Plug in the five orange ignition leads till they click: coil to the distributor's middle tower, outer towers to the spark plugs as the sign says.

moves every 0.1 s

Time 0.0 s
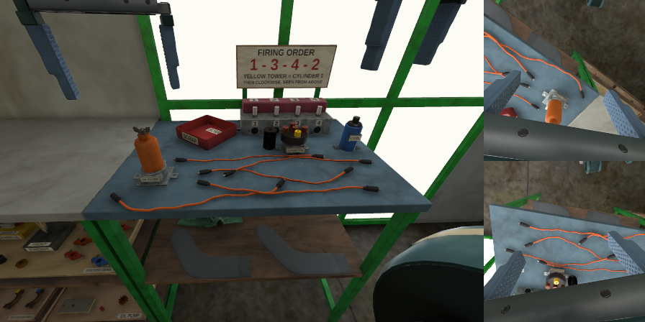C534 R557510328500600499409500460110e599485274 L463517317499600500409500459110e426481254 E475534

hold
R500498500 L500498500
R500492500e500492500 L500492500e500492500
R500484500e500483500 L500484500e500483500
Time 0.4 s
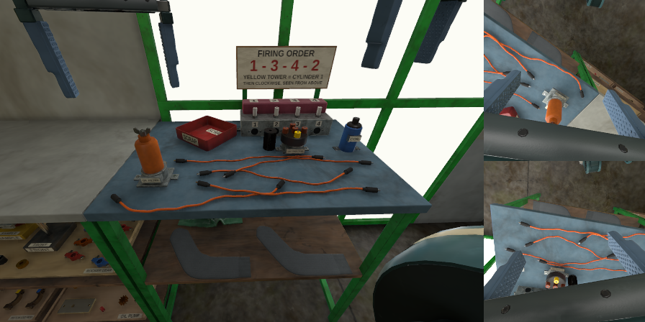C534 R557510328500600499409500460110e598486274 L463516317499600500409500459110e427482254 E475534

R500477500e500478500 L500477500e500478500
R500473500e498477500 L500473500e502478501
R500476500e499478500 L501476500e501479500
R500479500e500479500 L500479500e500479500
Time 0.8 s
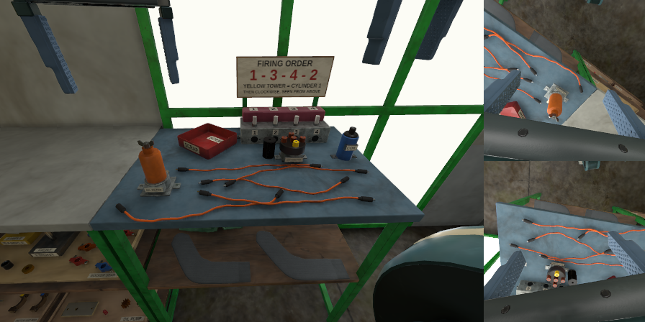C534 R557508328500600499409500460110e598486274 L463515317499600500409500460110e427482254 E475534

R500479500e500479500 L500479500e500479500
R500479500e500479500 L500479500e500479500
R500479500e500479500 L500480500e500479500
R500481500e501480500 L500480500e499479500
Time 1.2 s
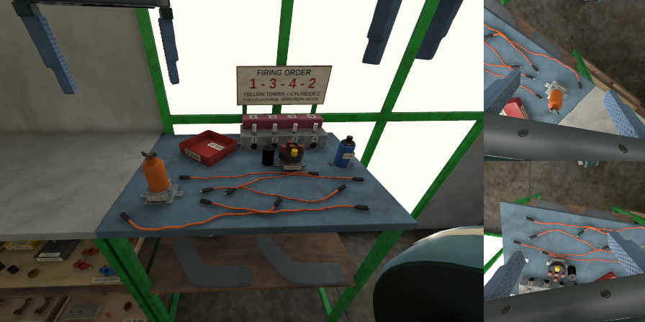C534 R557508328500600499409500460110e598486274 L463515318499600500409500459110e427482254 E475534

R500483500e502480500 L500483500e498479499
R500489500e503485500 L500489500e497483499
hold
hold
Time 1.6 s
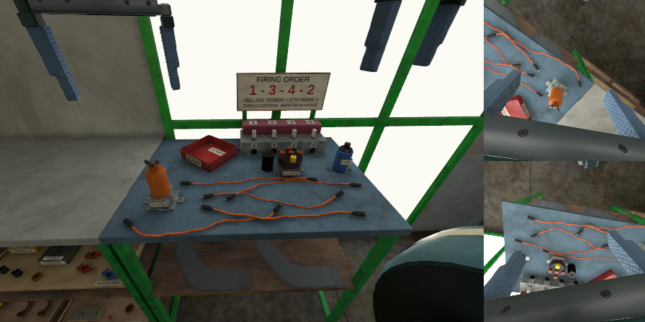C534 R557510328500600499408500460110e599485274 L463517318499600500409500459110e426481254 E475534

hold
hold
hold
B501499498
L500500500 B505495490
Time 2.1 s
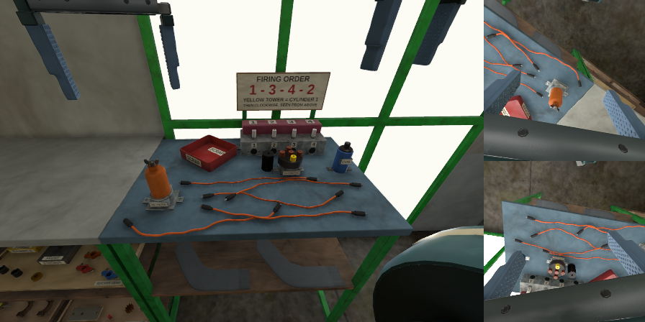C534 R557510328500600499409500460110e599485274 L463517317499600500409500459110e426481254 E475534

B511488477
B517480463
B522474452
B526469444
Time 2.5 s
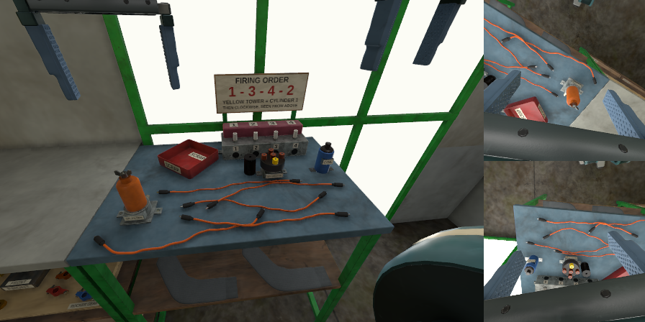C534 R557510328500600499408500460110e599485274 L463517317500600500409500459110e426481254 E475534

B529466438
B530465435
B529465436
B527467440
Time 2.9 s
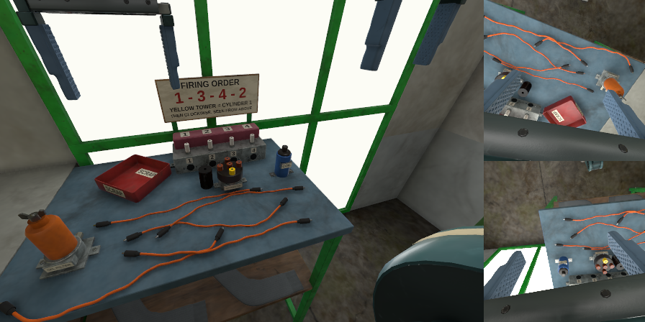C534 R557510328500600499409500460110e599485274 L463517317499600500409500459110e426481254 E475534

B524471447
B520477456
B515483468
B508491482
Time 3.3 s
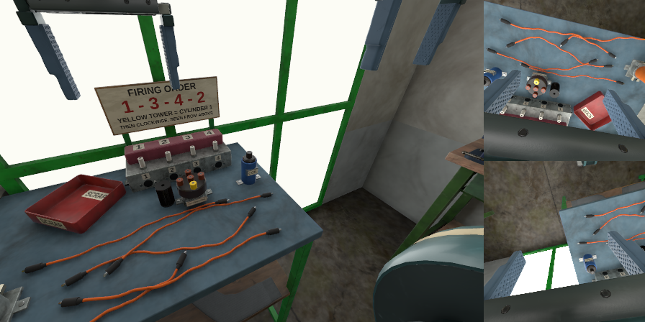C534 R557510328500600499409500460110e598485273 L463517317499600500409499459110e426481254 E475534

hold
hold
hold
hold
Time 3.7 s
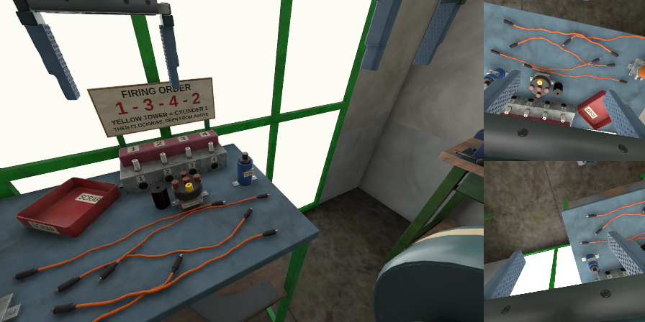C534 R557510328500600499409500460110e599485274 L463517317499600500409500459110e427481255 E475534

hold
hold
hold
hold
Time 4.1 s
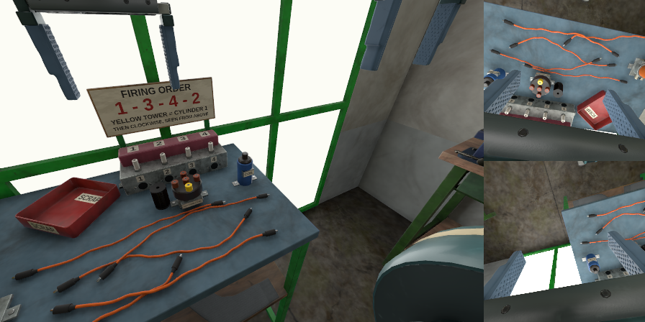C534 R557510328500600499409500460110e599485274 L463517317499600500409500459110e426481254 E475534

hold
E501501
E514509
E541525
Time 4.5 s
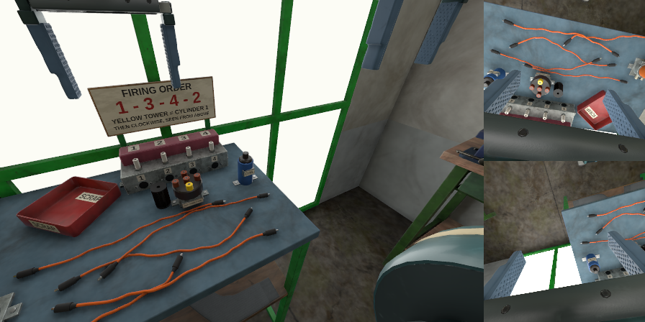C534 R558510327500600499408500461110e599485273 L464517318499600500408500461110e427481255 E476534

E569543
E583552
E574546
E547529
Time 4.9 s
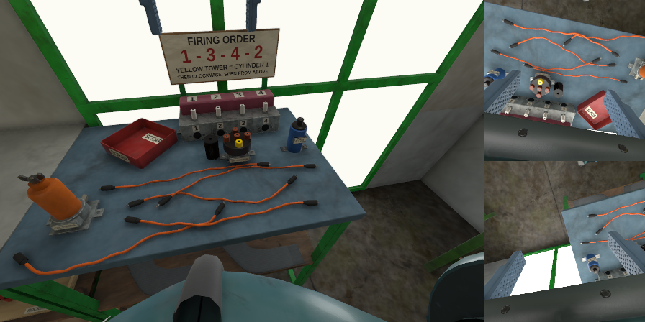C544 R582506310500600499401500486110e607482246 L489513326500600500401500486110e436478275 E491544

hold
hold
hold
hold
hold
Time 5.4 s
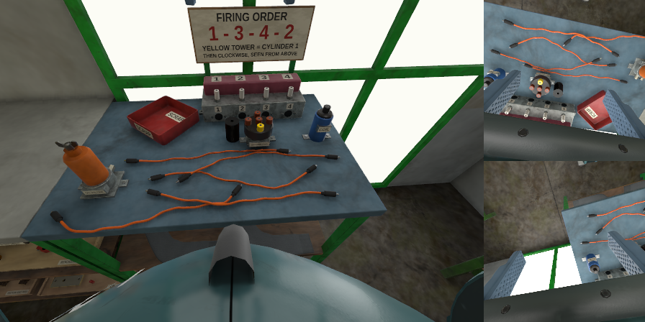C548 R591505300500600499400500498110e609480234 L500512327500600501400500498110e442476283 E498548

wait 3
L502501501501502499500
L503502503502503499500
L504503505504504498500
L506504506505506498500e499497497
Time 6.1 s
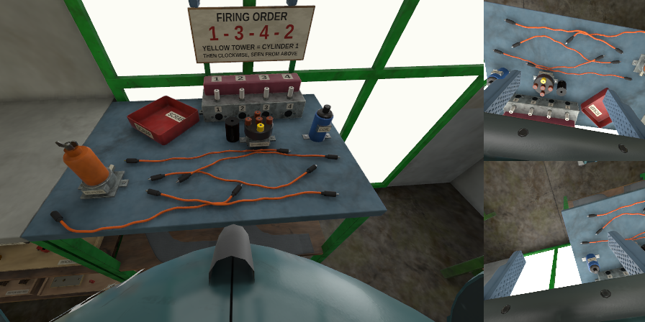C548 R591505300500600499400500498110e608480234 L501513328501600504400501502110e442476283 E498548

L507505507505507497500e500496495
L509506507506508497500e499497496
L510506509508510497500e498498496
L511506510509512496500e497497496
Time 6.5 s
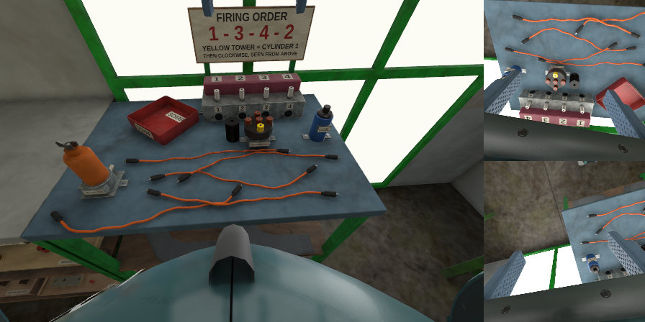C548 R591505300500600499400500498110e609480234 L505515331506599511401504513110e441475281 E498548

L512506511510513496500e496497496
L513506511512514496500e496496495
L515506511513516496500e496496494
L516506511514518496500e496496494
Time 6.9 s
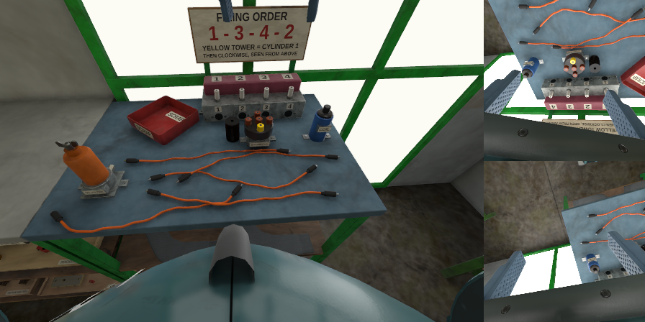C548 R591505300500600499400500498110e609480234 L511518336517595526407506537110e440474279 E498548

L516506511514519497500e496496494
L516505510515520497500e496496493
L517504509517520497500e495495492
L517503508519521497500e495495492
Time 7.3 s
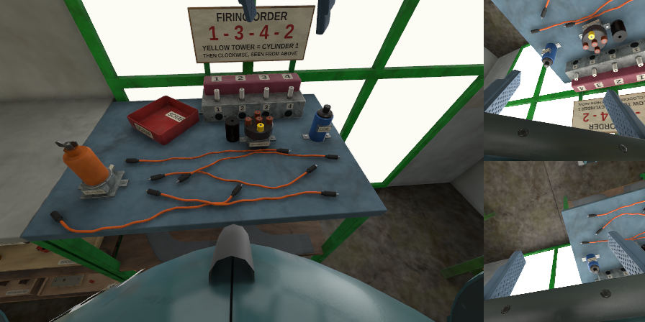C548 R591505300500600499400500498110e609480234 L518520340531586540423499563110e438472277 E498548

L516500507521522498500e494495492
L516497506522523499500e494496492
L517495504524524499500e495496492
L517492501526525499500e495496492
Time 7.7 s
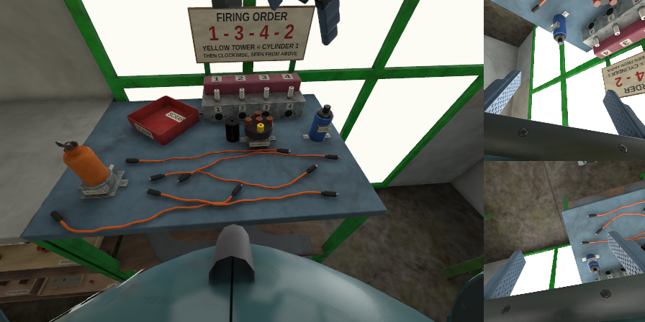C548 R591505300500600499400500498110e609480234 L525520343549570551448476582110e436470273 E498548

L517488499529525500500e494496492
L519478499534526500500e494497494
L521467497539528501500e494499496
L523460491542530502500e494500498
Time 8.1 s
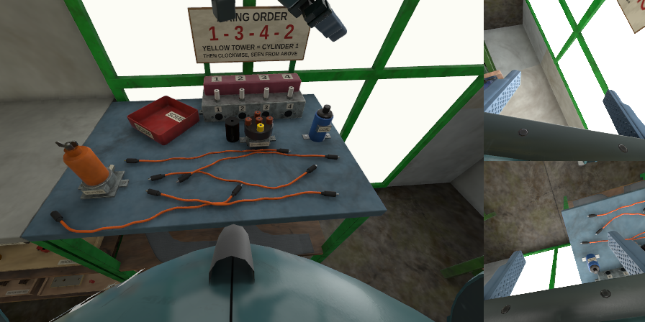C548 R591505300500600499400500498110e609480234 L532513342568547556477441578110e433469271 E498548

L523461481542531502500e494500499
L521467470542532502500e494500499
L518476458541534503500e494500498
L513485449540535504500e494500499
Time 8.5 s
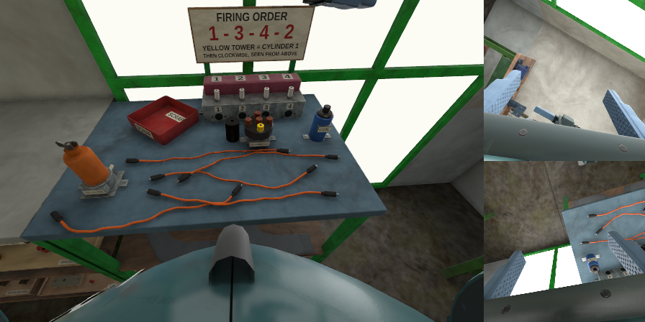C548 R591505300500600499400500498110e609480234 L542497329593516533509403523110e431469270 E498548

L506495443538537505500e493501500
L499505441536537506500
L492513446532535508500
L487516457529531509500e496502502
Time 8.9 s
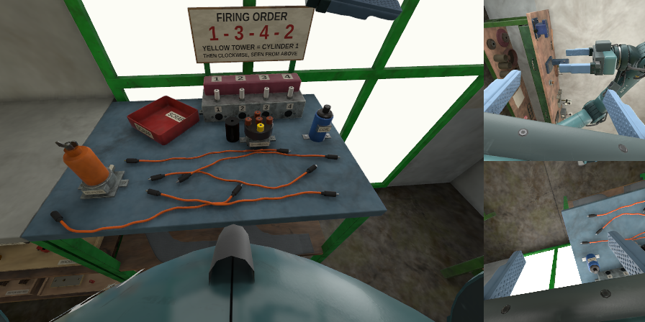C548 R591505300500600499400500498110e609480234 L542498305598518488513408464110e428469270 E498548

L483519470526527509500e496503504
L480522480524524510500e496504505
L476524487523522512500e497503505
L473526493523521514500e497503504
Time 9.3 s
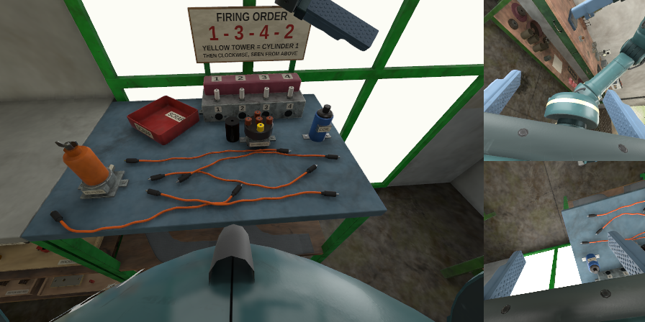C548 R591505300500600499400500498110e609480234 L534506295586538466506427432110e426470271 E498548

L470527498522519514500e497503504
L468527503520518515500e497503503
L466526508519516516500e498502504
L465524513518515517500e498502504
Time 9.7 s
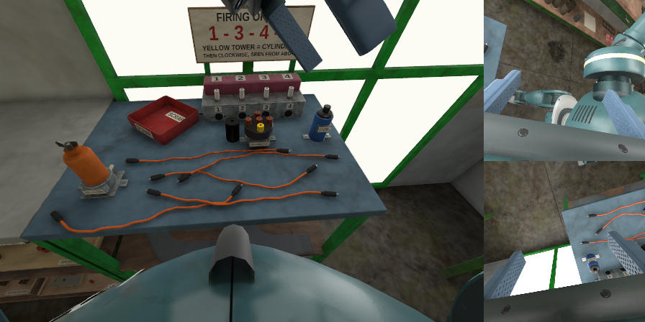C548 R591505300500600499400500498110e609480234 L521517295565566461496452412110e425472273 E498548

L463521516517513517500e498502503
L463519519515512517500e498503502
L463515521514510517500e499502503
L464512522513508517500e498502502
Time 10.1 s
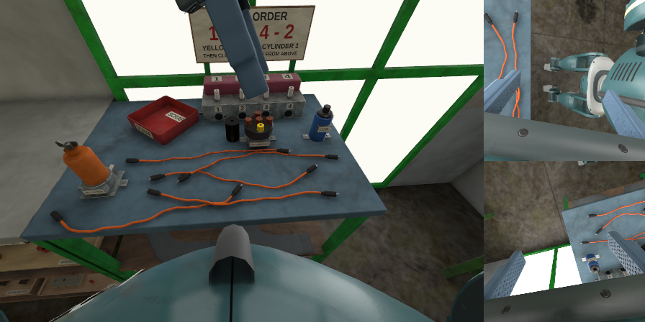C548 R591505300500600499400500498110e609480234 L503527304536589471486475404110e423473274 E498548

L465508522513507516500e498502502
L467506521512506516500e499502502
L469503521510505515500e499501502
L470502520509504514500e499501502
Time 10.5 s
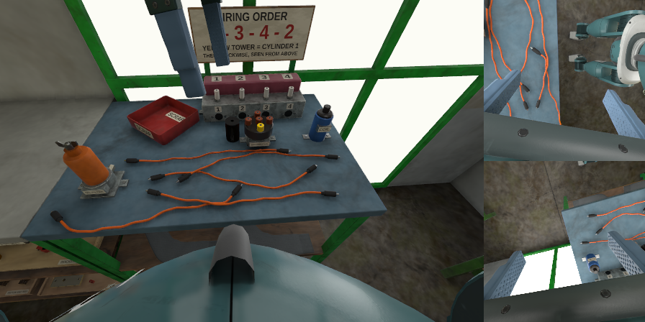C548 R591505300500600499400500498110e609480234 L490529313515598484482487403110e422474275 E498548

L473500519508503513500e499501501
L476498516507502511500e499501501
L479497514506501510500e499501501
L481497512506501509500e499501501
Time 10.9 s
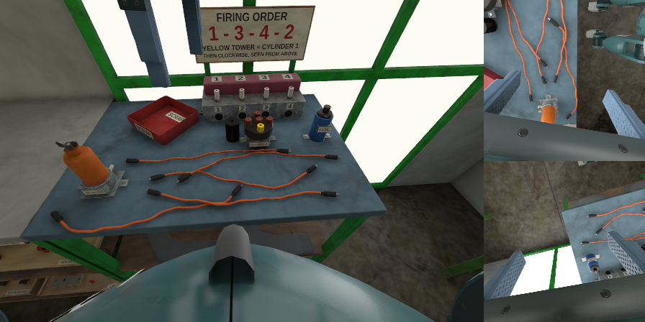C548 R591505300500600499400500498110e609480234 L478528321495600496479496402110e422474276 E498548

L484497511505501508500e499501501
L487497509503501506500
L491498506502500504500
L494498504502500503500
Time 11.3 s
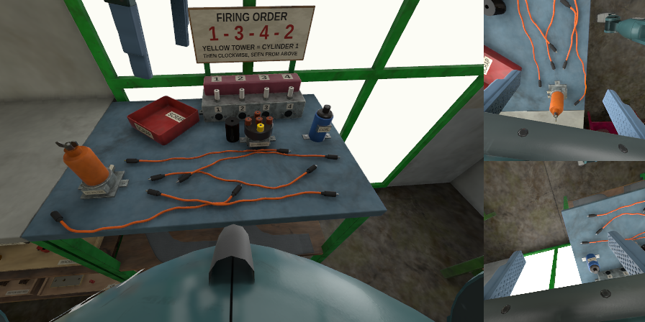C548 R591505300500600499400500498110e609480234 L472527325486599502478499402110e422475276 E498548

L497499502
hold
hold
hold
Re503503503
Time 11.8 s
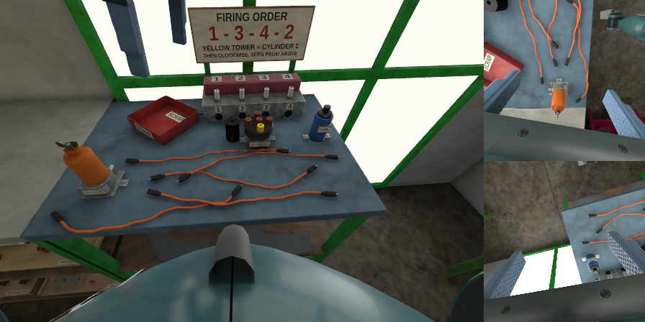C548 R591505300500600499400500498110e609480234 L471527326485599503478500402110e422474276 E498548

Re508507506
Re510510508
R502504500500501500460 L499501500500500501460
R506511500501503499460 L498503500500500501460
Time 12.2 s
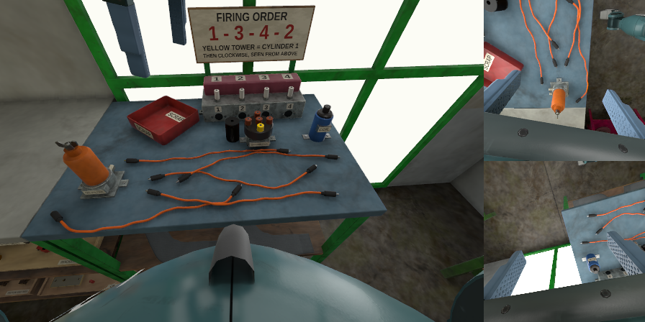C548 R591505300500600499400500498108e612484236 L471527326485599503478500402109e422474276 E498548

R512522499502507498460 L498507499501500501460
R519536498503512497460 L497513499501500501460
R525546498504515496460e521528485 L495518500500500502460
R528551499504516496460e521532485 L493523500500500503460
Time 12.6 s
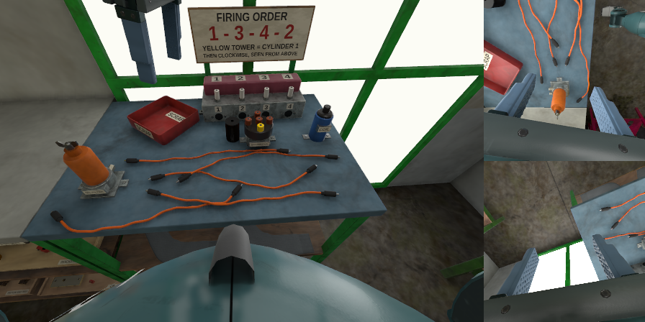C548 R599520300505600503401504515068e619492232 L470532326483598504478500402069e421475277 E498548

R528553499504517496466e514525482 L491527500501500504465
R528553498504517496500e510521480 L491530499501500505500
R528552497504517495500e508521482 L490531499501500505500e496508509
R529553498504517495500e506518484 L491531500501500504500e491514513
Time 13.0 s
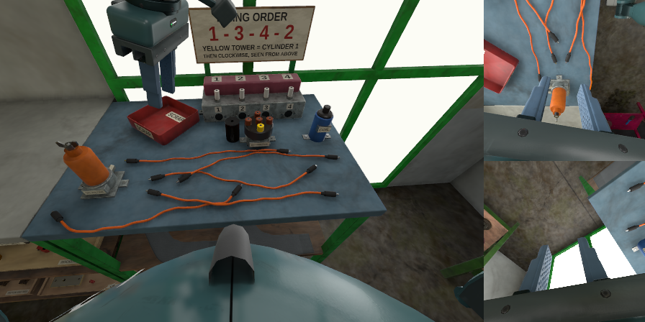C548 R612543299513599507409509540034e624503224 L466545326476597505478500402034e419477279 E498548

R529554498504517496500e504515486 L491531501501500504500
R528553497504517496500e502510489 L490531500501500504500
R524551498504517496500 L491531499501500504500
R514547500504517495500 L491531499501500504500
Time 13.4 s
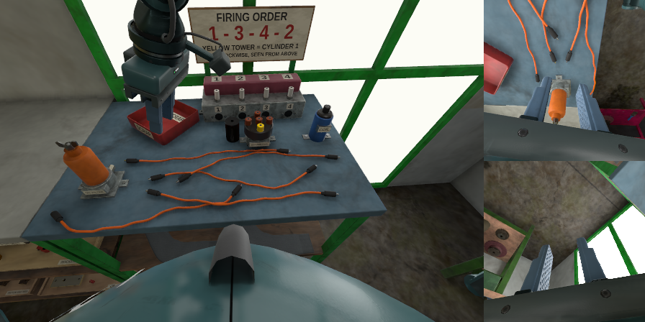C548 R623566298521597509423511562034e625508220 L462558326470595507478500402034e418481284 E498548

R497540505504517495500 L490531500501500505500e497515514
R475530511504517496500 L489531500501500505500e496518516
R463521514504516497500 L491528500501500504500e497515513
R464514512503513497500 L493523500501500503500e497513511
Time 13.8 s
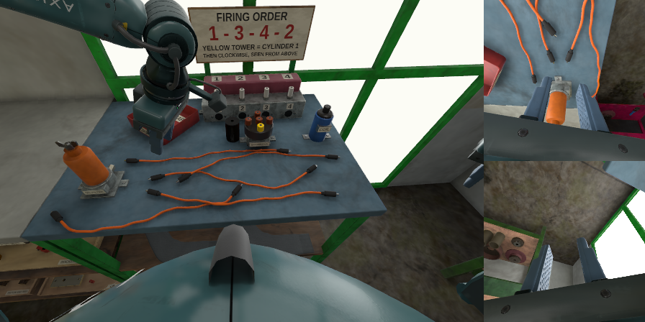C548 R618579301529595508439512578034e630514230 L458570326464593508478500402034e417488289 E498548

R469511510502510497500 L494519499500500502500e496514510
R472510510502510498500 L495517499500500502500e498512509
R475509509502509498500e499574538 L495515500500499502500
R477507508502508498500e493557534 L496513500501500502500
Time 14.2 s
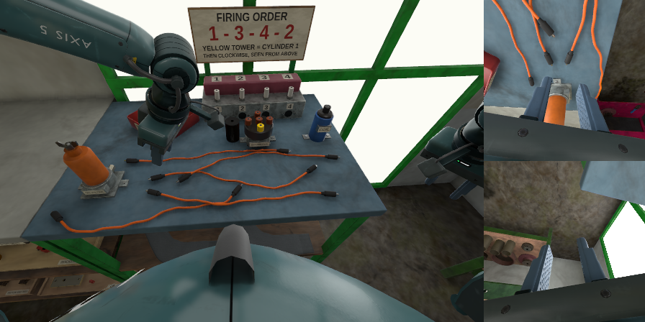C548 R603585306535594506454512588034e633542246 L455579326461592509478500402034e416493293 E498548

R477506508502507498500e491531531 L496512499501500502500e500508506
R478507507502507499500e492509527 L496512499500500502500e498511507
R478507507502507499500e493497526 L496513500500500502500e498513508
R475509508501508499500e491493531 L495515500500500502500e498512507
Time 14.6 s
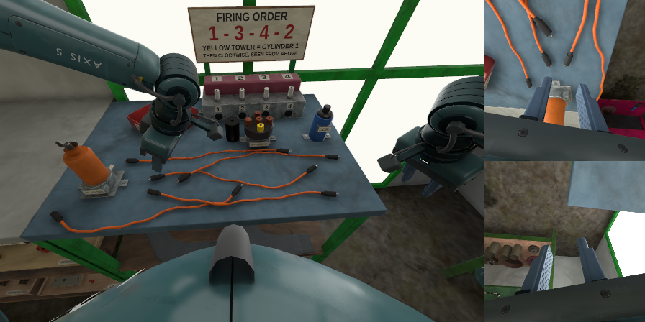C548 R594587310538592505464510593034e629549259 L453584326458590509478500402034e416497296 E498548

R470510509501509498500e487492538 L495517500501500502500e498513508
R468510510502510497500e483493540 L494519500501500502500e497516508
R463512512503512497500e476494545 L493521500501500503500e498519509
R454516515503514497500e466496552 L492524500501500504500e500520510
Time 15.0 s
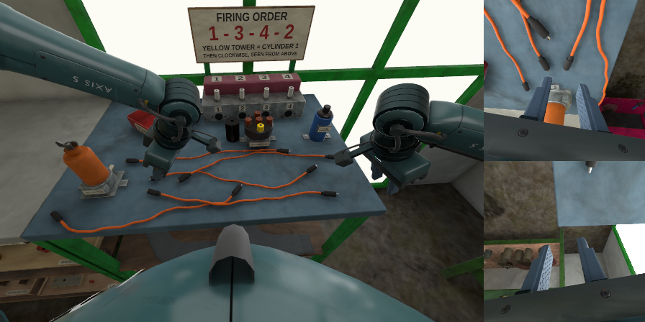C548 R580592315543590502479508598034e622546277 L451592326455589510478500402034e415504300 E498548

R448517516503516497500e456497555 L493526500500500503500e498523510
R446518517503517496500e450500551 L494525500500500502500e498523509
R451519515504516496500e452498542 L496520499501500502500e499519507
R460520511503513497500e458495531 L498515499e499515505
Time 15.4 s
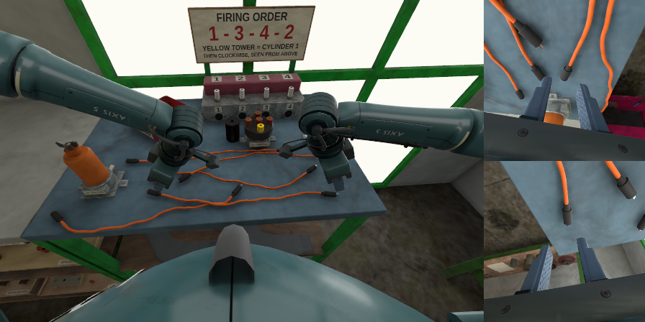C548 R558600322549587496503503600034e602545299 L448603325451587511478500402034e415513303 E498548

R474518508502508499500e471494519 L499510499e498513503
R487514504501504500500e485496509 L499506500e496510501
R496509501e495498503 L500503500e498508501
R499504500
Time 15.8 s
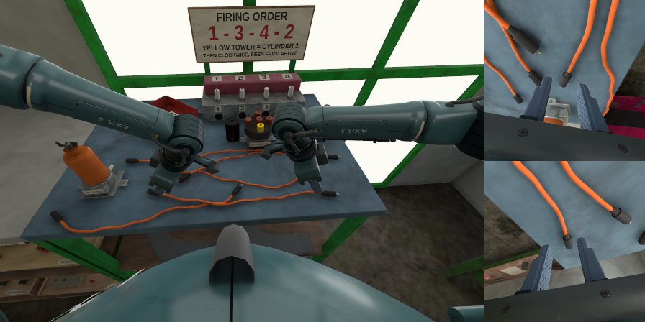C548 R551605325550586493512501599034e593543305 L448606325451586511478501402034e414517304 E498548

hold
hold
R506502500500500500496e505494498 L495502500500501500496
R513505499e507487497 L489505501499503500500
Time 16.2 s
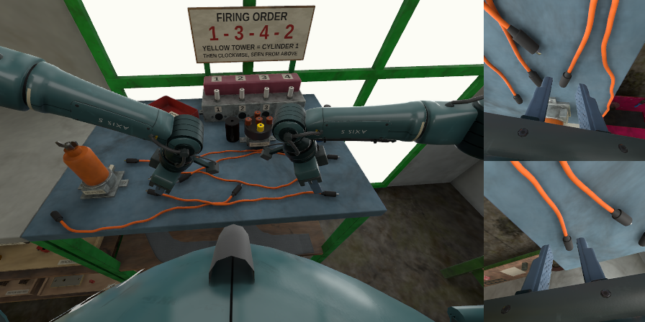C548 R552606325550587494511501599030e594542305 L447606325451586512478501403030e413517304 E498548

R520507499e511484494 L482509501499504500500e484510495
R524509499500501500500e515489492 L479512502500505501500e479516494
R520512499 L482514502500504500500e481516494
R514515499 L488515501500503500500e487515496
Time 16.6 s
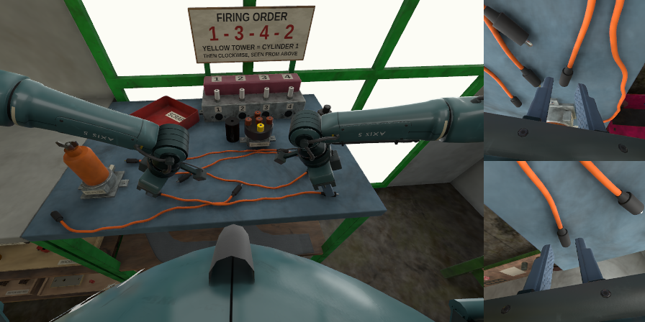C548 R560610324550587493512501599030e599538302 L440611326452586514472500404030e405523302 E498548

R507515499 L494515501e493516499
R503513500 L497513501e496515500
R500509500 L499509500
R500505500 L500505500
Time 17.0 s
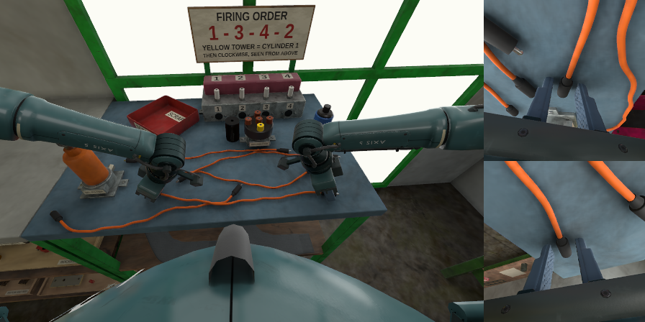C548 R563615324550586493512501599030e600541301 L438616327452586515470500404030e403528302 E498548

R500503500
hold
hold
R500501500500500500470 L500503500500500500470
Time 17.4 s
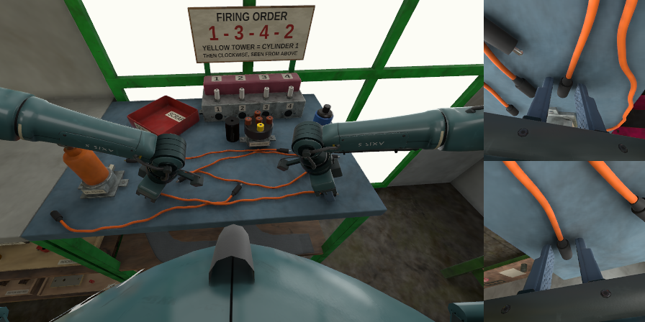C548 R563616324550586493512501599029e600541301 L438616327451586515470500404030e403528302 E498548

hold
hold
hold
hold
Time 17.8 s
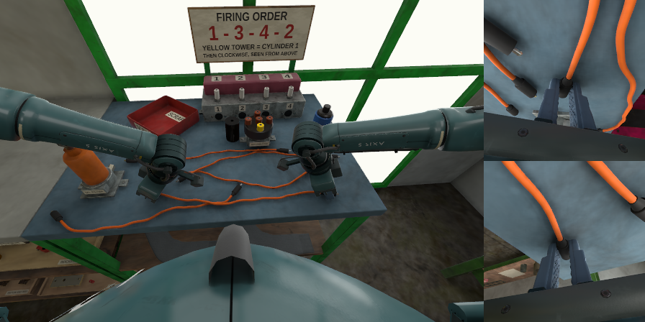C548 R563616324550586494512500599014e599541301 L438616327451586515470500404014e403528302 E498548

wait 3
R499497500500500500500 L500499501500500499500
R499492500501501501500 L500495501500499498500
R498481502503503505500 L501485500501497493500
R497472504505504510500 L504477500502495488500
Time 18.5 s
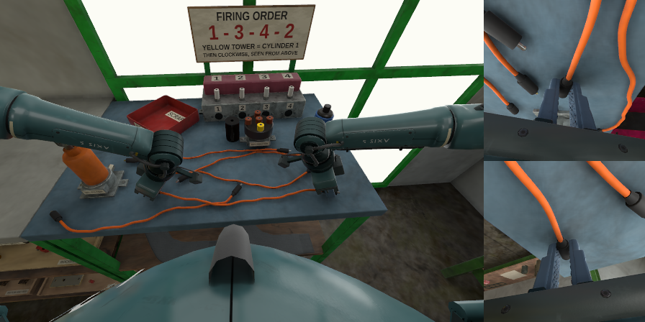C548 R562612324547588494514499599014e602539299 L438613327455588515472502404014e400526300 E498548

R492465512509507516500 L511474504503492483500
R487461521511509521500 L519475510504490478500
R482459531512509522500 L529479518504489476500
R479459539512509522500e509488491 L537483523504489475500
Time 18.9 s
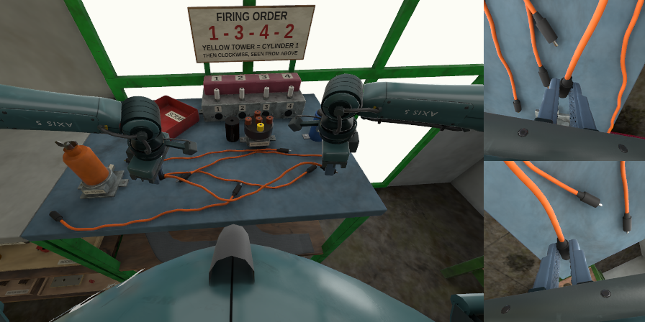C548 R558598331525597503525490596014e610533293 L444603330477596515485511402014e392524293 E498548

R478459543512510523500e505488494 L542485527505489475500
R478460543513510523500 L543485528505488475500
R477465545513510523500 L543484528505488474500
R476472548513509523500 L543483528505489474500
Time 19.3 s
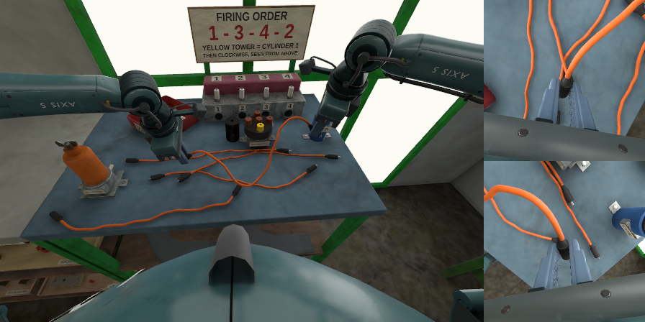C548 R548579352490597523546484587014e611530291 L465596342515597520511519402014e392527294 E498548

R474482552513509523500 L542483529505489475500e504509505
R473490556512510523500 L542483529505489475500e507510507
R473494558512510523500 L542482529505488475500e509511508
R473495558513509523500 L542482529505488475500e509514508
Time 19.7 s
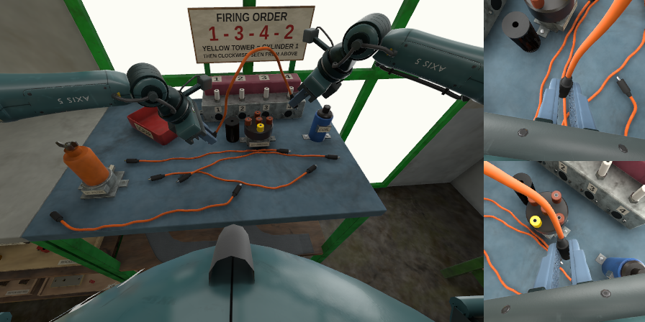C548 R537573376464582544563487577014e606535296 L483588354545584531534516407014e395532297 E498548

R474494558513509522500 L541481529505489474500e511516509
R475494557513510522500 L540481529505489475500e513515510
R475497553511509520500 L538485527505490478500
R477500547509507517500 L536489526504492481500
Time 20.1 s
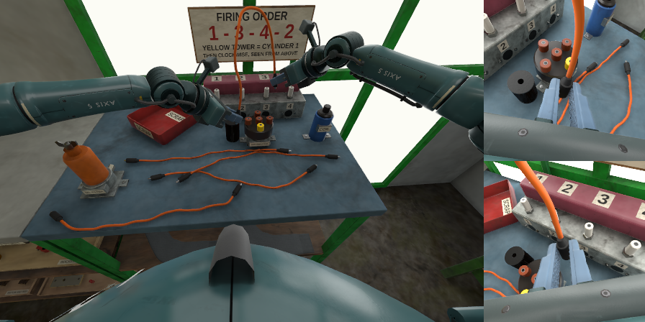C548 R528571397450561561574494567014e596543303 L499581365564563543551506414014e401538301 E498548

R479506538506505510500 L531498522503494487500
R482511528504503505500 L525506518502497494500
R486510518 L518508512501499498500
R491509510 L511506508
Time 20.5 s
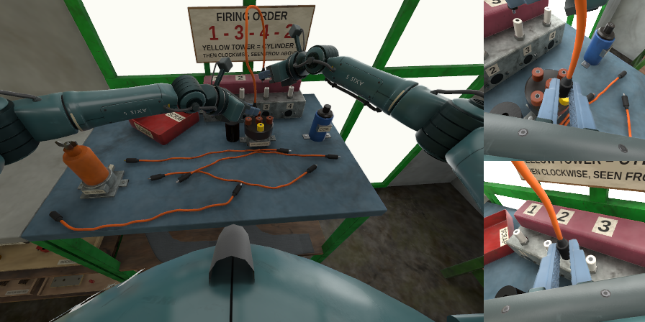C548 R519574413446549569579500562014e584548309 L512581374570551550558500418014e411544306 E498548

R495505504 L505504503
hold
hold
L500500500
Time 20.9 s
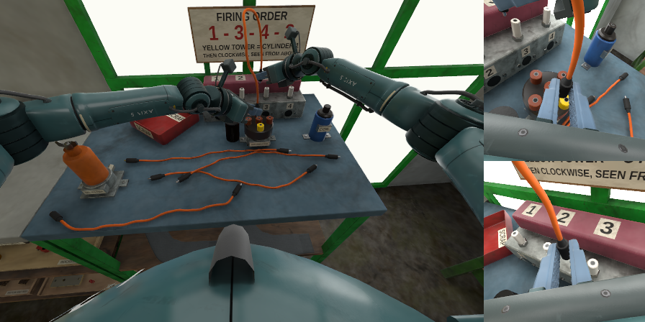C548 R518575414446549569579500562014e581549309 L514582375570551550558500418014e412545306 E498548

hold
R500500500
R503501502 L497501503
R507503505 L494502507
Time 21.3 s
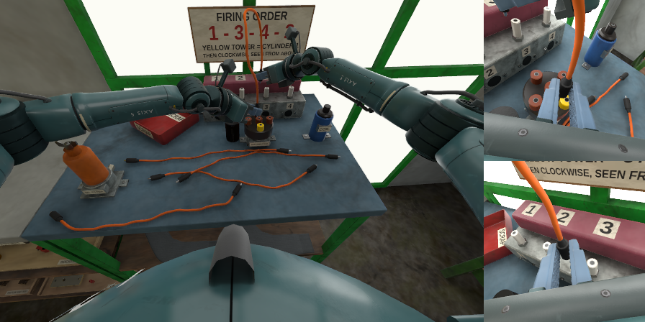C548 R518575414446549569579499562014e581549309 L513582375570551550558500418014e412545306 E498548

R512507509 L489505512
R516509512 L486508515e500501500
R514510511 L487509513499499500500
R509511506 L492510508
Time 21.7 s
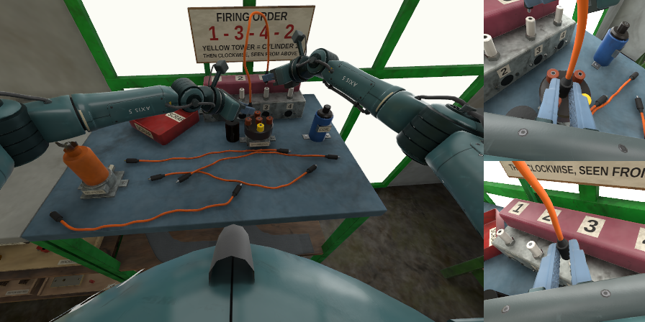C548 R524578418446549568578500562014e579552310 L509585381570551550558499419014e412545306 E498548

R504512502500501500500 L497511504
R502511501 L499512502
R501513502498500500500 L499512501499500501500
R501515502497500499500 L498514501497500502500
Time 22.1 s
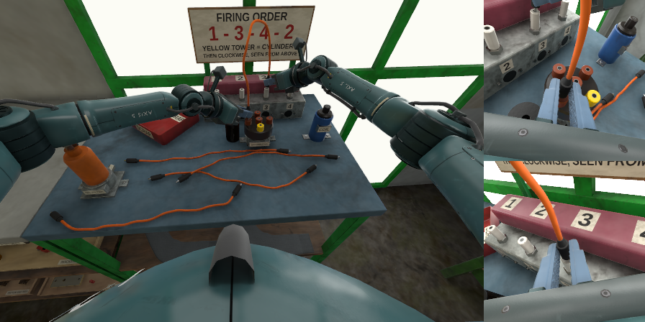C548 R525582420446548569579501562014e577554310 L508589382570551550558499419014e413548306 E498548

R502522503496500498500 L497519502496500503500
R503528504495500497500 L496525502496499503500
R504532504 L496530503495499504500
R504536504 L496533503
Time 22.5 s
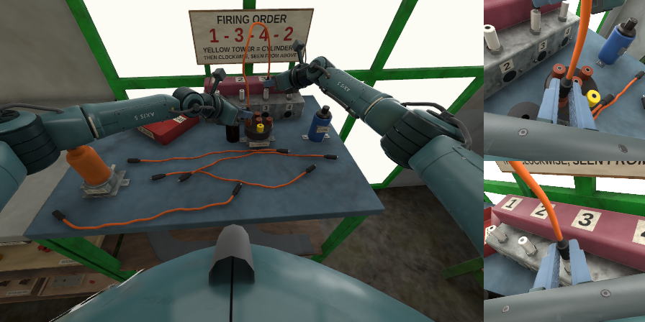C547 R525583422445548568578501562014e574555313 L508589384571550550559499419014e414550308 E498548

R504537504 L496534503
hold
hold
hold
L496534503
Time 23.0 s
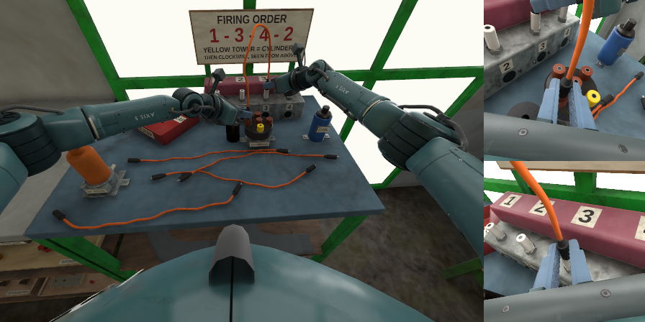C547 R525585422445548568578501562014e573556313 L508589384571549550559498419014e414551308 E498548

L497535502
hold
L497533502
L496529502494500506500
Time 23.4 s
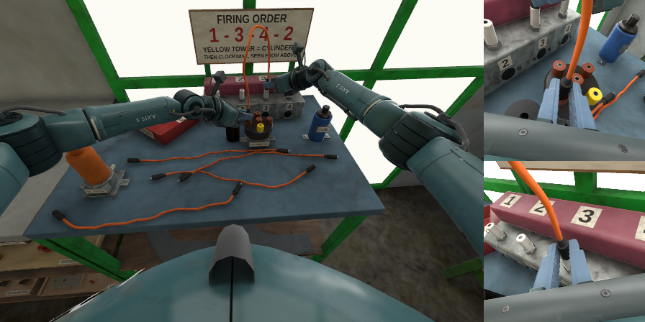C547 R525585421445548568578501562014e574555313 L508591384571550550559499419014e414551308 E498548

L496530502
hold
hold
R504522503496501497500 L497522501495500504500
R503514501497501498500 L498515499496500503500
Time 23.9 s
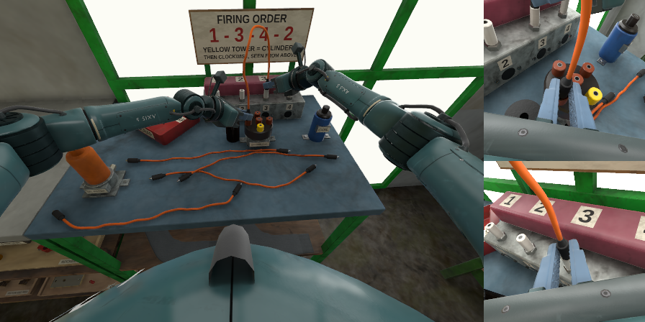C547 R525584421445548568578501562014e574555312 L508591384571550550559499419014e414551308 E498548

R503509500498501499500 L499509499497500502500
R502504499 L499505498498500502500
R502502498499501499500 L499503498499499501500
R502500498 L500501498
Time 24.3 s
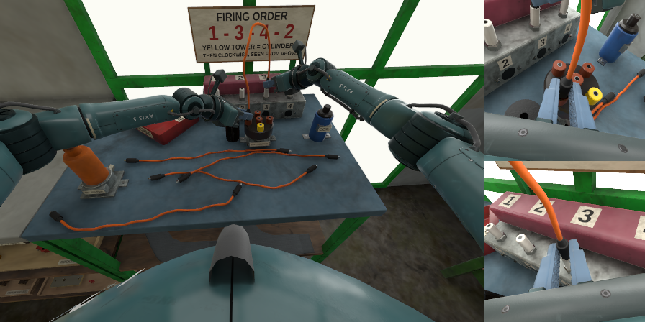C548 R525584419446548569579501562014e577555310 L508590382570551550559499419014e413549306 E498548

L500501498499500501500
R502500498499500500500
hold
hold
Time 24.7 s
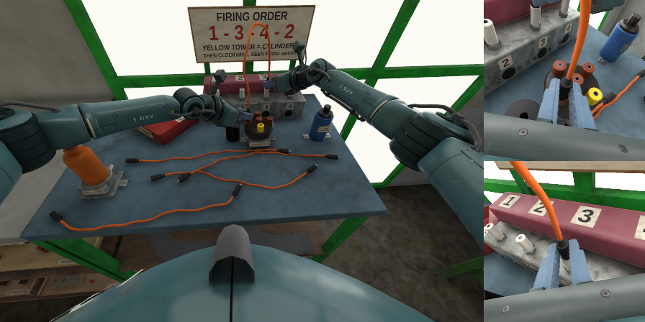C548 R525584419446548569579501561014e578555309 L508591382570551550559499419014e413549306 E498548

R500499499500500500500
hold
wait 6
R500499500500500500510 L500501497499500500510
R500499500500500500508 L500501497499500500508
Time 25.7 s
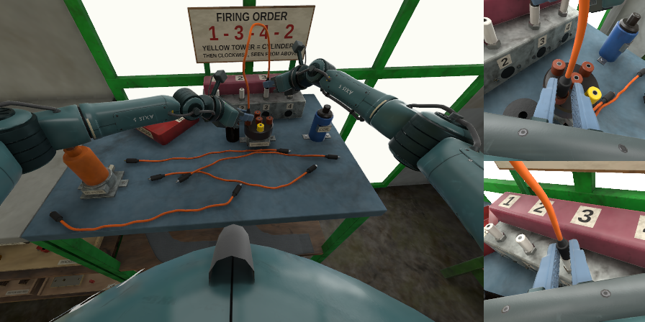C548 R525584419446548569579501561015e577555309 L508591381570551550559498419020e413549306 E498548

hold
hold
R501501499 L499500500
R504499495 L497498498
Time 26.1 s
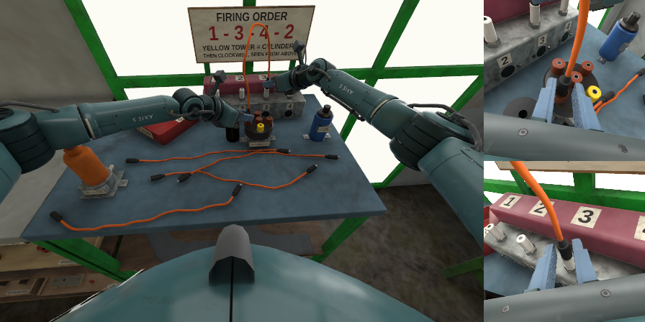C548 R525584419446548569579501561022e578555309 L508591381570552550559498419022e412549306 E498548

R507496491499499499500 L493495495
R510491487499498497500 L488491491500501502500
R512487483500496494500 L483487487500503505500
R513487478500491489500 L477485482500506510500
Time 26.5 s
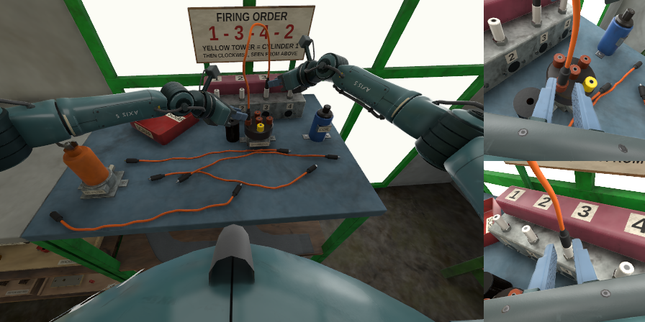C548 R530580412446552566576496565022e586552307 L501586377568555548557501418022e407545304 E498548

R509489474500487484512 L472486477500509515511
R499496468500484480500 L465491472499511518500
R489503462500483479500 L459497467499512520500
R483510458500483478500 L455502463499512520500
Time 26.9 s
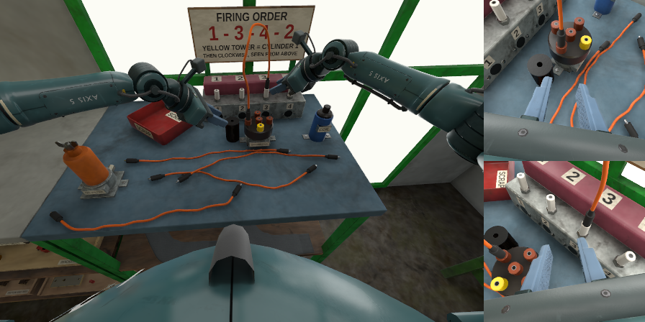C548 R529578400449566555558479579034e594546304 L488583366560570539543513411033e396537298 E498548

R480513456500483478500 L453505462499512521500
R479514456500483478500 L452506462499513521500e475485476
R479514456500484478500 L452506462499513521500e478484476
R479513456499483478500 L452505462498512521500
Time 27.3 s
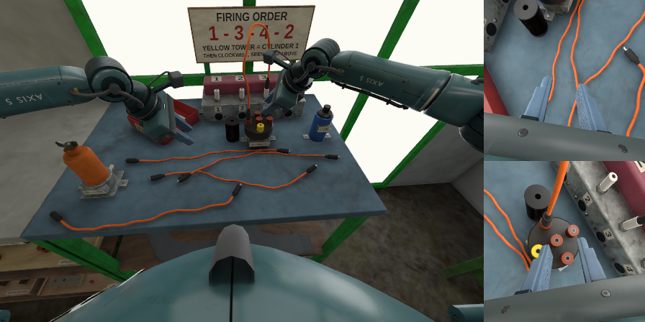C548 R520584381461581544528465589034e595541304 L467585350542586530521523405033e384531287 E498548

R479512456499483478500 L451504462498512521500
R479513457500483478500 L451505463499512521500
R480513457500483478500 L450506464499512521500
R481512457500483478500 L449508465499513521500
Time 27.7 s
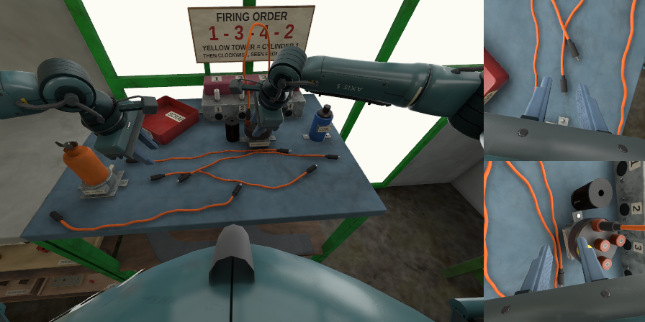C548 R510589361483592535487463592034e588536308 L443587333516596524493525404033e376528275 E498548

R481512457500483478500e470487511 L448511466499513522500
R481512457499484478500e464485511 L447513468499512522500
R481511457499484478500 L446513469498512522500
R481512457500483478500 L446513469498512522500
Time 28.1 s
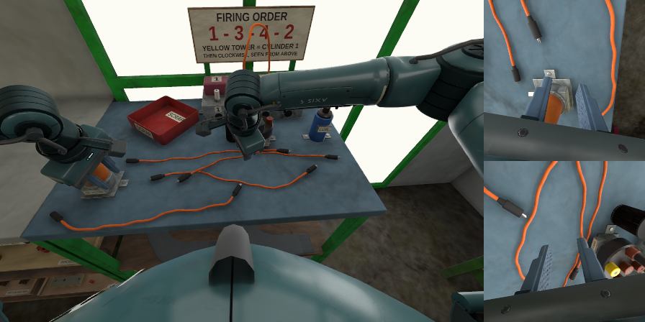C548 R503594345503594533458472586034e574530312 L423592321493597523471520406033e369531261 E498548

R481511458500483478500 L446513470499512522500
R481510459500484478500 L447513470499512522500
R482510461500484479500 L450513471499512520500
R485513466499486482500 L458514476499510517500
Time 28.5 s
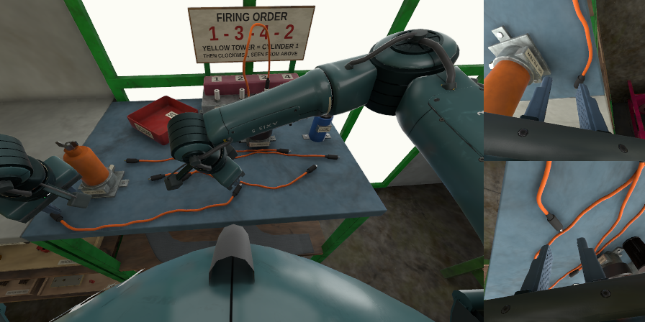C548 R493599326527589537429493570034e552528314 L398598308465590527449506414033e364537243 E498548

R488515474499490486500 L469515483499507513500
R493514486500495492500 L484513492500504507500
R498511495500498497500 L494510497500501503500
L499505499500500501500
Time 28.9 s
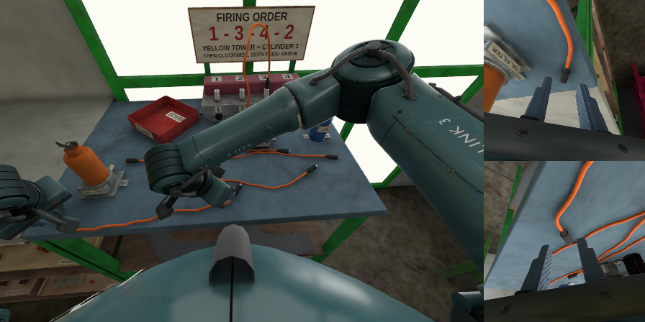C548 R491604320534586538424501565034e541531313 L391603304458586529444500417033e364539235 E498548

R500502500 L500502500
hold
hold
R503503504500497500496 L496503503500499500497
R508507509500493500500 L491507505
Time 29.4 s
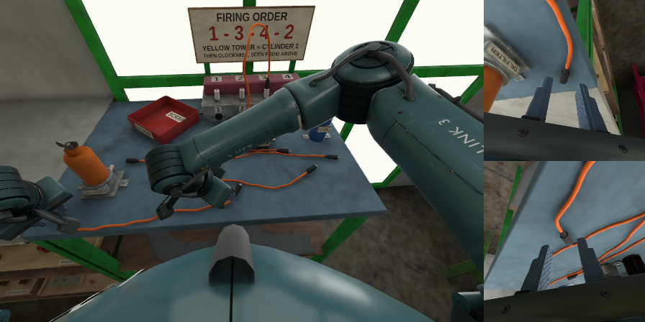C548 R491604321533586539423501564034e542531313 L391604305458586529444501417030e364539235 E498548

R512511515500490500500 L485512508500498500500
R514514518500488501500 L482515509500497500500
R512516516500490501500 L485516509500498500500
R509517511500493500500 L489516506500499500500
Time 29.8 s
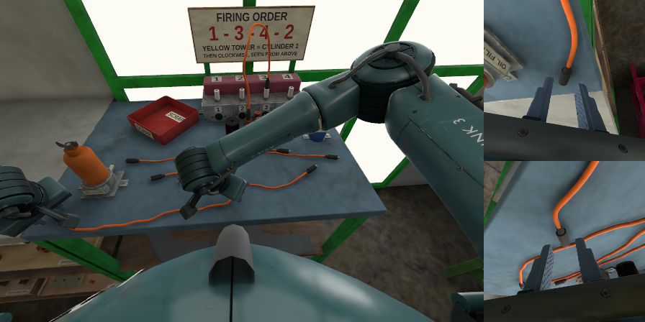C548 R497610327526586543414500551030e550532314 L384610309457586527447500415030e364539237 E498548

R504515506 L494515503
R502513503500499500500 L498514501
R501510501 L499510500
R500506500 L500505500
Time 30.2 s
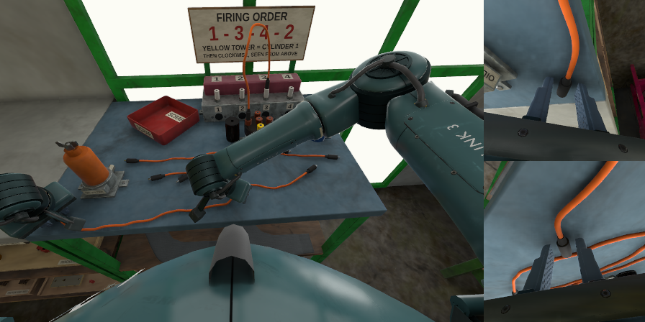C548 R498616329525586544413501548030e551535315 L383616309457586527447500415030e364539239 E498548

L500502500
hold
hold
R500501499500500500470 L500500500500500500470
hold
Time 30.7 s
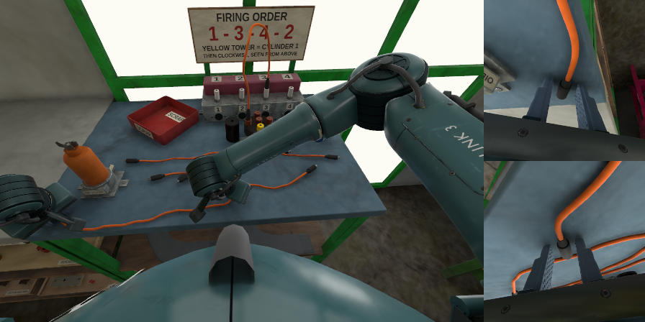C548 R498616329525586544413501548025e550535315 L383616309457586527447500415029e364539239 E498548

R499501500
hold
hold
hold
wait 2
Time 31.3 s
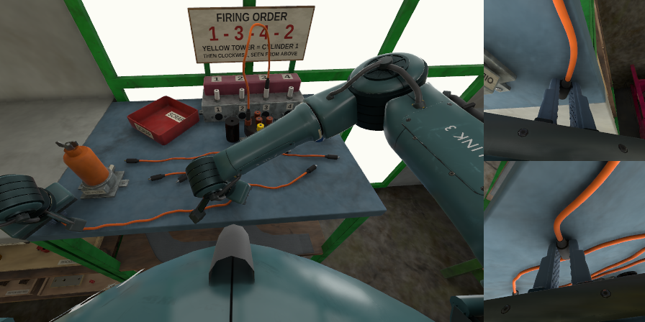C548 R498616329526586544413501549014e550535315 L383616309457586527447501415014e364539239 E498548

R499498501 L500497500500499500500
R499494500499501502500 L500491500501498499500
R500485500499504504500 L502481501503496496500
R501477500499507508500 L507472502505492492500
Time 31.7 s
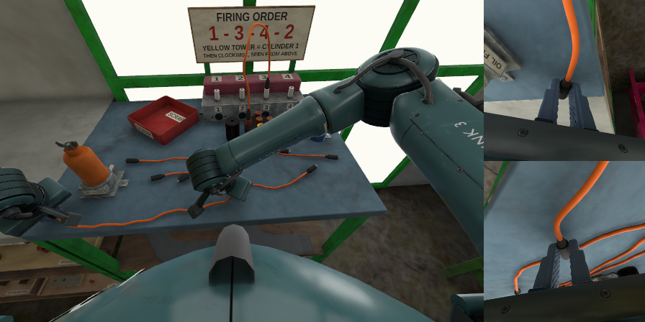C548 R498612329523587543415498552014e552534315 L383610310460587527452505413014e364539237 E498548

R505473504499510513500 L520468505508487488500
R511473510499514517500 L534469508510484485500
R521476517498516519500 L549473512510483484500
R529478522498516519500 L558476514510483484500
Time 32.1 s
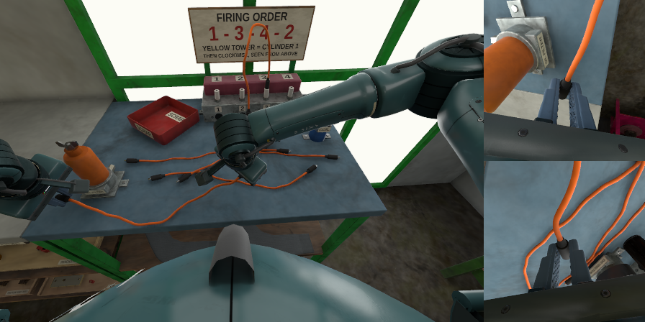C548 R505601334508592538430478568014e569529313 L400598313473591532477526406014e364538239 E498548

R534480526498516519500 L562477515511482484500e505488540
R535481528498517520500 L561477515511482483500e508484543
R535481528498517520500 L561477515511482483500e510485545
R535480528498516519500 L561477515511482483500e516485548
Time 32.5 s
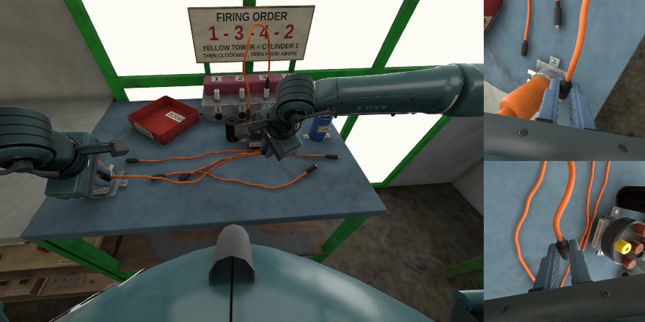C548 R520593345490593536458463583014e594530304 L426588319485590541510542410014e367532258 E498548

R536480529498516519500 L561477515511482483500
R536480529498516520500 L560476515511482483500
R536479529499517520500 L560476515511482483500
R536479529499517519500 L560476516511483483500e538485548
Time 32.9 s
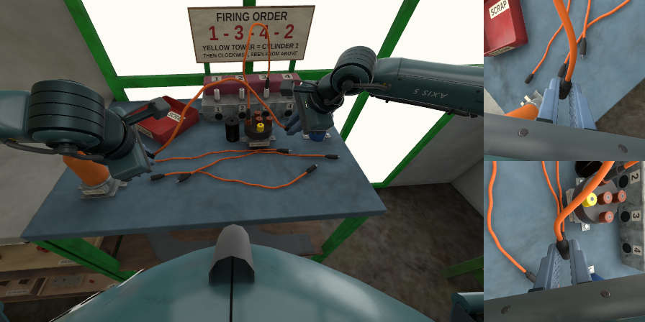C548 R534585356474589538488458590014e610532292 L449578324494586551540549422014e379526280 E498548

R536480530498516519500 L558478518511483483500e543487545
R535480531498516520500 L556481523511482483500e543491541
R529483534498516520500 L551490532511482483500
R522486538498517519500 L546498541511482483500
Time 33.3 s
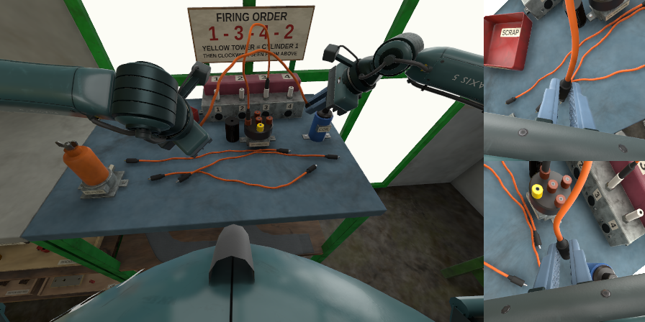C548 R548577369458580544522462590014e617535285 L473571334499578563569546444014e398522298 E498548

R513490544499517519500 L541503547511482483500
R506493548499516519500 L539506550512482483500
R503495550498516519500 L538507552512482483500
R502495551498516519500e478507522 L538507552512482483500e545518517
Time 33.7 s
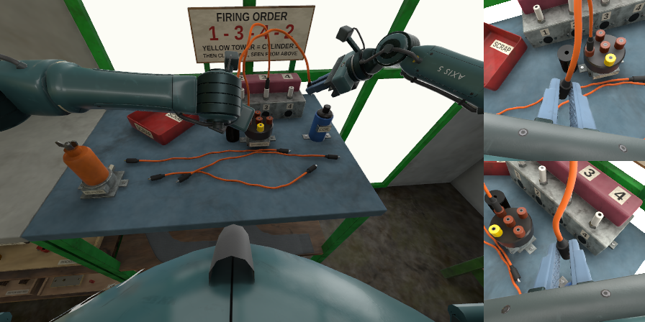C548 R553573391448566555556477580014e612539291 L494573357499566575593529476014e417530308 E498548

R502495551499516519500 L537507552512482484500
R502496550499516518500 L536507551512483484500
R499499546499514516500 L533508549511484485500
R495502540499511512500 L527509546509487488500e547512502
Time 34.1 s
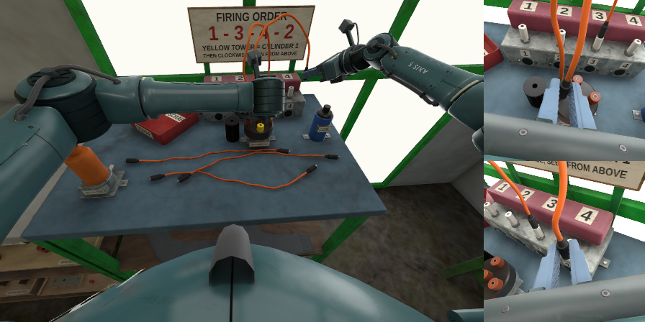C548 R554572410446554565574493567014e600543301 L509576375494555583599510501014e439538312 E498548

R490506532499507507500 L515511540506491492500e534503499
R487510523500503503500 L505511533504496496500e523504499
R487509515500501501500 L499510524e512506499
R491505509 L497507515500500500500
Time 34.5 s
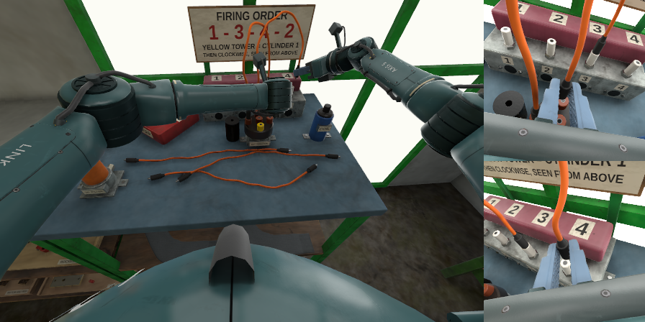C548 R550574420447551568578500562014e585546308 L514580389491551586600502509014e451540311 E498548

R496502503 L496503507
hold
hold
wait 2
R498503499 L502504501500500499500
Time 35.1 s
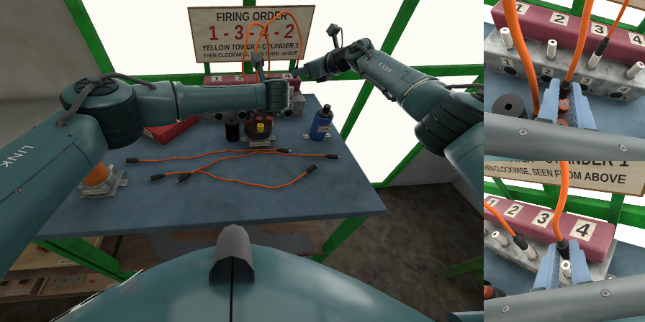C548 R549575421447551568578499562014e583546309 L513581391491551585600502510014e451541312 E498548

R497507498499500501500 L505508502
R497510497 L506511502500500499500
R497511497 L505512501e508503499
R498512498 L503512500e506500499
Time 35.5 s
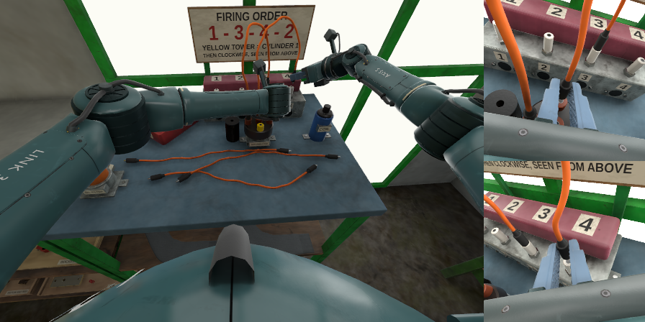C548 R548579420446551567578501562014e584548308 L515585392491552585600500510014e454543311 E498548

R500513500499500500500 L501511501e504500499
R501514502498499499500 L500512501499499500500e506503499
R502516503 L500514501497499499500e506504499
R503522504497500498500 L500520502496500499500
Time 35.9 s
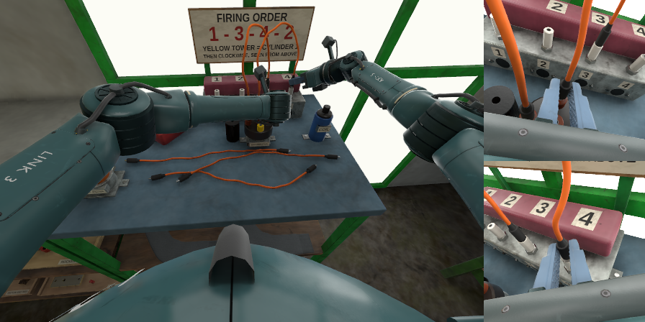C548 R548583421445551567578501563014e580550311 L516588393491551586599500511014e456543312 E498548

R503528505496500497500 L500525503495500500500
R504531505 L500529503
R504532505 L500528504494500500500
R504533505 L500526504
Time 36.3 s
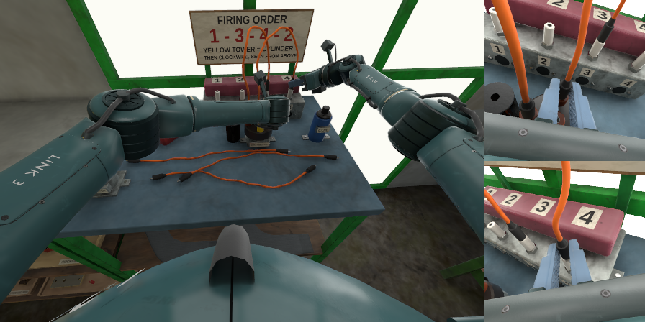C547 R548584423444550566577501564014e575550314 L516590394491551586599500511014e457545313 E498548

R504531505495501496500
hold
hold
R503520503497501497500 L500518503495500500500
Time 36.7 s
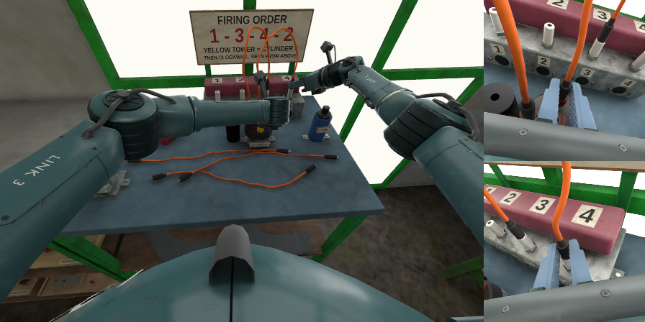C547 R548585423444550566577501564014e574550314 L516590394491550586599500510014e458545313 E498548

R502513501498502498500 L500512502496500500500
R501507500 L500508501497500500500
R500502499499501499500 L499504500498500500500
R500500498 L499502500499500500500
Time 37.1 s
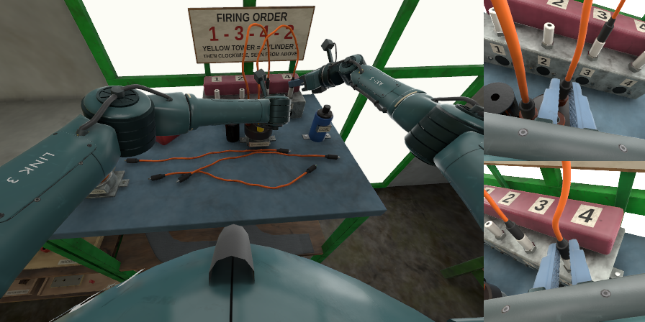C548 R547584420446550567578501562014e583551309 L516589392491551586599500510014e456544311 E498548

R500499498 L499501500
hold
hold
R500499499500500500500
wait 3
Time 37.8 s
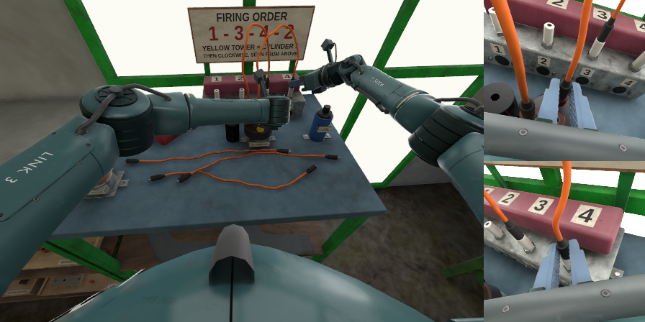C548 R547584420446550568578500562014e583551308 L515590391491551586599500510014e455543311 E498548

R500500500
hold
hold
hold
R500500500500500500510 L499501499499500500510
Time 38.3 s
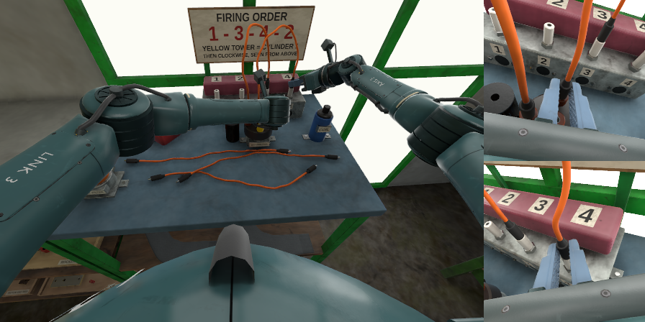C548 R547584420446551567578500562014e583551309 L515590391491551586599500510014e455544311 E498548

R500500500500500500508 L499501499499500500508
hold
hold
R500499499 L501499499
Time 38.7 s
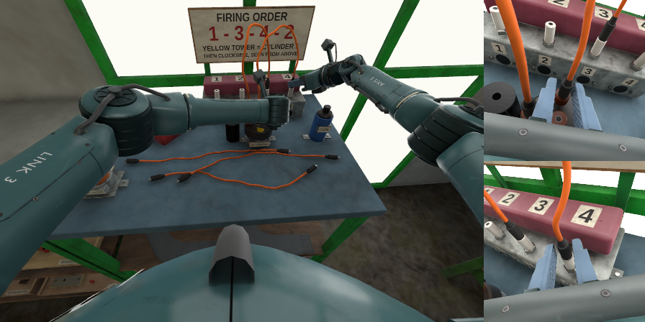C548 R547584420446551568578500562022e583551308 L515590391491551585599500510022e455544311 E498548

R503497496 L501497496
R506494491 L502494492
R510490487499498498500 L502491485498502501500
R513488483497496494500 L503489479494504503500
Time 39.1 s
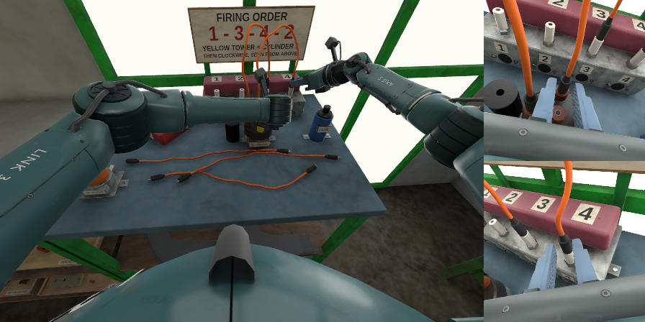C548 R550582417446552567578500563022e589550306 L516588387492552585600501509022e453542311 E498548

R514487481494494488500 L502487477488507506500
R513489478492491482526 L500488477482509508512
R511492474491490479500 L492492477479511509500
R509498470491489478500 L484497476477512509500
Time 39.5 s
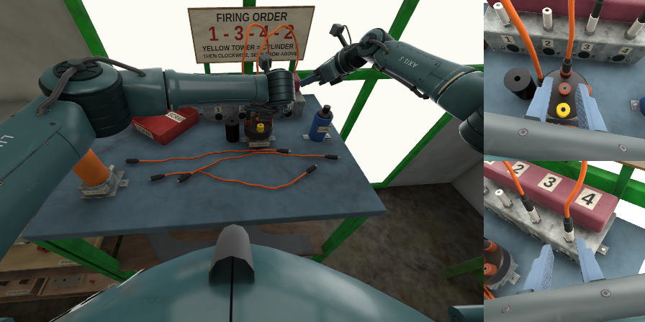C548 R555577407454570554569490572035e595540304 L514583377495570571599513495034e447534312 E498548

R507502465490489478500 L476501477477512509500
R506505462490489477500 L471504478478512509500
R506507461490489477500 L468506478477512509500
R506507461490488478500 L467506477477512509500
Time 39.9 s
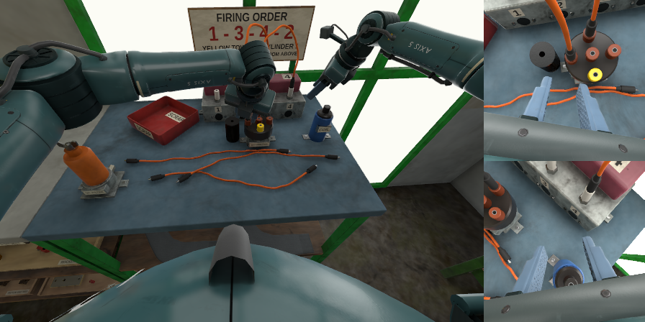C548 R558578391473589536551481584048e599532301 L503584368494589545593521471034e437531312 E498548

R506507461490488478500 L467506477477513510500
R506509463489489477500 L467505477478513510500
R505515466489489477500 L468507478478512510500
R504521469490488477500 L469511479477512510500
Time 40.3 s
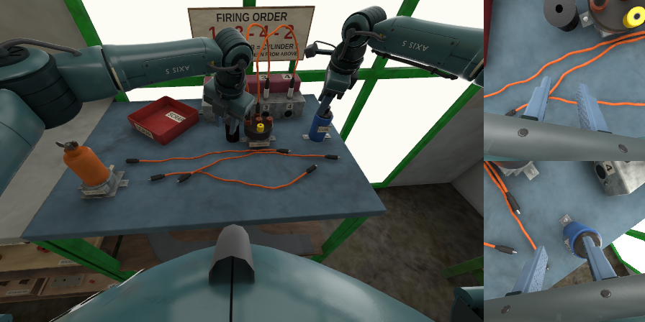C548 R561582376500598519530482594048e599527301 L488586358486598516582521447034e431531311 E498548

R505525471490488477500 L470516479477512510500
R506526472490489477500 L471519480477512510500
R505526473489489477500e483500510 L472520481477512510500e508508500
R504526475490490478500e481501510 L474520482478512510500e510503502
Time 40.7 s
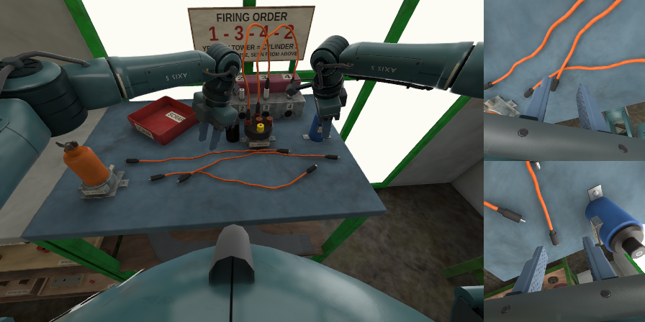C548 R563593363532595506508491599048e594527304 L475594350471595486568511428034e432535312 E498548

R504525479492491482500 L478521485482511508500e512500502
R503524483493493487500 L483520489486508506500e510503501
R502518491496496492500 L490516494492504504500
R500512497 L496512498497502502500
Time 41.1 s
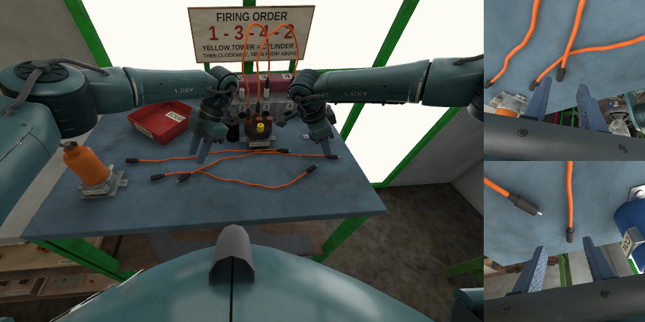C548 R564602356551586502496500600048e588529307 L468602345459587471558500419034e435536312 E498548

R500506499 L499507500
hold
hold
R501501500 L499500499500500500491
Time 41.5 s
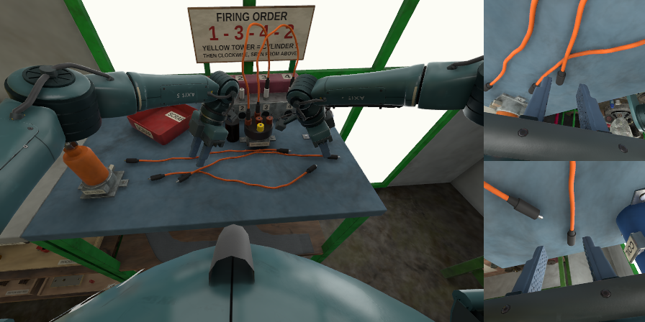C548 R564604356551586502496500600048e588530307 L468604345458586471558501418034e436537312 E498548

R504502500 L494502496
R508505501 L488506492500499500500
R514508501 L481510487
R520511501 L477512483500499500500
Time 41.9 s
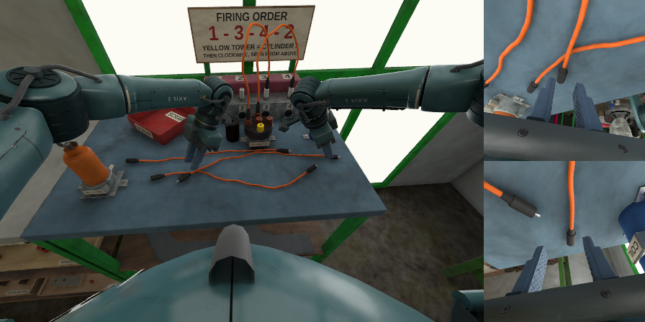C548 R568606356551586501497500600048e590531307 L463606341458586471558501419025e430537311 E498548

R520513501 L478514484
R518513501 L482516487500499500500
R512514501 L491517492
R506514500 L499516498
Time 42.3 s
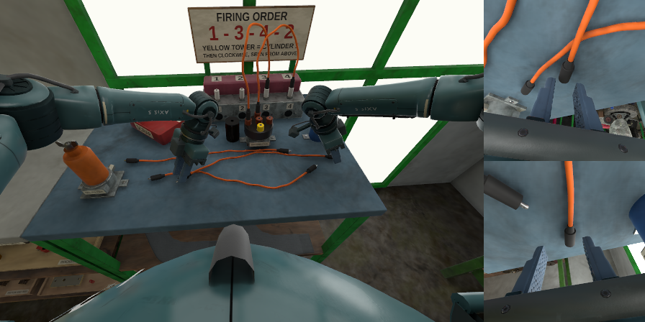C548 R575611356551586501496500600048e593534305 L455613336459586470559501419025e421539310 E498548

R503512500 L505511502
R501509501 L507506503
R500507500 L507503503
R500504500 L505502503
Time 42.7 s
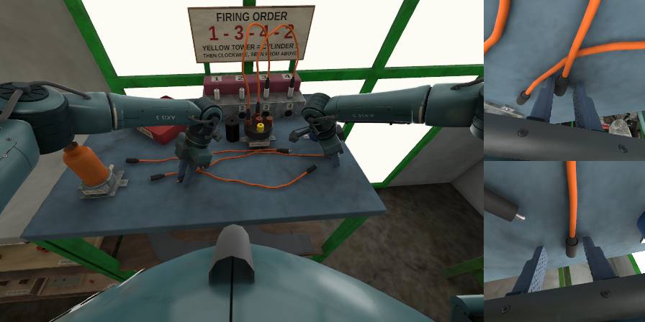C548 R576616356551586501497500600048e593536305 L457616337459586470559501420025e424542310 E498548

R500502500
L504502502
R500501500500500500460 L503502502500500499475
R500501500500500500460
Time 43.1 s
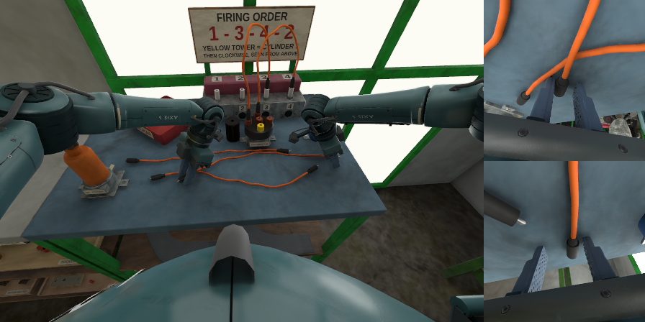C548 R576616357551586502496500600048e593536306 L458616337458586470559500419025e425542311 E498548

R500501501500500500460
hold
R501501501500500500460
R501501500500500500463
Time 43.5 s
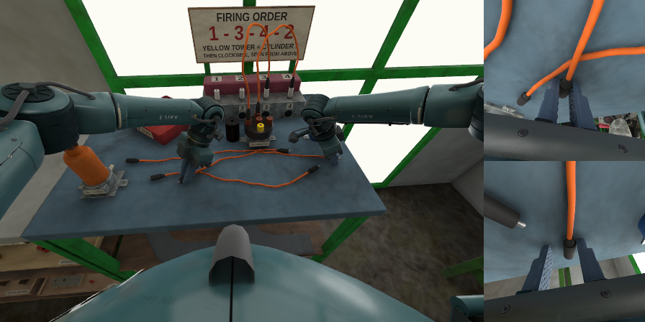C548 R576616356551586501496501600028e593536306 L458616338458586470559500419014e426542311 E498548

hold
hold
hold
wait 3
R501499501 L502498500
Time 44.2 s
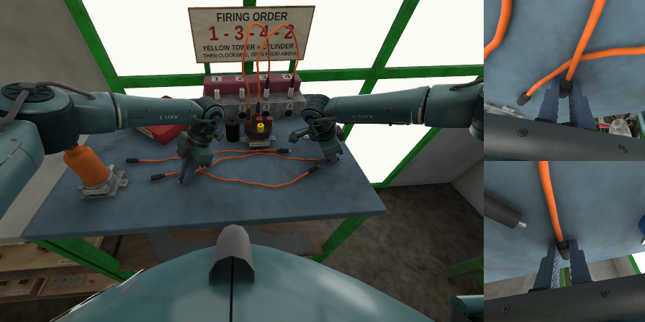C548 R576616356551586502496500600014e593536305 L458616338458586470559500419014e426542311 E498548

R500495501500500501500 L502494500501499498500
R499487501501501505500 L502484501504498496500
R497480500502503510500 L504474503508498493500
R493476500504505517500 L510467508513497489500
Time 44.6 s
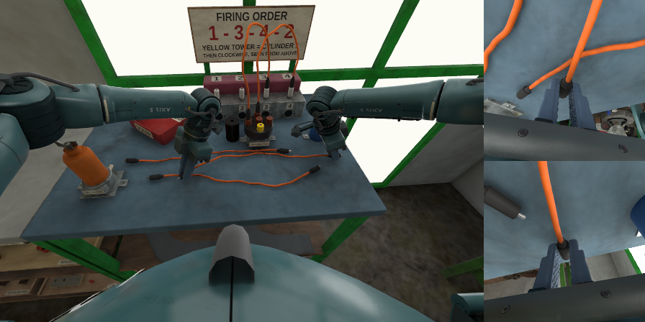C548 R576611356545589502499498600014e597533303 L459610338464590475561502421014e421538309 E498548

R489475501505505522500 L518462514516496486500
R483474501505506524500 L526460520517495484500
R476474502505507524500 L532459525518495483500
R471474503505507525500e516496486 L535459527519495483500
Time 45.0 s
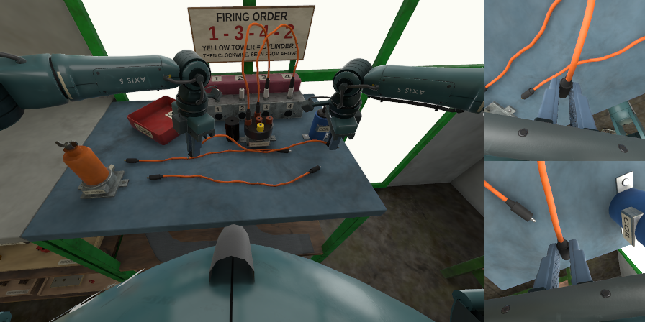C548 R568600357513599508510491599014e607531295 L470593346488599497567506426014e414529307 E498548

R469473503506507525500e515497486 L535459529519495483500
R468472503506507525500e513500488 L533464534519495483500
R468473503505507526500 L528470540519495484500
R469475507505506526500 L522480550519495484500
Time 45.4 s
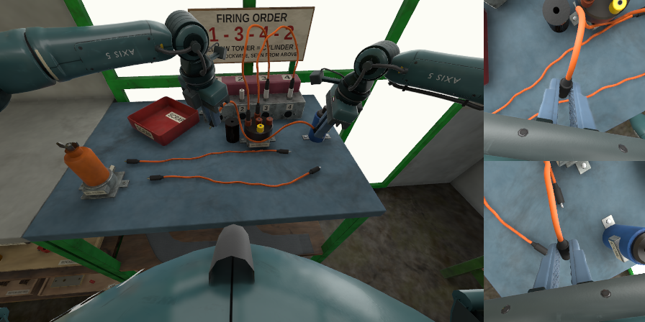C548 R556591359481597516522488597014e612531290 L483579358509597521573507432014e414525306 E498548

R471479512506507525500 L517490557519495483500
R472483521506507525500 L513494561519495483500
R474488527506507526500 L511495563520495483500
R475491531506507526500 L512494563520495483500
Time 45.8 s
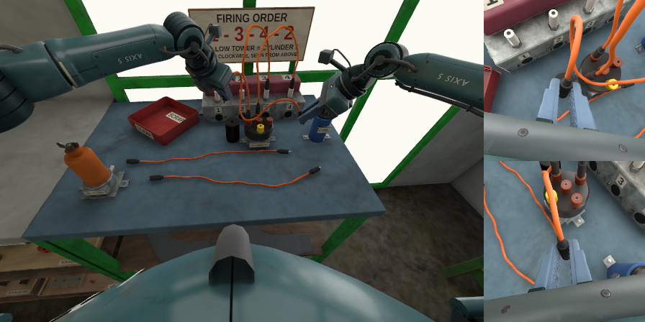C548 R542582367446579529538491592014e614537289 L491573385532580550580505441014e417532308 E498548

R477492532506507525500 L511495561519495484500
R478495530505506522500 L511497556517496486500
R478499526504505517500 L511501549514497489500
R478504521503503511500 L512507539509498494500
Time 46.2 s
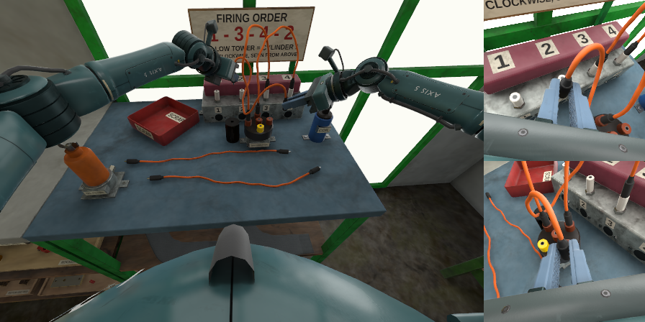C548 R532580380427556540547498588014e609546292 L497572409544558569584500446014e428540311 E498548

R479508515502502505500 L511510528504498497500
R483509510500501502500 L509510518
R489507505 L506508510
R495503502 L503505504
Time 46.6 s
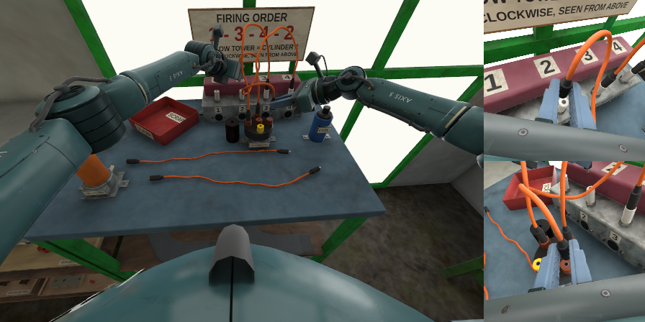C548 R525583385425551542549500587014e604550297 L501574418545554571585499447014e442544312 E498548

L501502501
hold
hold
R499503499 L502504499
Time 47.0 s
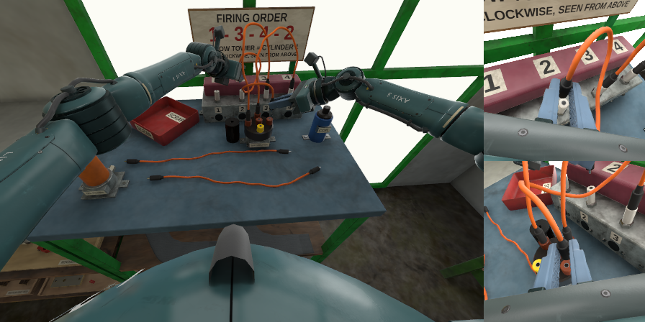C548 R525584385425551542549499587014e603550297 L502575418544554571585500447014e443544312 E498548

R498506497501500501500 L504507497501500500500
R498510496e502504498 L505510497
R499512497500500501500e501504499 L503512498
R500512498 L502512498
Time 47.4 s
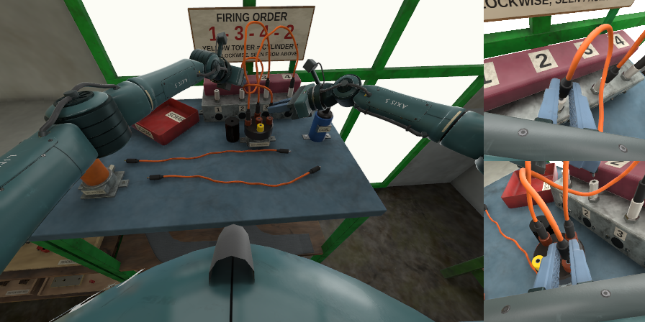C548 R524587384424550542549499587014e604551296 L503579417544554572585500447014e443546312 E498548

R500513499 L501512500
R501513501499500499500 L499513502498500500500
R502515502498499498500 L499515502497500501500
R503521502497499498500 L498520503497500502500
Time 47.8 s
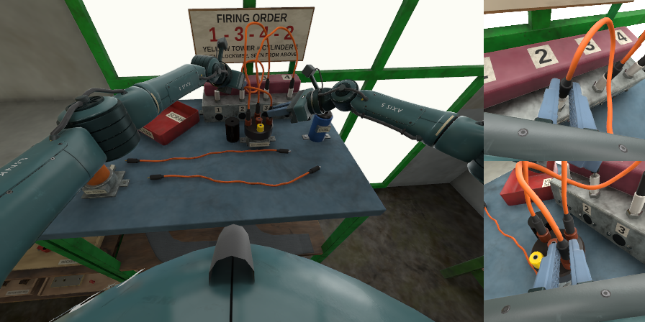C547 R524590385424550542548499588014e603553298 L503582419545554572585500447014e446548313 E498548

R503526503496499497500 L497527504496500502500
R503528503 L497531504
R503531503 L497534504495499503500
R503531503 L497535504
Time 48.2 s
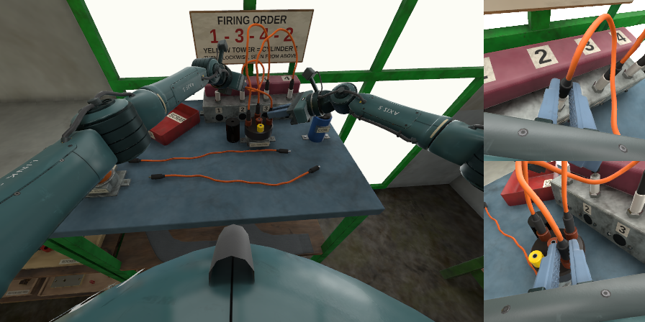C547 R525591386423548542548499588014e602556300 L504582420545553572585499447014e450549314 E498548

hold
hold
hold
hold
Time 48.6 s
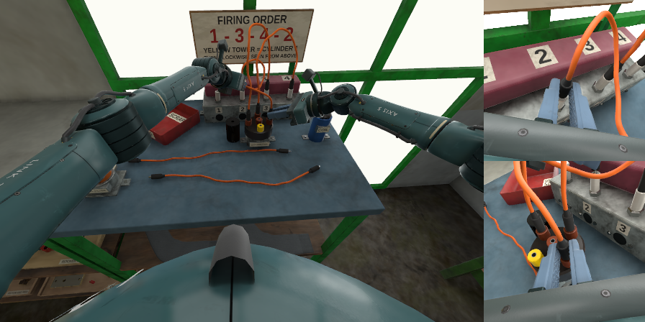C547 R525591386423548542548499588014e602556300 L504582420545553572585499447014e450549314 E498548

L496534503
L496534502
L496535502
L496536502
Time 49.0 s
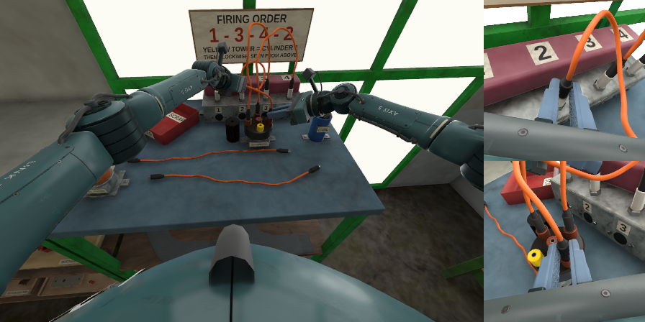C547 R524591386423549541547500588014e602556299 L504583420545553572585499447014e448550313 E498548

L496529502
L495530502493500503500
hold
hold
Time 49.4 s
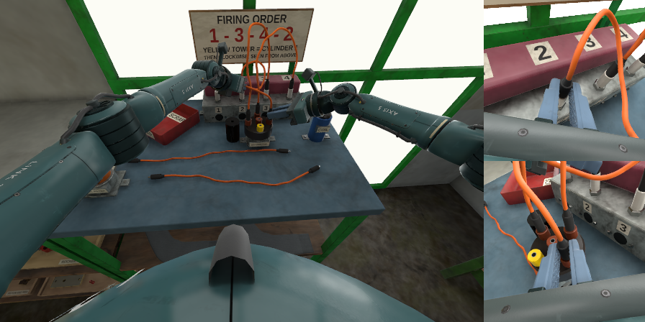C547 R524591386423549541547500588014e602556299 L504584420546553572585499447014e449550313 E498548

L495530502
hold
R503526503 L495528502494499503500
R503520502497501496500 L496521501495499503500
R502514501498501497500 L497514499497499502500
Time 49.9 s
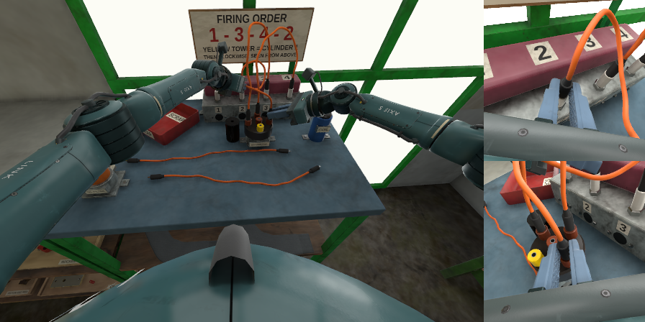C547 R524591385423549542548499588014e602555298 L503583419545553572585500447014e447549312 E498548

R502509501498501498500 L497508497498499501500
R501505500 L498503496498499501500
R501503500499501498500 L498501496498500501500
R501502500500501499500 L498499495499500501500
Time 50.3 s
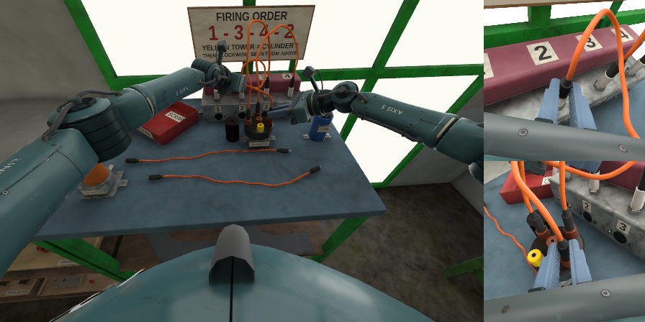C548 R524591383424550542548500588014e603554296 L503583417545552572585500447014e442548311 E498548

hold
hold
hold
R500499499500500500500 L499498498500500500500
hold
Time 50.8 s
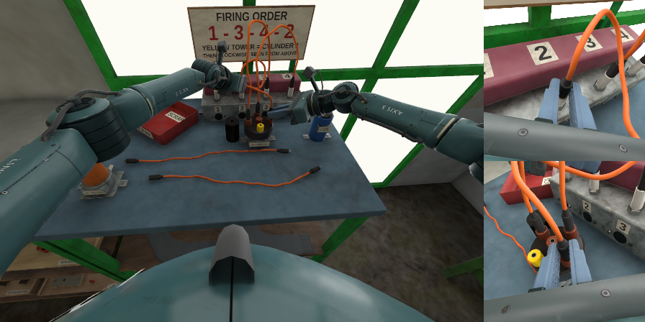C548 R524591383424550542548500588014e603554296 L503583417545552573585500448014e442548311 E498548

L499498498
R499499498
R500499499 L500499499
hold
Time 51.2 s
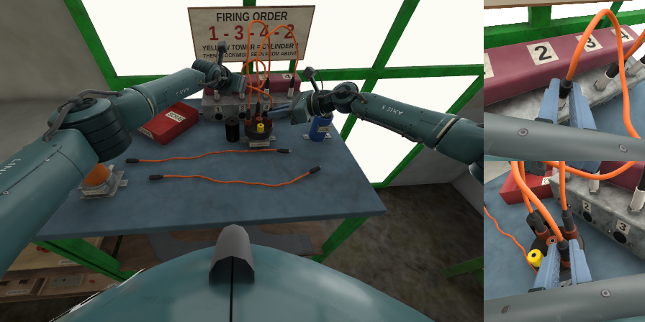C548 R524591383424550542548500588014e603554296 L503583417545552573585500448014e442548311 E498548

hold
hold
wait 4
R500499500500500500510 L500499499500500500510
R500499500500500500508 L500499499500500500508
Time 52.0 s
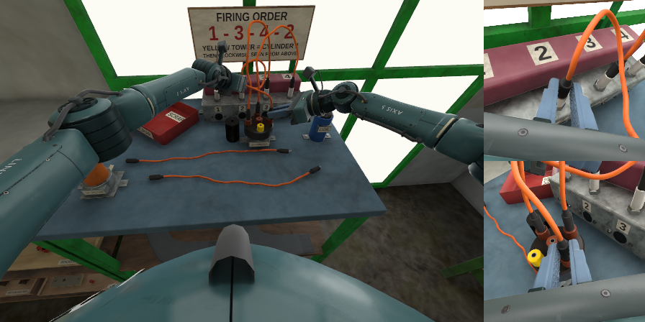C548 R524591383424550542548500588014e603554296 L503583417544552573585500448016e442548311 E498548

hold
R500502499
R501502499
R504500498 L498499496
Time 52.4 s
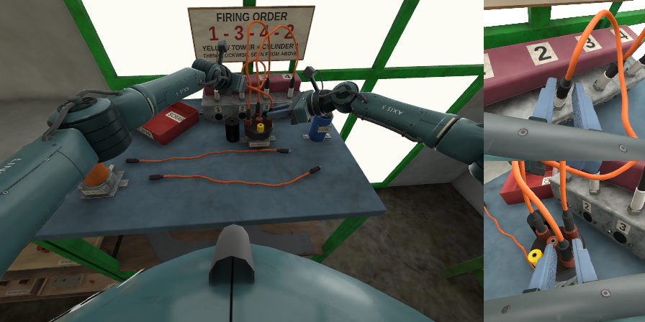C548 R524591383424550542548500588022e603554296 L503583417544552573585500448022e442548311 E498548

R508498496501500499500 L495496491498501501500
R513494494501499497500 L492492486497501502500
R517490491501497494500 L490489483497502503500
R517489490501493487500 L488487480494504507500
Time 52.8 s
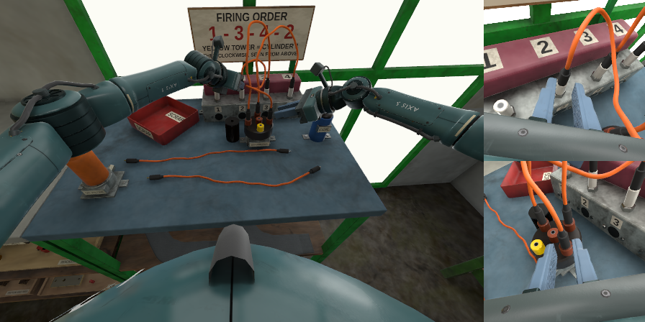C548 R529588381426553541546497588022e607551293 L500580412544556570584501446022e432545311 E498548

R517491490501490481500 L486487477490505512512
R515493489502488477500 L483493472487507516500
R515497487502487476512 L480502468485508517500
R511502483502487475500 L476510464484509518500
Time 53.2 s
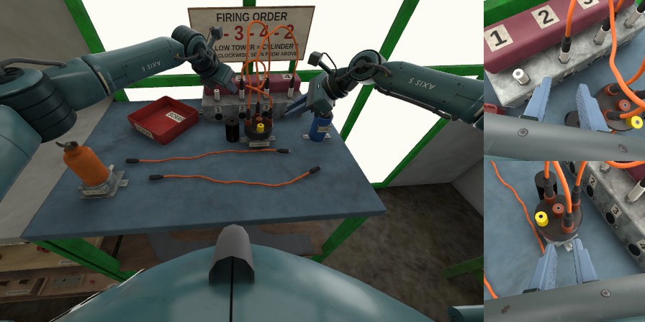C548 R537585375442576530525482595022e608541294 L491578398534578553577510437034e426537311 E498548

R508508478502487475500 L473515462484509519500
R506511475502487475500 L472518460484509519500
R506513475501487475500 L471518459484509519500
R506513475501487475500 L471518459483509519500
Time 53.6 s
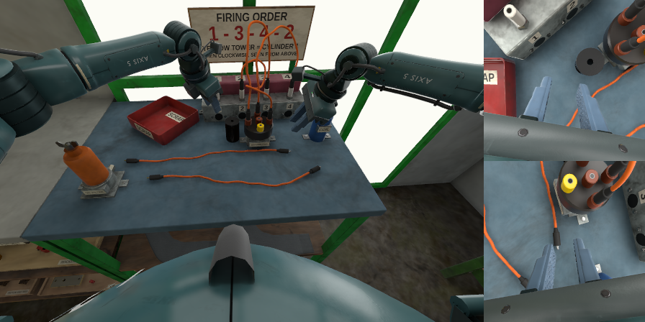C548 R540590364470593522497476597030e607534296 L478585381514594530564515424034e420533309 E498548

R506513475502487475500e491483506 L470517460483509519500
R506512475502487475500 L470517460484509520500
R506511475501487475500 L470517459484509519500
R507511475501487475500 L471516460483509519500
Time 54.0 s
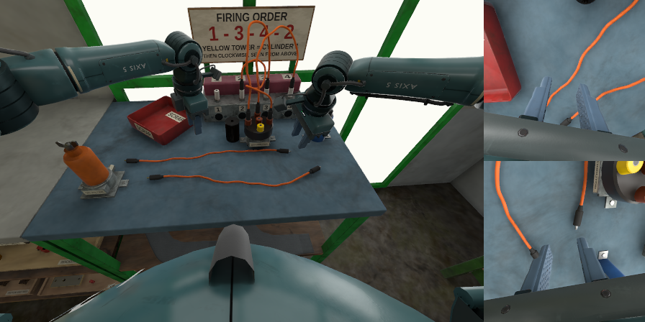C548 R543595354502598521470480593034e602528298 L465592364489599508549512414034e417531308 E498548

R507510476501487475500 L470515461483509519500
R507510476502487475500 L470514460484509519500
R506510476502487476500 L470514461485508519500
R505511480501489479500 L475516468487507516500
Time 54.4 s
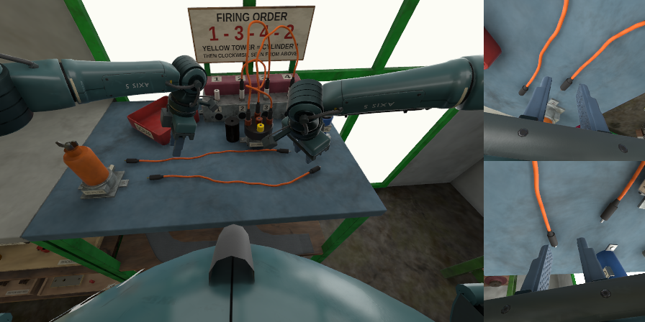C548 R545598344532591527447493585034e595525303 L452598348461591490535505407034e416532308 E498548

R504514484500492483500 L482517476489505512500
R503514490500495490500 L490515486493503507500
R501511496500497496500 L496512494
R501507499500499499500 L499507498500500501500
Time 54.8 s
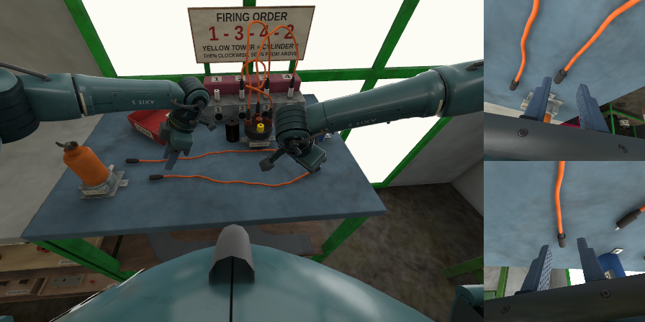C548 R546603340542586530441500581034e590526306 L448603343453587484531500405034e416534308 E498548

L500502500500500501500
hold
hold
R505503503500502500496 L494503499500503500496e495498498
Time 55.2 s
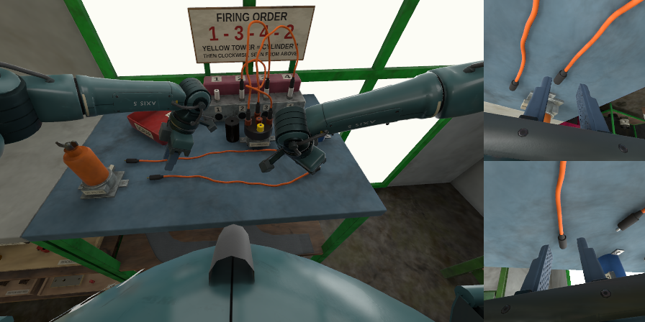C548 R547604340542586530441501581034e590526306 L448604343452586484531500405032e416535308 E498548

R511506506500504500500 L488507497500508500500e488497495
R519510510500507500500 L481512495500512500500e483497493
R523513513500508500500 L478515494500514500500e479501491
R521516512500507500500 L481516494500512500500e482504492
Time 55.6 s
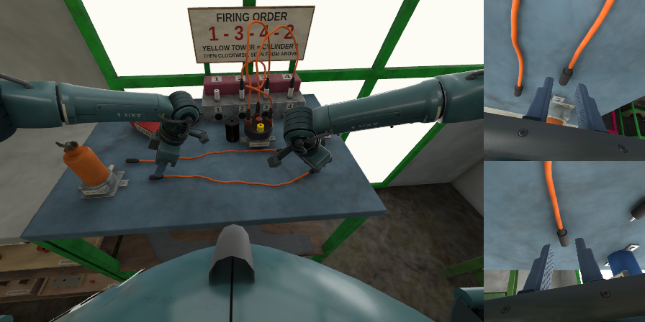C548 R554608344544586526449501586030e592529305 L441608341450586492516500401030e410534306 E498548

R515516508500505500500 L486517496500508500500
R508516504 L492516499500504500500
R504514502 L497513499
R501511501 L499510500
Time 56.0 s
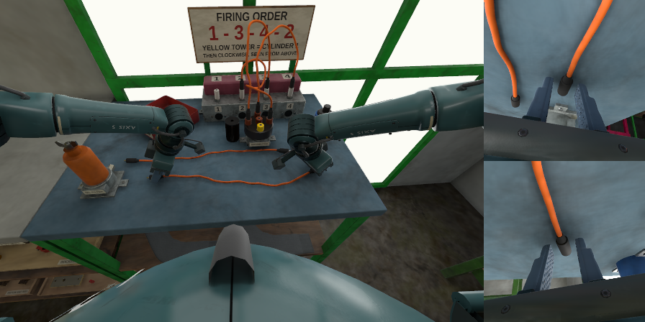C548 R558615346546586524453501588030e593532305 L437615340449586496508500400030e407537304 E498548

R500506500 L500506500
hold
hold
R500501500500501500470 L500502500500500500470
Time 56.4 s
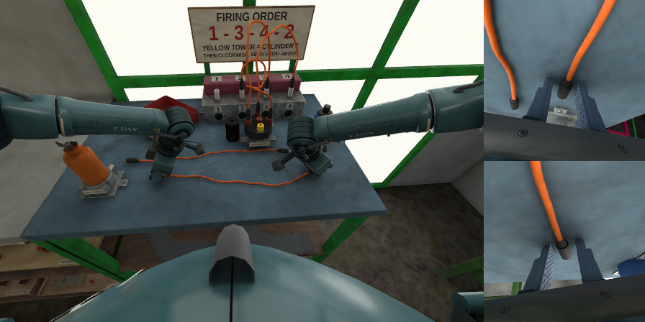C548 R558616346545586524453501588030e593533305 L436616340449586496508500400030e407537304 E498548

hold
hold
hold
hold
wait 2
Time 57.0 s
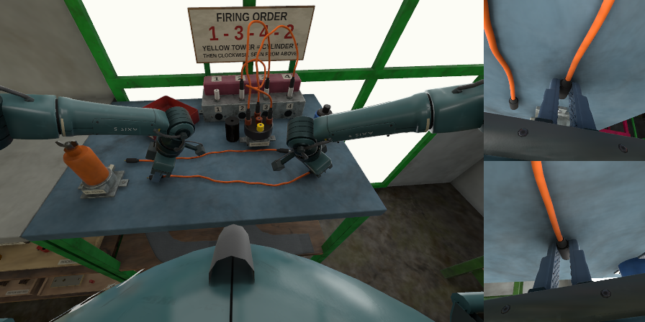C548 R558616346546586523453501588014e593533306 L437616340449586496508500400014e407537305 E498548

hold
R499498501 L500498501501500499500
R499494501500500501500e501492499 L500493501501499498500
R499488500500502505500 L501483501504496496500
R498483499500504510500 L504475502508492492500
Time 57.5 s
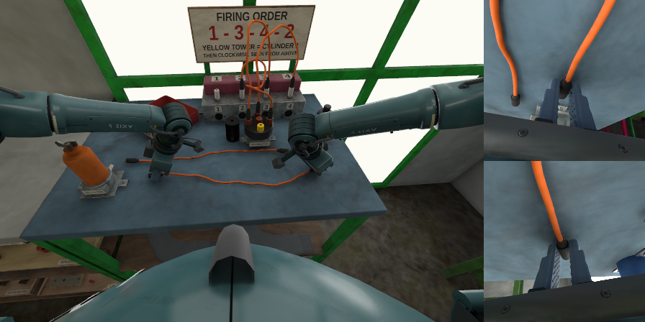C548 R558613346543587523454499589014e594531304 L437613340452588497511502401014e405535303 E498548

R497480499500507516500 L512470505513488488500
R497479501500510520500 L520469509516485486500
R499479505500511522500 L530470514517484485500
R502480508500511523500 L538472517517484484500
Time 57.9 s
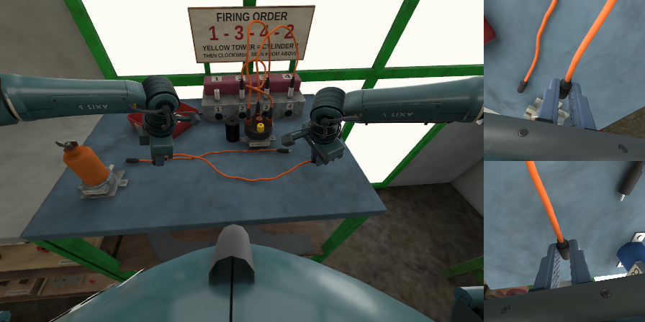C548 R557606346524595520466489593014e605529297 L443601343467594507529517406014e399530300 E498548

R506479513500511524500 L542473519517484484500
R508479516500511524500 L543473519517484484500
R509479517500511524500 L543472519518485484500
R509479517499511523500 L542471520518485484500e510492505
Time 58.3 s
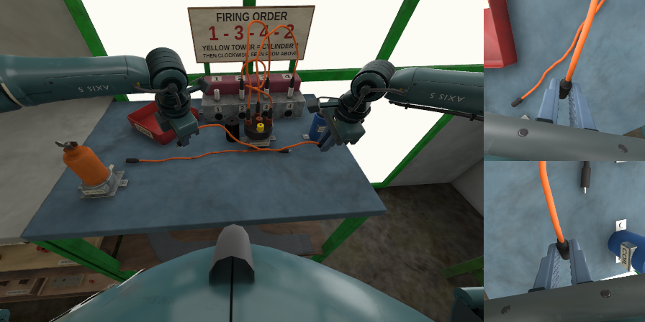C548 R560596353488597519490480597014e615531286 L463588351489595529559530425014e402528301 E498548

R509479518499511523500 L541471520518484484500e515490507
R509478518500511524500 L541471520517484484500
R510478518500512524500 L541473519517484484500
R511477518500512524500 L541477519518484484500
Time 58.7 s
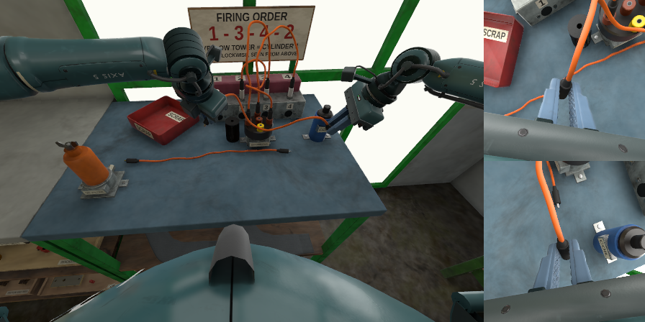C548 R564587360459588524514481597014e620534280 L481576359502586551581529449014e410525305 E498548

R511477519500511523500 L541487520518484484500
R511476519500511523500 L540498520517484484500
R510476519500511524500 L540506520517484484500
R510477518500511523500 L540510520518484484500
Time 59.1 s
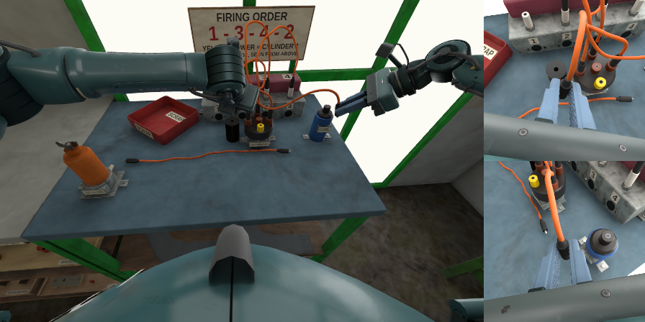C548 R569576368435569533536489593014e622537277 L499573368506569572596516477014e423529310 E498548

R507482517500510520500 L537512520516486486500
R500489517500508516500 L530512521514488488500
R490498515500505510500e495503508 L519513523509492492500
R484506512500502505500 L509513524505497496500
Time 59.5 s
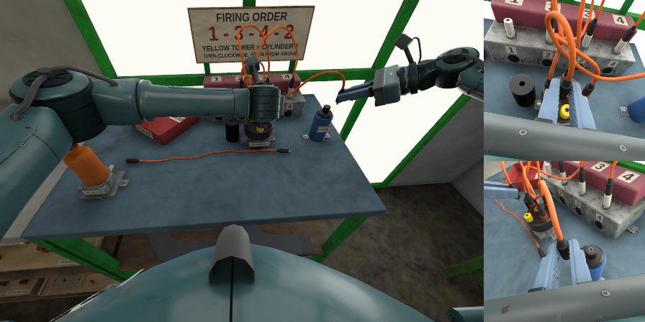C548 R569572375425552542548499588014e621540278 L513579377503553585600501496014e438539312 E498548

R485507508 L502510520
R490506505 L500508512500500500500
R495503502 L500503506
hold
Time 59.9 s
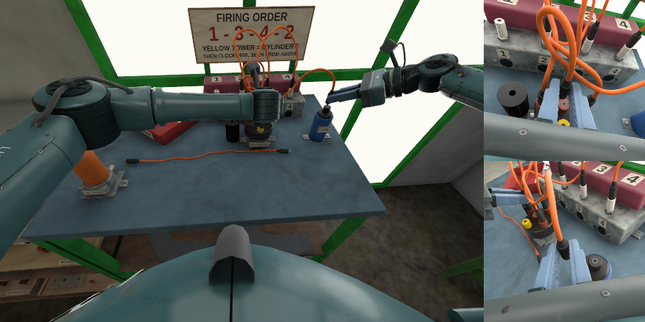C548 R564574378425551542548500588014e619541281 L513582383503552586600500497014e441542312 E498548

L500500500
hold
hold
R503501505 L501502500
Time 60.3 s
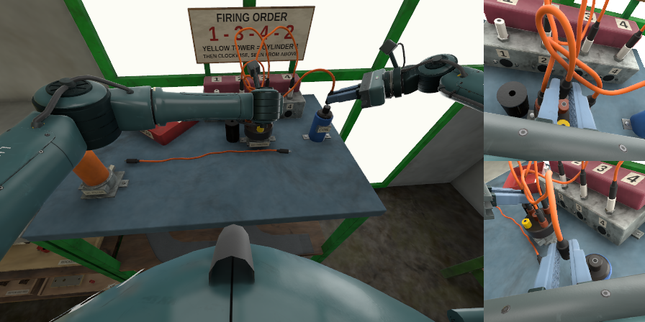C548 R564574378425551542548500588014e620541281 L513582383503552586600500497014e441542312 E498548

R506503511 L503504500499500499500
R509506517499500500500 L505506500
R511508519 L506507500499500499500
R509509515 L505509500499500500500
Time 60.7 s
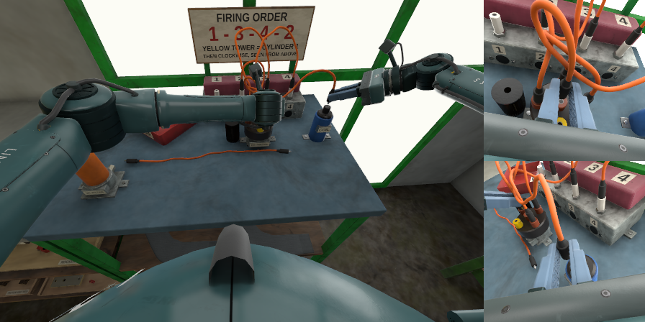C548 R568576384424551541548501588014e615543287 L515584383503553585600499497014e443543312 E498548

R505510509 L502510501
R502511504 L501510500
R501512502 L500511500499500500500
R502513501499500500500 L500512501498500500500
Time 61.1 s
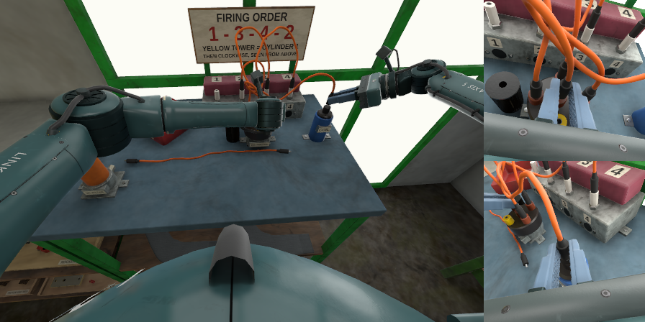C548 R569580386425551541548500588014e613545289 L516588383503553585600499497014e444545312 E498548

R502516501497500499500 L500514502497500500500
R503522502496500497500 L500519502496500501500
R503528503 L500522502495500501500
R504531503496500496500 L500525502
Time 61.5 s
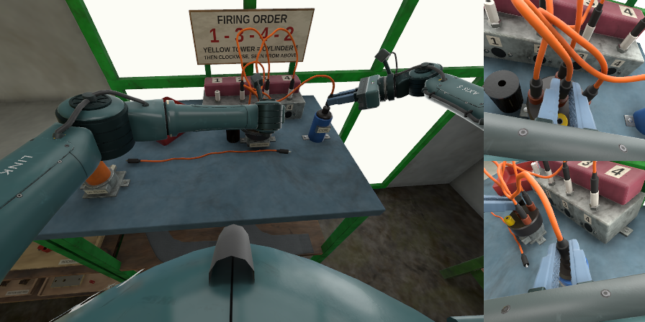C547 R570582388423550541548501588014e612547292 L516589385503553585600498497014e446547313 E498548

R504530504496500496500 L500527503e502507499
R504529504 L500527503e504505500
L500524503
hold
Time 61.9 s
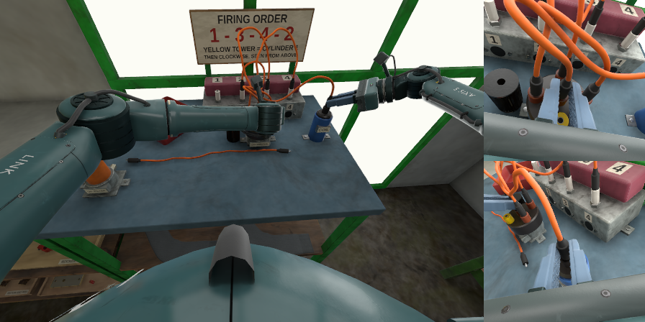C547 R570582388423549541547501588014e611548293 L517590385503552585600498497014e446546314 E498548

hold
R504527504 L500524503493500501500
R504525504 L500522503
R502518502497501497500 L500516502495500501500
R501512501498501498500 L500511500497500501500
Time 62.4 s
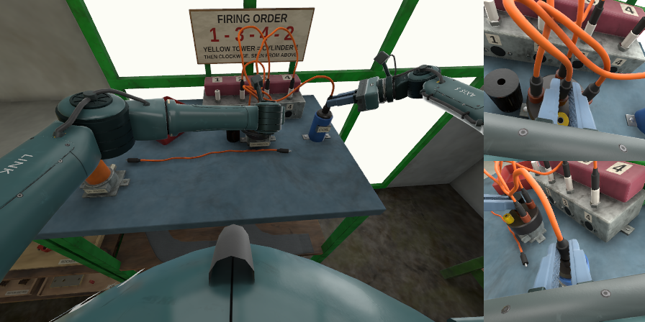C547 R570582388423549541548501588014e612547292 L516590384503553585600499497014e446546313 E498548

R500506500 L500506500498500500500
R500502499499501499500 L500503499498500500500
R499501499 L500501499
R499500499
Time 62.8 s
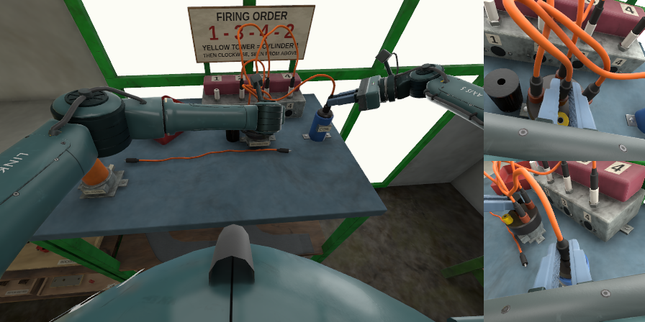C548 R569582386424550542549501587014e613546288 L516589383503553585600499497014e444545312 E498548

hold
hold
R499499498500499500510 L500500499500500500510
R499499498500499500508 L500500499500500500508
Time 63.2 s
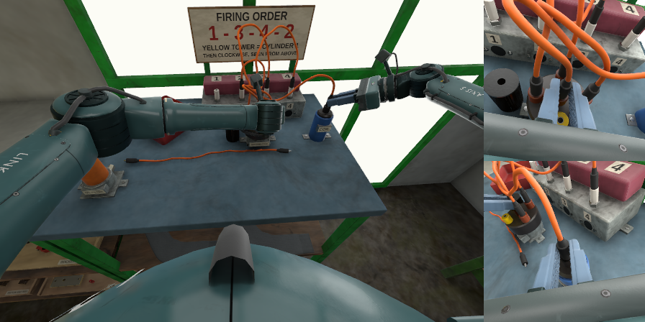C548 R569582386424550542549501587015e613546288 L516590383503553585600499497014e444545312 E498548

hold
hold
R501501500 L500500499
R503499499 L500498496
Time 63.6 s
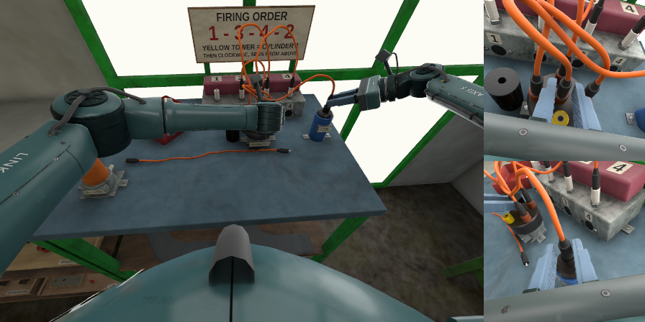C548 R569582385424550541548501588022e613546288 L516590382503553585600499497022e444545312 E498548

R505497498 L500494491500501501500
R509494496 L500489484498503502500
R513492493499500498500e507490493 L499486479495505505500
R516488490499498495500 L495485478491509509500
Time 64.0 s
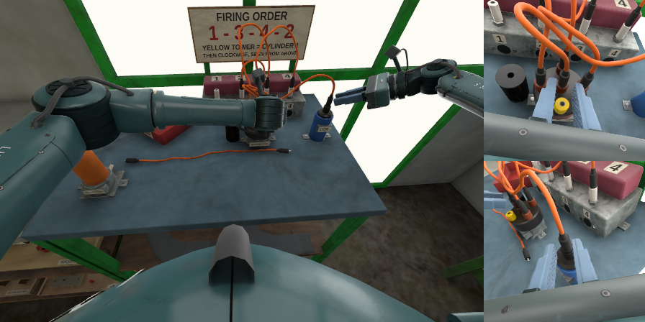C548 R573579384424551541548501588022e615544286 L516585376504556583600503493022e441542312 E498548

R515486486499496491500 L489487481487513513512
R506489482498494488500 L476493492485515515500
R494494479497493486512 L465500501484516516500
R480499477497492485500 L458504507484517516500
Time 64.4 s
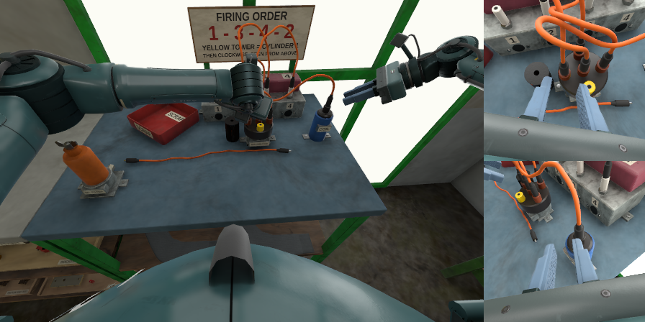C548 R574574375432566532539496592027e618538283 L504582372506575566592522466034e431533311 E498548

R470503476497493485500 L454506510484517516500
R465505475497493486500 L453507509484517516500
R464506474497493486500 L452508505484516516500
R463506474497492486500 L451510498484516517500
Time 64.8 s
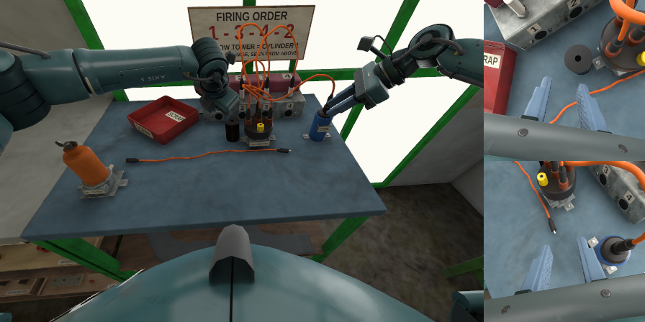C548 R559577364446581522528493596034e618533283 L483585375500589546573531440034e421530309 E498548

R463506474497492486500 L451512491484517517500
R464506474497493486500e487485514 L451512485484517516500
R464506474497493486500e484484516 L451513483484517516500
R464505473496493486500e481485518 L451513482484517517500
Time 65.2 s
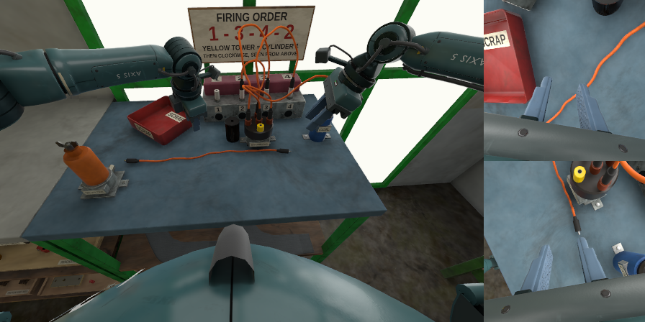C548 R544579354462592513516493598034e613527288 L462591370486596526547529417034e414530307 E498548

R464505474496493486500e477486520 L450513482484517517500
R465505475497493486500e473485521 L450511482484517516500
R465506474497493486500e468485522 L450511482484516516500
R465505474497493486500 L450511483484516517500
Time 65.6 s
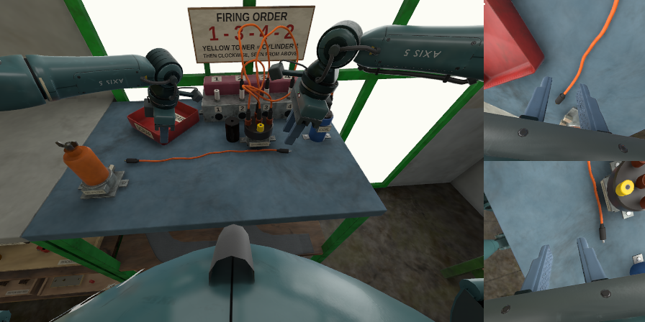C548 R530581344479598506506495600034e602521297 L443595363469594511522518404034e408530304 E498548

R466504475497493486500 L452512484485516516500
R469503478497494488500 L459514486487513513500
R474503481497495490500 L470515489490510510500
R483502487498497493500 L484513494494506506500
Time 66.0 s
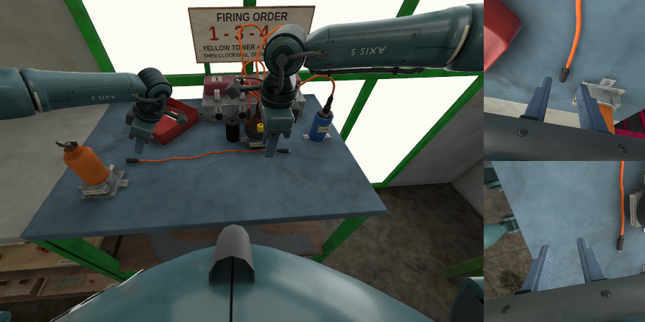C548 R516582334499600500496500600034e586516305 L424602357451587501499501400034e404531302 E498548

R490501493499498496500 L494510498
R496501497
L500502500
R500500500500500500500
R500500500
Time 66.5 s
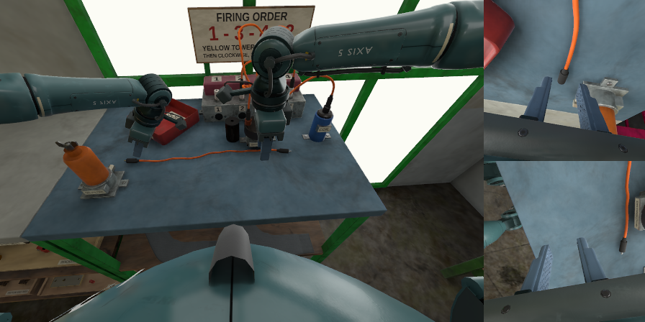C548 R514583333502600500495500600034e582515307 L423604357450587501499500400034e404532302 E498548

L499501501500500500496
L494504500
L489508500500501500500
L482512499
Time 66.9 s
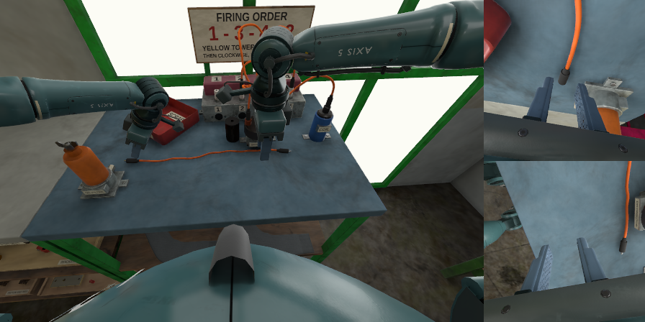C548 R514583333502600500495500600034e582515307 L420606357450587501498500400030e403533302 E498548

L479515499500501500500e492504496
L483517500e495504497
L489517500
L494515499
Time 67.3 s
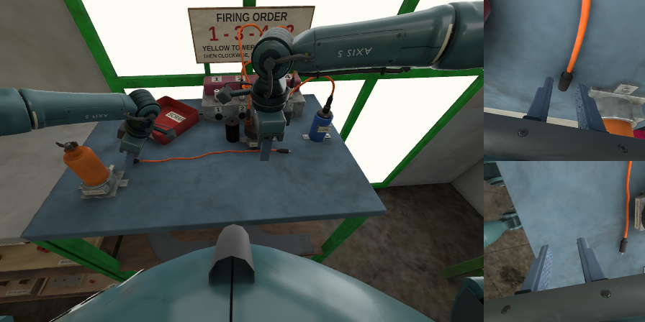C548 R514583333502600500495500600034e582515307 L414613357450587501497500400030e400536301 E498548

L497512500
L500509500
L501505500
hold
hold
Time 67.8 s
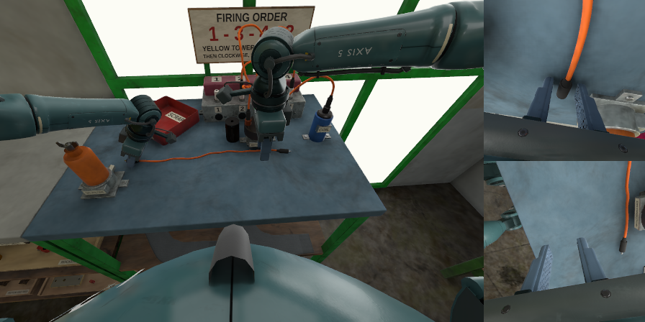C548 R514583333501600500495500600034e582515307 L413616357450586501497500400030e400537301 E498548

L500502500500500500470
hold
hold
hold
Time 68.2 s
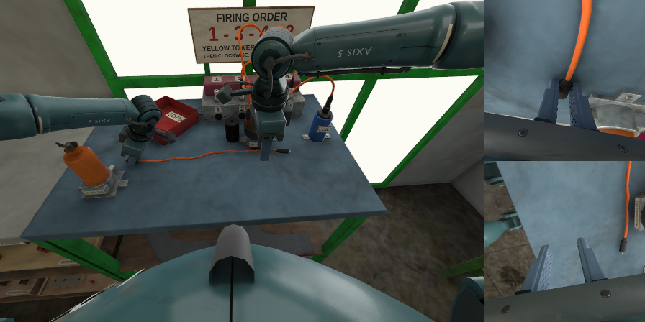C548 R514583333501600500495500600034e582515307 L413616357450586501497500400015e401537301 E498548

hold
hold
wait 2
R499500501500499500521 L500499500
R498501502 L501494500
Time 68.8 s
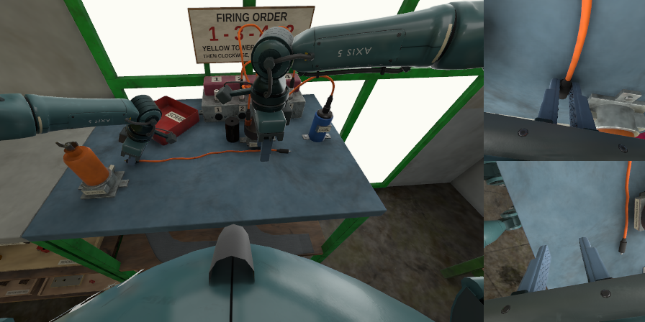C548 R514583333501600500494500600044e582515307 L414616357450586501497500400014e401537301 E498548

R496502502500499499500 L506486497500497500500
R496502502500499499500 L512479493500495500500
R495502503501498499500 L517475485500492500500
R495502503501498499500 L520474476500489500500
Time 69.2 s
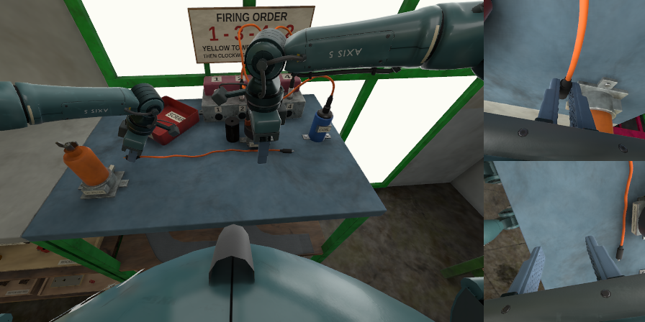C548 R512584335503600501492500600055e579516308 L419607352450586497506501400014e400533300 E498548

R495502503500498499500 L521476466499488500500
R495502503500498499500 L520477459499488500500
R495502503501498499500 L519478456500488500500
R495502504501498499500 L517479454499487500500
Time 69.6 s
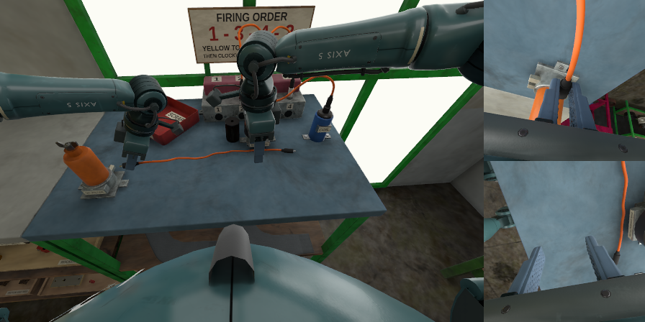C548 R510585336505600501489499599055e576516309 L427597334451586489524501403014e397529298 E498548

R495502504500498499500 L512483452499487500500e491484490
R494503504500497498500 L506488451499488500500e489480487
R491504505501496498500 L498493448499487500500
R488505507501495497500 L493497447499487500500
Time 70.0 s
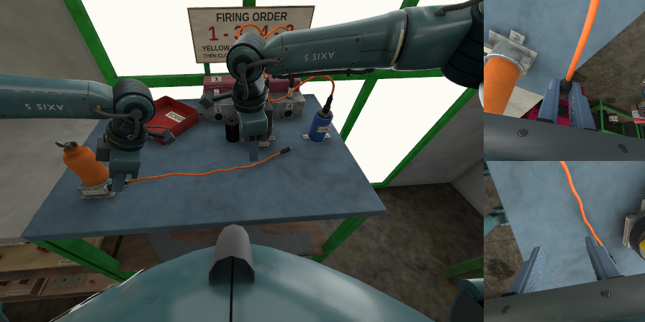C548 R506586338507600502484499599055e572517310 L428592313454586480541501409014e390523292 E498548

R483507511501494496500 L490499448499488500500
R479509514501492495500 L488500450499488500500
R477510515502491495500 L484503455499488500500
R476510514502490495500 L479506459499489500500e475506466
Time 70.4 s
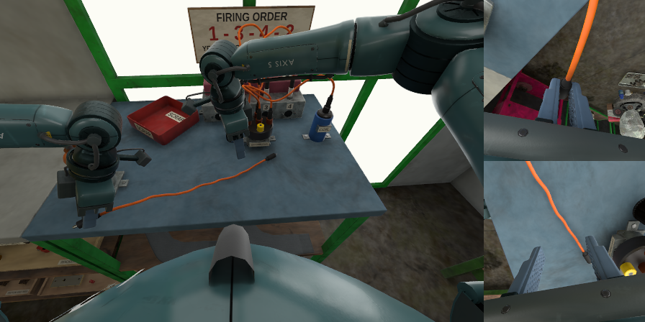C548 R498590344514599505473500596055e559519313 L421593293458586472556500417014e380525280 E498548

R476510514502490495500 L476507463499489500500
R477510515502491495500 L476508465500490500500
R478510515502491495500 L476508466500491501500
R479509514502491496500 L477507469500491501500
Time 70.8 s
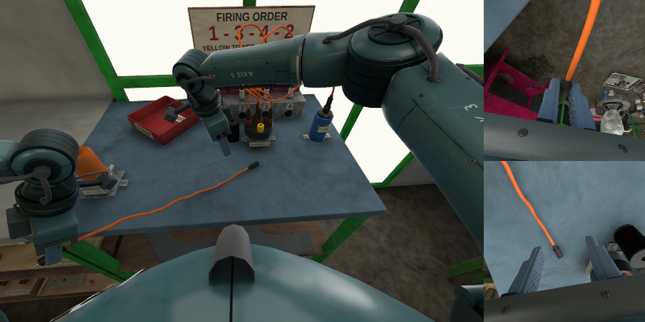C548 R488594351521597509459501591055e544524313 L411596278462586466568501426014e369530262 E498548

R483507511502493497500 L483505477500493500500
R489504507501496498500 L489504485499496500500
R495502504 L495502493
L498500498500499501500
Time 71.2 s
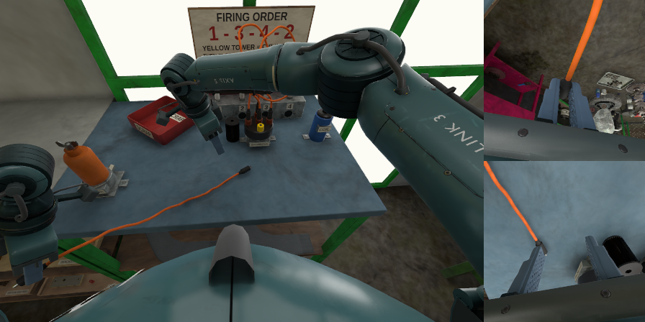C548 R484595353523597511455501589055e535527311 L406597272464586463572500430014e365534251 E498548

hold
L500500500500500500500
R501500499501500500479
R505501495502499498500
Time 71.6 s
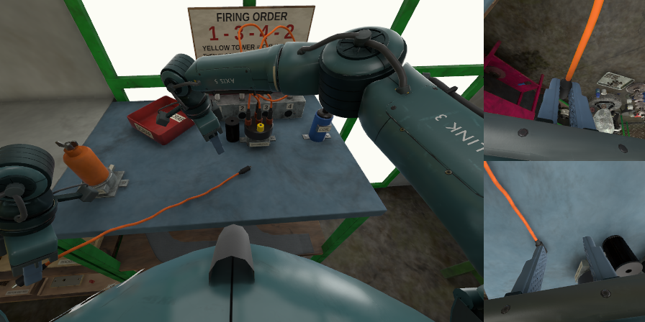C548 R484595353523597511455500589049e536527311 L406597272464586463572500430014e365534251 E498548

R509503489503498495500
R515507482504496491500
R519511477506495489500
R519514478507495489500
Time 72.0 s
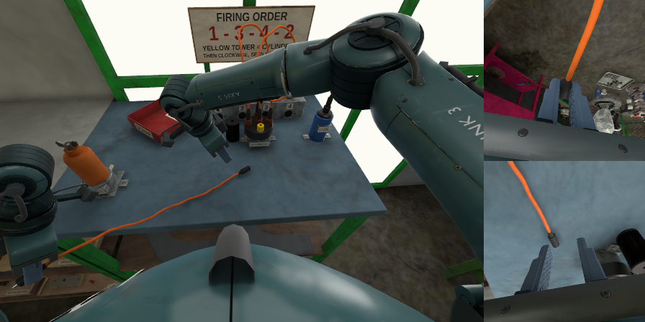C548 R491599345535591521449500586034e538524312 L406597272464586463572500430014e365534251 E498548

R516515482506496490500e495495498
R510512489504497492500
R505508493502498495500
hold
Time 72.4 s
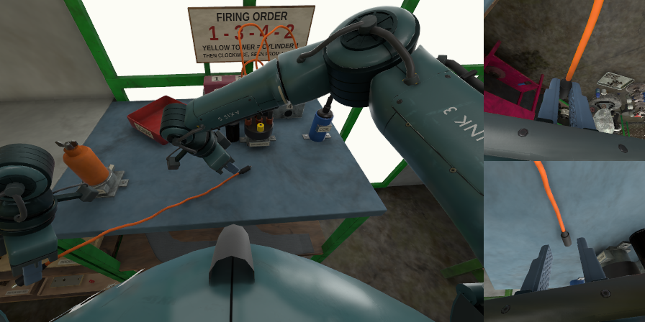C548 R494603341543586527446501584034e537523311 L406597272464586463572500430014e365534251 E498548

hold
hold
R505503503500500500496
R510507507
R516511512501500500500
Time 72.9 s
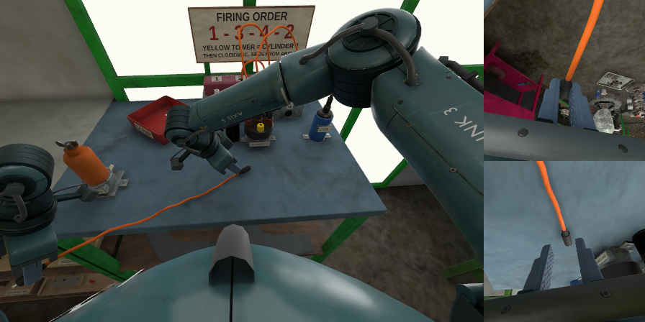C548 R497605342543586527446501584030e538524312 L406597272464586463572500430014e365534251 E498548

R518514514
R516516512
R511517509
R507515505
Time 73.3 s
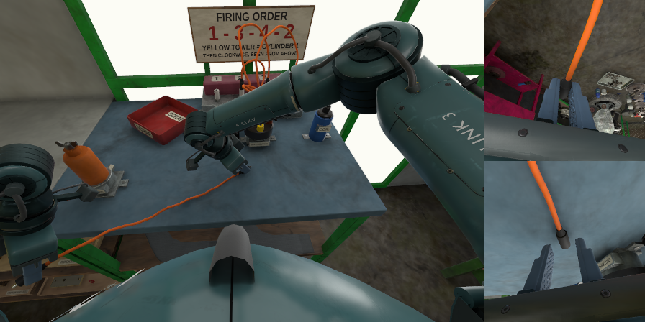C548 R503610346543586528446500584030e542527313 L406597272464586463572500430014e365534251 E498548

R503513502
R501510500
R500506500
hold
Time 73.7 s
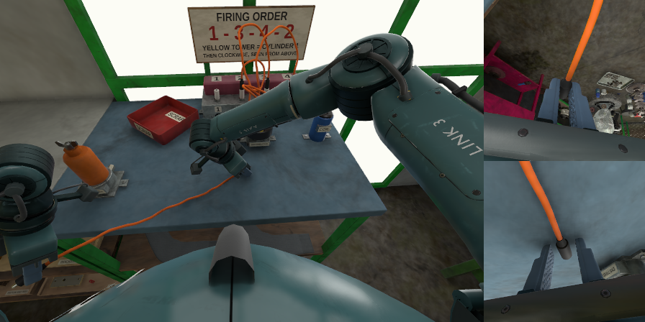C548 R504616347543586528446500584030e542530313 L406597272464586463572500430014e365534251 E498548

hold
R500501500500500500470
hold
hold
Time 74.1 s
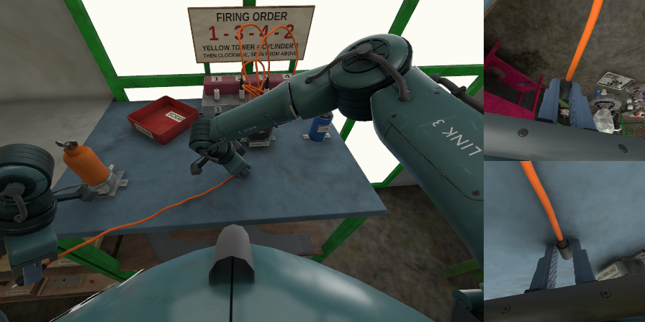C548 R504616347543586528446500584020e542530313 L406597272464586463572500430014e365534251 E498548

L500500501
hold
hold
hold
R500498501 L504499509502500498500
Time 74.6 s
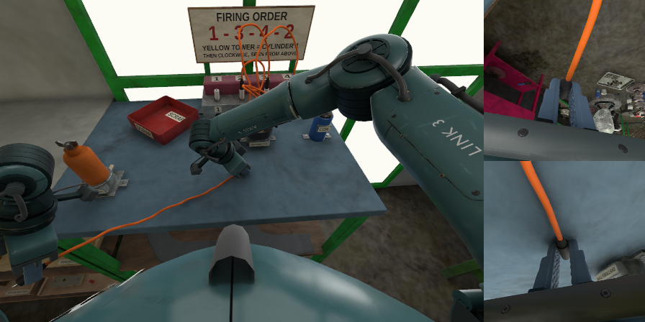C548 R504616347543586528446500584014e542530313 L407597273464586463572500430014e365534251 E498548

R500495500500500501500 L509497520505500496500
R499490500500502504500 L516495535509500493500
R498485500499504509500 L522493547512499490500
R497483499499507514500 L526492555514499488500
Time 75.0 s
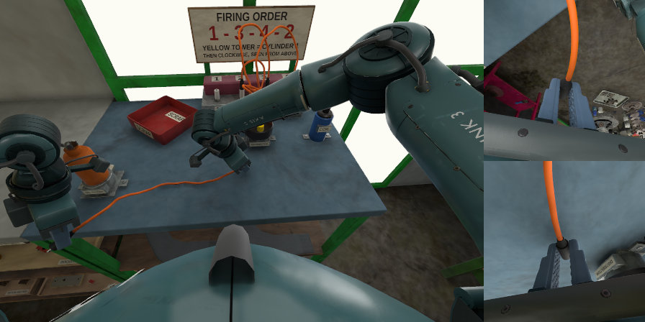C548 R504612347538588527448497585014e545527313 L413595286473593473572501431014e367531258 E498548

R497482499499510518500 L527491558515500487500
R498482501499511521500 L527490559515500487500e509490521
R501483504498511522500 L527490559515499487500e510490521
R505484508498511522500 L527490559515499488500e511491521
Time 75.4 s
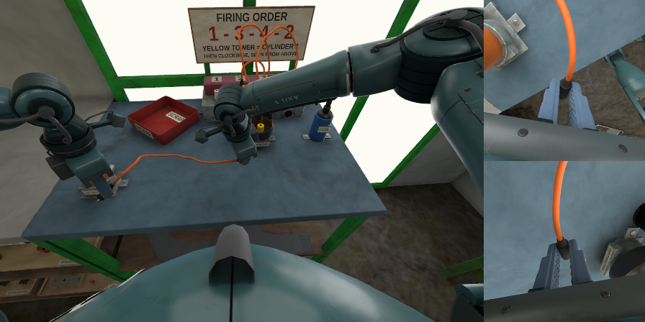C548 R504604348511597521467484593014e561523313 L427591314494600496573502432014e372527267 E498548

R509485512499511522500 L527490559515499488500
R511486514499511522500 L527489559516500487500
R512486515499511522500 L527489559516500487500
R512485515499511522500 L527489559516499488500
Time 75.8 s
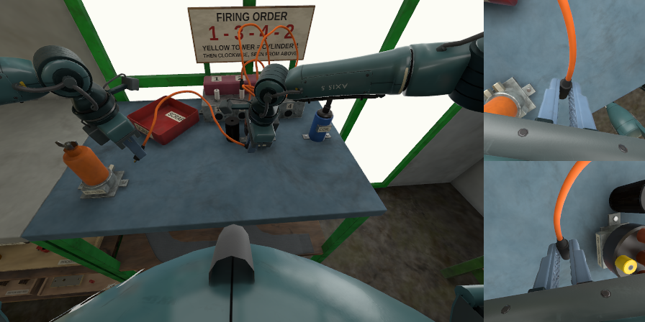C548 R508598353486597521487477597014e580525310 L438586336511598515574502433014e377526276 E498548

R512485515499511522500 L527488560515499488500
R512485515499511522500 L526488559515499488500e515502521
R513484516499511522500 L526488559515499487500e516504521
R513483516498511522500 L526488559516499487500e517508521
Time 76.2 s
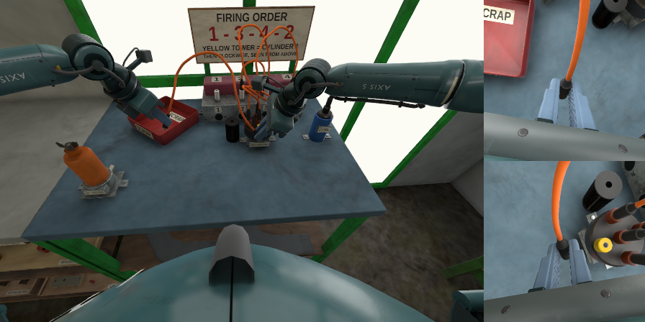C548 R513592359458588525511478597014e596530303 L450581361528589535575502434014e384527286 E498548

R513484516498511522500 L526488559516499488500e519509521
R513483516499512522500 L526487559516499488500e522510522
R514483516499512522500 L525487558515499488500
R514483516499511522500 L525487558515499488500
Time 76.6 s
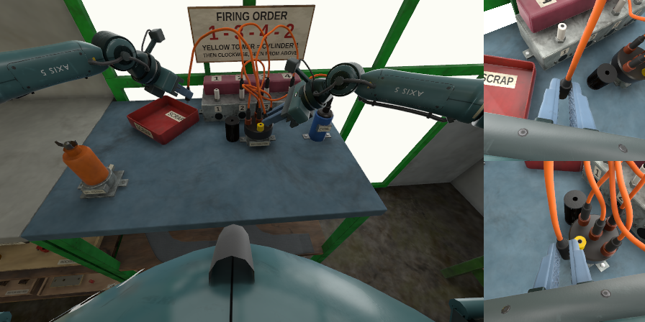C548 R520584367435568534536489593014e607537296 L463574389545571555576502436014e394531296 E498548

R513484517499510521500e514514487 L524488557515499488500
R508489516499509517500 L524491553514499489500
R500495515500507513500 L522495547511499491500
R491503512500504508500 L519503537507499495500
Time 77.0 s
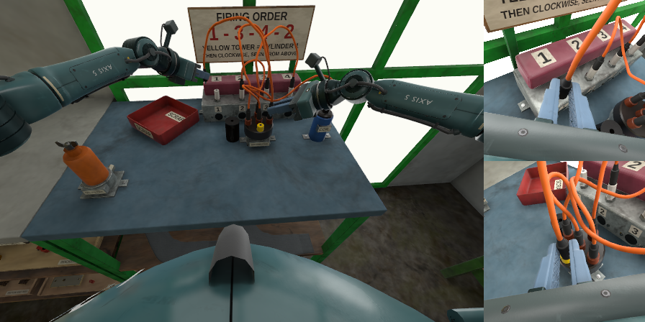C548 R522580373426552541548498588014e610543292 L473570408553554565577501436014e409540305 E498548

R486508510 L516509528504500498500
R486508507 L511510518
R490505505500500500500 L507508510
R495503502 L503504504500499500500
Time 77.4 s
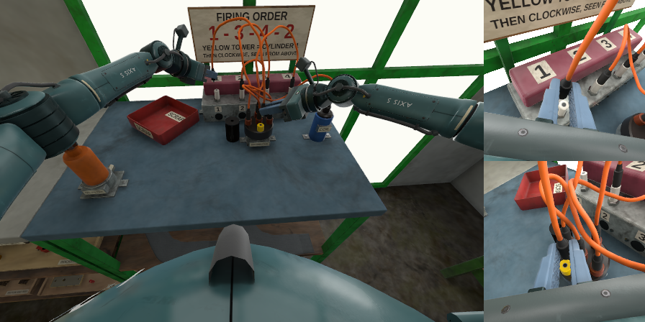C548 R517583376425550542549500587014e606546296 L479574417555550567577501436014e422545309 E498548

hold
hold
hold
hold
R499503498 L502503498
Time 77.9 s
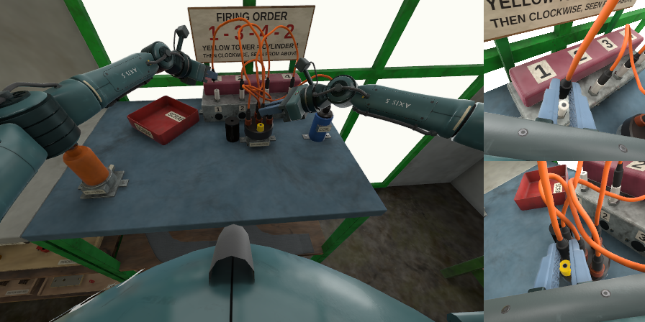C548 R517583376425550542549500587014e606546296 L479574417554550567577501437014e423545310 E498548

R498506495 L504507496499500499500
R498509495 L504510496
R499511496499500500500 L503511497
R499512498 L502513499
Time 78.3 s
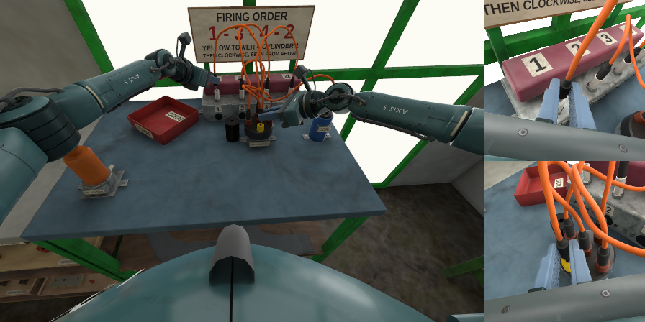C548 R516588375425551542549500587014e606547296 L481578416555550567577500437014e422546309 E498548

R500512499 L500513500
R501512500499500499500 L499513501499501500500
R502513501498499498500 L499516502497501501500
R502519502497499497500 L498522503496500502500
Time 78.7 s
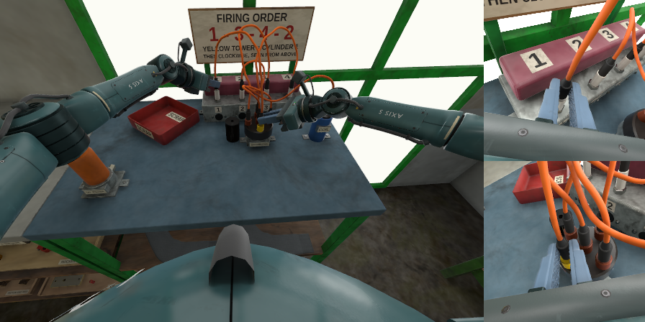C548 R516590376424551542548500588014e605549297 L481581417556550566577500436014e424549310 E498548

R503524502 L498528503496500503500
R503528502496500497500 L498532504
R503531502 L497532504495500503500
hold
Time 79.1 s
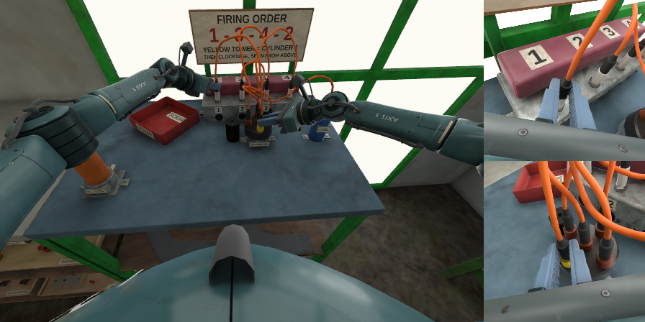C547 R516592377424549542548500588014e604552298 L481583418556550566577499436014e427551312 E498548

R504525502
hold
hold
R503518502496500496500 L498521503497499504500
R503512501497500497500 L498514501498499503500
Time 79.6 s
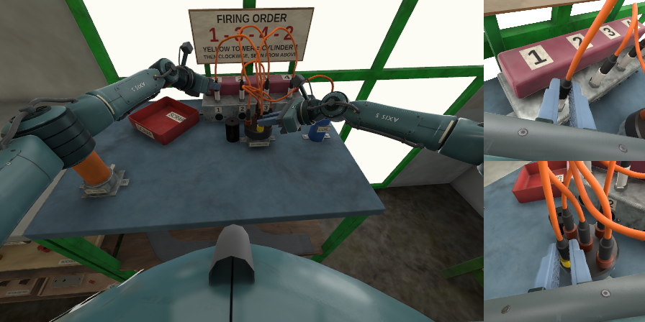C547 R516592376424550542548500588014e604552298 L481582418556549567577500436014e426551311 E498548

R502508500498500498500 L499508500498499502500
R502504500499500498500 L499504499
R502503500 L499502499499500501500
R502502500499501499500 L499500499
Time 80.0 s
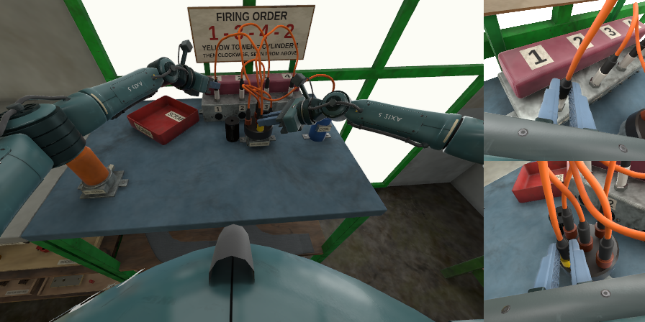C548 R516591374424550542548500588014e605550295 L481582416555550567577500437014e423549309 E498548

R502501500
hold
hold
R502501500500500499510 L499500498500500500510
R502501500500500499508 L499500498500500500508
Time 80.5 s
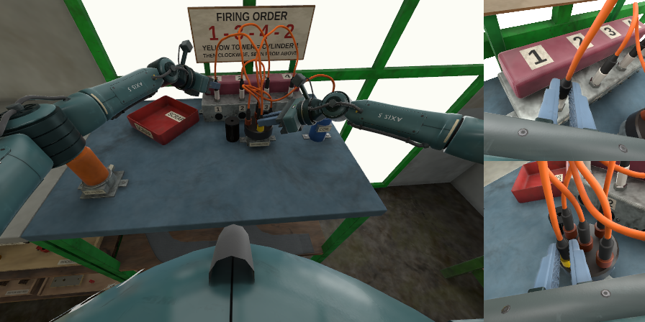C548 R516592374424550542549500587014e605550295 L481582416555550567577500437017e422549309 E498548

hold
hold
hold
hold
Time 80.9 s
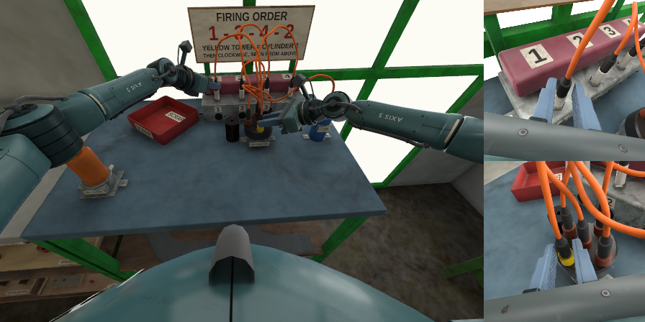C548 R516592374425550542549500587022e605550295 L480582415555550567577500436022e422549309 E498548

R501500499 L499499499
R504498498 L497498497
R509494495 L494494492
R515488491 L489488487
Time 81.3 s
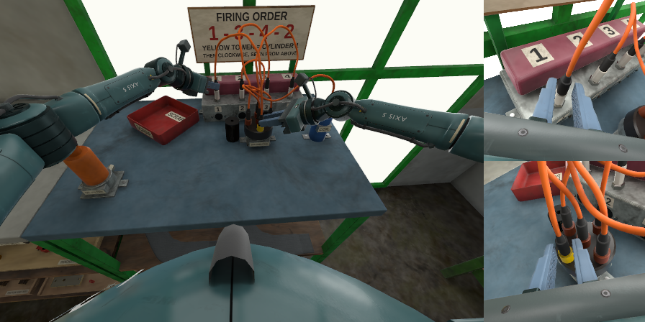C548 R518591374425551542549500587022e607549294 L480582414555550567577500437022e418548308 E498548

R522482487500500500512 L485482480500500500512
R527476483 L482476473
R529473479 L481473467
R528473475 L482472465
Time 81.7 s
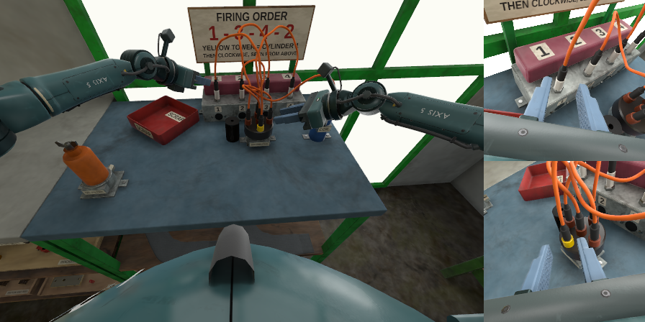C548 R529581366425551542549500587034e617545284 L472571403555550567578500437034e402540302 E498548

R523477477 L485477469
R516484484 L490484477
R509491491 L495492487e490489492
Le496494496
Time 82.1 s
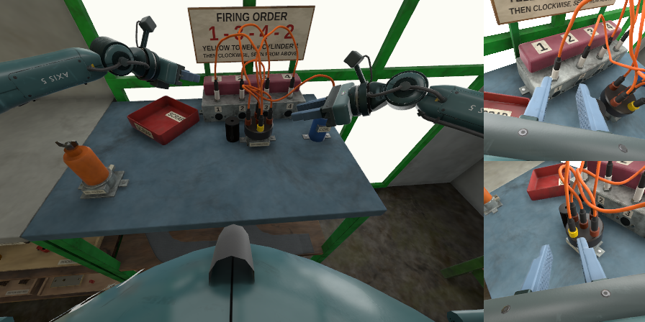C548 R537574359425551542549500587034e623541276 L466564393554550567578500437034e392534295 E498548

Re501497499
L500501500
hold
hold
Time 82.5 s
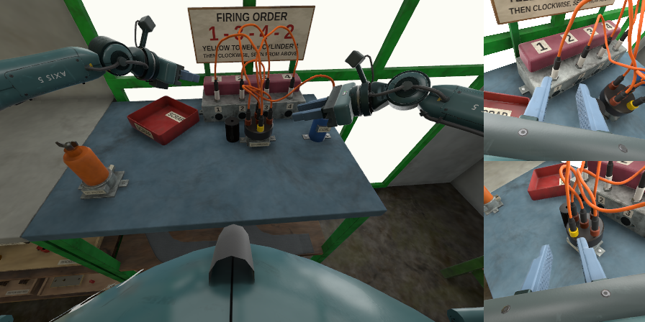C548 R537574358425551542549500587034e623541276 L466564393555550567577500437034e392534294 E498548

hold
hold
R500500500
hold
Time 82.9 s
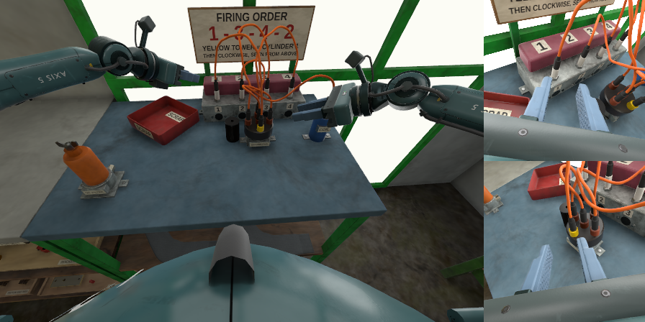C548 R537574358425551542549500587034e623541276 L466564393555550567577500437034e392534294 E498548

hold
hold
hold
hold
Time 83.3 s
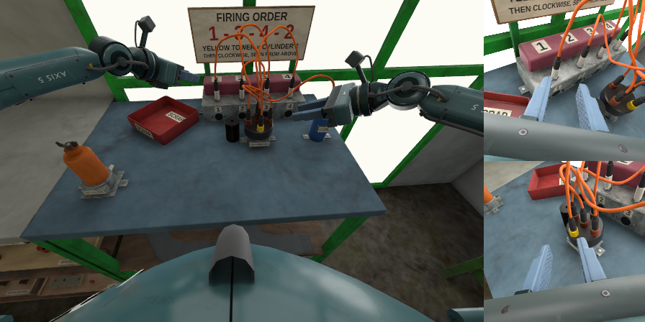C548 R537574358425551542549500587034e623541276 L466564393555550567577500437034e392534294 E498548

done
